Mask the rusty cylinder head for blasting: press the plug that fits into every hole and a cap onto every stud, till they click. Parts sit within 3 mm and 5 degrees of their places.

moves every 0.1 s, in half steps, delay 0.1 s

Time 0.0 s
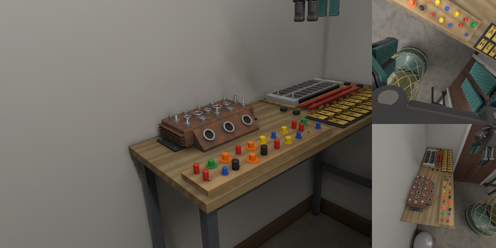C521 R576516441500600499570500571112e687412429

hold
B505500502
B517500506
R496502502 B531500511
B540501515
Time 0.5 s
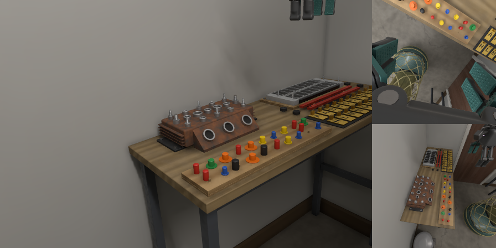C521 R572515443500600500569500572112e683412432

B540501515
B531500510
B516500504
hold
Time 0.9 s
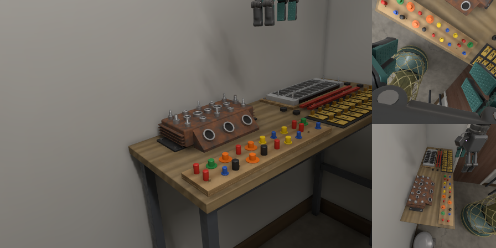C521 R554517451501600499567500575112e666412443

hold
hold
hold
hold
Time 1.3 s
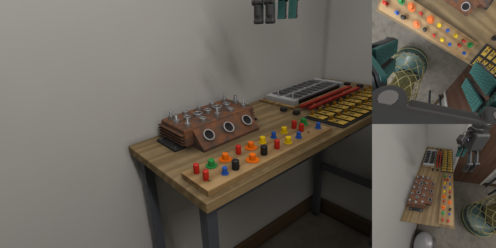C521 R554516450500600499566500575112e665412444

hold
hold
hold
hold
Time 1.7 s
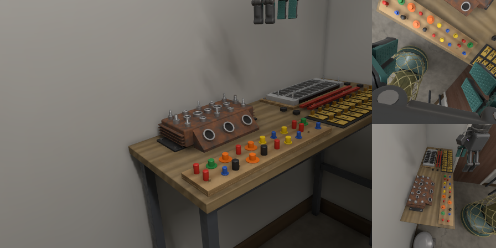C521 R555516450500600499566500575112e665412444

R521510515500502500460
R546520529500504500460
R564538542500506500460e553518521
R570554547500508500460e555526525
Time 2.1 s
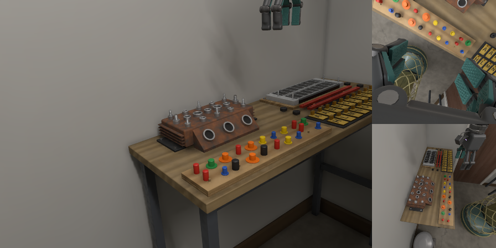C521 R561519454500600499568500573078e669413445

R568566547500508500461e550528524
R563570543500508500500e539526522
R559576539501508498500e530526523
R555580537503508500500e523528522
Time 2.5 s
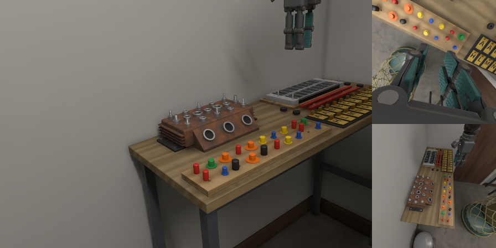C521 R577536465500600499573501569030e681420452

R552586534501510498500e519530524
R548584533500508500500e513530524
R545588530500508500500e508530525
R544590529502508501500e501532524
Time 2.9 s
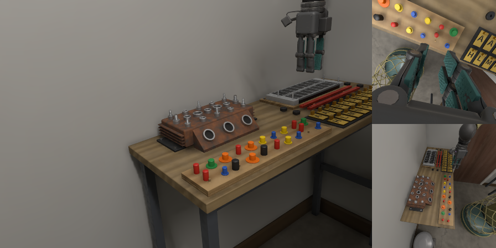C521 R588555473500600499577501564030e684427458

R540594527503508500500e494534526
R536594523501508498500e485534527
R528596519500508500500e477534527
R521592515502508501500e471534528
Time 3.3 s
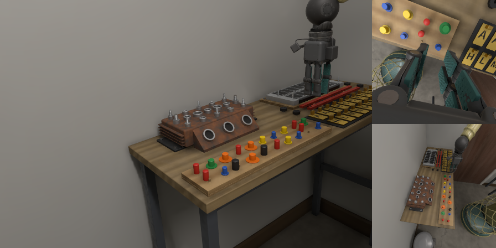C521 R595574478500600499580500560030e683433462

R513574509
R507550504
R503524500
R500506497500500500500
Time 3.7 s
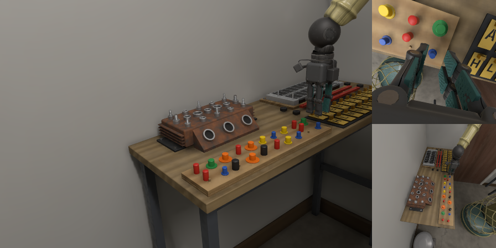C521 R598588480500600500582500557030e676440467

hold
R500498500
R500500500
R501506496
R501512490
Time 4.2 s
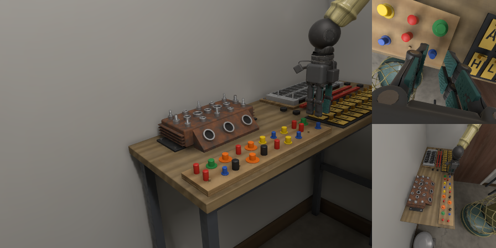C521 R598589480500600500582500557030e676440468

R499524492e485510505
R500534494e481516510
R501538498e480518512
R500534500e478516510
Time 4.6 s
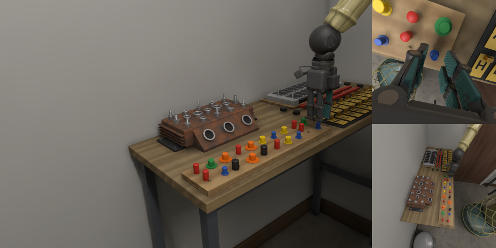C521 R598593478500600500582500557030e673442469

R498524499e484512507
R498514499e493508505
hold
hold
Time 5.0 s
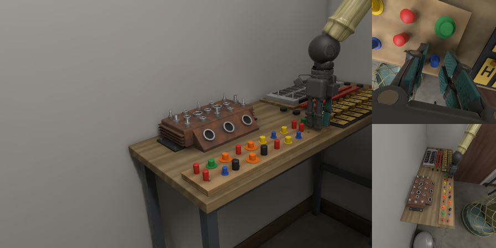C521 R598599478500600500582500557030e670445471

R500500500500500500470
hold
hold
R500498497
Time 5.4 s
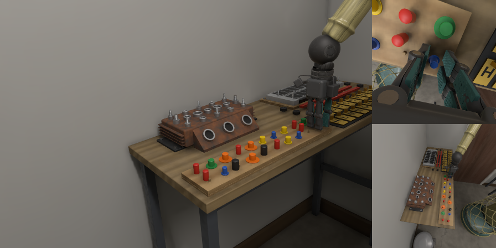C521 R598600478500600500582500557016e670445471

hold
hold
hold
hold
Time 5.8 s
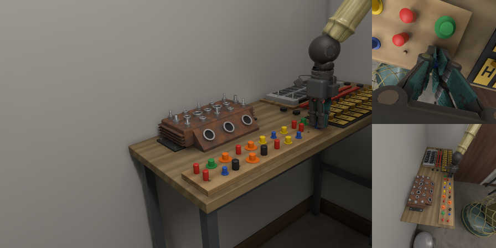C521 R598599478500600500582500557006e670445471

R500482500
R497466500
R479454506
R458454512e497490495
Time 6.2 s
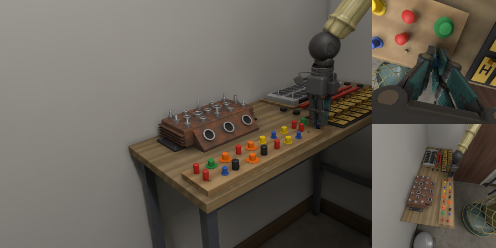C521 R598596479500600500582500557006e671443469

R434456522e480498499
R419460528e463502500
R410462531e453506502
R412466530e449508504
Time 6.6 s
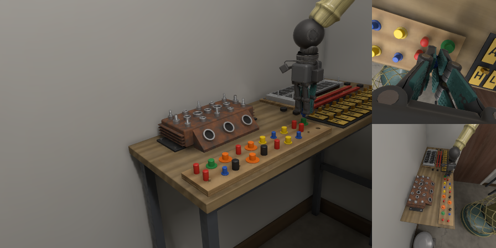C521 R583586484501600499582500557006e665442469

R412468530502500501500e445510503
R410472531e443512502
R410474531e439516501
R408474532e438518499
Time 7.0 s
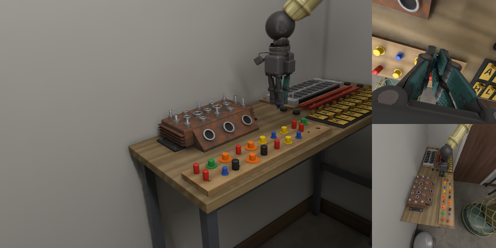C521 R566580490501600500582500557006e655444469

R408476532e436520498
R408478532e432522497
R410482531e433526496
R414486530e433528496
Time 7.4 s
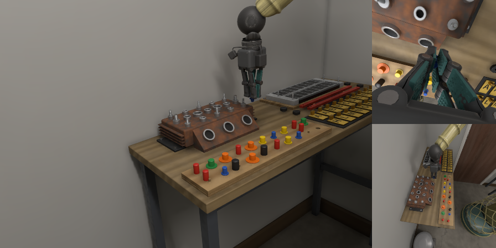C521 R546575497501600499582500557006e641449469

R430494524e443528496
R452502517e460522498
R476504506
hold
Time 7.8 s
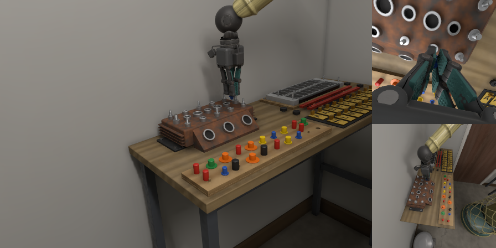C521 R531573502501600500582500557006e629455468

hold
R501500498
R500502500
R501510498
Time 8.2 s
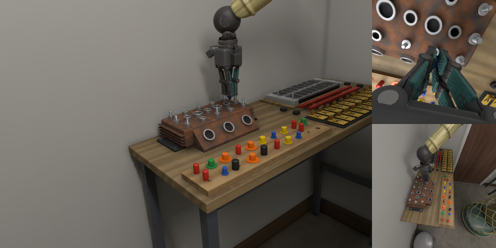C521 R530573503500600500582500557006e628455468

R503520500
R503528500
R500532500
R498528499
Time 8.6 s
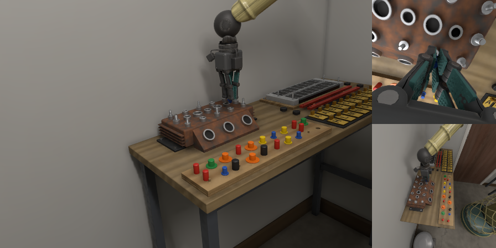C521 R530578503500600500582500557006e627457469

R500526497
R500522497
R498524499e496516505
R498522499e495518506
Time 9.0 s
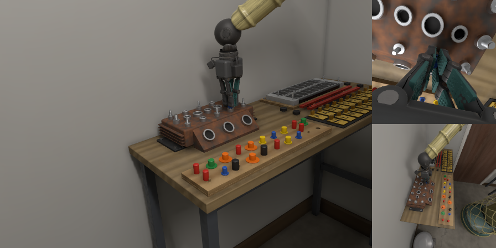C521 R530584503500600500582500557006e625460469

R500530500
R500532500
hold
hold
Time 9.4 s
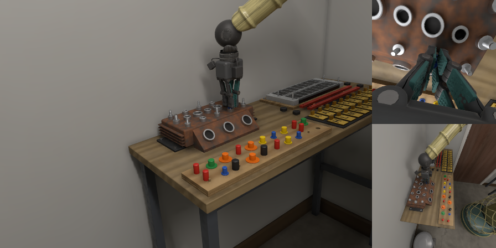C521 R530584503500600501582500557006e625460470

R500514500
R500500500
R500496500
hold
hold
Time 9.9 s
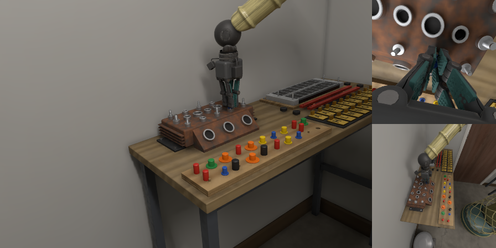C521 R530584503500600500582500557006e625460469

R498494499500502500524
hold
R498496499500500500500
hold
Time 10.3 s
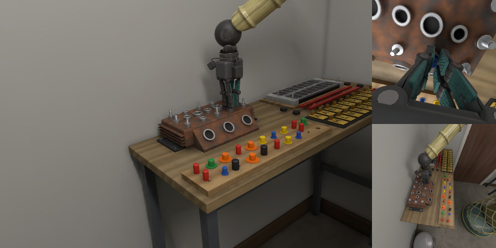C521 R531583503500600500582500557030e625459469

R498500499
hold
hold
hold
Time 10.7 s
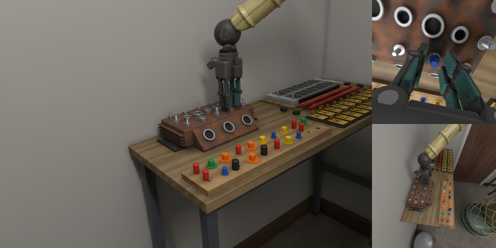C521 R530583503500600500582500557030e625459469

hold
R508468496
R521440494e535462496
R550432487e562450498
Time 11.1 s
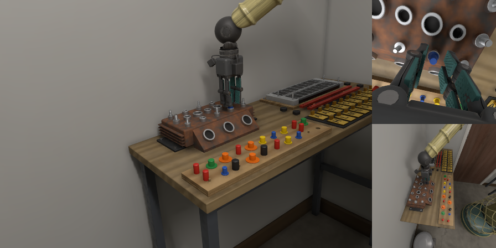C521 R531579503500600500582500557030e626458469

R578448482e581450501
R596472479e590456503
R606498477e590468503
R609518477e585478504
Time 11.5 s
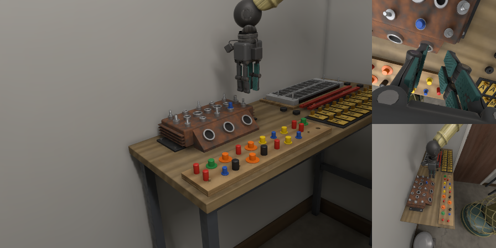C521 R549570499500600500582500557030e643447469

R607530476e580486505
R603536477e574494505
R600542478e570500504
R599548479e563502503
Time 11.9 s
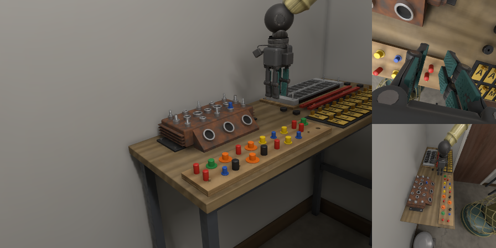C521 R571576494499600500582500557030e660443470

R592552478e554506504
R571548481e537510505
R544538488e519510506
R521520494
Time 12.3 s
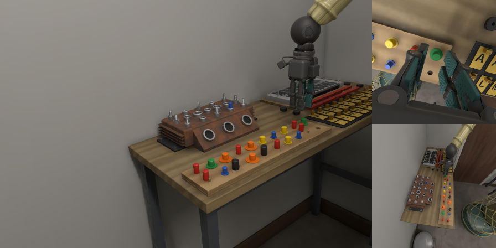C521 R590588490500600500582500557030e673445471

hold
hold
hold
hold
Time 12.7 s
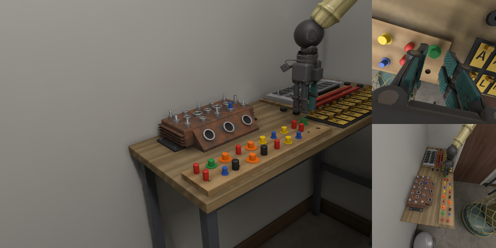C521 R590589490500600500582500557030e673445471

hold
R500518500
R498534499
R498542499
R497540500e482522511
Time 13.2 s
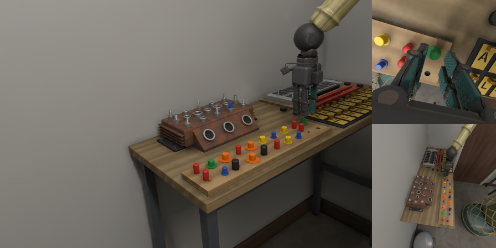C521 R590592489500600500582500557030e671447472

R500530500
R501518498
R501508498
hold
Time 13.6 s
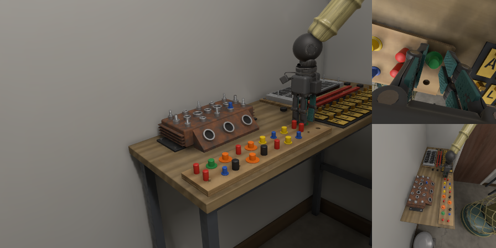C521 R590599490500600500582500557030e668450473

hold
R498498499500500500470
hold
hold
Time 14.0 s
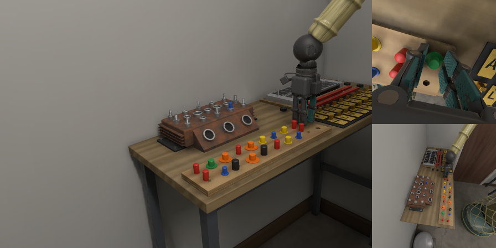C521 R590599490500600500582500557028e668451474

hold
R501500498
hold
hold
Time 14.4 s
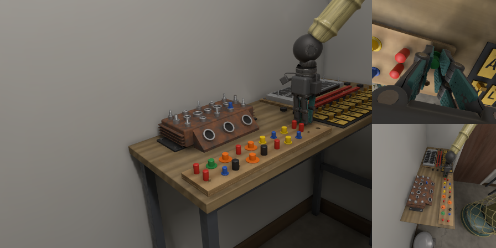C521 R590599490500600500582500557013e668450473

hold
R498484499
R494466500
R474456506
R446456514e481494497
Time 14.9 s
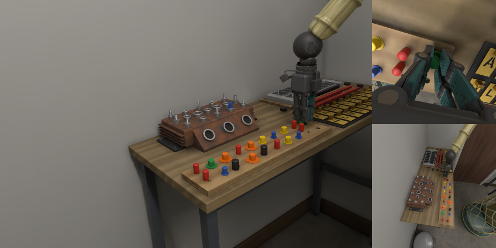C521 R589595490500600500582500557013e668448472

R424460522e463502500
R413460526e449502498
R410460526e444504497
R408460524e442506498
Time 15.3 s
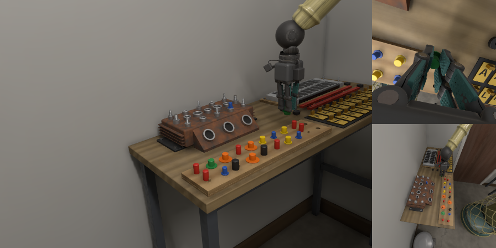C521 R575587494501600499582500557013e661448472

R407464526e440508496
R406466528e436512495
R406470528e434516494
R404468526502500501500e431518494
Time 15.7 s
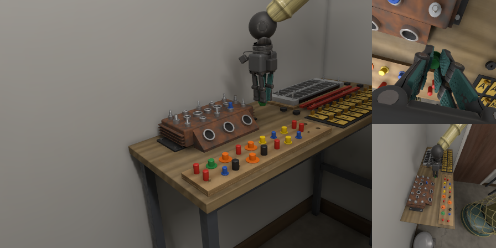C521 R555579500501600499582500557013e648450471

R404472526e428520492
R404478526e424526491
R404488526e423536489
R409496527e423540489
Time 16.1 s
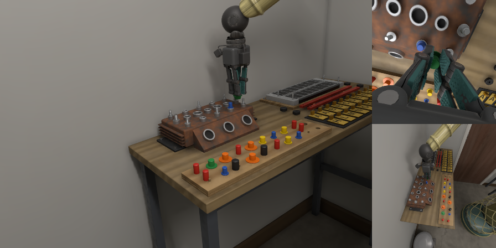C521 R532573507501600499582500557013e627458469

R433510520e441538492
R461520512
R485518505
hold
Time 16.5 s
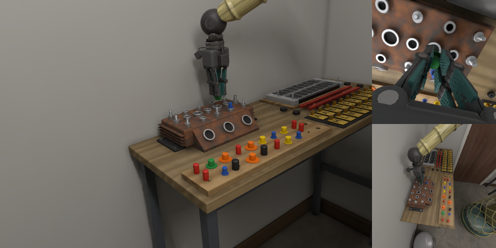C521 R519576511500600500582500557013e618464468

R501500498
hold
hold
hold
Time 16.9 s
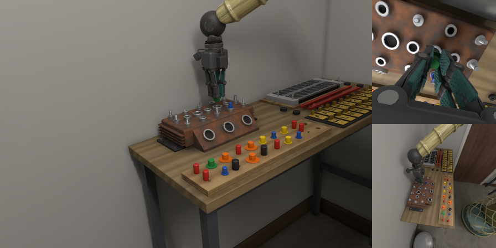C521 R519576511500600500582500557013e618464468

R500514500
R498528499
R498532499
R499524502
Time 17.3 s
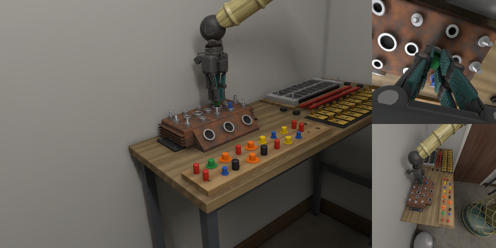C521 R519580511500600500582500557013e617466468

R500522500
R501522498
R498526499
R498530499
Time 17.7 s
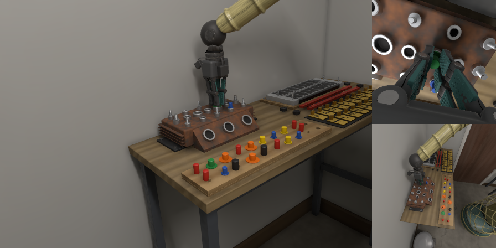C521 R519584511500600501582500557013e616468468

R500532500
hold
hold
R500514500e503510505
R500500500
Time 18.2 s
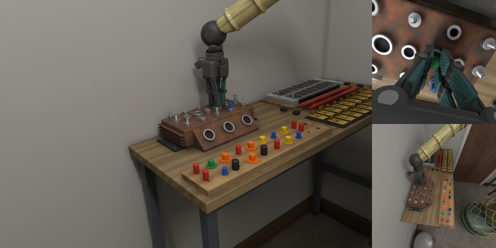C521 R519584511500600501582500557013e616468468

R500496500
hold
hold
R498496499500500500518
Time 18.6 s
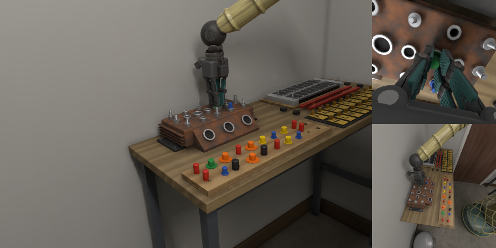C521 R519584511500600500582500557013e617468469

hold
hold
R498498499
hold
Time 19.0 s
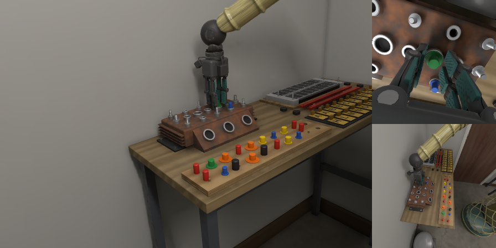C521 R519583511500600500582500557031e617468469

hold
hold
R509472492
R521448481
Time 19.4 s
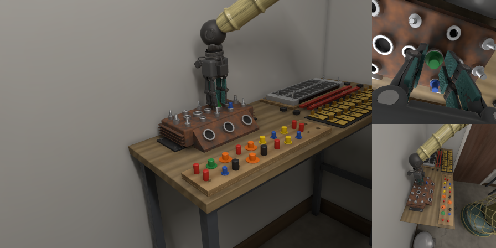C521 R519583511500600500582500557031e617468469

R545444462
R568460445e568436500
R580480434e575440501
R584496432e571450500
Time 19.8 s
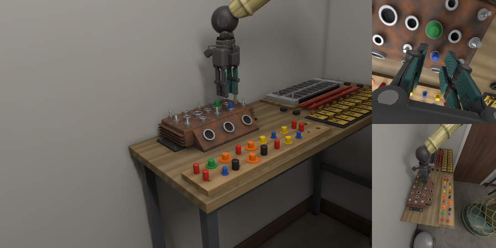C521 R533572500499600501582500557031e631452468

R584510432e564456496
R582514431e558460494
R584520429e554468496
R582524431e546472495
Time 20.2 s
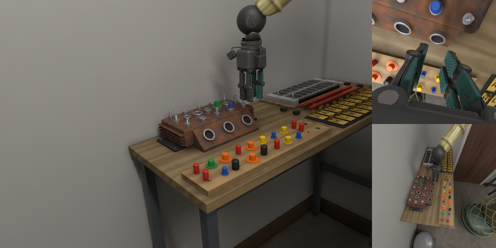C521 R548575487499600501582500557031e641445467

R584532432e541474492
R581534432e533478492
R578536433e528482492
R573536439
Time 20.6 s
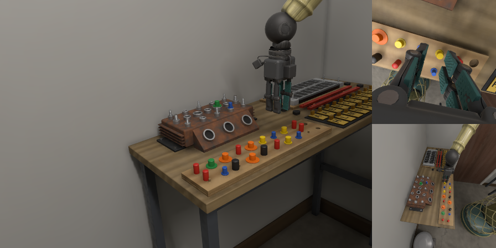C521 R568582471499600501582500557031e652438465

R557536451
R536530470
R517518486
hold
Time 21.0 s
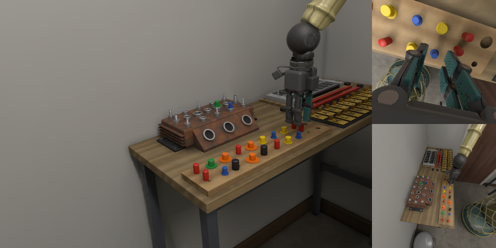C521 R577588464500600501582500557031e652436463

hold
hold
R500518500e492516509
R500536500
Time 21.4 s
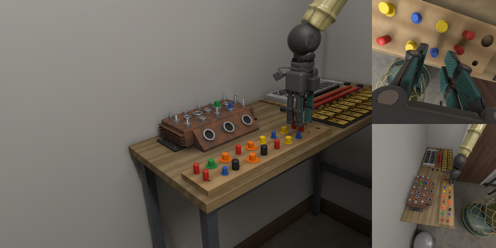C521 R577589464500600501582500557031e651436463

R502544501
R500540500
R498530499
R498516499
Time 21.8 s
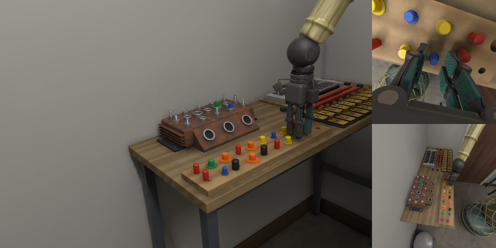C521 R577598464500600500582500557031e646440465

R500506500
hold
hold
R498500499500500500469
hold
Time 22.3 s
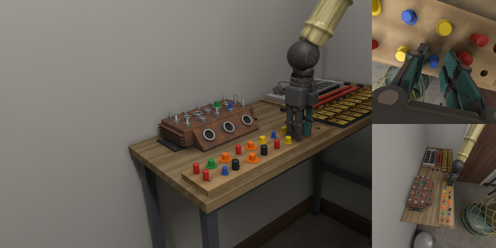C521 R577599464500600500582500557031e644441466

hold
R501498498
hold
hold
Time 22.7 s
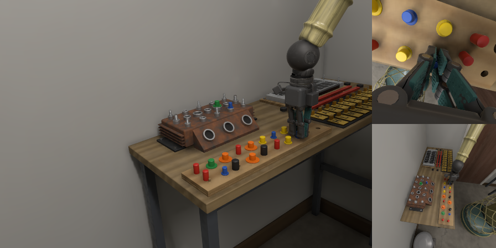C521 R577599464500600500582500557006e644441466

hold
hold
R498484499e517496501
R496466502
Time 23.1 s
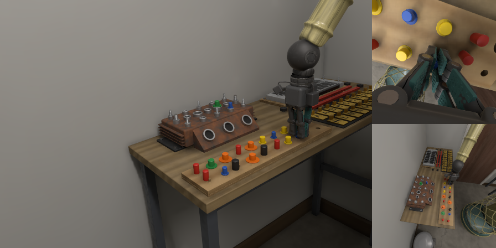C521 R577599464500600500582500557006e644441466

R478460520
R458464540
R441466557e504520514
R433468564e496526515
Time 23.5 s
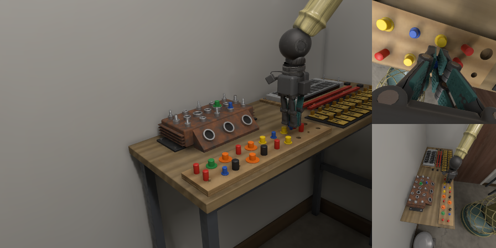C521 R569590472500600500582500557006e648441467

R431470565e484526513
R430470567e477526509
R427470567e471524507
R427472567e465528507
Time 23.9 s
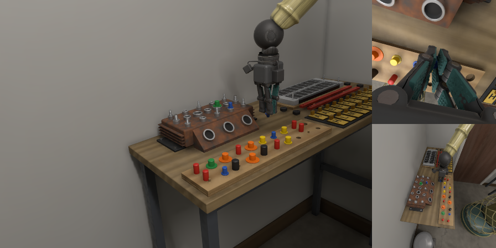C521 R554584486500600500582500557006e644447469

R429474568e461530506
R429476568e456532505
R429476568e453534502
R427478567e448536500
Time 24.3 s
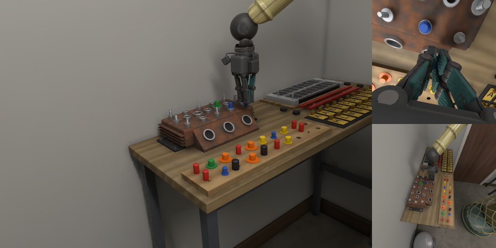C521 R539578501500600499582500557006e635455470

R427482567e443540499
R428482570e439544498
R429486568e436550495
R433494564e436556492
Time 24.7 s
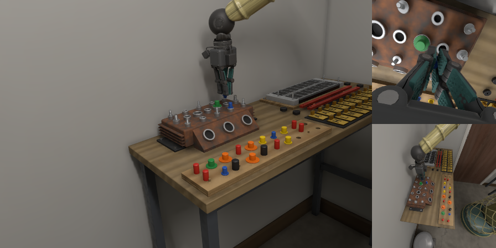C521 R525575515500600499582500557006e625462470

R446504548
R467512530
R486508514
hold
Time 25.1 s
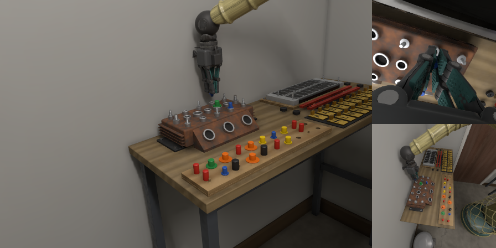C521 R516576524500600499582500557006e613473469

hold
hold
R498516499
R498530499
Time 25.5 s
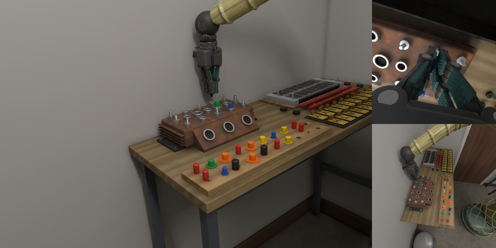C521 R516576524500600500582500557006e613473469

R498532499
R500526500
R501522498
R501522498
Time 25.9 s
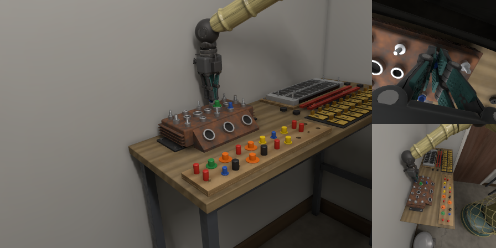C521 R515583524500600500582500557006e611476469

R498524499
R500530497
R500532497
hold
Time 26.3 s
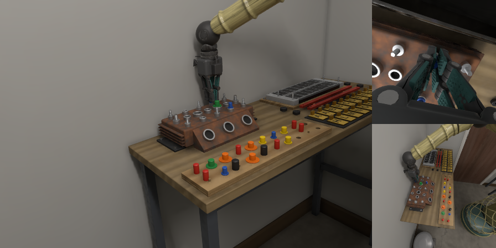C521 R516584524500600502582499557006e610477469

hold
R500514500
R500498500e508504506
R498496499
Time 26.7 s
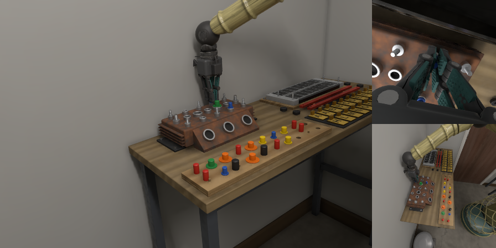C521 R516584524500600501582499557006e610477468

hold
R498494499
hold
R498494499497500500524
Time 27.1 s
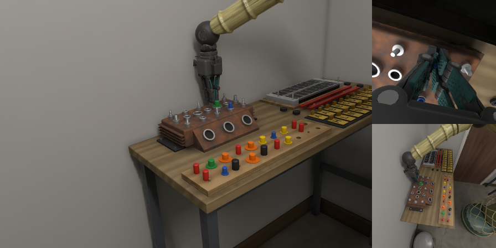C521 R516584524500600501582499557006e611477469

hold
hold
R509496505
hold
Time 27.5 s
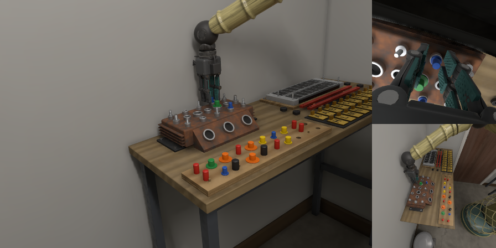C521 R515583524500600500582500557030e611478469

hold
hold
hold
hold
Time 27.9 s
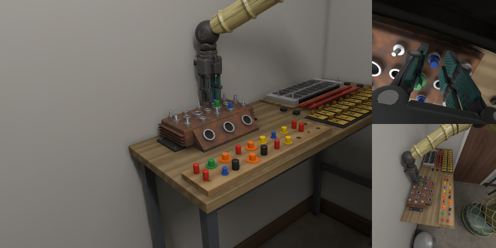C521 R515584524500600500582500557030e611478469

R508474494
R518450481
R541444461
R562456442e571424506
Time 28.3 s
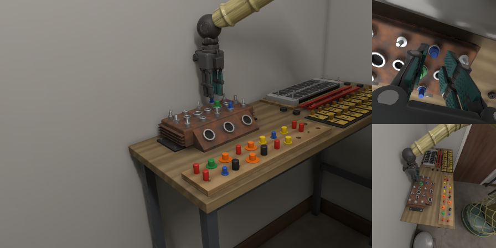C521 R520576520500600500582500557030e617468469

R575476433500500500500e581428506
R578494430e578438504
R579508428e570450501
R579514425e564456499
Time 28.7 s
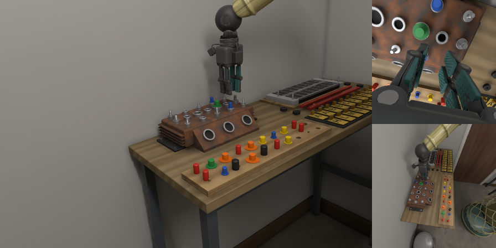C521 R534573507499600501582500557030e630457470

R581520427e559464498
R579524428e554470498
R577530431e548472496
R575534430e541474495
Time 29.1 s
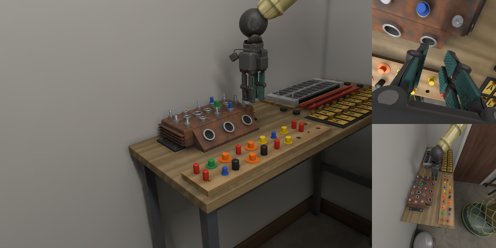C521 R553579490499600500582500557030e646446469

R573536433e534480494
R570536436e525482495
R553534450e513490498
R533528468e503498500
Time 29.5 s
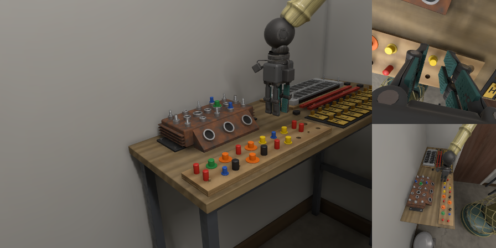C521 R566585478500600500582500557030e651443468

R516520485
R505506494
hold
hold
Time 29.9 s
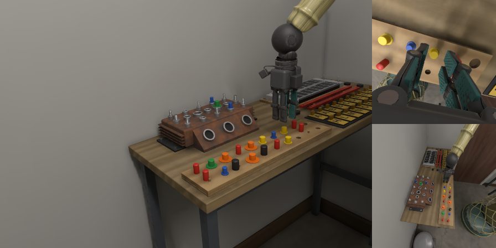C521 R569589475500600500582500557030e651442468

R498518499
R498536499
R500544500
R500538500e482522509
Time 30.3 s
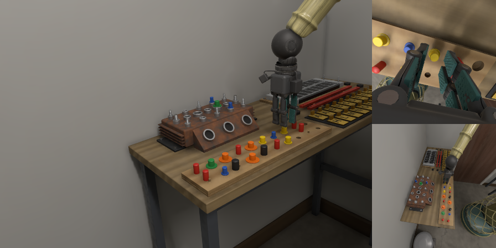C521 R569594475500600500582500557030e649444468

R501528498e488520508
R498518499
hold
hold
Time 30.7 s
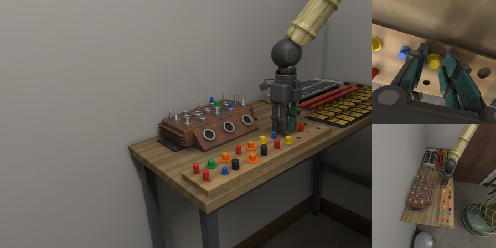C521 R569599475500600500582500557030e645448470

R501498498
R501500498500500500470
R500500500
hold
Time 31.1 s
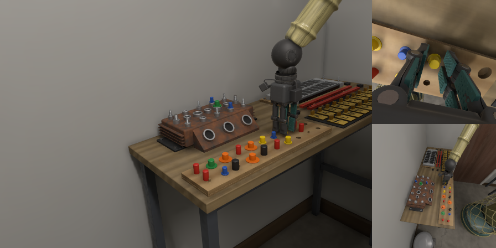C521 R569599475500600500582500557022e645448470

hold
hold
hold
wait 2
R501482498
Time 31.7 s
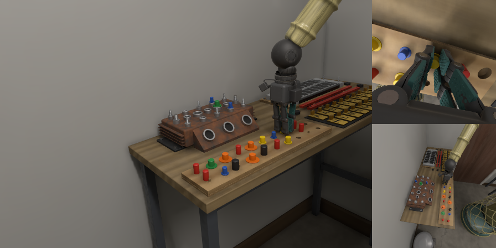C521 R569599475500600500582500557012e645448470

R497466503
R479456519
R458454540e507504504
R441454560e499514507
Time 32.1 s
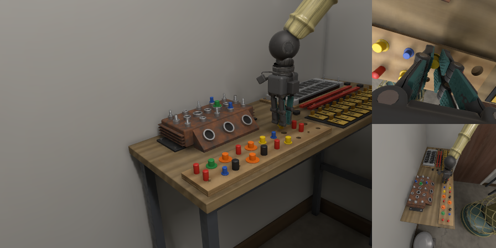C521 R567592478500600500582500557012e647446469

R433456569e484520507
R427456574e472522505
R425456573e465524504
R424460574e458526503
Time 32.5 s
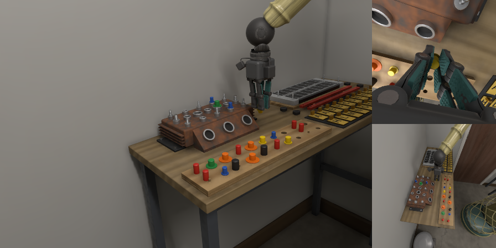C521 R552583493500600499582500557012e645450470

R424464574e452528501
R424470577e445536500
R428478573e442542500
R440494559e448542500
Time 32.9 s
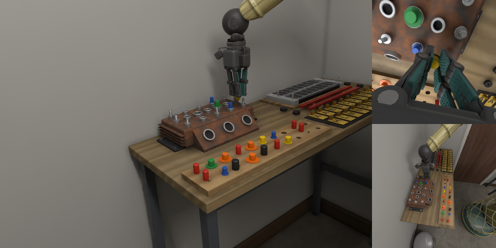C521 R534575512501600499582500557012e631459471

R459508539e460534500
R480510520
hold
hold
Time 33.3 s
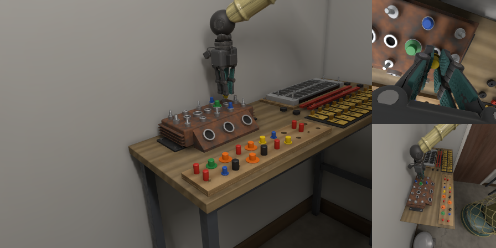C521 R528576517500600499582500557012e625464471

hold
hold
hold
R500514500
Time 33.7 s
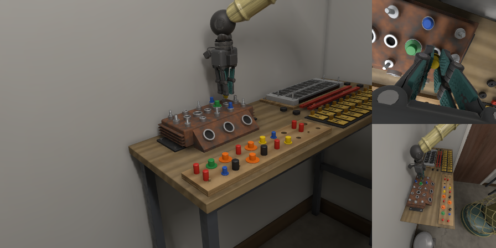C521 R528576517500600500582500557012e626464471

R500526500
R498530499
R498526499
R500524500
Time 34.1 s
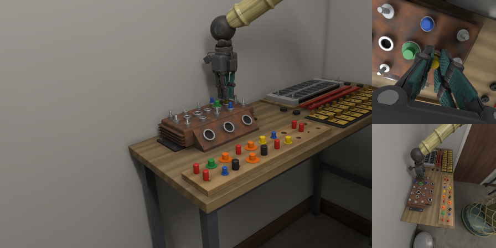C521 R528581517500600500582500557012e624466472

R500524500
R498526499
R498532499
R497534500
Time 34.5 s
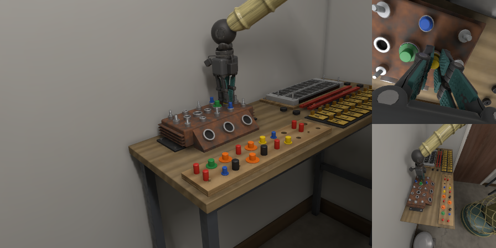C521 R529584517500600500582500557012e623468472

hold
hold
R498516499e505508504
R498500499e510500503
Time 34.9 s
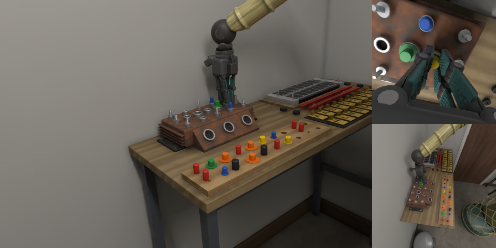C521 R529584517500600500582500557012e623468472

R498496499
hold
hold
R497496500500500500518
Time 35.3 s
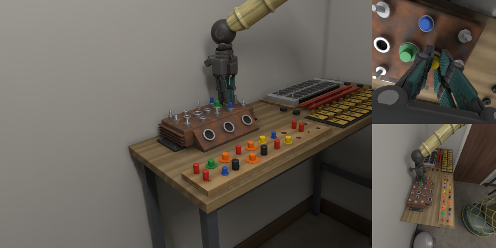C521 R529584517500600500582500557012e624468472

hold
hold
R500498497
hold
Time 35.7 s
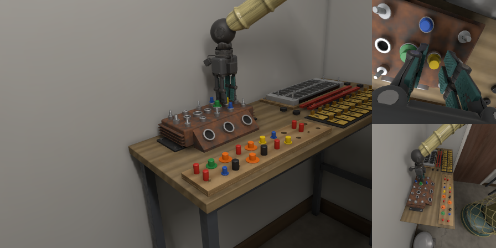C521 R528583518500600500582500557030e624468472

hold
hold
R506478490
R515460473
R531456448
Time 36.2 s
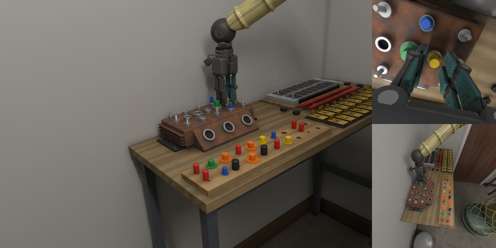C521 R529581516500600500582500557030e627464471

R548470425e552440492
R553486413e552444492
R555500413e545452491
R554508412e540456490
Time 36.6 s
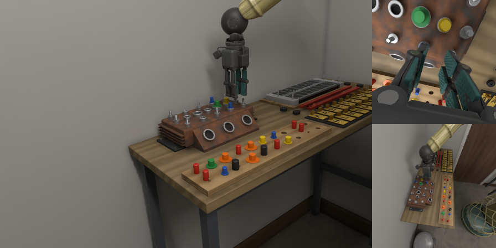C521 R538575503500600501582500557030e635454470

R554512412e533462489
R554514412e527464486
R555520413e522468487
R554524415e514470486
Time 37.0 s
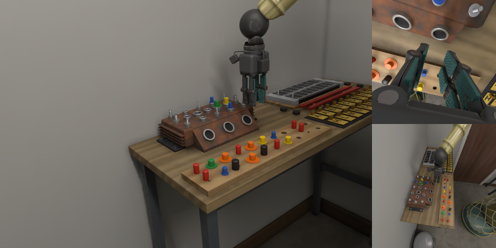C521 R549578484500600501582500557030e642444467

R551526415e507472485
R551530415e500476484
R548530422e493480484
R538530440e486488488
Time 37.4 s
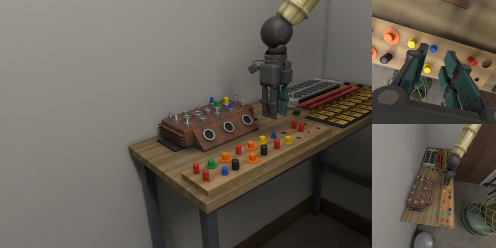C521 R562584464500600500582500557030e643437462

R524526460
R511516481
hold
hold
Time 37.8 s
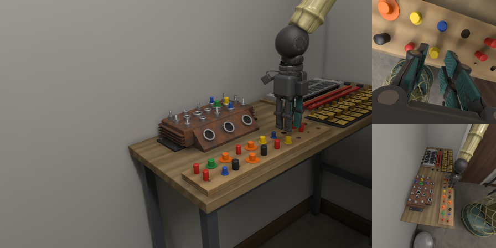C521 R567589456500600500582500557030e641436461

R500500500
hold
R498510499
R500524500
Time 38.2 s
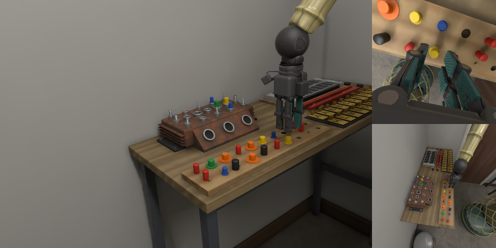C521 R567589456500600500582500557030e641436461

R500538500
R500542500e477524509
R500536500
R500524500
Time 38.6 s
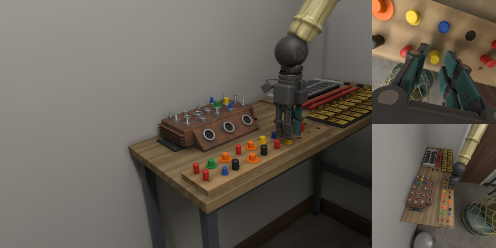C521 R567597456500600500582500557030e635441463

R501512498
R498504499
hold
hold
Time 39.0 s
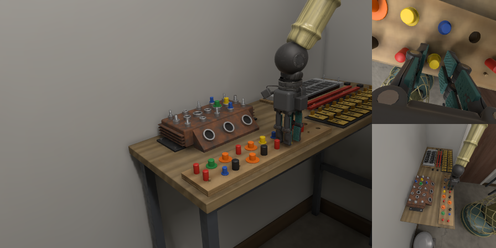C521 R567599457500600500582500557030e634442463

R500500500500498500470
hold
R501498498500500500500
hold
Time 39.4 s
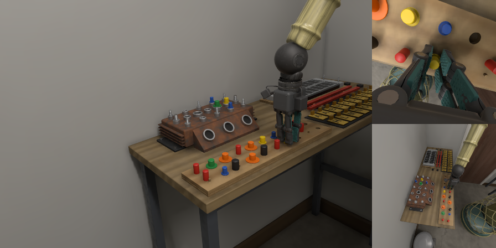C521 R567599457500600500582500558013e634442463

hold
R498500499
hold
hold
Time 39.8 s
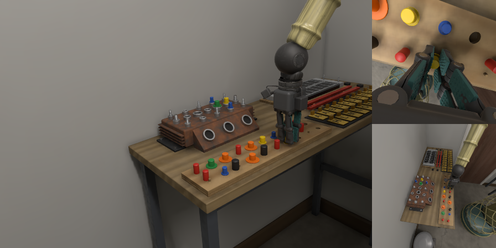C521 R567599456500600500582500557012e634442463

hold
R500482500
R497466503
R477458517e524492502
R457458535e518506510
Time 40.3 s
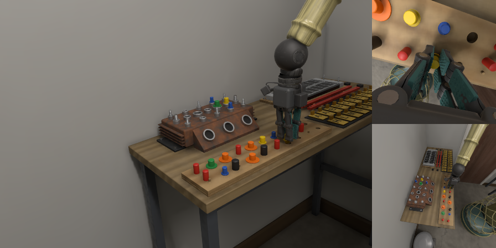C521 R566596457500600500582500557012e636440462

R439460550e508514512
R431460560e497518510
R428462560e486520507
R425462560e479520506
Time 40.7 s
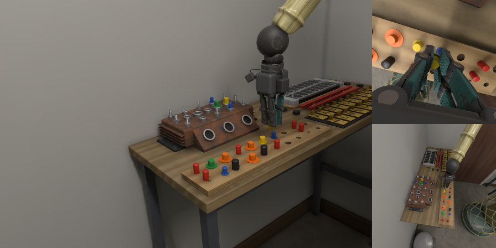C521 R555587467501600499582500557012e638442465

R423464560e472524505
R424466561e468526504
R426470563e463528503
R424470564e459530502
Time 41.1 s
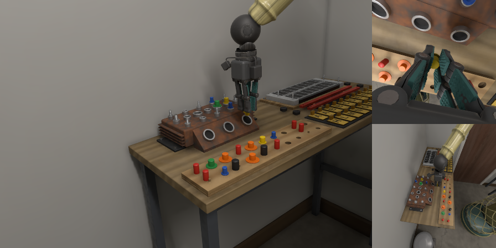C521 R537578482501600499582500557012e630449466

R423474563e453534500
R423478563e447538497
R423488563e443546496
R425498560e439552495
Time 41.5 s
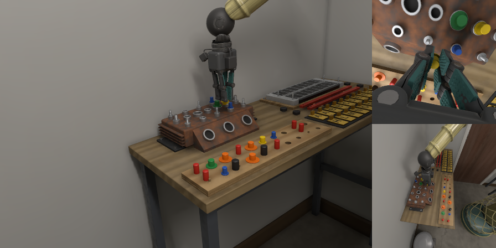C521 R522573494501600499582500557012e622456466

R447512544e451546495
R468522525
R488518511
hold
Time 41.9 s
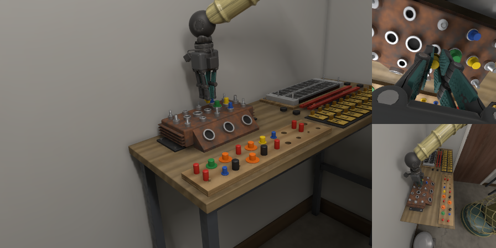C521 R510576504501600499582500557012e611466465

hold
hold
R500514500
R500528500
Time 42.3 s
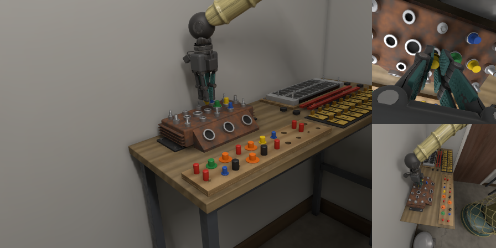C521 R510576504500600500582500557012e611467465

R500532500
R498524499
R500522497
R500522497
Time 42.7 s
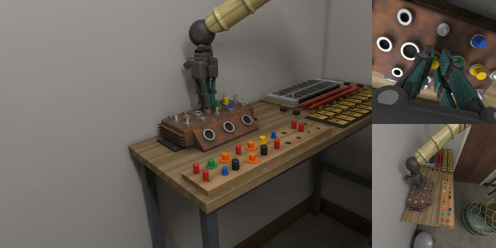C521 R510582505500600500582500557012e609469466

R498526499
R498532499
hold
R500534500
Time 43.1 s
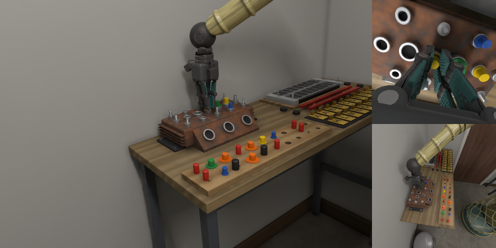C521 R510584504500600500582500557012e609470465

hold
hold
R498516499e503510505
R498500499
R498496499
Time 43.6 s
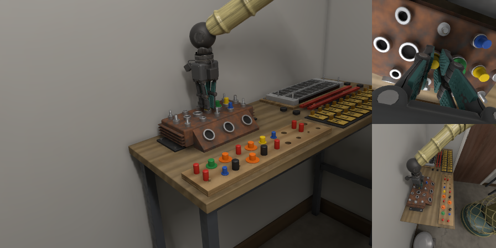C521 R510584504500600500582500557012e609470466

R498496499
hold
hold
R498496499500500500518
hold
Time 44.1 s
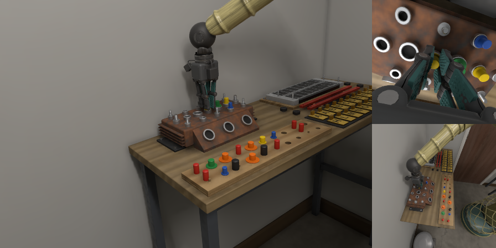C521 R510584504500600500582500557012e610470466

hold
hold
hold
hold
hold
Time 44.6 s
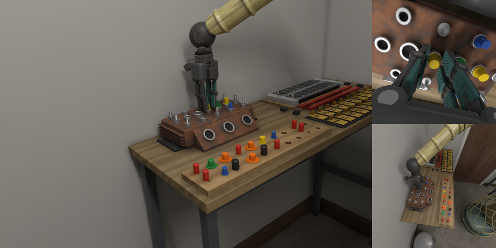C521 R510583505500600500582500557031e610470466

hold
hold
hold
R508472494
R519448484
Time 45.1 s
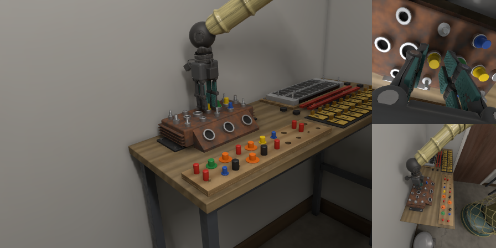C521 R510583504500600500582500557030e610470466

R544442467e551438502
R567460449e567436504
R580480442e573438504
R584500438e568448503
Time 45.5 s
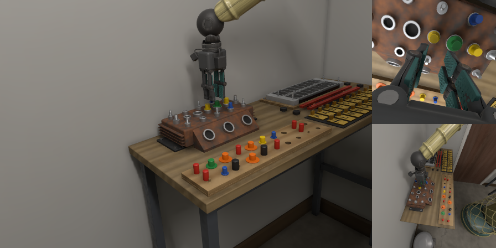C521 R521573496500600501582500558030e623454466

R584516435e562456501
R586524436e557464501
R584528438e550470500
R583534437e543474499
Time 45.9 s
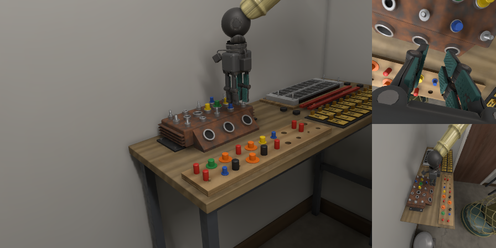C521 R537576485500600501582500557030e633447466

R580542440e534480497
R574544444e525486498
R558540457
R537532471
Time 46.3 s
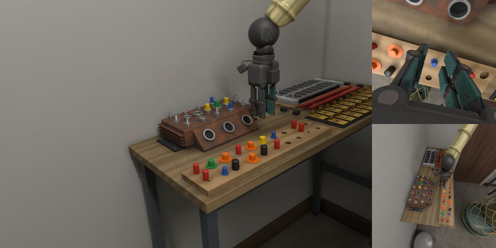C521 R554584472500600500582500557030e641443466

R517520486
hold
R501500498
hold
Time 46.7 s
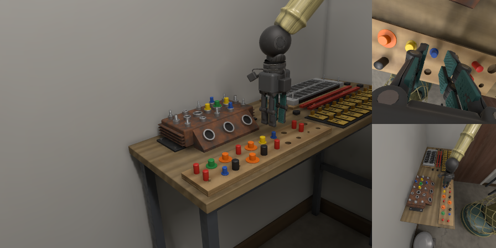C521 R559588468500600500582500557030e641442465

hold
hold
R498518499
R500536500
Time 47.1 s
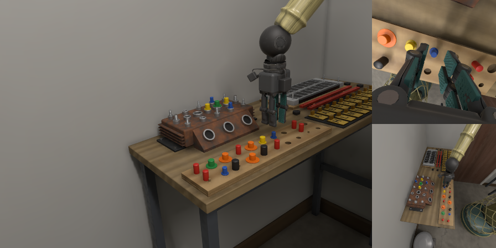C521 R559589468500600500582500557030e641442465

R500544500e481524510
R498540499
R501530498
R500518500
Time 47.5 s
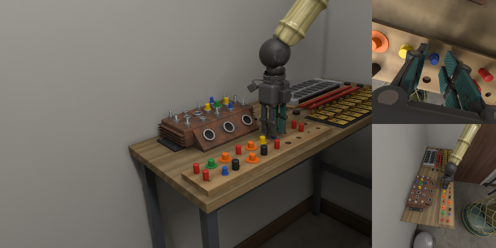C521 R559598468501600500582500557030e636447467

hold
hold
R498498499500500500470
hold
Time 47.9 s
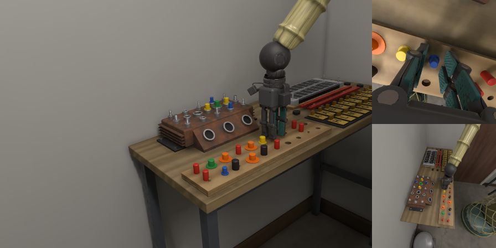C521 R559599468500600500582500557030e635448467

hold
hold
hold
hold
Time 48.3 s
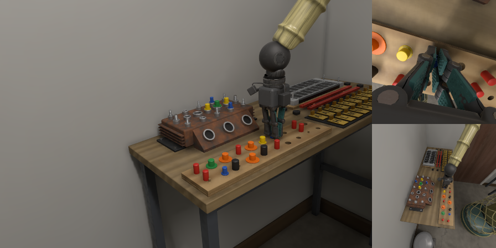C521 R559599468501600500582500557006e635448467

R501484498
R496466502
R471454515e514492499
R446452530e502504501
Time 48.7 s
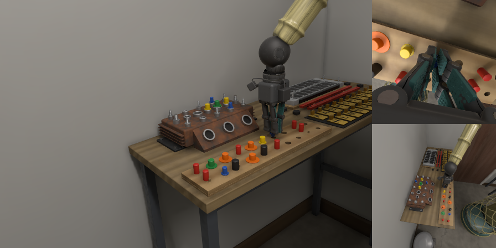C521 R558595468500600500582500557006e636446466

R427454540e484510500
R414454545e472514499
R410454547e462518499
R409456549e456520496
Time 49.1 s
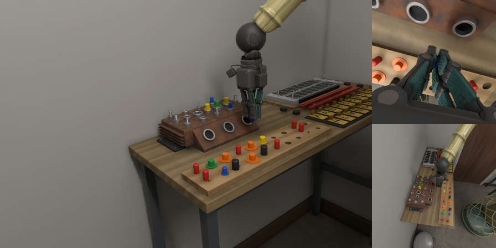C521 R542584478501600499582500557006e634448467

R409460549e453524494
R408462550e447528492
R408466550e442532490
R408468550e437536488
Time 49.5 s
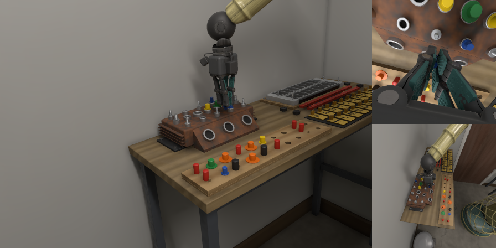C521 R522576489501600499582500557006e623454465

R405474550e432544484
R403480552e425554481
R405494550e419568478
R412508548
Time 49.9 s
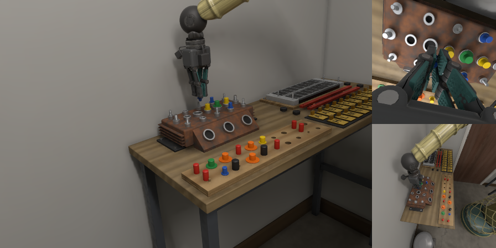C521 R501570500501600499582500558006e607464462

R437526533
R466536518
R488524508
R499508502
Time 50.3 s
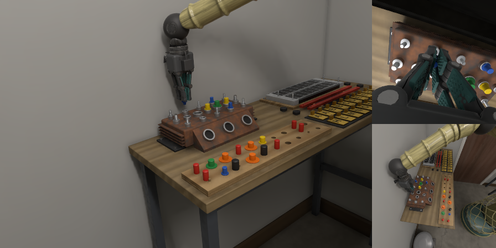C521 R490576506501600499582500558006e593479458

hold
hold
R500514500
R500528500
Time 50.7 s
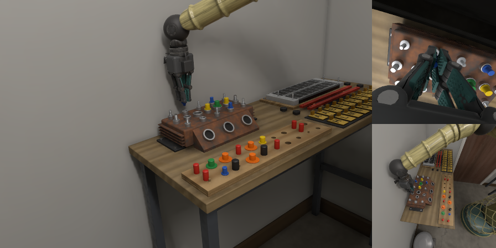C521 R490576506500600500582500558006e593479458

R500532500
R500524500
R500522497
R500522497
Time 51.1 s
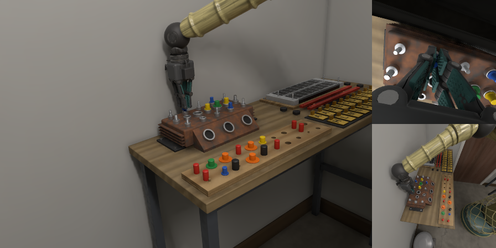C521 R490583506501600500582500557006e592482458

R498526499
R498532499
R498534499500500500500
hold
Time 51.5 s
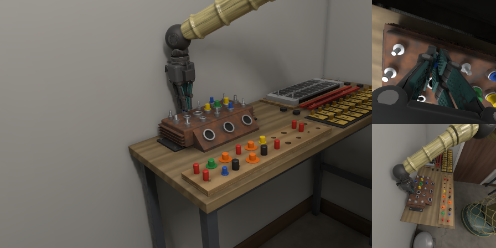C521 R490584506500600500582500557006e591484458

hold
R498514499
R498500499e507498504
R498496499
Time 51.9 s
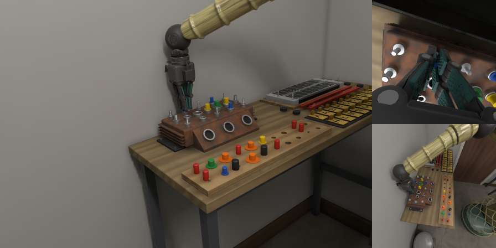C521 R490584506500600500582500557006e591483458

hold
hold
R498496499500500500524
hold
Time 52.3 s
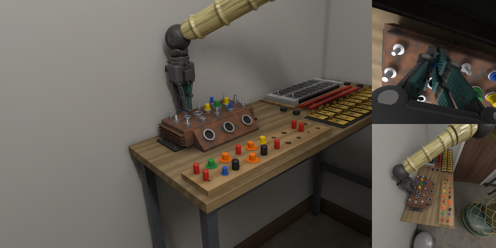C521 R490584506500600500582500557007e592483458

hold
hold
hold
hold
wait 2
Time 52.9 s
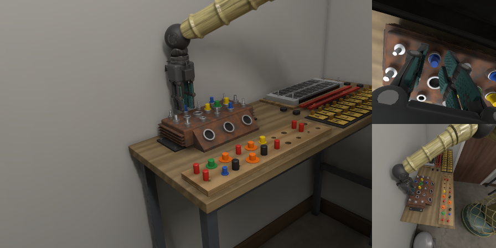C521 R490583506500600500582500557030e592483458

R511476491
R525456480
R552452460
R572468443e574414518
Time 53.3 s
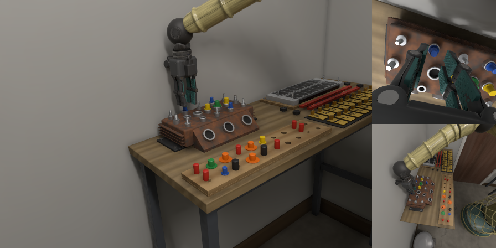C521 R495577502500600500582500557030e599473460

R583482437e578420519
R585494433e575430514
R584504432e569440509
R585510431e561448505
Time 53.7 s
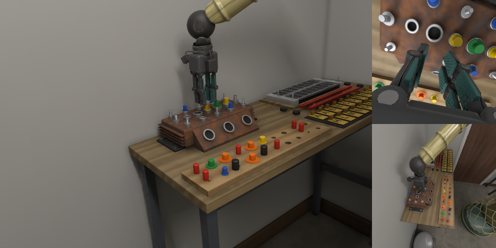C521 R511575490500600501582500557030e611460463

R584514432e557452504
R584518435e551458502
R583522437e545464499
R583528437e539468497
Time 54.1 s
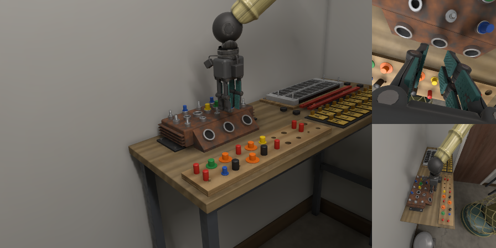C521 R531578474500600501582500557030e626447463

R580532437e532472496
R575536440e522478495
R555536457e510490498
R533534473
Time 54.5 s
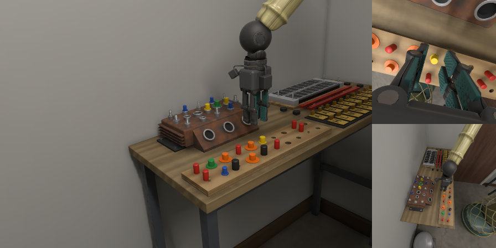C521 R546585463500600501582500557030e631442462

R513522488
R504508495
hold
hold
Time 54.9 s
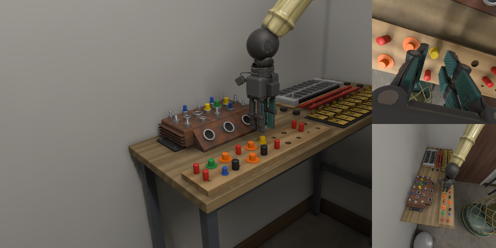C521 R548589460500600500582500557030e630442462

R500516500
R500534500
R500544500
R498540499e481524507
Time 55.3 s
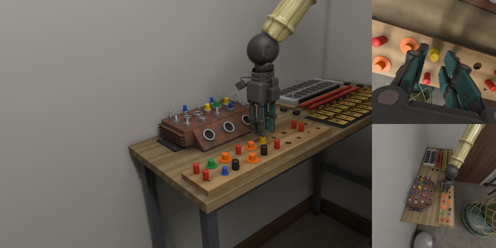C521 R548593461500600500582500557030e628444462

R501530498
R500516500
R500508500
hold
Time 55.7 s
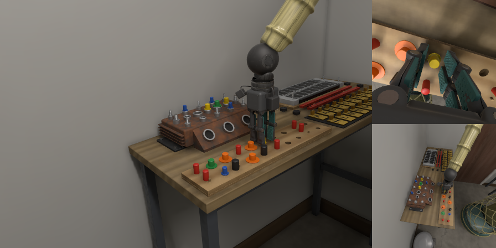C521 R549599460500600500582500557030e625448463

hold
R500498500500500500470
hold
hold
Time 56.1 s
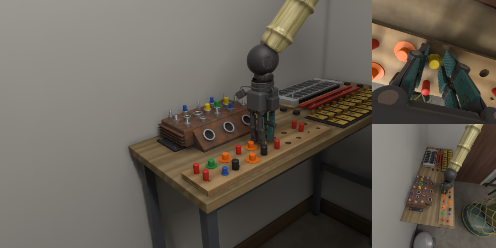C521 R548599461500600500582500557013e625448463

hold
hold
hold
R500484500
R496468502
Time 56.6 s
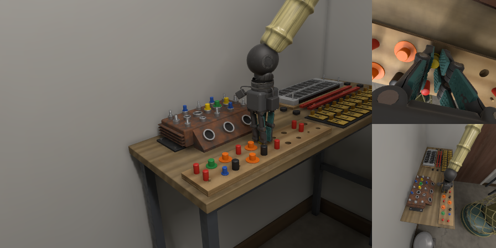C521 R549599461500600500582500557012e625447463

R475460511
R452462522e500506503
R431464535e489516504
R421466543e477522502
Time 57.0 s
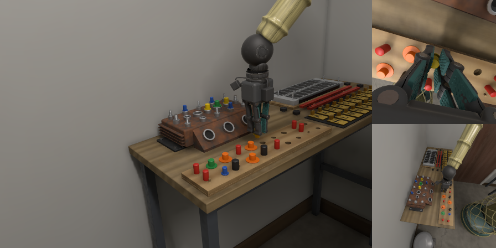C521 R543591463500600500582500557012e626446463

R416464547e469524500
R414466545e463526497
R413468544e457528495
R413470544e454530492
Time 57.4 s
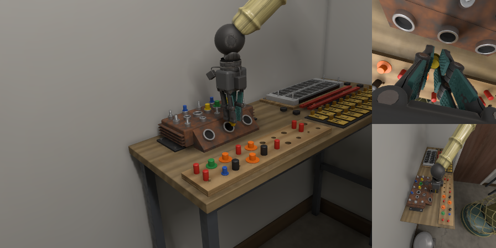C521 R526584473501600499582500557012e620452463

R414472545e450534491
R414474545e447538489
R413476547e442542485
R417482545e437546481
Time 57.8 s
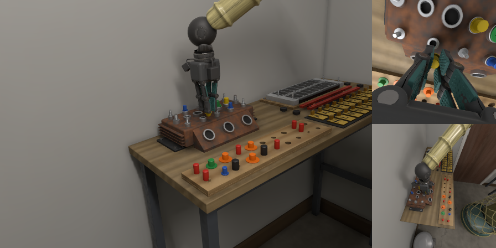C521 R507578483501600499582500557012e609460461

R433492535e450544484
R452500525
R477502512
R493500502
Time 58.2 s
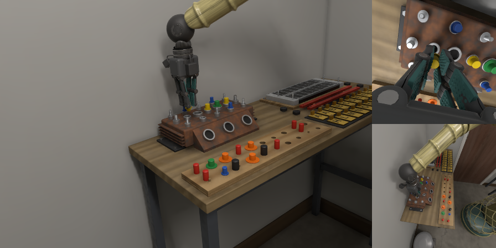C521 R492576491501600499582500557012e597470458

hold
hold
R499514502
R499528502
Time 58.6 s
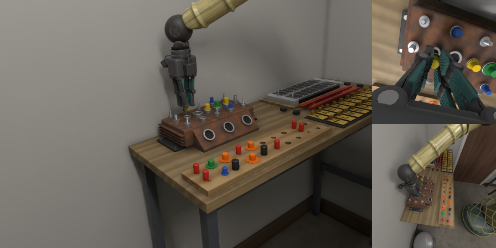C521 R492576491500600500582500557012e597470458

R500532500
R501526498
R501522498
R500522497
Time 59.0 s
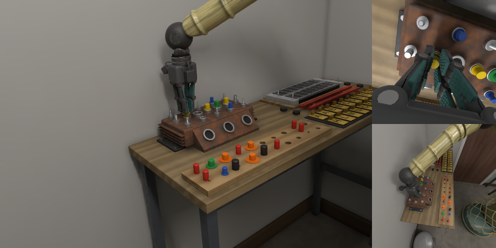C521 R492582492500600500582500557012e595474458

R498526499
R498532499
R498534499
hold
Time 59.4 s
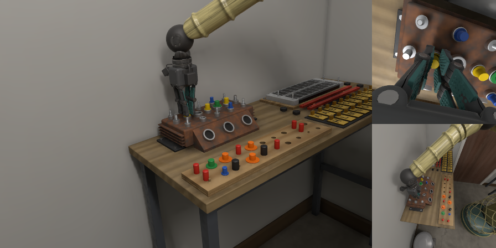C521 R492583492500600500582500557012e594474458

hold
R498514499e505510507
R498498499
R498494499
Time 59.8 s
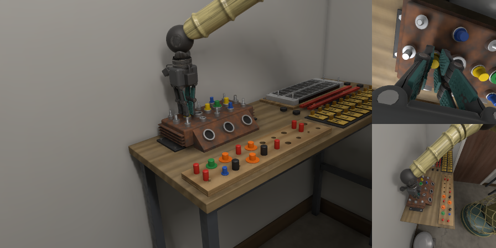C521 R492583492500600500582500557012e595474458

hold
hold
R498494499500500500518
hold
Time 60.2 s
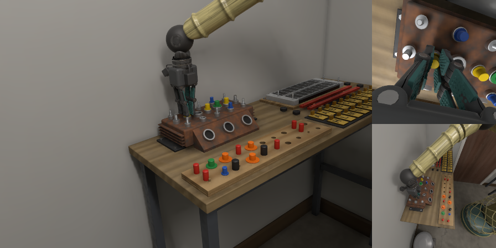C521 R492583492500600500582500557012e595474458

R498494499
hold
hold
hold
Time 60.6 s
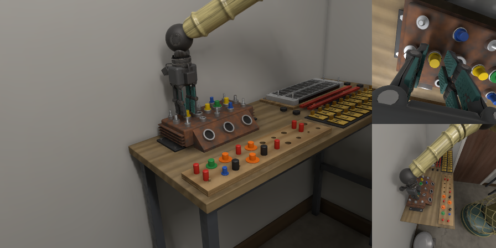C521 R491583492500600500582500557030e595474458

R507470495
R516440487
R537430469
R560448448e562424508
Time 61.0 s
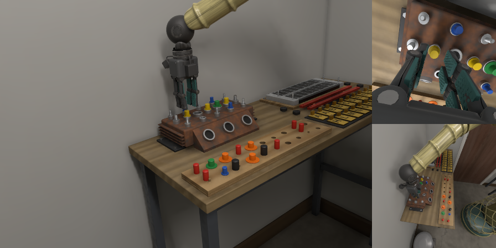C521 R494575490500600500582500557030e598468458

R576474438e568430510
R583500434e564440508
R585520431e554450504
R582528431e547460503
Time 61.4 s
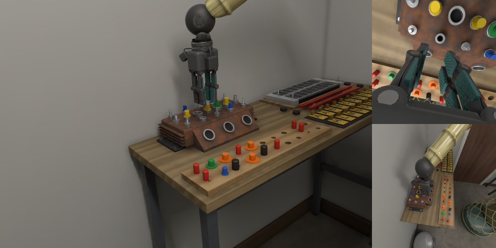C521 R510570476500600501582500557030e611453459

R580538431e538468501
R580544434e530474499
R577550437e521480497
R572554440e513486498
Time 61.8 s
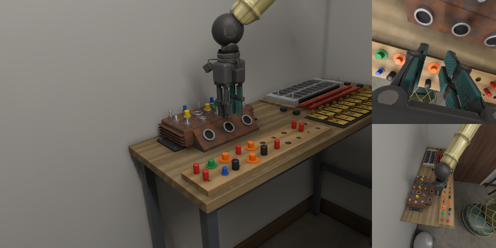C521 R527579462500600501582500557030e620445459

R554548454e503494497
R534538469e496500499
R517522486
hold
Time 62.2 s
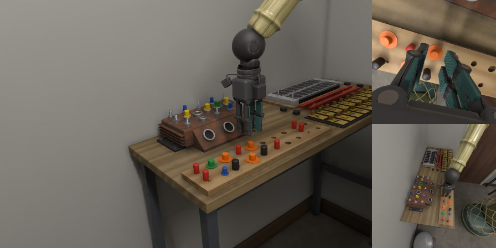C521 R538588453500600500582500557030e620443458

R501500498
hold
hold
hold
R498516499
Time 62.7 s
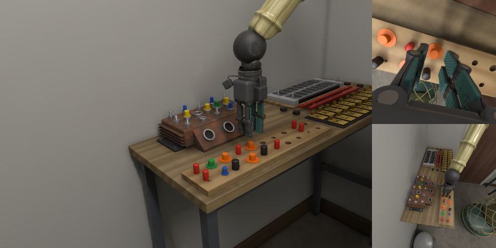C521 R538588453500600500582500557030e621443458

R498534499
R499544502
R499542502
R500530500
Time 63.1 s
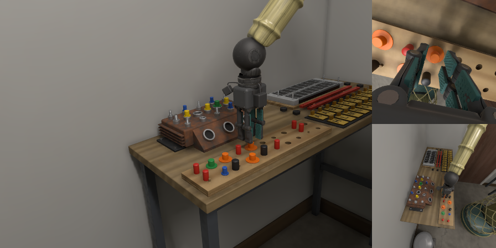C521 R538594453500600500582500557030e617446459

R500516500e496512505
hold
R501502498
hold
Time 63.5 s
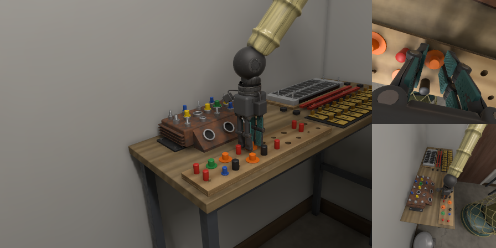C521 R538599453500600500582500557030e615449459

R498500499500500500470
hold
R500500500
hold
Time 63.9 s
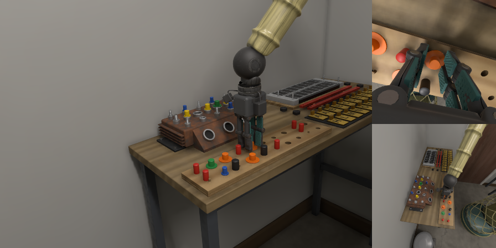C521 R538599453500600500582500557030e615449459

hold
hold
hold
hold
hold
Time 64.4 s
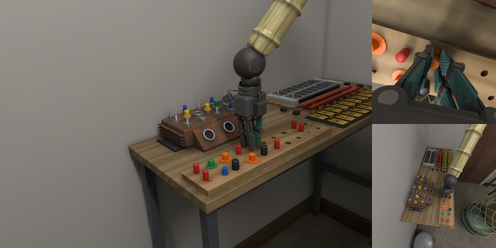C521 R538599453500600500582500557013e615449459

hold
R501482498
R502468501502500501500
R505464515505500504500
R509472529510500506500
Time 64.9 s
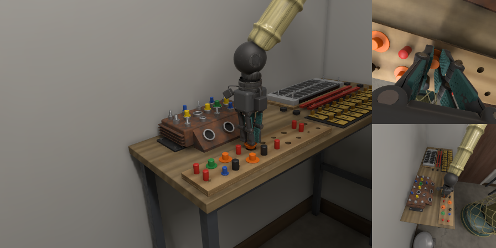C521 R538594455499600502582500557013e618445458

R514480539518500513500e505454473
R518484544525500516500e484438447
R518484544528500519500e460430424
R518486541528500519500e446436415
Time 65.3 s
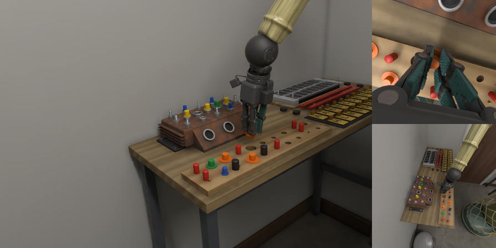C521 R541591463489598515582500557013e618437453

R514490536525500516500e456458434
R515494531521500512500e488484477
R515496531519500511500e532506527
R514494539523500517500e569530570
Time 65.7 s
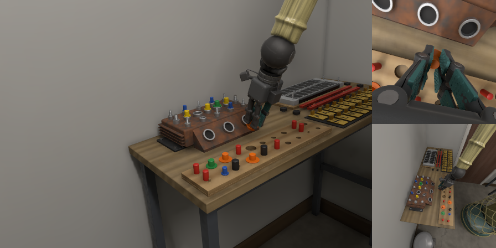C521 R545589470478592532582499557013e611428441

R512496544527500520500
R510496547529500522500e597566596
R510500547529500522500
R506502545526500519500
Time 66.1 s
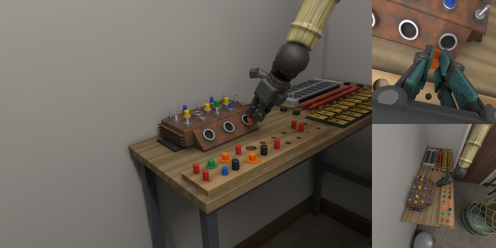C521 R548588481465579551582500557013e631441461

R503506537521500515500
R500506521
R499502507505500504500
hold
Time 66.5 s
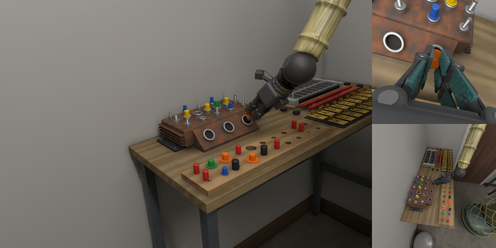C521 R548589487460571558582500557013e636447467

hold
R496510507
R491518516
R490520518
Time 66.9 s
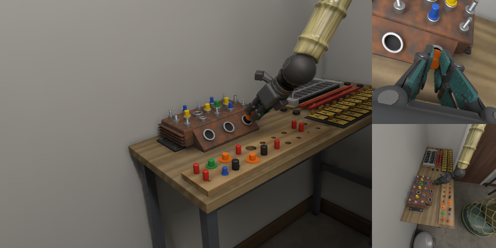C521 R547591488459571558582500557013e636450468

R490516515
R490516512
R490514512
R488516514e483512501
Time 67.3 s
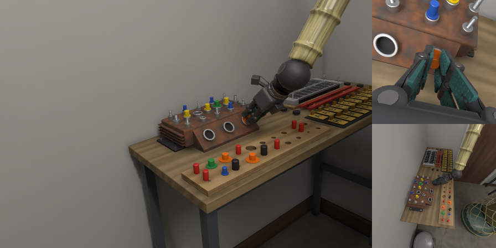C521 R546594491460571558582500557013e635453469

R486522520e480518502
R485524521e489518504
Re493518505
hold
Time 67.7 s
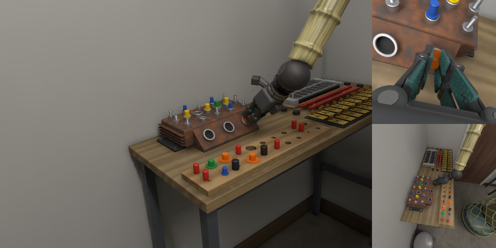C521 R546594491460571558582500557013e633453469

hold
R492510509
R500498500
R500496497
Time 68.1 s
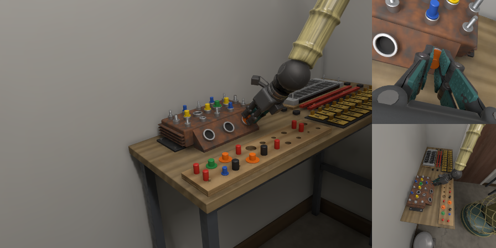C521 R546594491460571558582500557013e634452469

hold
hold
R497496497500498500518
R500496497
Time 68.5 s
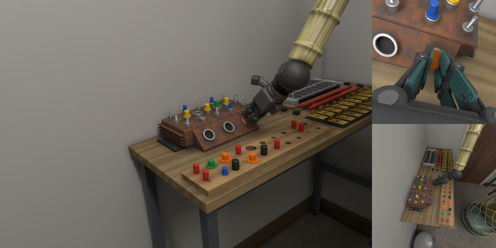C521 R546594491460571558582500557015e634452469

hold
hold
hold
hold
R507482477498500499500
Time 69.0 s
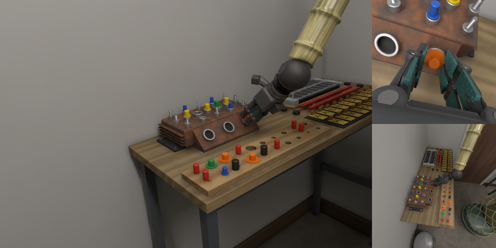C521 R546594490459571558582500558031e634452469

R513464451495500496500
R508460428488500490500
R499466418476500482500
R489476414470502477500e434412417
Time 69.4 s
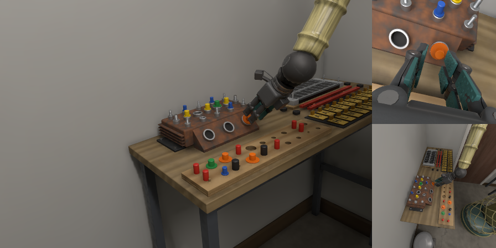C521 R548588482461574554582500558031e634444465

R485484416470500477500e417418403
R484490420471500478500e414430401
R484494429474500481500e426450414
R480496433475502484500e461480456
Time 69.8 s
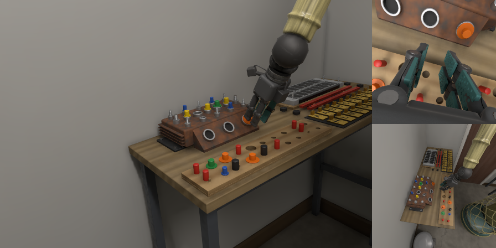C521 R545584462476590535582499557031e616426442

R476502432473502482500e492510504
R476506430471500481500e505530531
R474510425470498480500e503544542
R472514421470500480500e498558548
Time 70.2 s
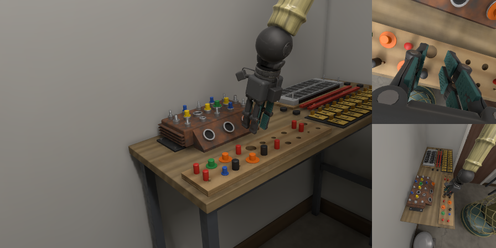C521 R541584449487597520582500557031e615428443

R476518432475500484500
R482520453481500489500
R489514475490500494500
hold
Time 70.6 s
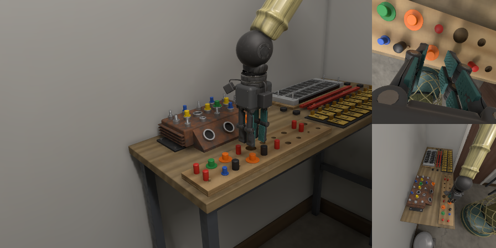C521 R536588436499600502582500557031e613438451

hold
hold
R502518501
R500536500
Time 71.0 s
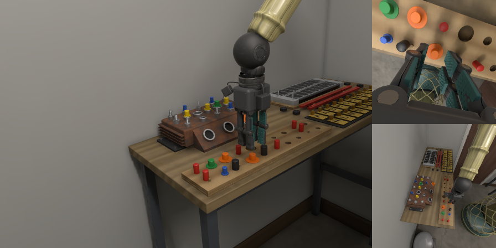C521 R535588435500600500582500557031e612440452

R498544499e481528507
R498540499e482528509
R502530501e486518504
R500518500e489512501
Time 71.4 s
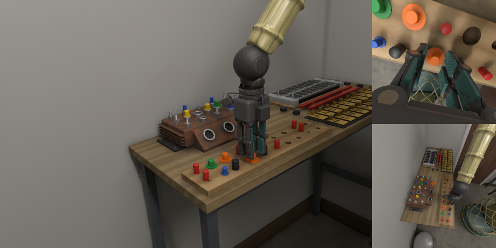C521 R535597435500600500582500557031e608446453

Re496504499
hold
R501500498
R503500500500500500469
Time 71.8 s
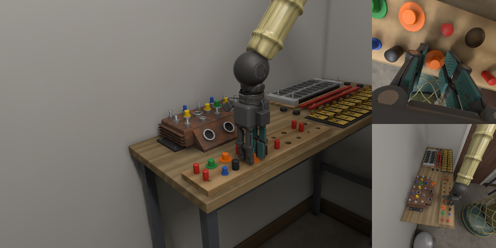C521 R535599435500600500582500557031e607446453

R500500500
hold
hold
hold
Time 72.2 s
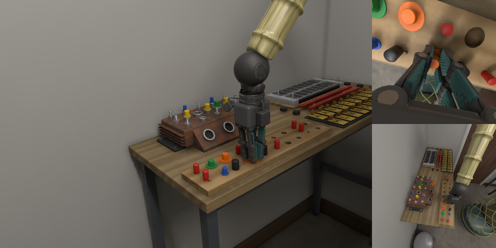C521 R535599435500600500582500557014e607446453

hold
R500484500
R500466503
R501460517505500504500
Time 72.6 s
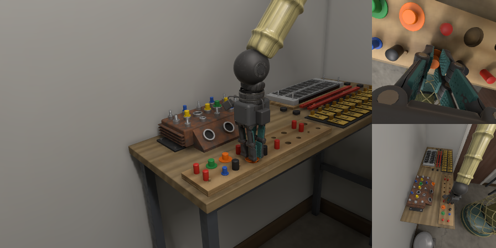C521 R535596435500600500582500557013e609444453

R501464533512500508500
R500470547518500513500
R497474553525500516500e482438440
R500478555528500519500e462432415
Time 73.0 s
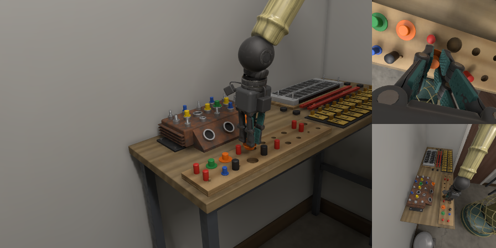C521 R535590443492599510582500557013e611437448

R499482554530500520500e442438395
R498486551527500518500e444456405
R498488546522500514500e482484466
R499492544522500514500e527512539
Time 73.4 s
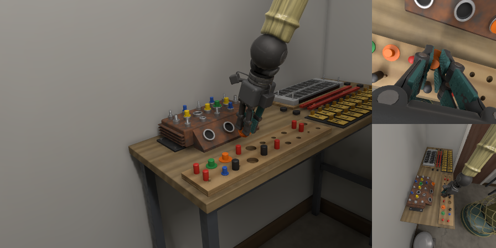C521 R535586455478592531582500557013e602425430

R496496554526500519500
R491500560527500520500
R486504559529500522500
R484510552527500520500
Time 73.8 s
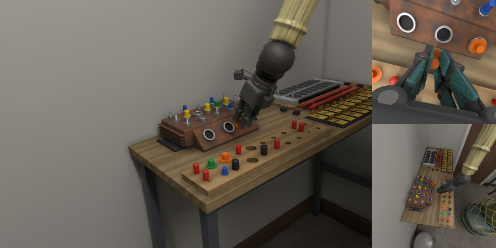C521 R534586466468583546582500557013e609430442

R485518542524500518500e511560552
R487520531518500513500
R493512515
R497504503
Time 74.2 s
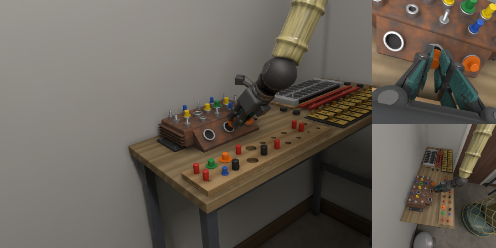C521 R531589475460571558582500557013e612443454

hold
hold
R495508506
R490516512
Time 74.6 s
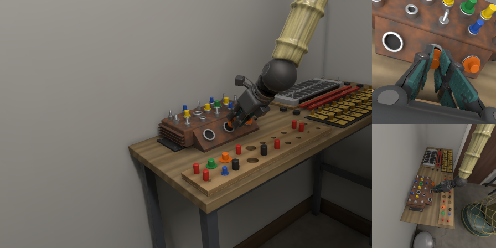C521 R531589475460571558582500557013e612443454

R489520517
R490518515
R491516513
R490516512
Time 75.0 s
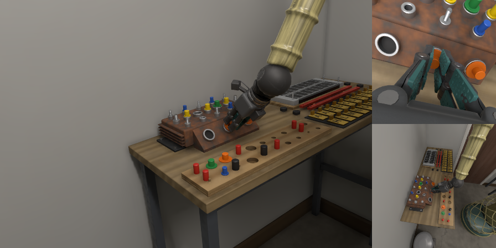C521 R529594478460571558582500557013e610447455

R488516514
R484522518
R485524521
hold
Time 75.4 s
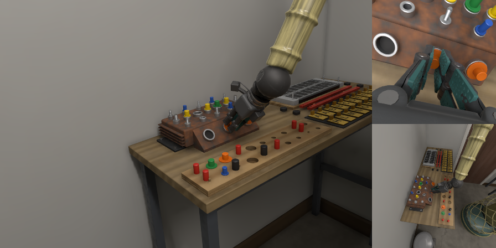C521 R528594479460571558582500557013e610449456

hold
R492510509e494502498
R500498500
R500496497
hold
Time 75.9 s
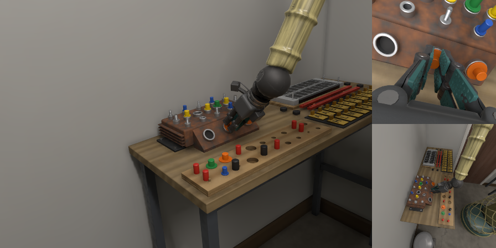C521 R528594479460571558582500557013e610448455

hold
R498496499500500500518
hold
R500496497
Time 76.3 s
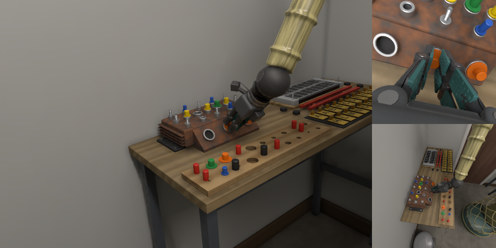C521 R528594479460571558582500557018e610448456

hold
hold
hold
R508484478
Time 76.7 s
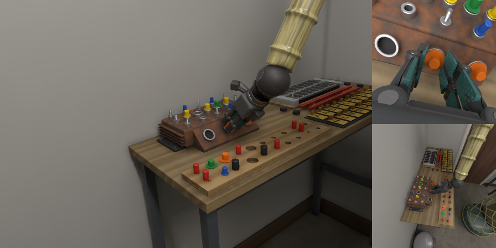C521 R528593478460571558582500557031e610447455

R515466458497500497500
R508462447488500490500
R498468443476500482500e478430434
R490478441470500480500e460428414
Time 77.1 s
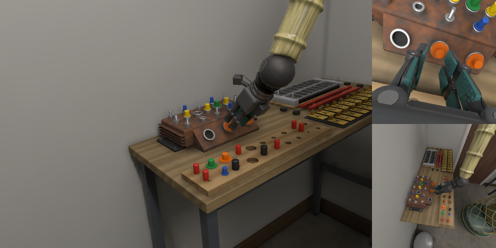C521 R530587468465578551582500557031e609437448

R485482443470500480500e445434401
R483488449474500481500e443450404
R481490455477500483500e465474442
R479496456476500485500e500502503
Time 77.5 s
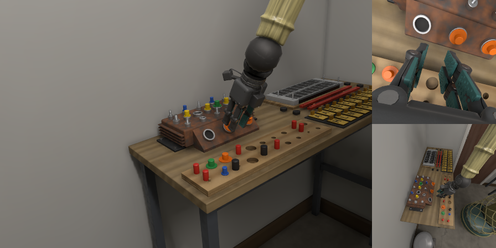C521 R527584457476590535582500557031e600427431

R478498455475500484500e525524548
R476504451471500481500e530546570
R470508446468500478500
R467510446468500478500
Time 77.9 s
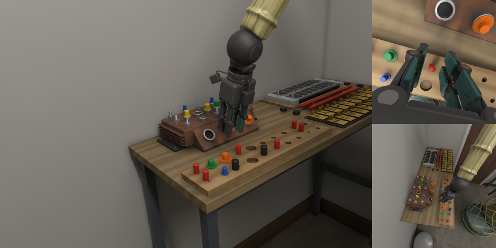C521 R521584446489598516582500557031e605435443

R474518454473500482500
R480522465478500486500
R488516480488498492500
hold
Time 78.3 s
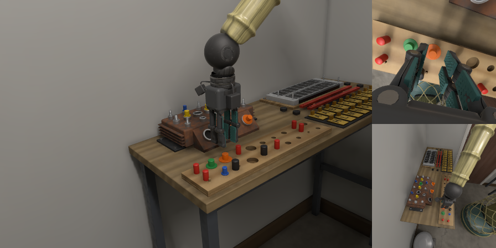C521 R517588439500600500582500557031e604446450

R500500497500500500500
hold
R500502500
R502518501e496514507
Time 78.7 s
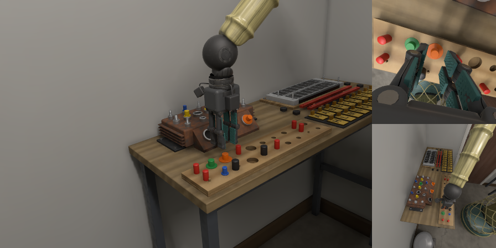C521 R517588438500600500582500557031e603447451

R502534501
R500542500
R498540499
R498530499
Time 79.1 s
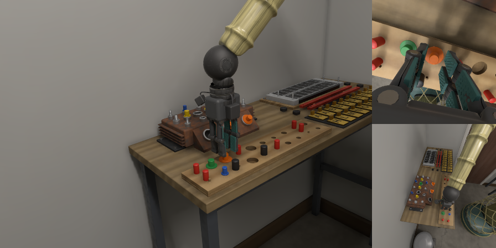C521 R517596439500600500582500557031e601451452

R501518498
R503508500
hold
hold
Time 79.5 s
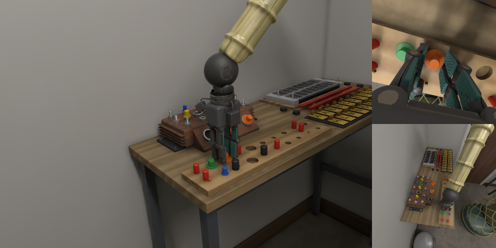C521 R517599439500600500582500557031e599453451

R498500499500500500469
hold
R501500498
hold
hold
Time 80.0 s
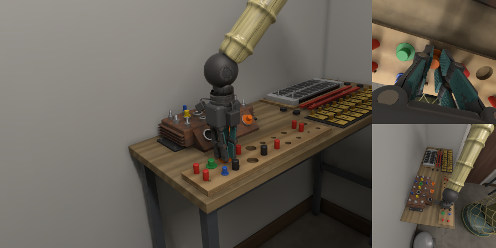C521 R517599439500600500582500557014e599453451

hold
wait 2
R500482500
R499468502e517484501
R498464512505500504500e517478499
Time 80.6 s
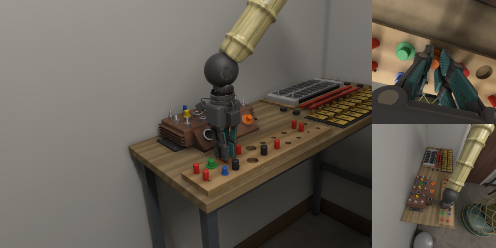C521 R517597439500600500582500557013e600452451

R497470521509500508500
R497476529518500513500
R498484530525500516500
R497486529528500519500e462434418
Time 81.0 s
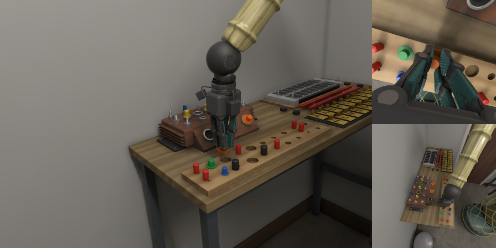C521 R517592443494600507582501557013e601446448

R497488529528500519500e451438403
R495490530528500519500e445448398
R498490530527500518500e448464406
R498494527525500516500e455478423
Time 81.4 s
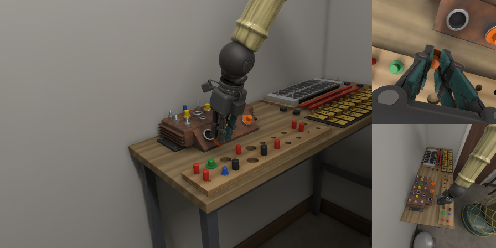C521 R516589450480594527582500557013e592433430

R499496526524500515500e479498472
R496498526524500515500e513516534
R494498532526502519500e533534575
R494502535526500519500
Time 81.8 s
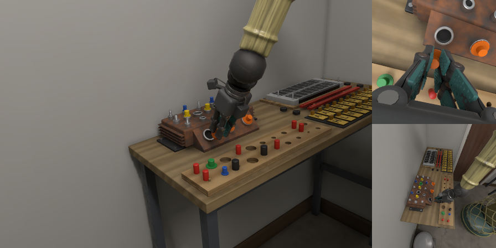C521 R515588455470585544582499558013e588432424

R490506531524500518500
R489508522520500514500
R492504512
R499500504503500503500
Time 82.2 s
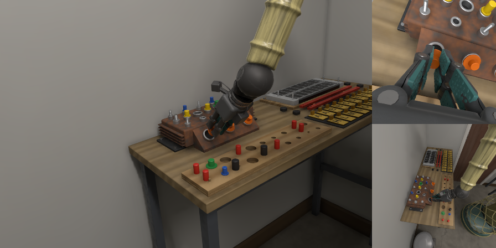C521 R514589462461572557582500557013e591440435

hold
hold
hold
R495508506
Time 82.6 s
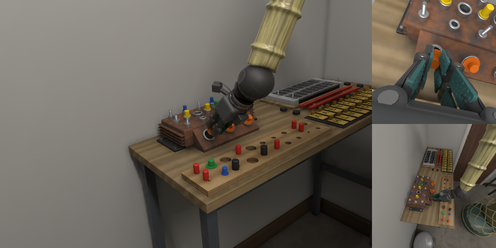C521 R514589463460571558582500557013e591441436

R491516513
R490520515
R490518512
R490516512
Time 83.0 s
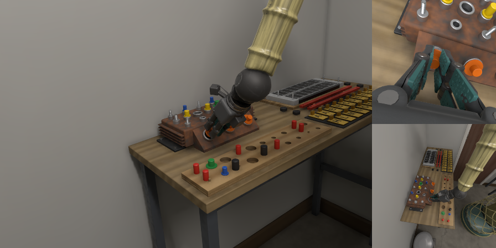C521 R512593465460571558582500557013e590445438

R490516515
R490516515
R486520520
R486522520
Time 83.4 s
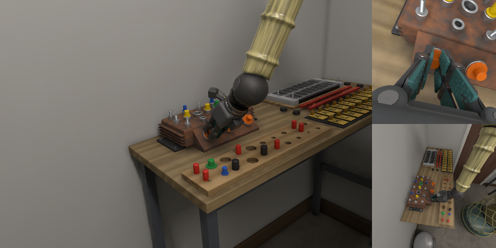C521 R511594466460571558582500557013e589447439

hold
hold
R492510509e497502497
R498498499e501490493
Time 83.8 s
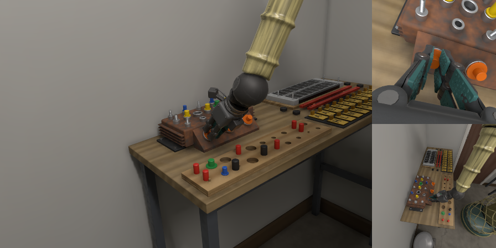C521 R511594466460571558582500557013e589446438

R500496497e503492497
Re502496501
hold
hold
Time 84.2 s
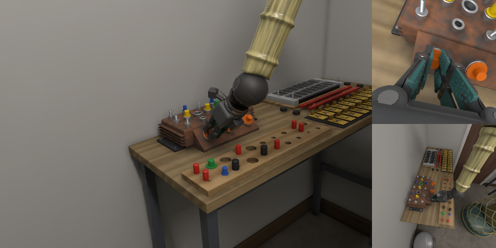C521 R511594466460571558582500557013e589446438

R500496497500500500518
hold
hold
hold
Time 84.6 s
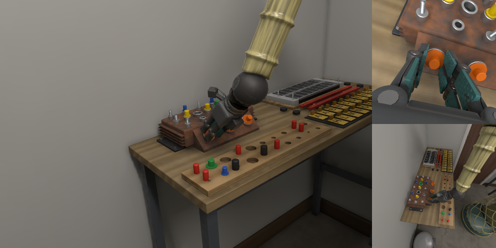C521 R511593466460571558582500557032e589445438

hold
hold
hold
R511482478500500500489
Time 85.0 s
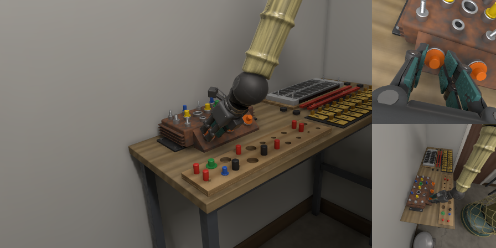C521 R511594466460571558582500557031e589445438

R519466456496500499500
R520460443487500491500e508442457
R515468439476500482500
R508478436471500478500
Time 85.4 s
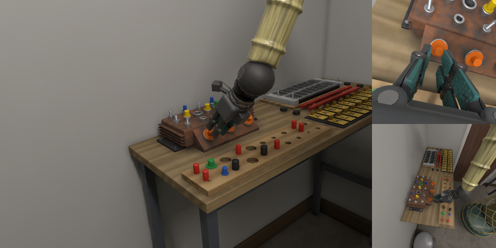C521 R515587457463576553582500557020e591438434

R505484436471500478500
R502488439472500481500e494468455
R498490441473500482500e523494519
R499496439471500481500e531512550
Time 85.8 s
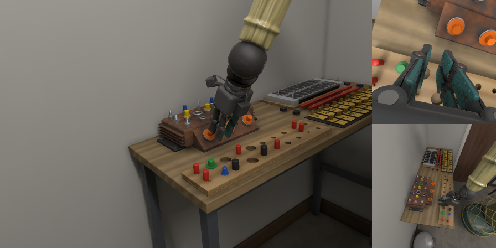C521 R515584443475590536582500557020e589427420

R499502436468500478500e534528568
R496504431468500478500e532548583
R494508430468500478500e526564587
R496514439470500480500
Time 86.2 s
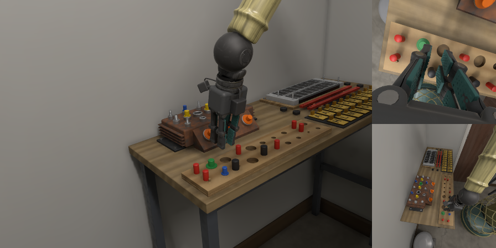C521 R515584429489598516582500557020e596433433

R496524449475500484500
R496522465483500489500
R497510482
R500500494497500500500
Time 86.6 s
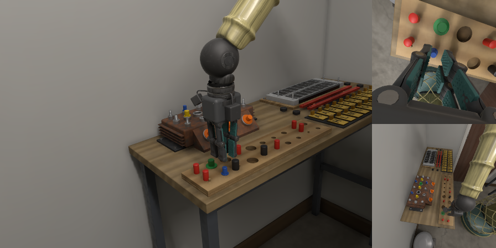C521 R514588420500600501582499557020e596444443

hold
hold
R499520502
R499536502
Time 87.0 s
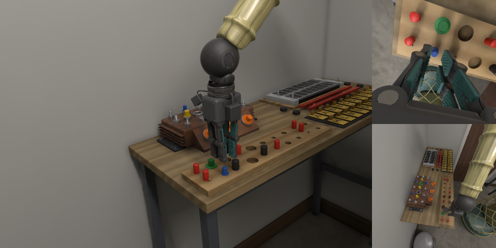C521 R515588420500600500582500557020e596445444

R500544500e482528503
R500540500e485524503
R501530498e486520501
R500516500
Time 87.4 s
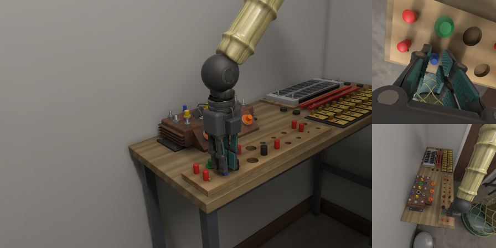C521 R515598420500600500582500557020e592451445

R498508499
hold
hold
R501498498500500500480
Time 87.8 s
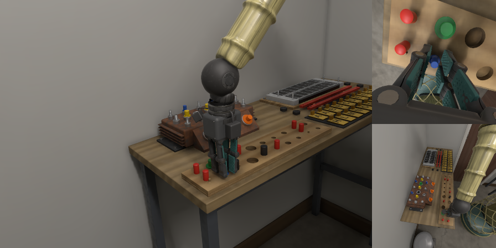C521 R514599420500600500582500557020e591452444

hold
R500500500
hold
R500500500
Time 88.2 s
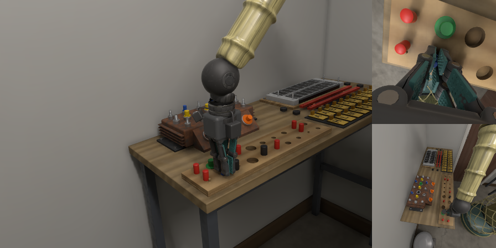C521 R514599420500600500582500557006e591452444

hold
hold
R500484500
R499468504
R496458526
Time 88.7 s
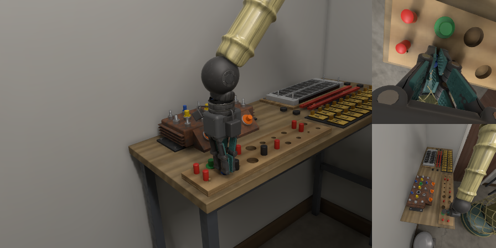C521 R514596421500600500582500557006e593450444

R493460552
R489464577e541508538
R485466592e542516541
R485466598e539516538
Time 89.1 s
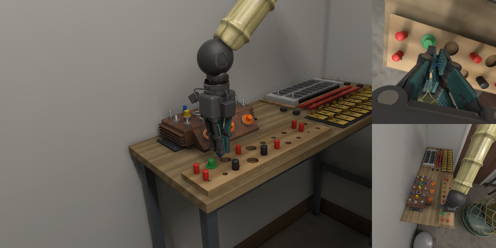C521 R513589433500600500582500557006e599449449

R485466595e532514530
R483468594e526516528
R484470596e523520525
R484472599e519520521
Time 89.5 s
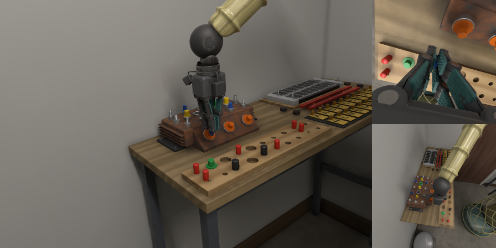C521 R509581454500600499582501557006e606453457

R484474599e514524520
R485474598e509524518
R486480593e504526517
R487492573e498526512
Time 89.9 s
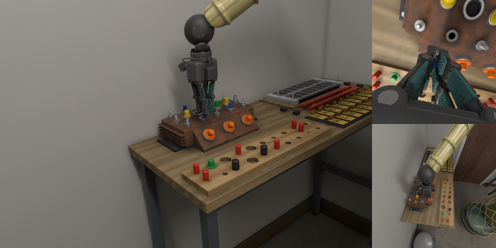C521 R506576475500600499582501557006e610458461

R490500552e496522507
R496502526
R499500507
hold
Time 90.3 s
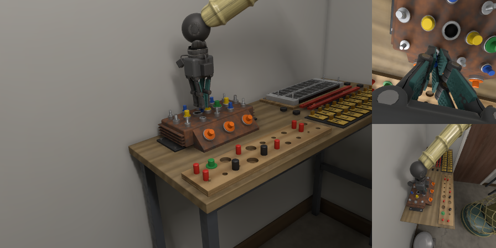C521 R505576485500600499582501557006e610463463

hold
hold
hold
R500514500
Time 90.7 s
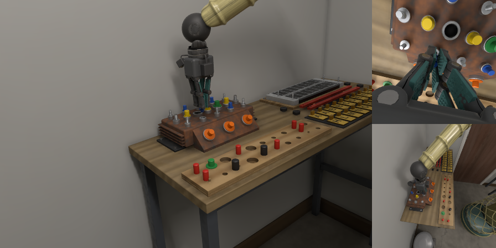C521 R505576485500600500582500557006e610463463

R500526500
R500532500
R498526499
R498524499
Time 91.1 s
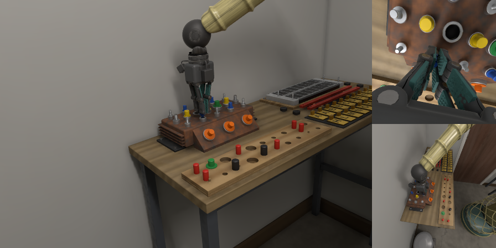C521 R505581485500600500582500557006e608465463

R498522499
R498524499
R500534500e496520505
R500536500e495522506
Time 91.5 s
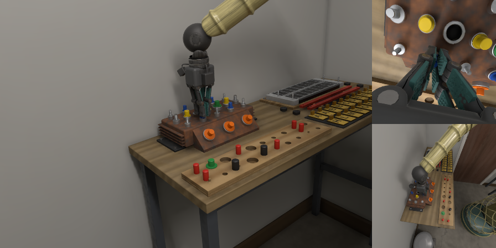C521 R505583485499600500582500557006e607466463

Re495518503
hold
hold
R498514499
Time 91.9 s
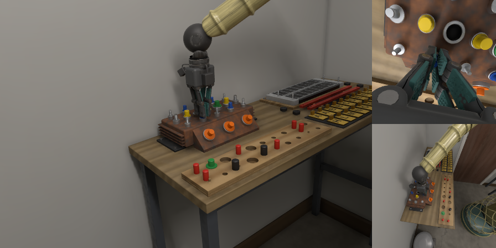C521 R505583485499600500582501557006e607467464

R498498499
R498496499
R498494499
hold
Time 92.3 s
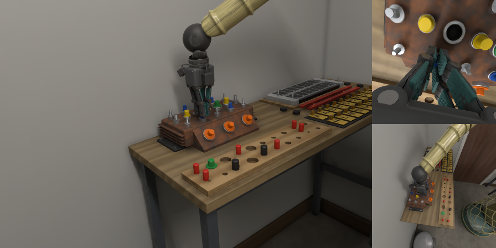C521 R505583485500600500582500557006e608466463

hold
R498494499500500500524
hold
hold
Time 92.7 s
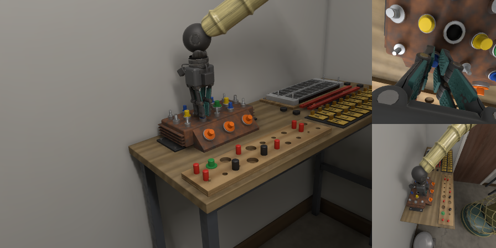C521 R505583485500600499582500557020e608466463

hold
R500502500
hold
hold
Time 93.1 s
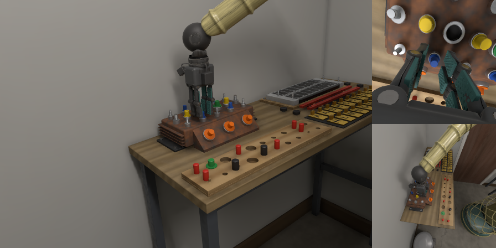C521 R505583485500600499582500557030e608466463

hold
R501474493e508486499
R500450482e514470496
R502446454e512458489
R506460429e507454482
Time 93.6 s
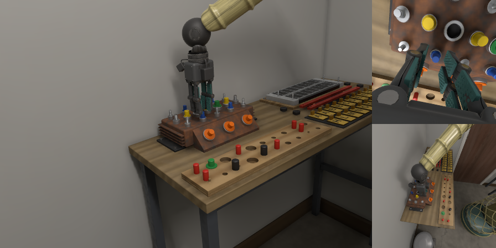C521 R505577483500600500582501557030e609463463

R504480412e497458479
R504500406e490468478
R504516403e483476477
R504524406e478482476
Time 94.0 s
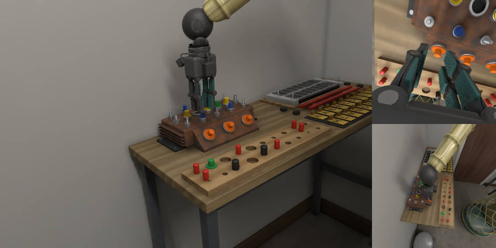C521 R505573463500600500582500557030e608453457

R502530405e473488477
R504536406e468492476
R504542412e465496473
R503544419e462502473
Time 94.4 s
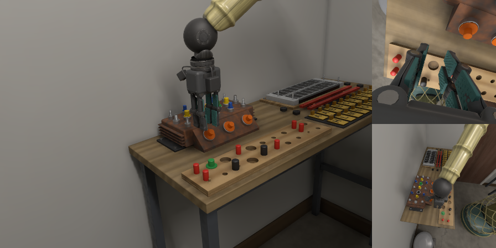C521 R506579446500600500582500557030e603450453

R502540439e469508481
R501532462e478508489
R503518481e488506495
Re497504500
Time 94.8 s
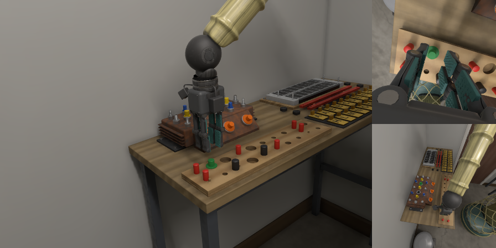C521 R507588432500600500582500557030e597451448

R500500500
hold
R500502500
R500516500
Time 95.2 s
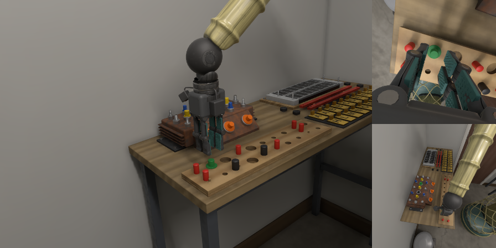C521 R507588432500600500582500557030e596452448

R500534500
R498542499
R498540499e483526501
R500530497e490520502
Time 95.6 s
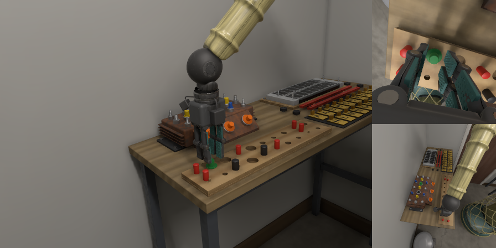C521 R506595432500600500582500557030e594455448

R501520498
hold
hold
R500498500500500500470
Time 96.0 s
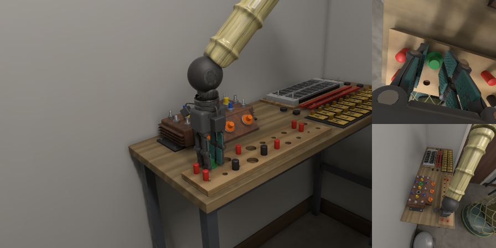C521 R507599431500600500582500557030e592458448

hold
R500500500
hold
hold
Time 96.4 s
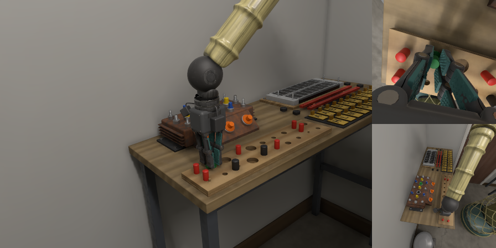C521 R507599432500600500582500557013e592458449

hold
R501484498
R500466503
R497454529
R496454557e535494524
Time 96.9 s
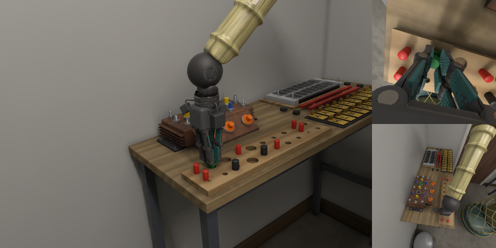C521 R506596432500600500582500557013e593456448

R493454583e540504534
R491456594e538506532
R490456599e534508528
R491458597e529512525
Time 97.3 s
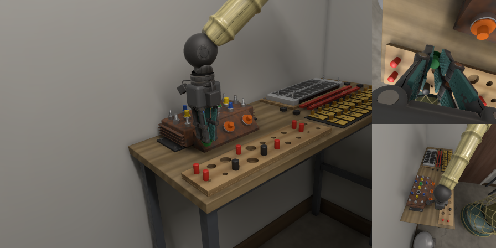C521 R505586448500600499582501557013e601455454

R491460600e525516524
R491464600e519518521
R491468603e513520519
R491472603503500500500e507526516
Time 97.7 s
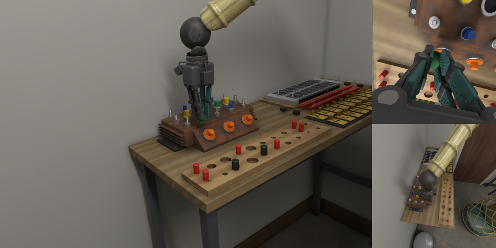C521 R503576472500600499582501557013e607460461

R490478604
R491490600
R492508574
R494524544
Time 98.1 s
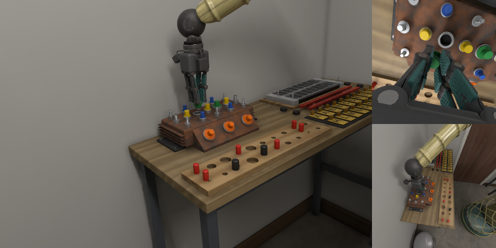C521 R501573494500600499582500557013e607468463

R496518517
hold
hold
hold
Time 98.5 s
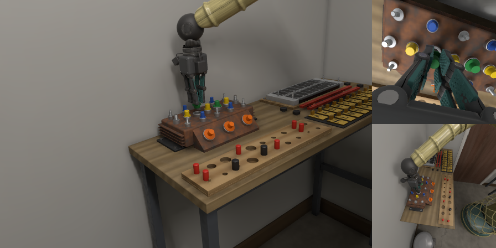C521 R501576498500600500582500557013e606470464

hold
hold
R500512497
R500526497
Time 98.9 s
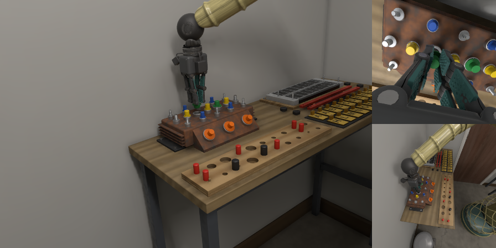C521 R501576498500600500582500557013e606470464

R500530500
R499526502e498520506
R500524500
R501524498
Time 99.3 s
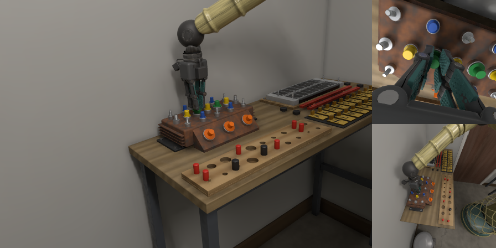C521 R501581498500600500582500557013e604473464

R498526499
R498532499
R498534499
hold
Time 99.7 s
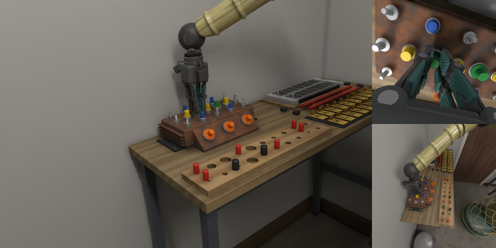C521 R501583498500600501582500557013e604474464

hold
R500514500
R500500500
R500496500
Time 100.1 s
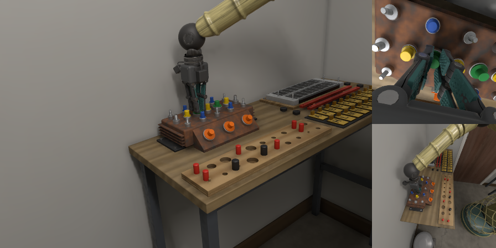C521 R501583498500600500582500557013e604474464

hold
hold
R497496500500500500518
hold
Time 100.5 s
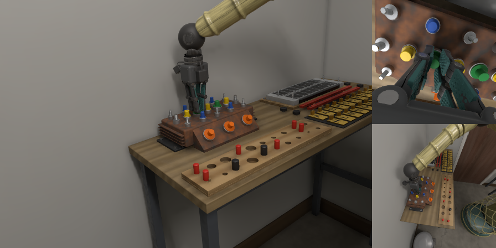C521 R501583498500600500582500557013e604474464

hold
hold
hold
hold
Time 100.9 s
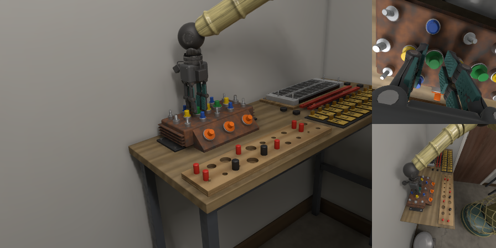C521 R501583498500600500582500557031e604474464

R501472490
R501444477e515464497
R502434449
R502448420
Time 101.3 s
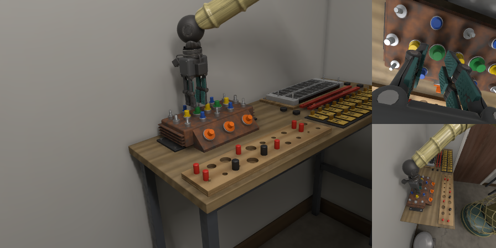C521 R501574493500600500582500557031e607466463

R500468401
R501486393e501456480
R503500392e496468480
R501510393e488472477
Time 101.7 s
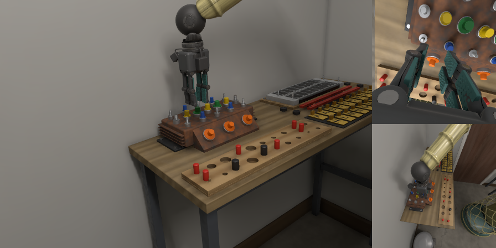C521 R501569474500600501582500557031e607458460

R500518392e480476475
R500522392e477480475
R503526395
R502530396
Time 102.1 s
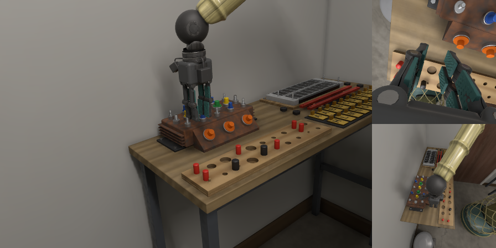C521 R501574451500600501582500557031e604452454

R502532399
R502536396e462496468
R502540399
R502542408
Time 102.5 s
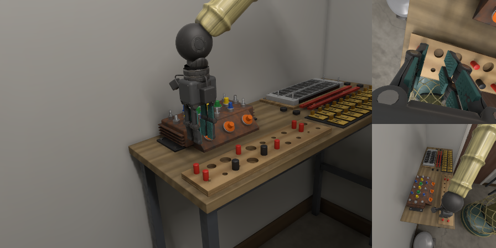C521 R502582426500600501582500557031e593449444

R501536430
R500528453
R500516479
hold
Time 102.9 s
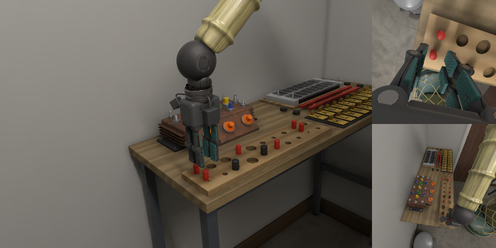C521 R502588415500600501582500557031e588449439

R501500498
hold
hold
hold
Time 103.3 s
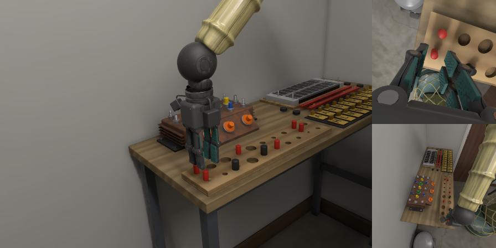C521 R502588415500600500582500557031e587449439

R499514502e498516509
R499530502e491524508
R500540500
R500536500
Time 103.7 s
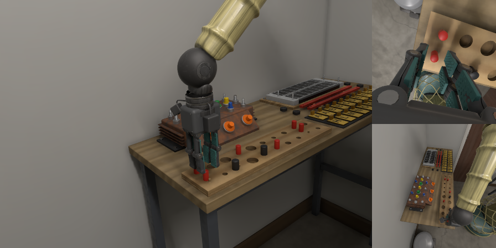C521 R502592415500600500582500557031e586452440

R501526498
R500516500
hold
hold
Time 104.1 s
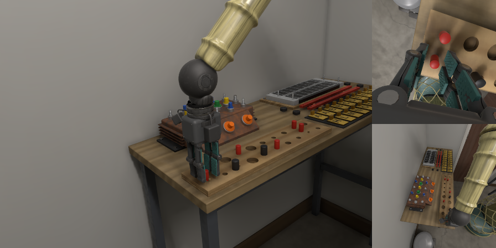C521 R502598415500600500582500557031e584455439

R500500500500500500469
hold
hold
hold
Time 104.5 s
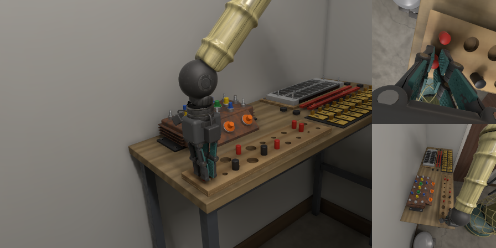C521 R502598415500600500582500557011e584455439

hold
hold
R500482500
R500466503
R497454519
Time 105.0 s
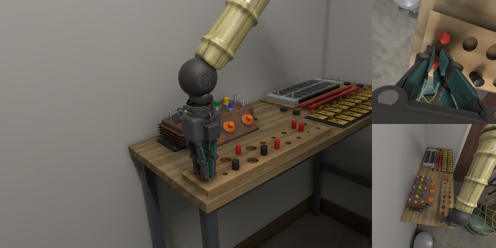C521 R502595415500600500582500557010e584454439

R493452542e533492526
R488454566
R487460583
R485462589
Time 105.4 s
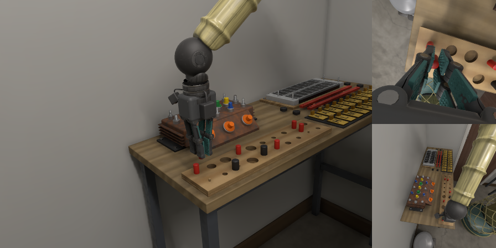C521 R500586426500600500582500557010e590451443

R483466591e528516535
R483470594
R484474596
R485474595
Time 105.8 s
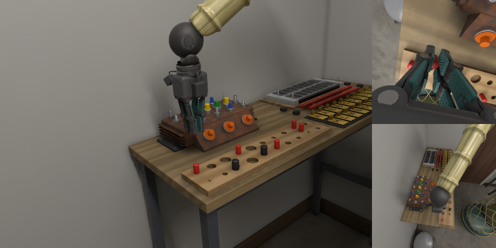C521 R496578449500600500582500557010e598455452

R485476592e512526523
R483480594e509532523
R483486591
R487496573
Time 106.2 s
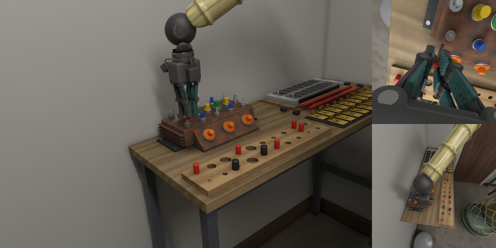C521 R493574469500600499582500557010e599462456

R491504550
R496504523
hold
R500498500
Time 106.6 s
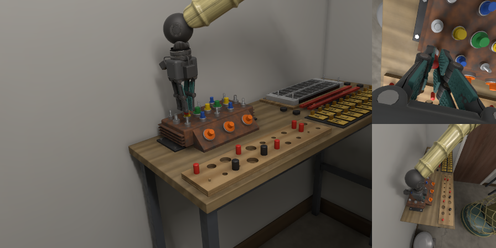C521 R492574476500600500582500557010e599465457

hold
hold
hold
R500508500
R500514500
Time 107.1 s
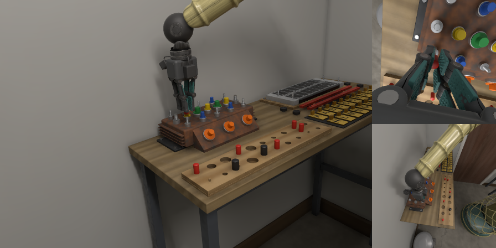C521 R492575476500600500582500557010e599465457

R498518499
R498518499
R501518498
R501524498
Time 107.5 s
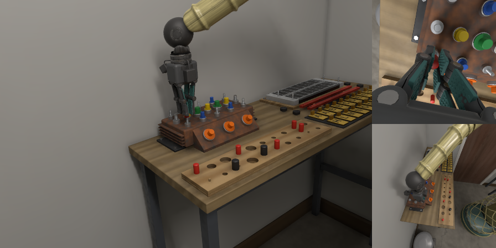C521 R492577476500600500582500557010e598466457

hold
hold
R498496499
hold
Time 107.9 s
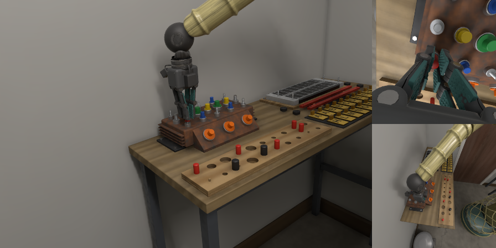C521 R492581476500600500582500557010e597467457

hold
hold
R500512500e500512506
R500524500
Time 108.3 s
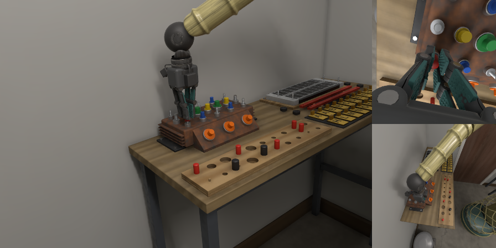C521 R492581476500600500582500557010e597468457

R500530500
R498532499
R497534500
hold
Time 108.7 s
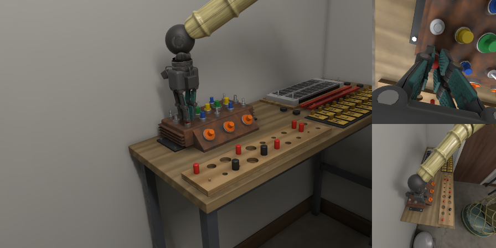C521 R492582476500600501582500557010e597469458

hold
R500516500
R500500500
R498496499
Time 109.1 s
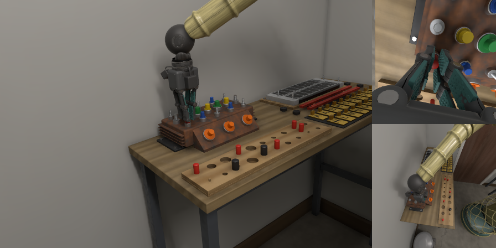C521 R492582476500600500582500557010e597469457

hold
R498496499
hold
R498494499500500500520
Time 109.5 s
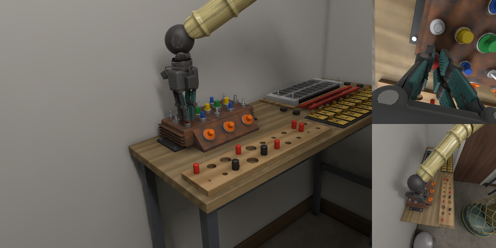C521 R492582476500600500582500557010e597468457

hold
hold
R500500500
hold
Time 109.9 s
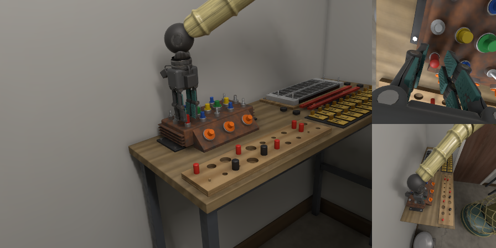C521 R492581476500600500582500557030e597468457

hold
hold
hold
R501472493e509488502
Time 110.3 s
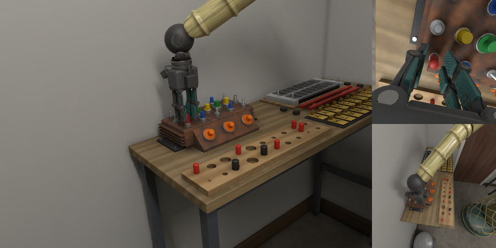C521 R492582476500600500582500557030e597468457

R502446486
R504434464
R506444437
R507472414
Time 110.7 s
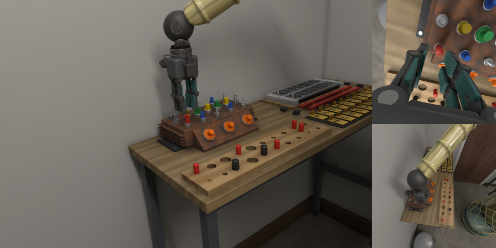C521 R492570468500600500582500557030e600459455

R508500404e497470482
R508520401
R508530404
R507538406
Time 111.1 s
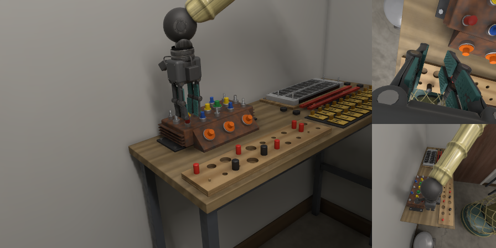C521 R494573448500600501582500557030e597453450

R507546409e473500477
R507552414
R508554420
R505546441
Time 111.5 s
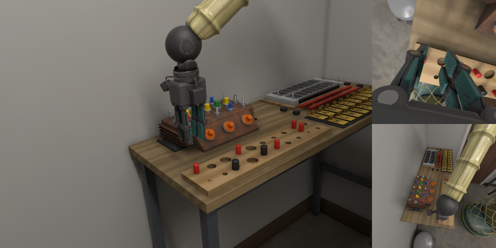C521 R496583430500600501582500557030e590453444

R502538460
R501520483
R501506496
hold
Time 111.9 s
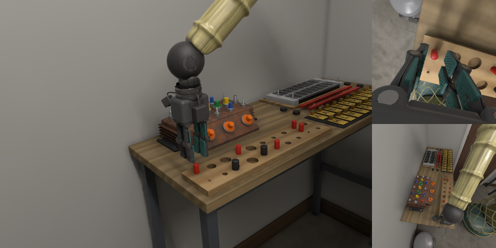C521 R496588424500600501582500557030e587454441

hold
hold
hold
R500516500e496516507
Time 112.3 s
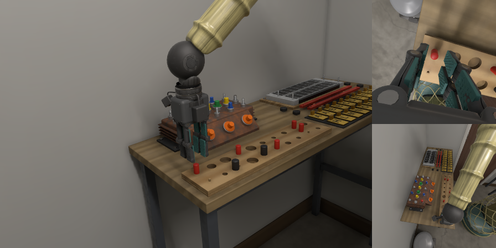C521 R496588424500600500582500557030e587454442

R501530498
R501538498
R500536500
R500526500
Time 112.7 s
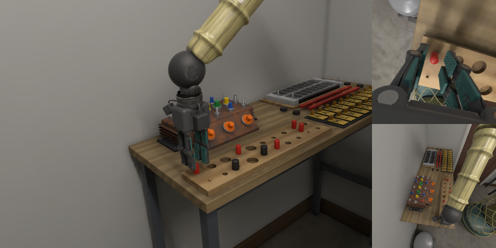C521 R496595424500600500582500557030e585457442

R500516500
R500508500
hold
hold
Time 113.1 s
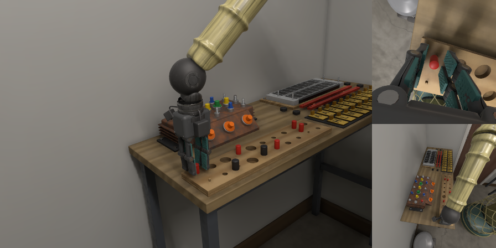C521 R496598424500600500582500557030e584460442

R501498498500500500470
hold
hold
hold
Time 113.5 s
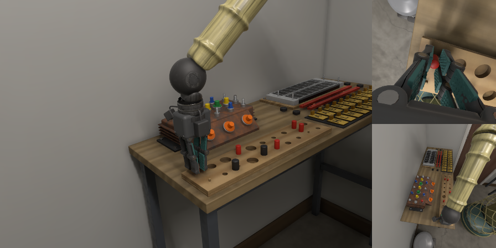C521 R496598424500600500582500557011e584459442

hold
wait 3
R500484500
R499468504
R492458528e523492517
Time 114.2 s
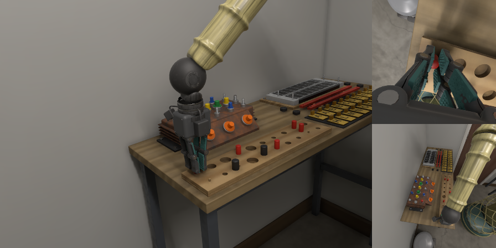C521 R496597424500600500582500557011e584459442

R485460555
R478462578
R477466588
R475466591e521520528
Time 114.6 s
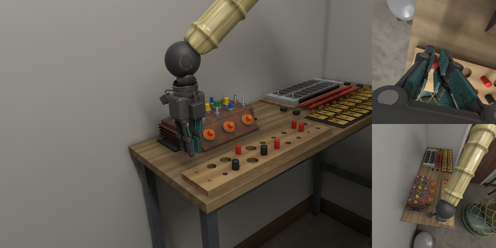C521 R493588435500600500582500557011e589458446

R475466591
R475468594
R474470596
R474472596e501534517
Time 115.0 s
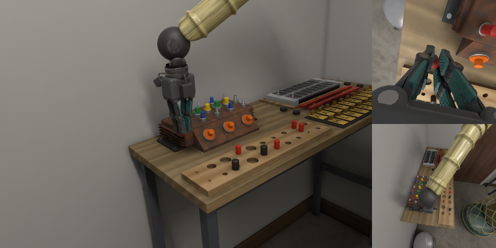C521 R488581455500600500582500557011e592463451

R475474594
R475474597
R474478596
R474482596
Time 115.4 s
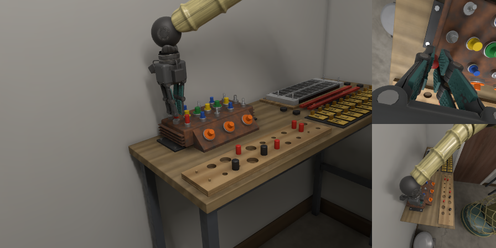C521 R483575476500600499582500557011e591470454

R475488591
R480502570
R487512544
R493510520
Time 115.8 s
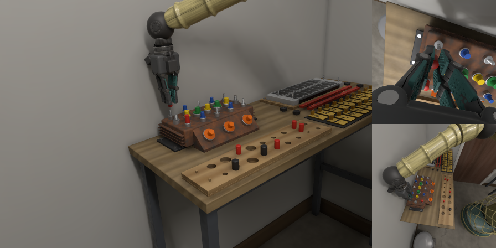C521 R478573495500600499582500557011e585481452

hold
hold
hold
hold
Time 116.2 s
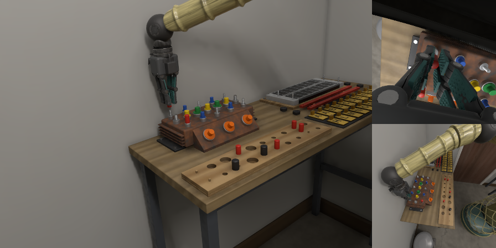C521 R477574497500600500582500557011e584484452

hold
R501506498e503508505
R500514497
R498518499
R500518500
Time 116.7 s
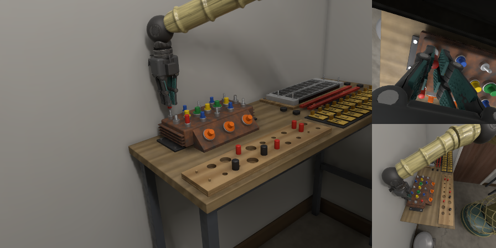C521 R477576497500600500582500557011e584485452

R501518498
R501522498
hold
R497504500
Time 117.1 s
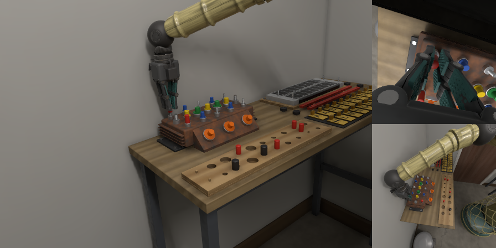C521 R477580497500600500582500557011e583488452

R498496499
hold
hold
hold
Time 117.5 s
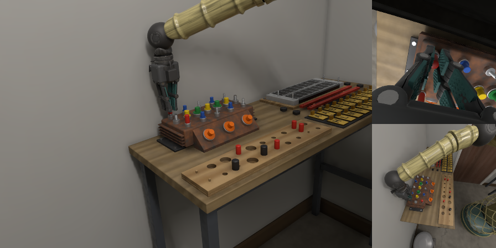C521 R477580497500600500582500557011e583488452

R500512500
R500522500
R498528499
R498532499
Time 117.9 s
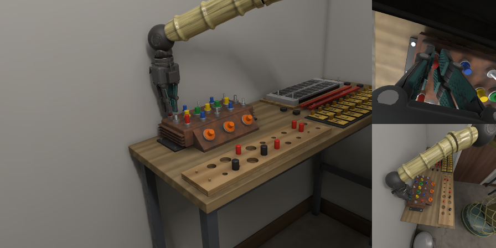C521 R477582497500600500582500557011e583489452

R498534499
hold
hold
R500516500
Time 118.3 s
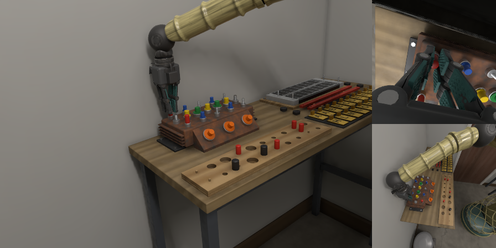C521 R477582497500600501582500557011e582489452

R500500500
R500496500
hold
hold
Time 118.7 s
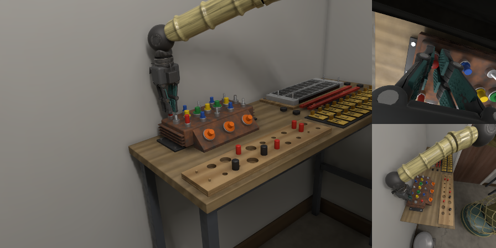C521 R477582497500600500582500557011e583488452

R498494499500500500519
hold
hold
hold
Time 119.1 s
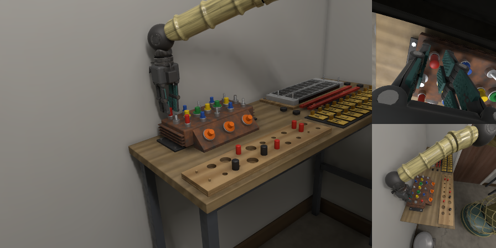C521 R477581497500600500582500557030e583488452

hold
R500502500
hold
hold
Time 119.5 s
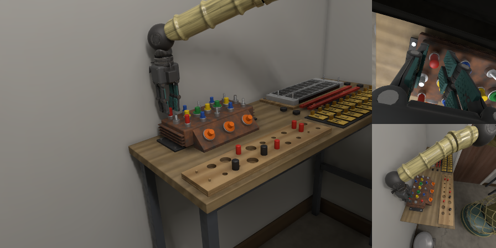C521 R477581497500600500582500557030e583488452

hold
R510482485500500500503
R521468466e534450519
R536464442
R550478422
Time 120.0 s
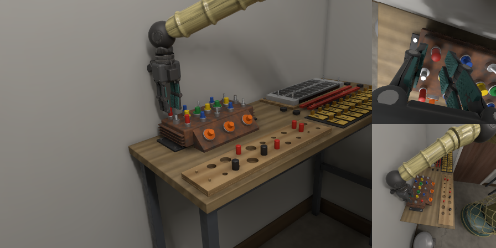C521 R479578494500600500582500557033e586483454

R555488413
R555498410e546436510
R556502409e543444508
R558506410e537448503
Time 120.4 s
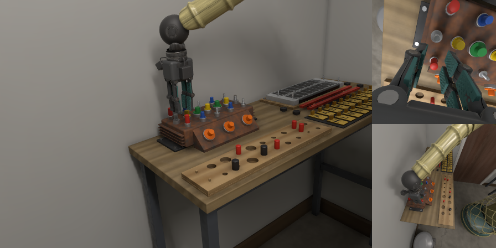C521 R490575476500600501582500557033e597466456

R557508412e529452496
R555512410e524458494
R554514412
R557516412
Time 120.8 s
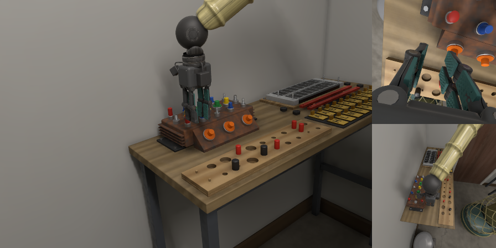C521 R504577455500600501582500557033e605452455

R555520410e509466487
R554522412
R553528416
R549530421e491480479
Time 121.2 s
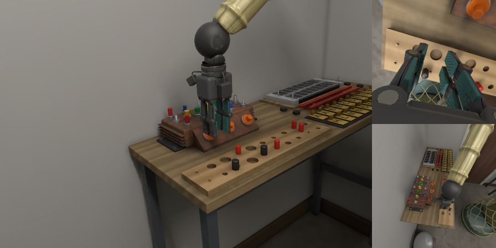C521 R514581438500600501582500557033e606446452

R536530442e489494488
R521528466e488502492
R509518487e493504496
Re499504502
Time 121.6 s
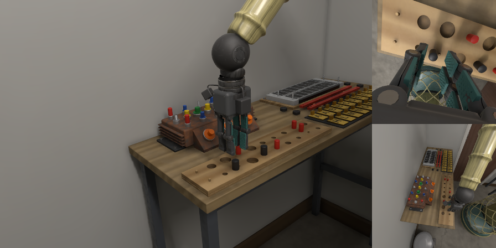C521 R522587426500600501582500557033e603443448

hold
hold
R498516499
R498530499
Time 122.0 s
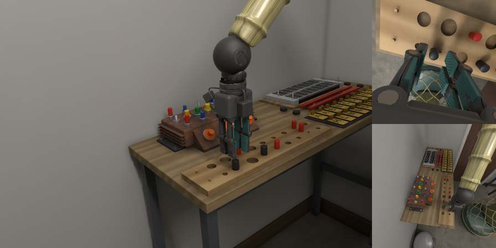C521 R522588425500600500582500557033e603444448

R498538499
R500536500
R500528500
R500516500
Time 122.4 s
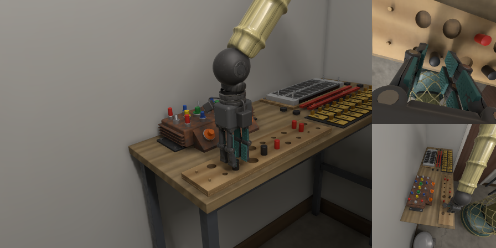C521 R522596425500600500582500557033e598448448

hold
hold
R500500500500500500467
hold
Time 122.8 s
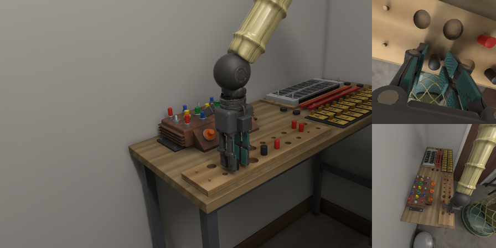C521 R522598425500600500582500557033e597449447

hold
hold
hold
hold
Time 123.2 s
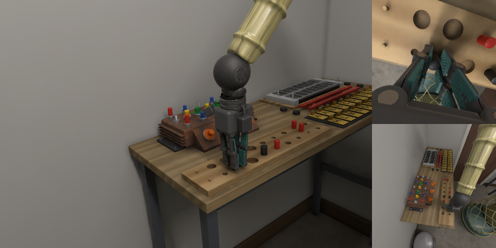C521 R522598425500600500582500557016e597449448

R501482498
R499466502
R489454517e528490513
R476454535
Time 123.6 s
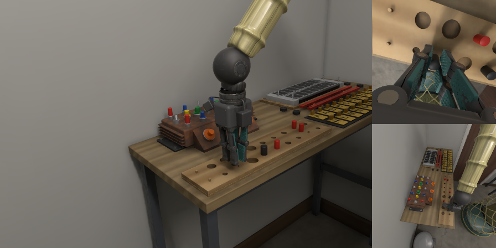C521 R521592426500600500582500557016e601446448

R464456558
R453458570
R448462577e512522523
R447466578e505528522
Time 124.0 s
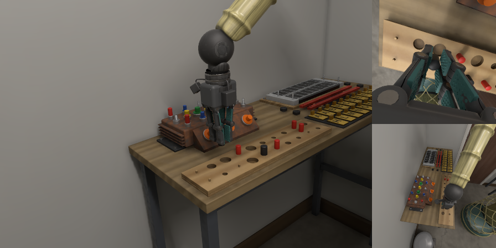C521 R512583441500600500582500557016e604449453

R447470581e499530517
R445472580
R444472578
R444476578e482536506
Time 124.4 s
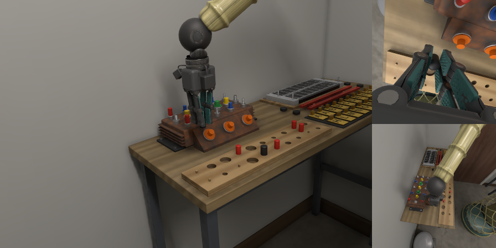C521 R500576458501600499582500557016e603456456

R445478580
R447484581
R447488581
R448494577e463556497
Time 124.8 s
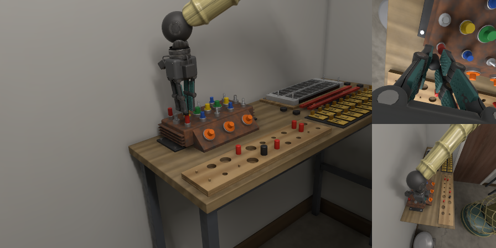C521 R489572476501600499582500557016e596465456

R458504559
R473516538
R489512517
hold
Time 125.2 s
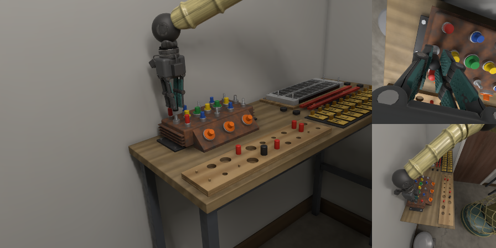C521 R482574485500600499582500557016e591474455

hold
R500500500
hold
R500502500
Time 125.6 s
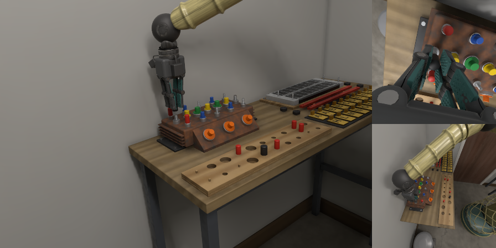C521 R482574485500600500582500557016e591474455

R501506498
R500512500
R500518500
R500520500
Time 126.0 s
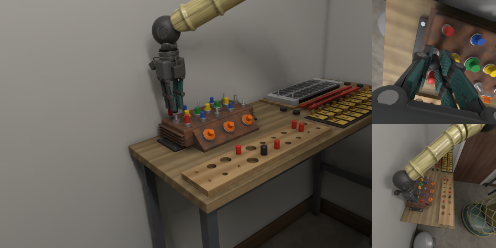C521 R482577485500600500582500557016e590475455

R500518500
R498516499
R498510499
hold
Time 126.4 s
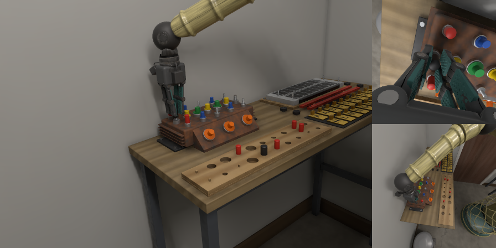C521 R482580485500600500582500557016e590477455

hold
R500510500
R500522500
R500530500
R498530499
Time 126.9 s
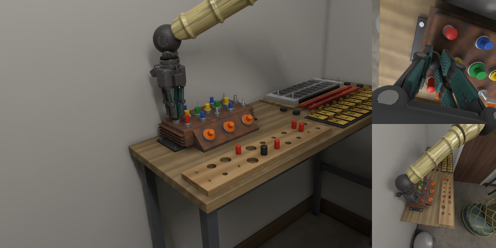C521 R482582485500600500582500557016e589478455

R498532499
hold
hold
R500514500e505510507
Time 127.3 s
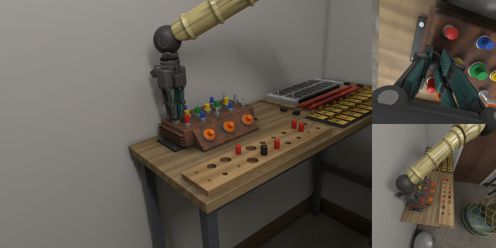C521 R482582485500600500582500557016e589479455

R500498500
R500494500
hold
hold
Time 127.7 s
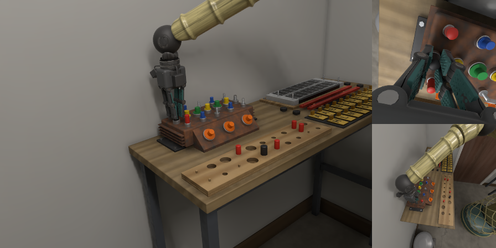C521 R482582485500600500582500557016e590478455

R497494500500500500516
hold
hold
hold
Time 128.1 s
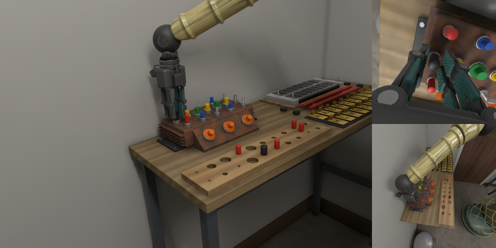C521 R482581486500600500582500557032e590478455

R501502498
hold
hold
hold
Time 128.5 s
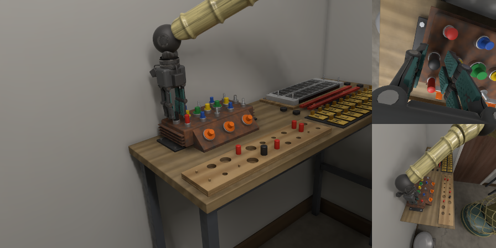C521 R482582485500600500582500557032e590478455

R503472497
R509446492
R525426480
R542430463e549430510
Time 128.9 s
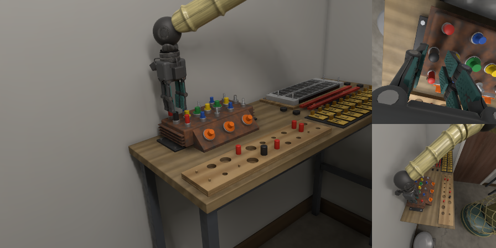C521 R484574484500600500582500557032e591474455

R557452449e558428512
R569480440e562436513
R576504436e558446512
R574520434e549460510
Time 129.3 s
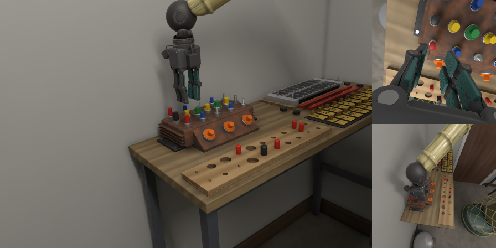C521 R496566473499600501582500557032e603459457

R573532436
R569540438
R569544441e527480505
R566548441e522488505
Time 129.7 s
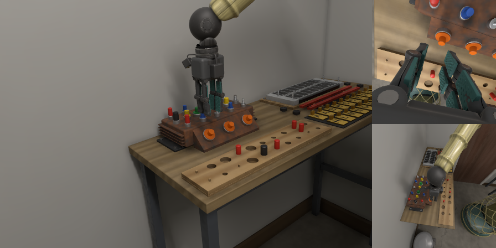C521 R514575458499600501582500557032e614449459

R565554445e514492502
R558554450e506494500
R544548461
R526536475
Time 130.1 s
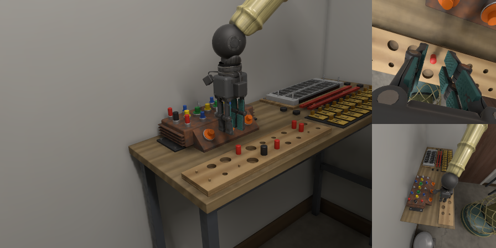C521 R526586448500600500582500557032e615447458

R513520488
R504506495
hold
hold
R498514499
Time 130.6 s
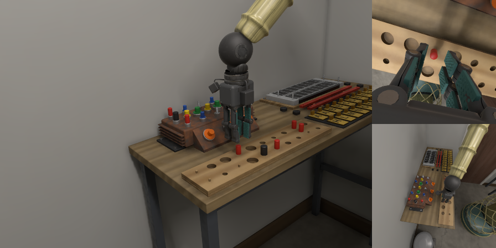C521 R528588446500600500582500557032e614448458

R498530499
R500538500e488522505
R500536500
R501526498
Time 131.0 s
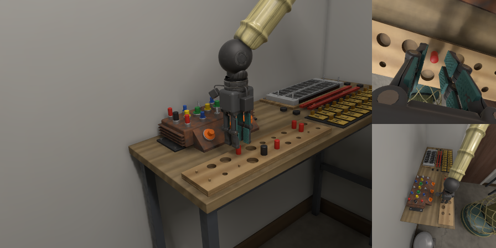C521 R527594446500600500582500557032e612451459

R501516498
R500506500
R500502500
R500500500500500500468
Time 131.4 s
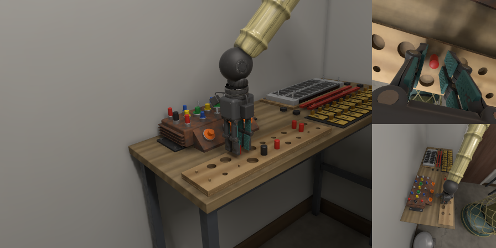C521 R528598446500600500582500557032e610453459

hold
hold
hold
hold
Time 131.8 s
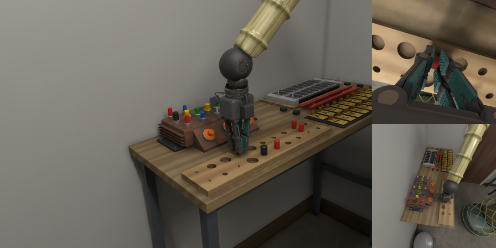C521 R528598446500600500582500557011e610453459

hold
R500482500
R497466503
R491458523e525492511
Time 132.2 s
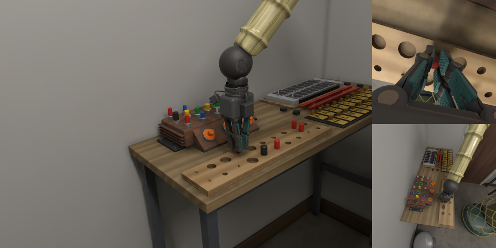C521 R527594446500600500582500557011e612451458

R483462551
R475466573
R468466583
R466464586e514522517
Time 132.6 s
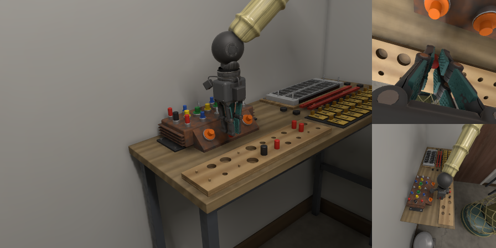C521 R523587458500600499582500557011e615452461

R466466586e511526518
R469468589e504526514
R468470591e497526510
R466472589
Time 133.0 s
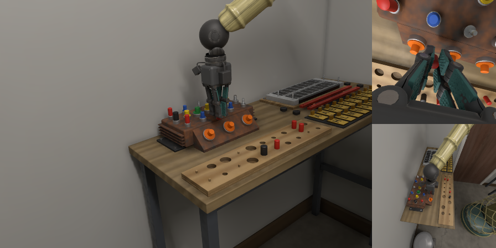C521 R516580478500600499582500557011e617458465

R466474589
R466476589
R465476591e476540503
R466482589e471548504
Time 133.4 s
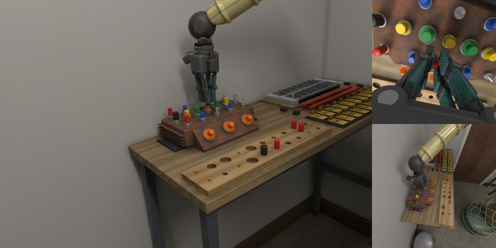C521 R509575497500600499582500557011e614464466

R469490586
R474502567
R482510543
R492510519
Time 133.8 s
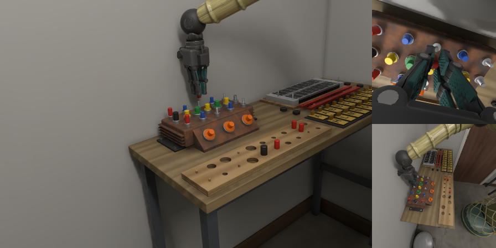C521 R503573514500600499582500557011e607475466

hold
hold
hold
hold
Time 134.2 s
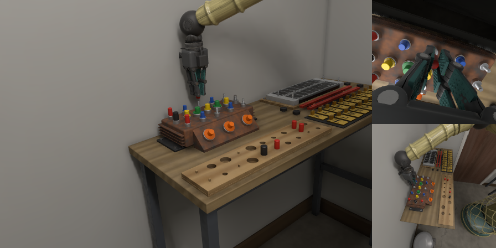C521 R503574515500600500582500557011e605477466

hold
R500506500
R498514499
R500518497
R500518497
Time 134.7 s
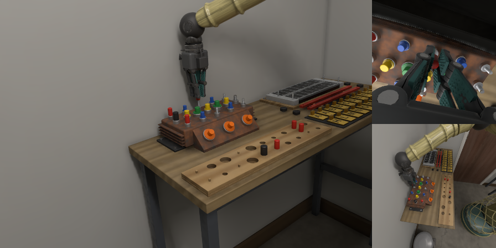C521 R503577515500600500582500557011e604478466

R501520498
R498522499
R498522499
hold
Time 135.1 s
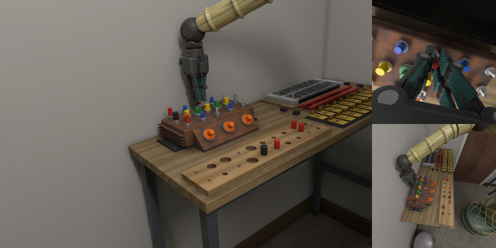C521 R503581515501600500582500557011e604480466

hold
hold
hold
hold
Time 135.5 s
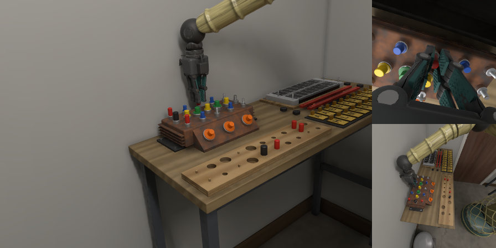C521 R503581515500600500582500557011e604480466

R500510500
R498522499
R498530499
R497532500e499524504
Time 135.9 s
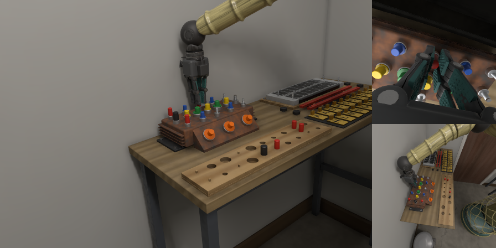C521 R503582515500600500582500557011e603481466

R497534500
hold
hold
R497516500
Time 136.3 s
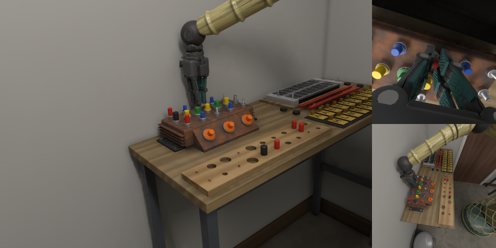C521 R503582515500600500582500557011e603482466

R497500500
R497496500
hold
hold
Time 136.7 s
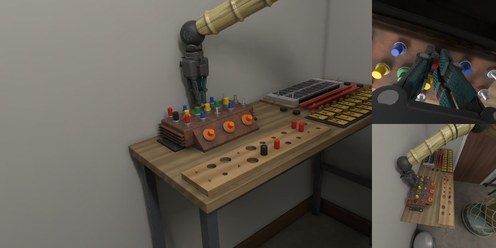C521 R503582515501600500582500557011e604482466

R497496500502500501519
hold
R497496500499500502500
hold
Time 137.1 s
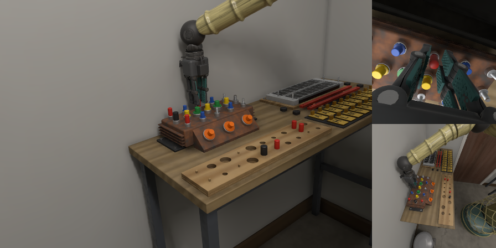C521 R503582515500600500582500557030e604481466

hold
R501498498
hold
hold
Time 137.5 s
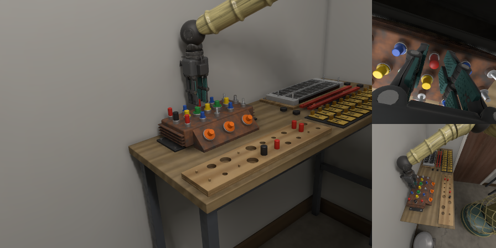C521 R503582515500600499582500557030e604481466

hold
R510488482500500500503
R522476461
R537472437
R547478420e556434508
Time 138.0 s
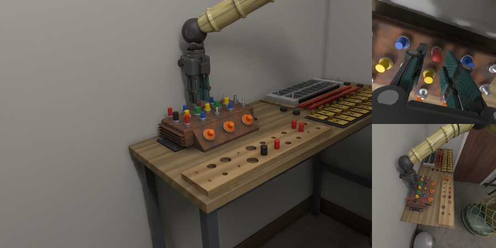C521 R505580512500600500582500557033e607476467

R551486409e556438505
R552494411e550442500
R552498411e542446497
R552500408e538450496
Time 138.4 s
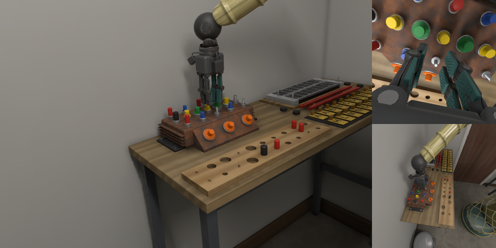C521 R515576493499600500582500557033e619462467

R552502408e534456494
R552506408e529458491
R554510409e525462489
R552512411e519464487
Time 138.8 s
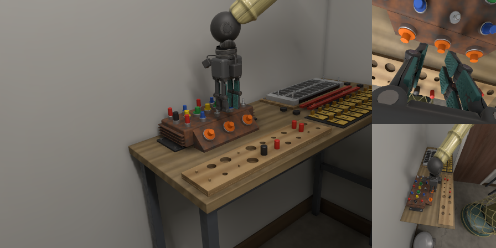C521 R527577474499600500582500557033e626451466

R552514411e512468486
R551518412e504472485
R550526414e496476483
R545536423e487484484
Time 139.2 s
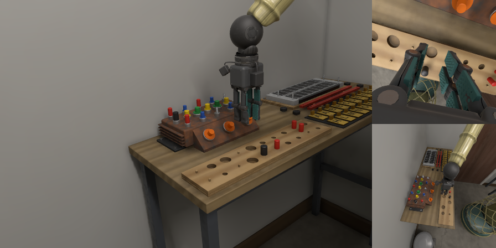C521 R538580455500600500582500557033e629444462

R531536445e481496489
R517534467e481504494
R506520487e489508501
R501506496
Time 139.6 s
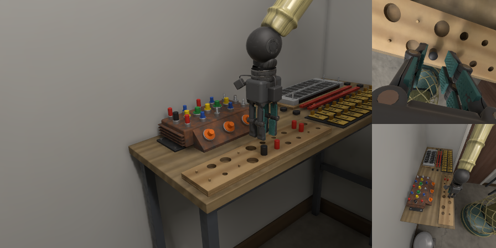C521 R545588442500600500582500557033e625442460

hold
R501500498
R500502500
R500516500
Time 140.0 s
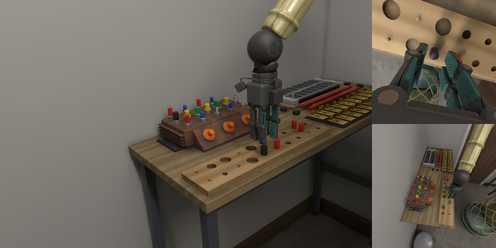C521 R545588442500600500582500557033e625442460

R499530502
R498536499
R498536499e482518503
R500526500e486518504
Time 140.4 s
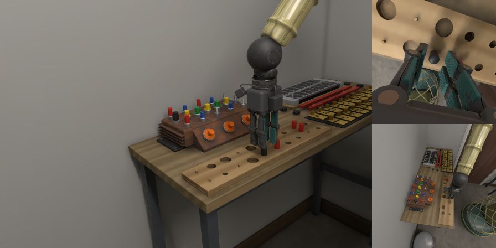C521 R545595442500600500582500557033e621446460

R500516500e493508502
R500508500e494504500
Re500502500
hold
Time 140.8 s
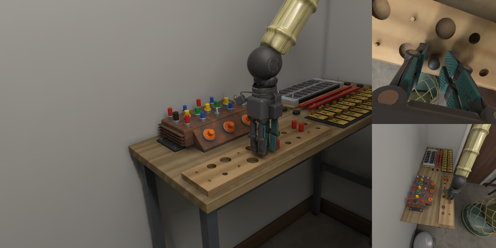C521 R545598442500600500582500557033e619447460

R500498500500500500467
hold
hold
hold
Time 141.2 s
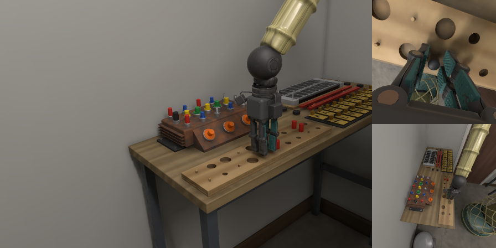C521 R545598442500600500582500557017e620447460

R498500499
hold
hold
R498484499
R499468504
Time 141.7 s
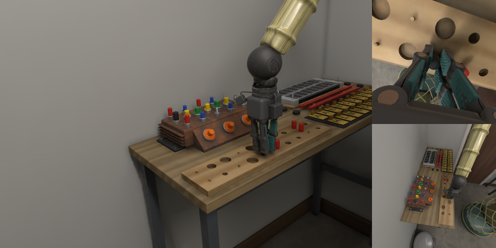C521 R545598442500600500582500557016e620446460

R497460531
R495462561e546504523
R491466587e551514530
R491470600e546518529
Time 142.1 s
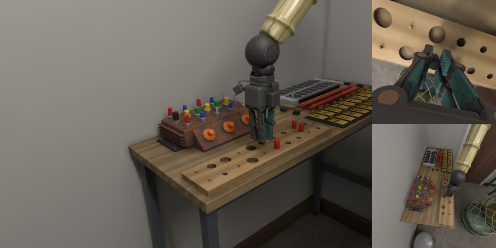C521 R544589451500600500582500557016e629446464

R490470602e542520525
R488468603e534520521
R491472603e526522519
R492474606e521522518
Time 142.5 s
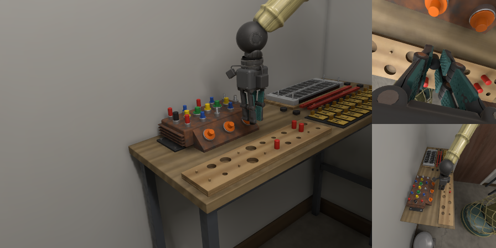C521 R542583473500600499582501557016e637451469

R490476604e515524516
R488474603e511526515
R488476603503500500500e502528513
R490478604e495528512
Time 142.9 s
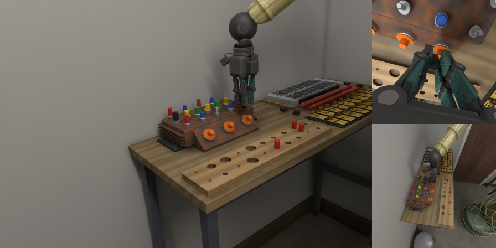C521 R540577496500600499582501557016e640457473

R490480604e491530511
R491484600e487532510
R492494580e484530507
R492500556e486524504
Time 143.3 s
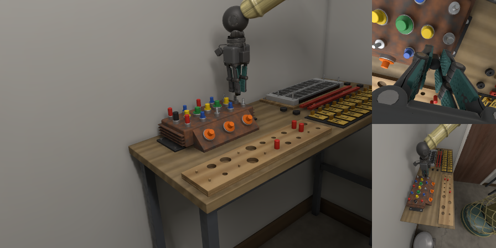C521 R539574516500600499582500557016e638463475

R495502527
hold
hold
hold
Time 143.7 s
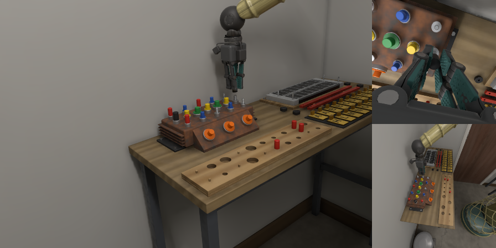C521 R538574524500600500582500557016e636466475

hold
hold
R500500497
hold
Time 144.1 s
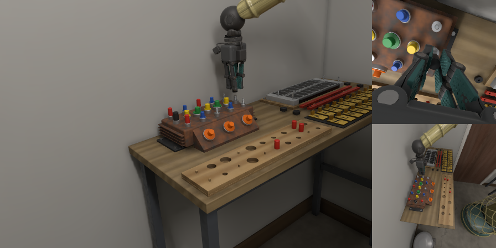C521 R538574524500600500582500557016e636466475

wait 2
R498506499
R498512499
R498516499
R501518498
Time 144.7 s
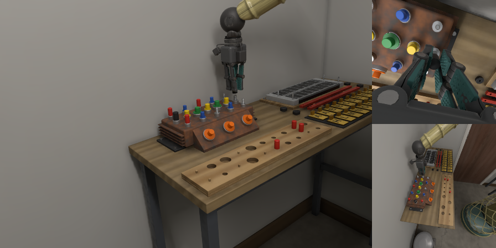C521 R538576524500600500582500557016e635467475

R501518498
R500518497
R497512497
hold
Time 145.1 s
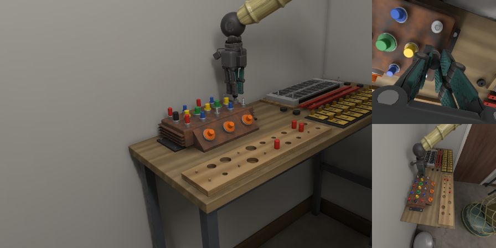C521 R538580524500600500582500557016e634468476

hold
R498510499
R498522499
R498528499
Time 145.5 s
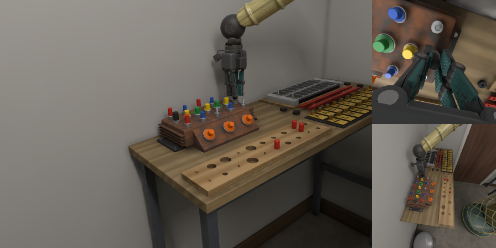C521 R538581524500600500582500557015e634469476

R498536499
R498532499
hold
hold
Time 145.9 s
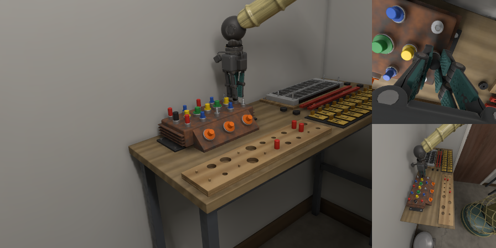C521 R538582524500600501582500557015e633470476

R498514499e505510504
R498498499e507504504
R498496499
hold
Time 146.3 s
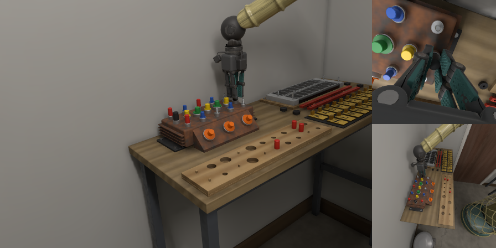C521 R538582524500600500582500557015e634470476

hold
R497494497500500500517
hold
hold
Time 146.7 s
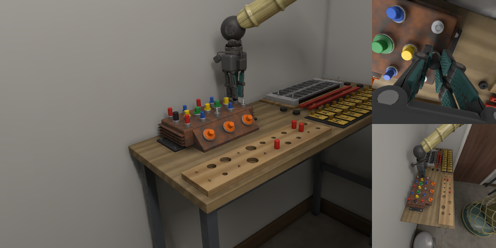C521 R538582524500600500582500557023e634470476

hold
hold
hold
R500500500
R501494498500500500497
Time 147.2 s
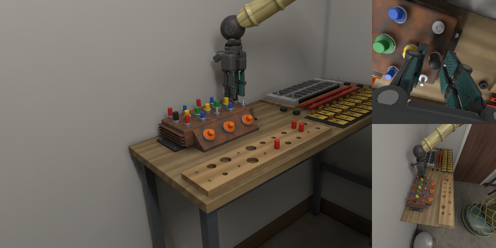C521 R538582524500600500582500557032e634470476

R501470496
R502442488
R507420467
R514418444e540440487
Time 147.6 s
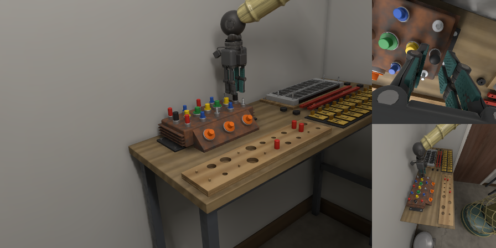C521 R538574522500600500582500557029e637462474

R520438420e546442486
R523468404e541448485
R526494396e533456486
R527510394e526464488
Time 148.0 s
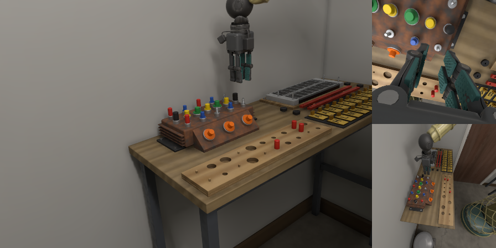C521 R542563507499600501582500557029e645453472

R527522394e518470489
R524530397e508476488
R524540397e499482489
R525544400e492486491
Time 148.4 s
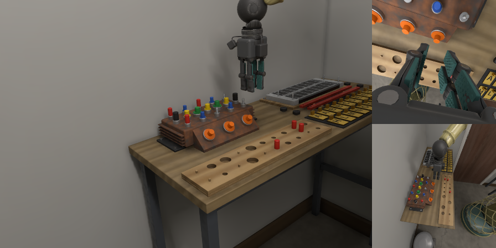C521 R548568482500600501582500557029e648445468

R525548403e485488490
R525552403e475490489
R522554406e468494488
R519556416
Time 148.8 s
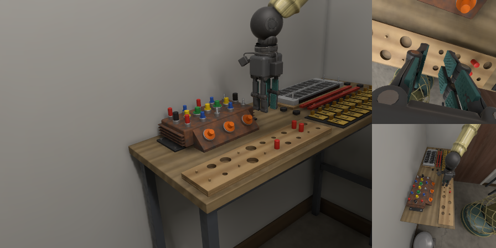C521 R553577464500600501582500557029e645442467

R515550436
R511536459
R506518481
hold
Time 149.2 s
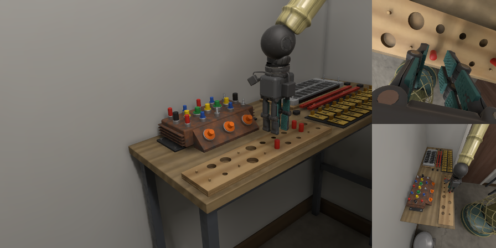C521 R556588450500600501582500557029e637442464

hold
hold
hold
hold
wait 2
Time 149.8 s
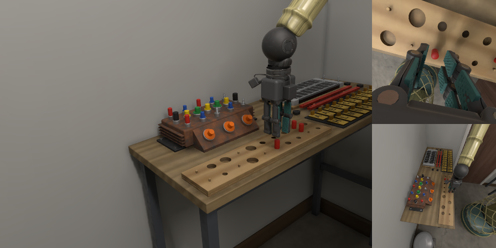C521 R556588449500600500582500557029e637442464

R502514501
R500530503e489520509
R499538502
R500538500
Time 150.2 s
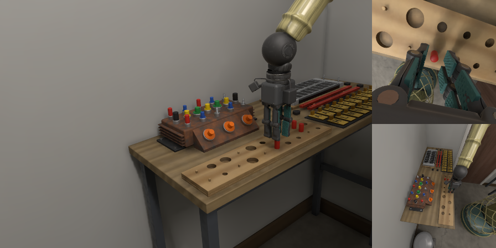C521 R556592450500600500582500557029e635444465

R501526498
R500514497
R500506497
hold
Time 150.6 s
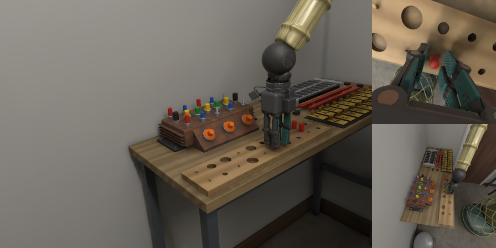C521 R556597450500600500582500557029e632447465

R500500500
R500500500500500500471
hold
hold
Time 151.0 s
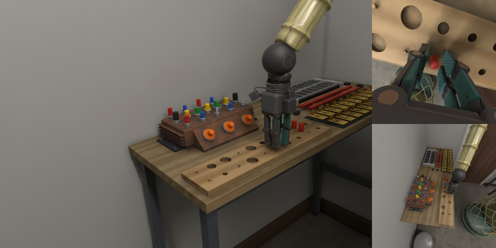C521 R556598450500600500582500557018e631447465

hold
hold
hold
R500482500
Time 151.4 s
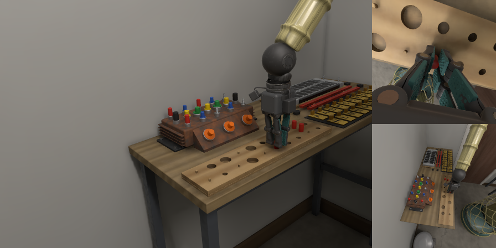C521 R556598450500600500582500557010e631447465

R497466503
R479456522e525494505
R461456543
R444458563
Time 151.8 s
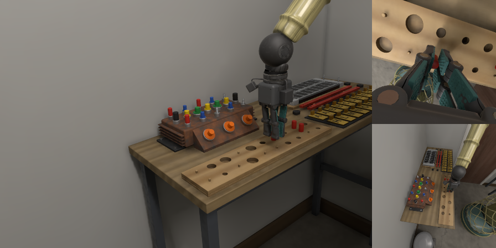C521 R552589454500600500582500557010e636446466

R433460572e498518509
R431460575e491524511
R432462576e484522507
R431464578e475524505
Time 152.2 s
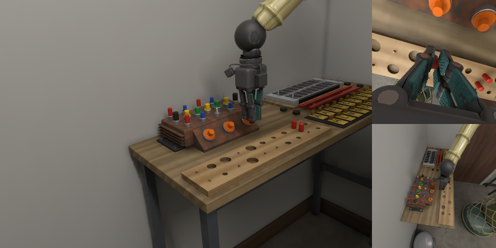C521 R540582468500600500582500557010e635449467

R428468578e468530504
R428470578e462530502
R431474575e457530498
R443484561e460530498
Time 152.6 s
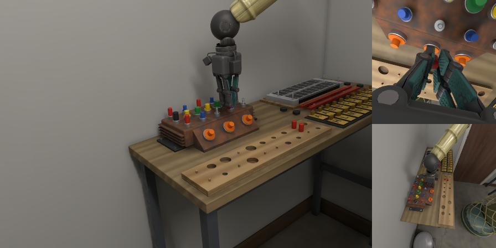C521 R525575486501600499582500557010e628455468

R458496543
R478502523
hold
R501498498
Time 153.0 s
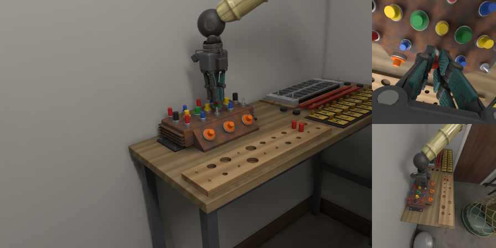C521 R517574494500600500582500557010e621461468

hold
hold
hold
hold
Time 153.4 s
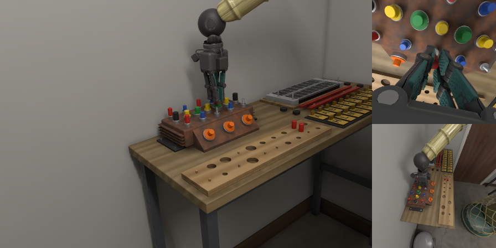C521 R517574494500600500582500557010e621461468

hold
R498500499
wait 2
R501500498
R501504498
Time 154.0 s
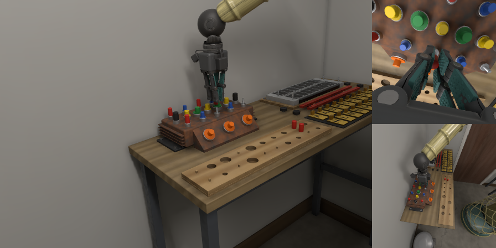C521 R517574494500600500582500557010e621461468

R500510500
R500516500
R500518500
R500518500
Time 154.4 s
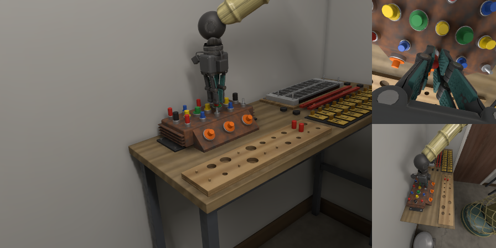C521 R517576494500600500582500557010e620462468

R498520499
R498524499
hold
hold
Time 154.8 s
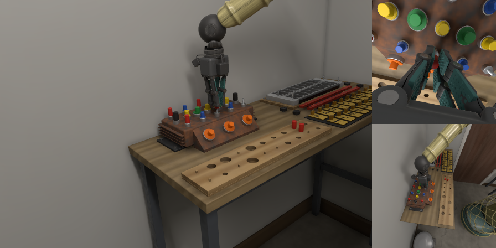C521 R518580494500600500582500557010e619464468

hold
R498508499
R498522499
R498530499e498520506
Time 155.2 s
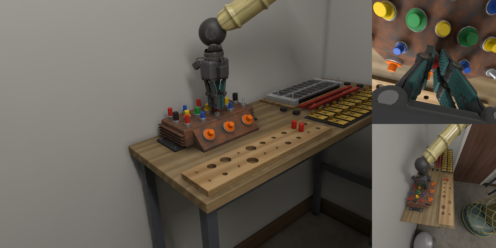C521 R518581494500600500582500557010e619464468

R498532499
R498534499
hold
hold
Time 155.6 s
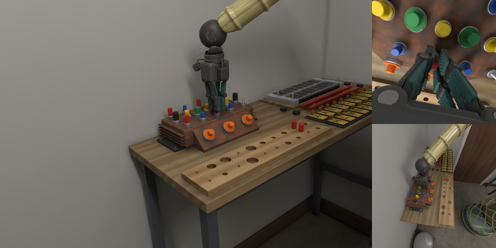C521 R518582494500600501582499557010e619465469

R498516499
R498500499
R498496499
hold
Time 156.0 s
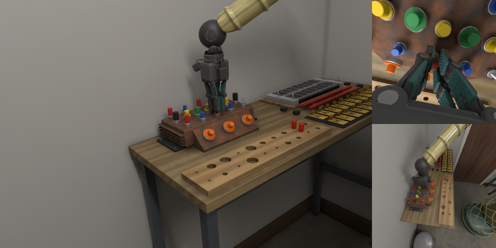C521 R518582494501600500582500557010e619465468

hold
R497496497499500502520
hold
R498496499
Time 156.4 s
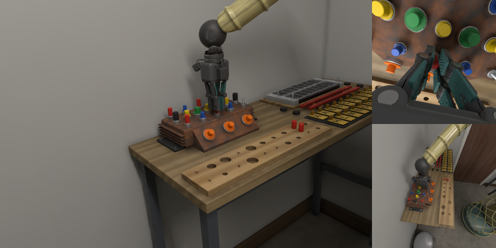C521 R517582494500600500582500557016e619465469

hold
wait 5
R500498500
hold
hold
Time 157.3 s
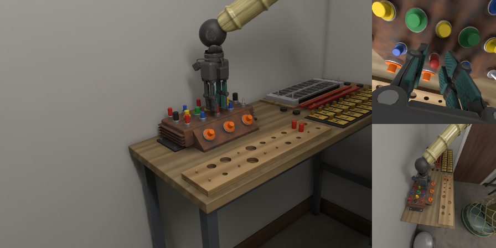C521 R517581494500600500582501557030e619465469

hold
R505470497
R515440495e527462496
R540424487500504500500e551448499
R568434479501506498500e571444503
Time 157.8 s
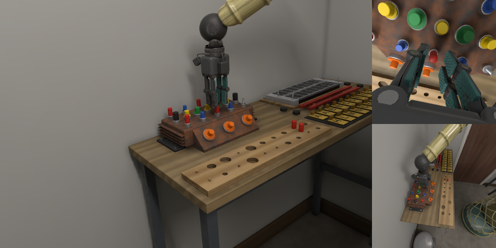C521 R519575494499600500582501557030e622460468

R589458476500508500500e585448504
R600484475498508499500e590458505
R606508472498508499500e586472507
R601520471498506499500e581478506
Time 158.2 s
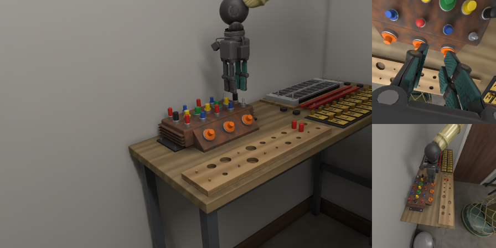C521 R536566489499600500585500553030e640449469

R602532469498506499500e576486507
R600538472498508499500e569492506
R597544472498508499500e566498506
R596548474500508497500e561502505
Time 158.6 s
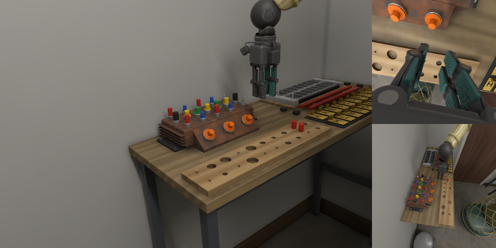C521 R558572483499600500588501548030e657445470

R591552473500508497500e553504506
R585552475500506500500e546506505
R564548481500504500500e530508505
R542538488
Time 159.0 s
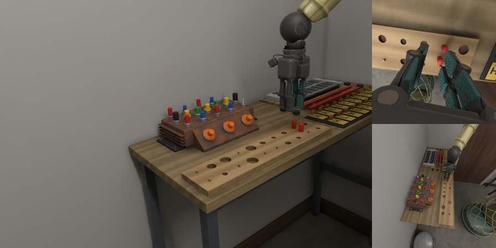C521 R578583477499600500590501543030e669446471

R520520496500502497500
hold
hold
R498498499500500500500
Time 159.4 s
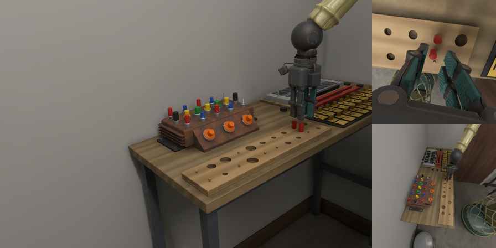C521 R584588476500600500591500542030e671447472

R498502499
R497516497
R498530496
R498536496
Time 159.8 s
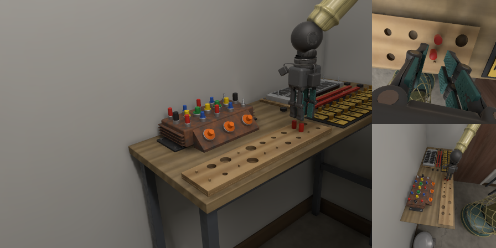C521 R583590475500600500591500542030e670448472

R498536499e485520511
R500526500
R501516498
R500506497
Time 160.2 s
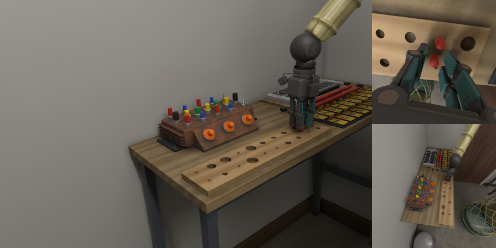C521 R583597475500600500591500542030e665451474

R500502497
hold
R500500500500500500470
hold
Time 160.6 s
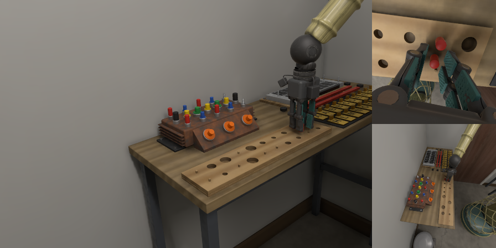C521 R583598475500600500591500542030e665452474

hold
hold
hold
hold
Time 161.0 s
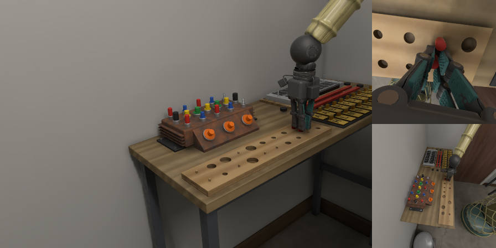C521 R583598475500600500591500542010e665452474

R500482500
R497462500
R487440510500498500500e525480489
R473428522500496500500e523484491
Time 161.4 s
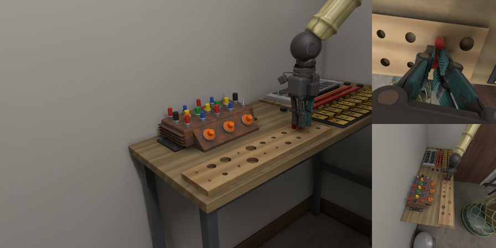C521 R583594475500600500591500542010e667449473

R454432542500492500500e504492495
R436442556500490500500e479500500
R427454564500490500500e462510504
R423464566500492500500e452516507
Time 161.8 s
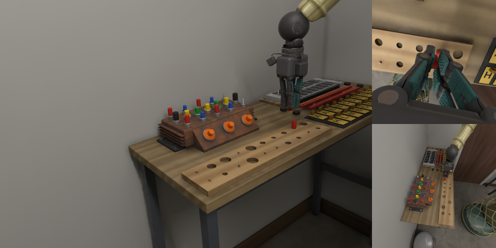C521 R572579485500600499588500547010e666448472

R422472570502492501500e444522507
R421478572502490501500e440526506
R419486570502490501500e435532508
R422492567503492500500e431536507
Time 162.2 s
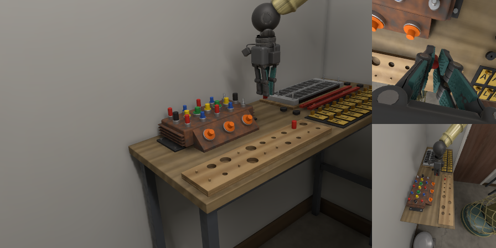C521 R558574499500600499585501553010e656452474

R436502556503494500500
R456512539502496501500
R479508519
hold
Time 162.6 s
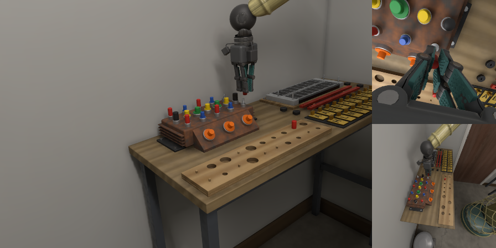C521 R543574512500600499582500557010e643460475

hold
hold
R500508500
R500514500
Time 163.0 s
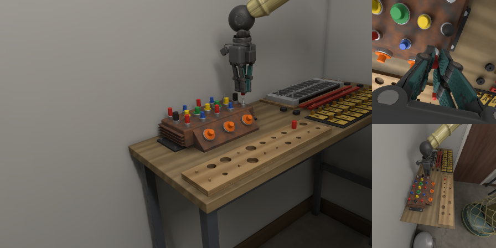C521 R543574512500600500582500557010e643460475

R500516500
R498516499
R500518497
R500520497
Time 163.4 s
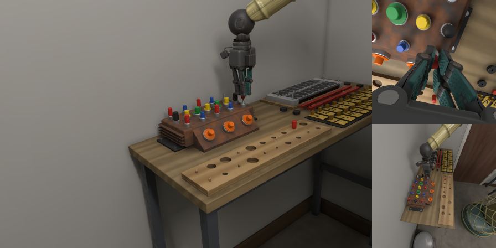C521 R543577512500600499582500557010e642461475

hold
R498508499500498500500
hold
R500496497
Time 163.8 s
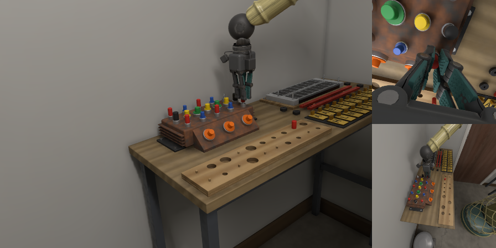C521 R543581512500600500582500557010e641462475

hold
hold
R500510500
R500522500e498516506
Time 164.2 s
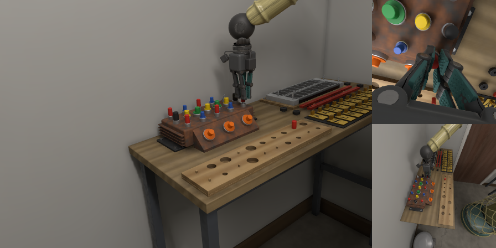C521 R543580512500600500582500557010e641462475

R498528499e495520506
R498530499
R498532499
hold
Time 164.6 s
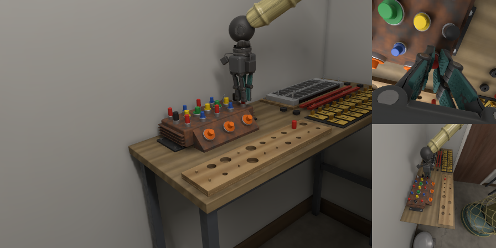C521 R543582512500600501582500557010e640464476

hold
R500514500
R500498500
R500496500
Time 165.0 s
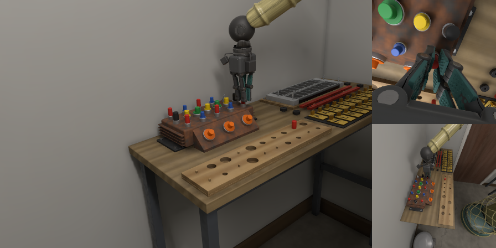C521 R543582512500600500582500557010e640464476

R498494499
hold
hold
R498494499500500500520
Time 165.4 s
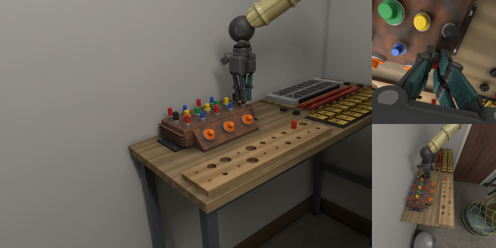C521 R543582512500600500582500557010e641463476

hold
hold
hold
hold
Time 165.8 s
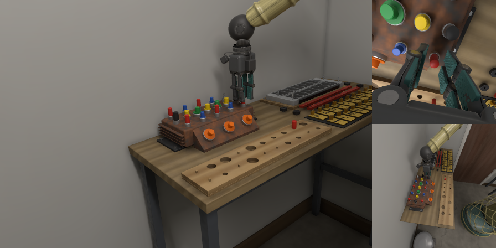C521 R543581512500600500582500557030e641463475

hold
hold
hold
R505468494
R513438488e532466493
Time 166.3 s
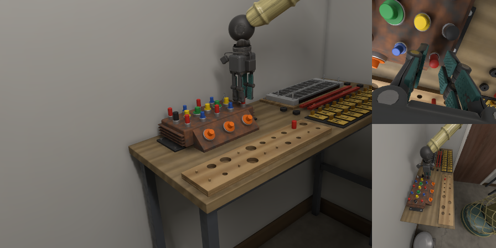C521 R543581512500600500582500557030e641463475

R536430470e556456493
R559450453e569454493
R575482440e576460494
R581514435e574474497
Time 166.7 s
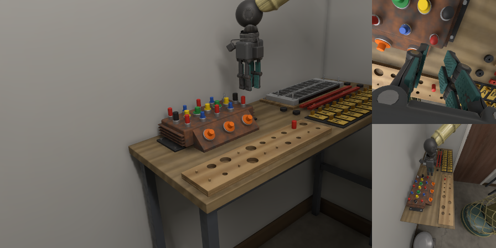C521 R552569504499600500582500557030e656452474

R581538435e567488499
R578548435e555494500
R576558439e546500502
R569560443e537504503
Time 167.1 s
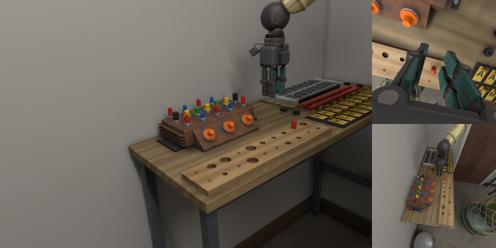C521 R568575492500600500582500557030e666450473

R553556456e520510504
R535546472e509510505
R514526486e502506504
R504508495
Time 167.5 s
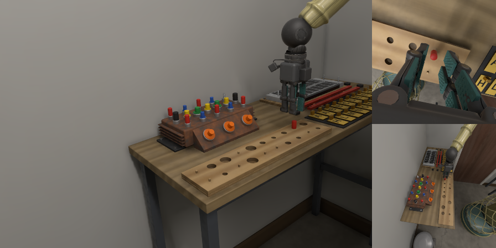C521 R579587483500600500582500557030e671452474

hold
hold
R498514499
R498530499
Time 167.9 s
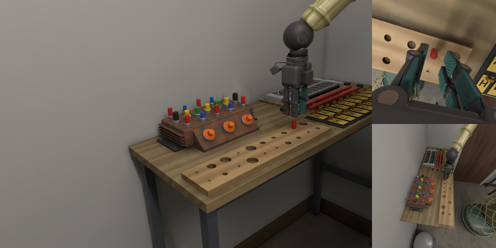C521 R580588482500600500582500557030e670452474

R498538499
R500536500e488518508
R501526498
R500516500
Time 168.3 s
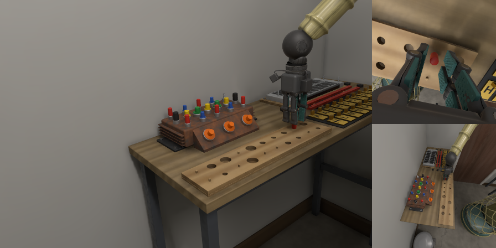C521 R580596482500600500582500557030e667455476

R498506499
hold
hold
R501498498500500500470
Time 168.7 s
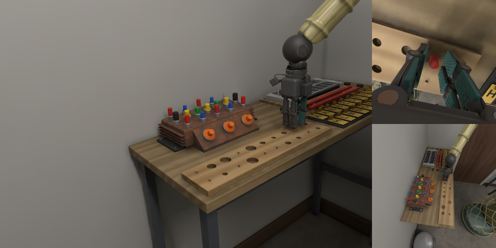C521 R580598482500600500582500557030e666456476

hold
hold
hold
hold
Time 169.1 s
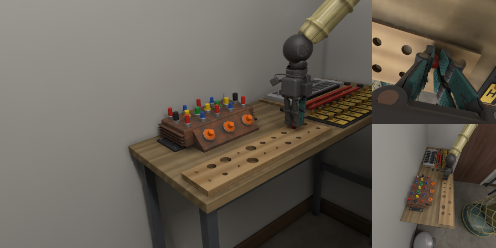C521 R580598482500600500582500557011e666456476

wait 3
R498484499
R496466502
R484452515e512486495
R468448531e503492497
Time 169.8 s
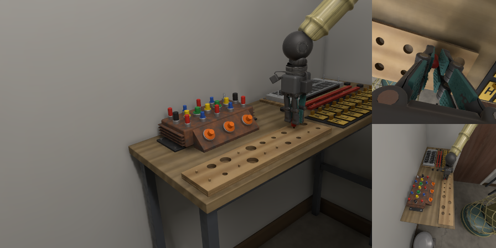C521 R580594483500600500582500557011e667454475

R450450547e486498498
R438454558e469502500
R433458564e460506500
R431460565e455508501
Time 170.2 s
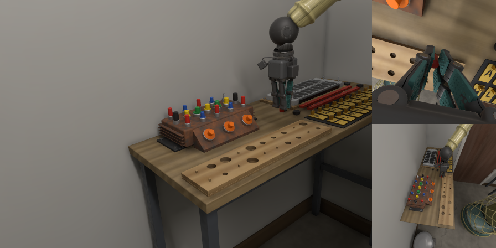C521 R568583494501600499582500557011e663454475

R430462567e451514503
R427464567e446516502
R430472567e442520500
R430474567e438524499
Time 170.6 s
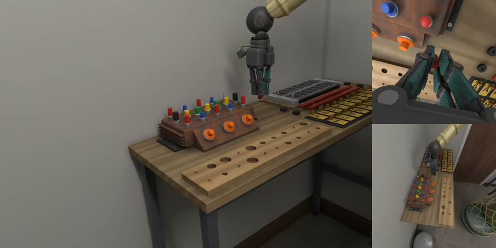C521 R555575507501600499582500557011e654457476

R428476570e433530498
R426480568e427534496
R426490568e420542495
R432500565e421550494
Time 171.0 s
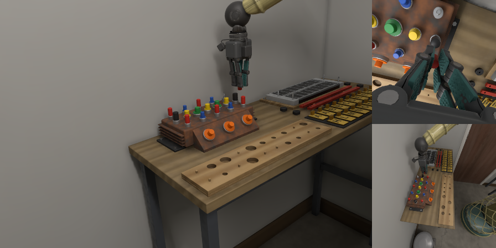C521 R540570522500600499582500557011e639464475

R451516548
R471524528
R488516511
hold
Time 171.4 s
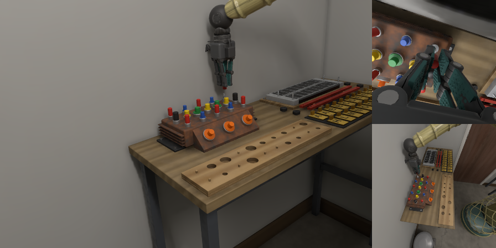C521 R529573533500600499582500557011e625474474

hold
hold
hold
R500508500
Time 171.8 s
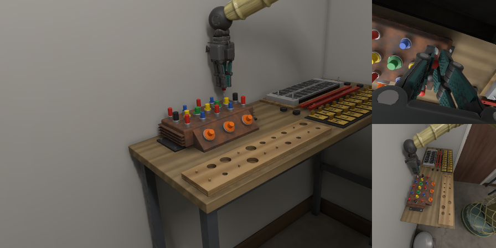C521 R528574533500600500582500557011e625474474

R498516499
R498520499
R498518499
R500518497
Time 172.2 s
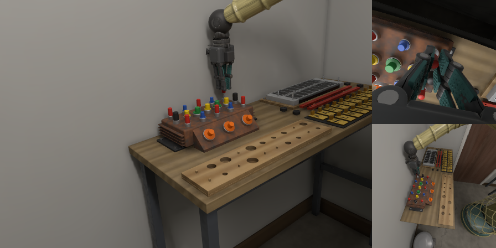C521 R528577533500600500582500557011e624476474

R500520497
R500516500
hold
hold
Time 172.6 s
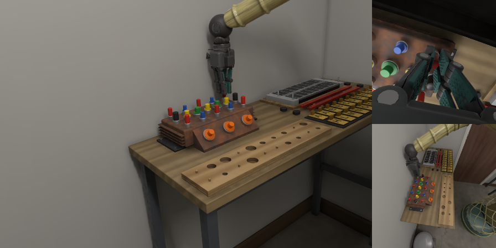C521 R528580533500600500582500557011e623477474

hold
hold
R498512499
R498522499
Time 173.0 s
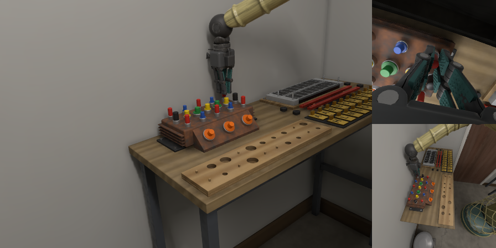C521 R528580533500600500582500557011e623478475

R498528499
R498530499
R498532499
hold
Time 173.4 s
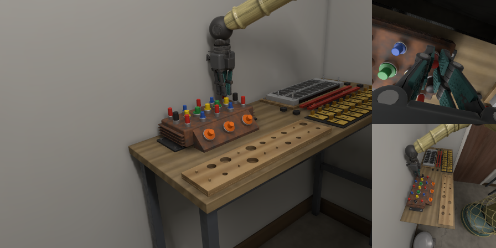C521 R528582533500600500582500557011e622478474

R500534500
hold
R500530500e503516505
R500514500e506508505
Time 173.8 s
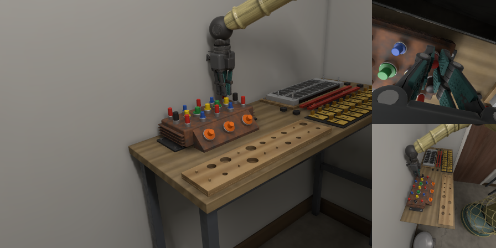C521 R528582533500600500582500557011e623479475

R500498500e507496501
R498494499e503496500
hold
hold
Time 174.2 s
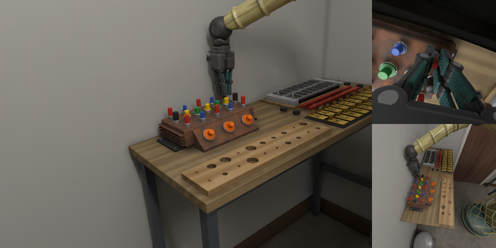C521 R528582533500600499582500557011e623478475

R498494499502500501519
hold
hold
hold
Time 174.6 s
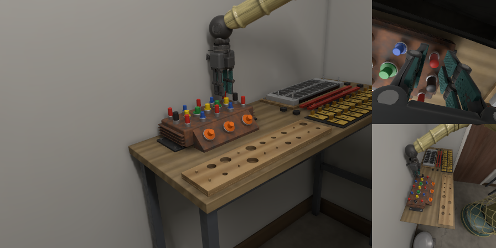C521 R528581533500600500582500557030e624478475

hold
hold
hold
R502466494
R506432490
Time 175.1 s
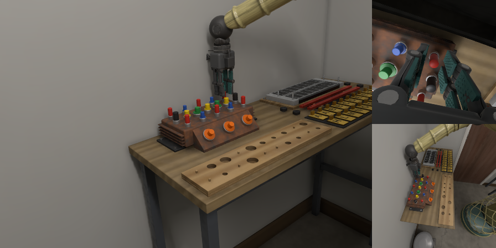C521 R528581533500600500582500557030e624478475

R515408476
R527408460500502500540e551434496
R539418444498502499540e568430494
R549436434498500499540e572432493
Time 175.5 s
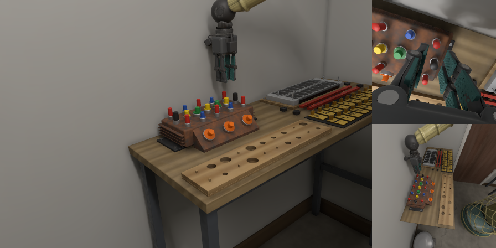C521 R531565528499600500582500557033e631465474

R545456438498500499527e565444492
R534472448e548462493
R519488469498500499500
hold
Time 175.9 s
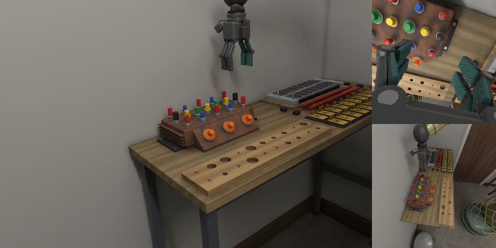C521 R540554516499600500582500557080e644453472

hold
hold
hold
hold
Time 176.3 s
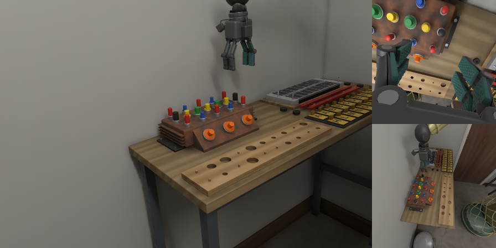C521 R541554515500600500582500557080e645453472

hold
hold
hold
hold
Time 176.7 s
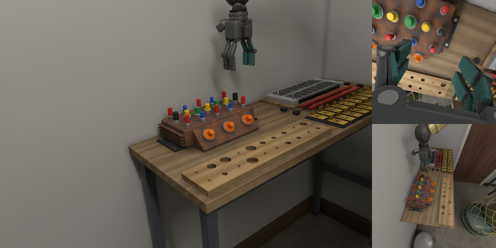C521 R541554515500600500582500557080e645453472

hold
hold
hold
hold
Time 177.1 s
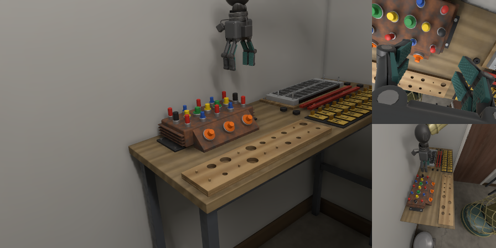C521 R541554514500600500582500557080e645453472

done
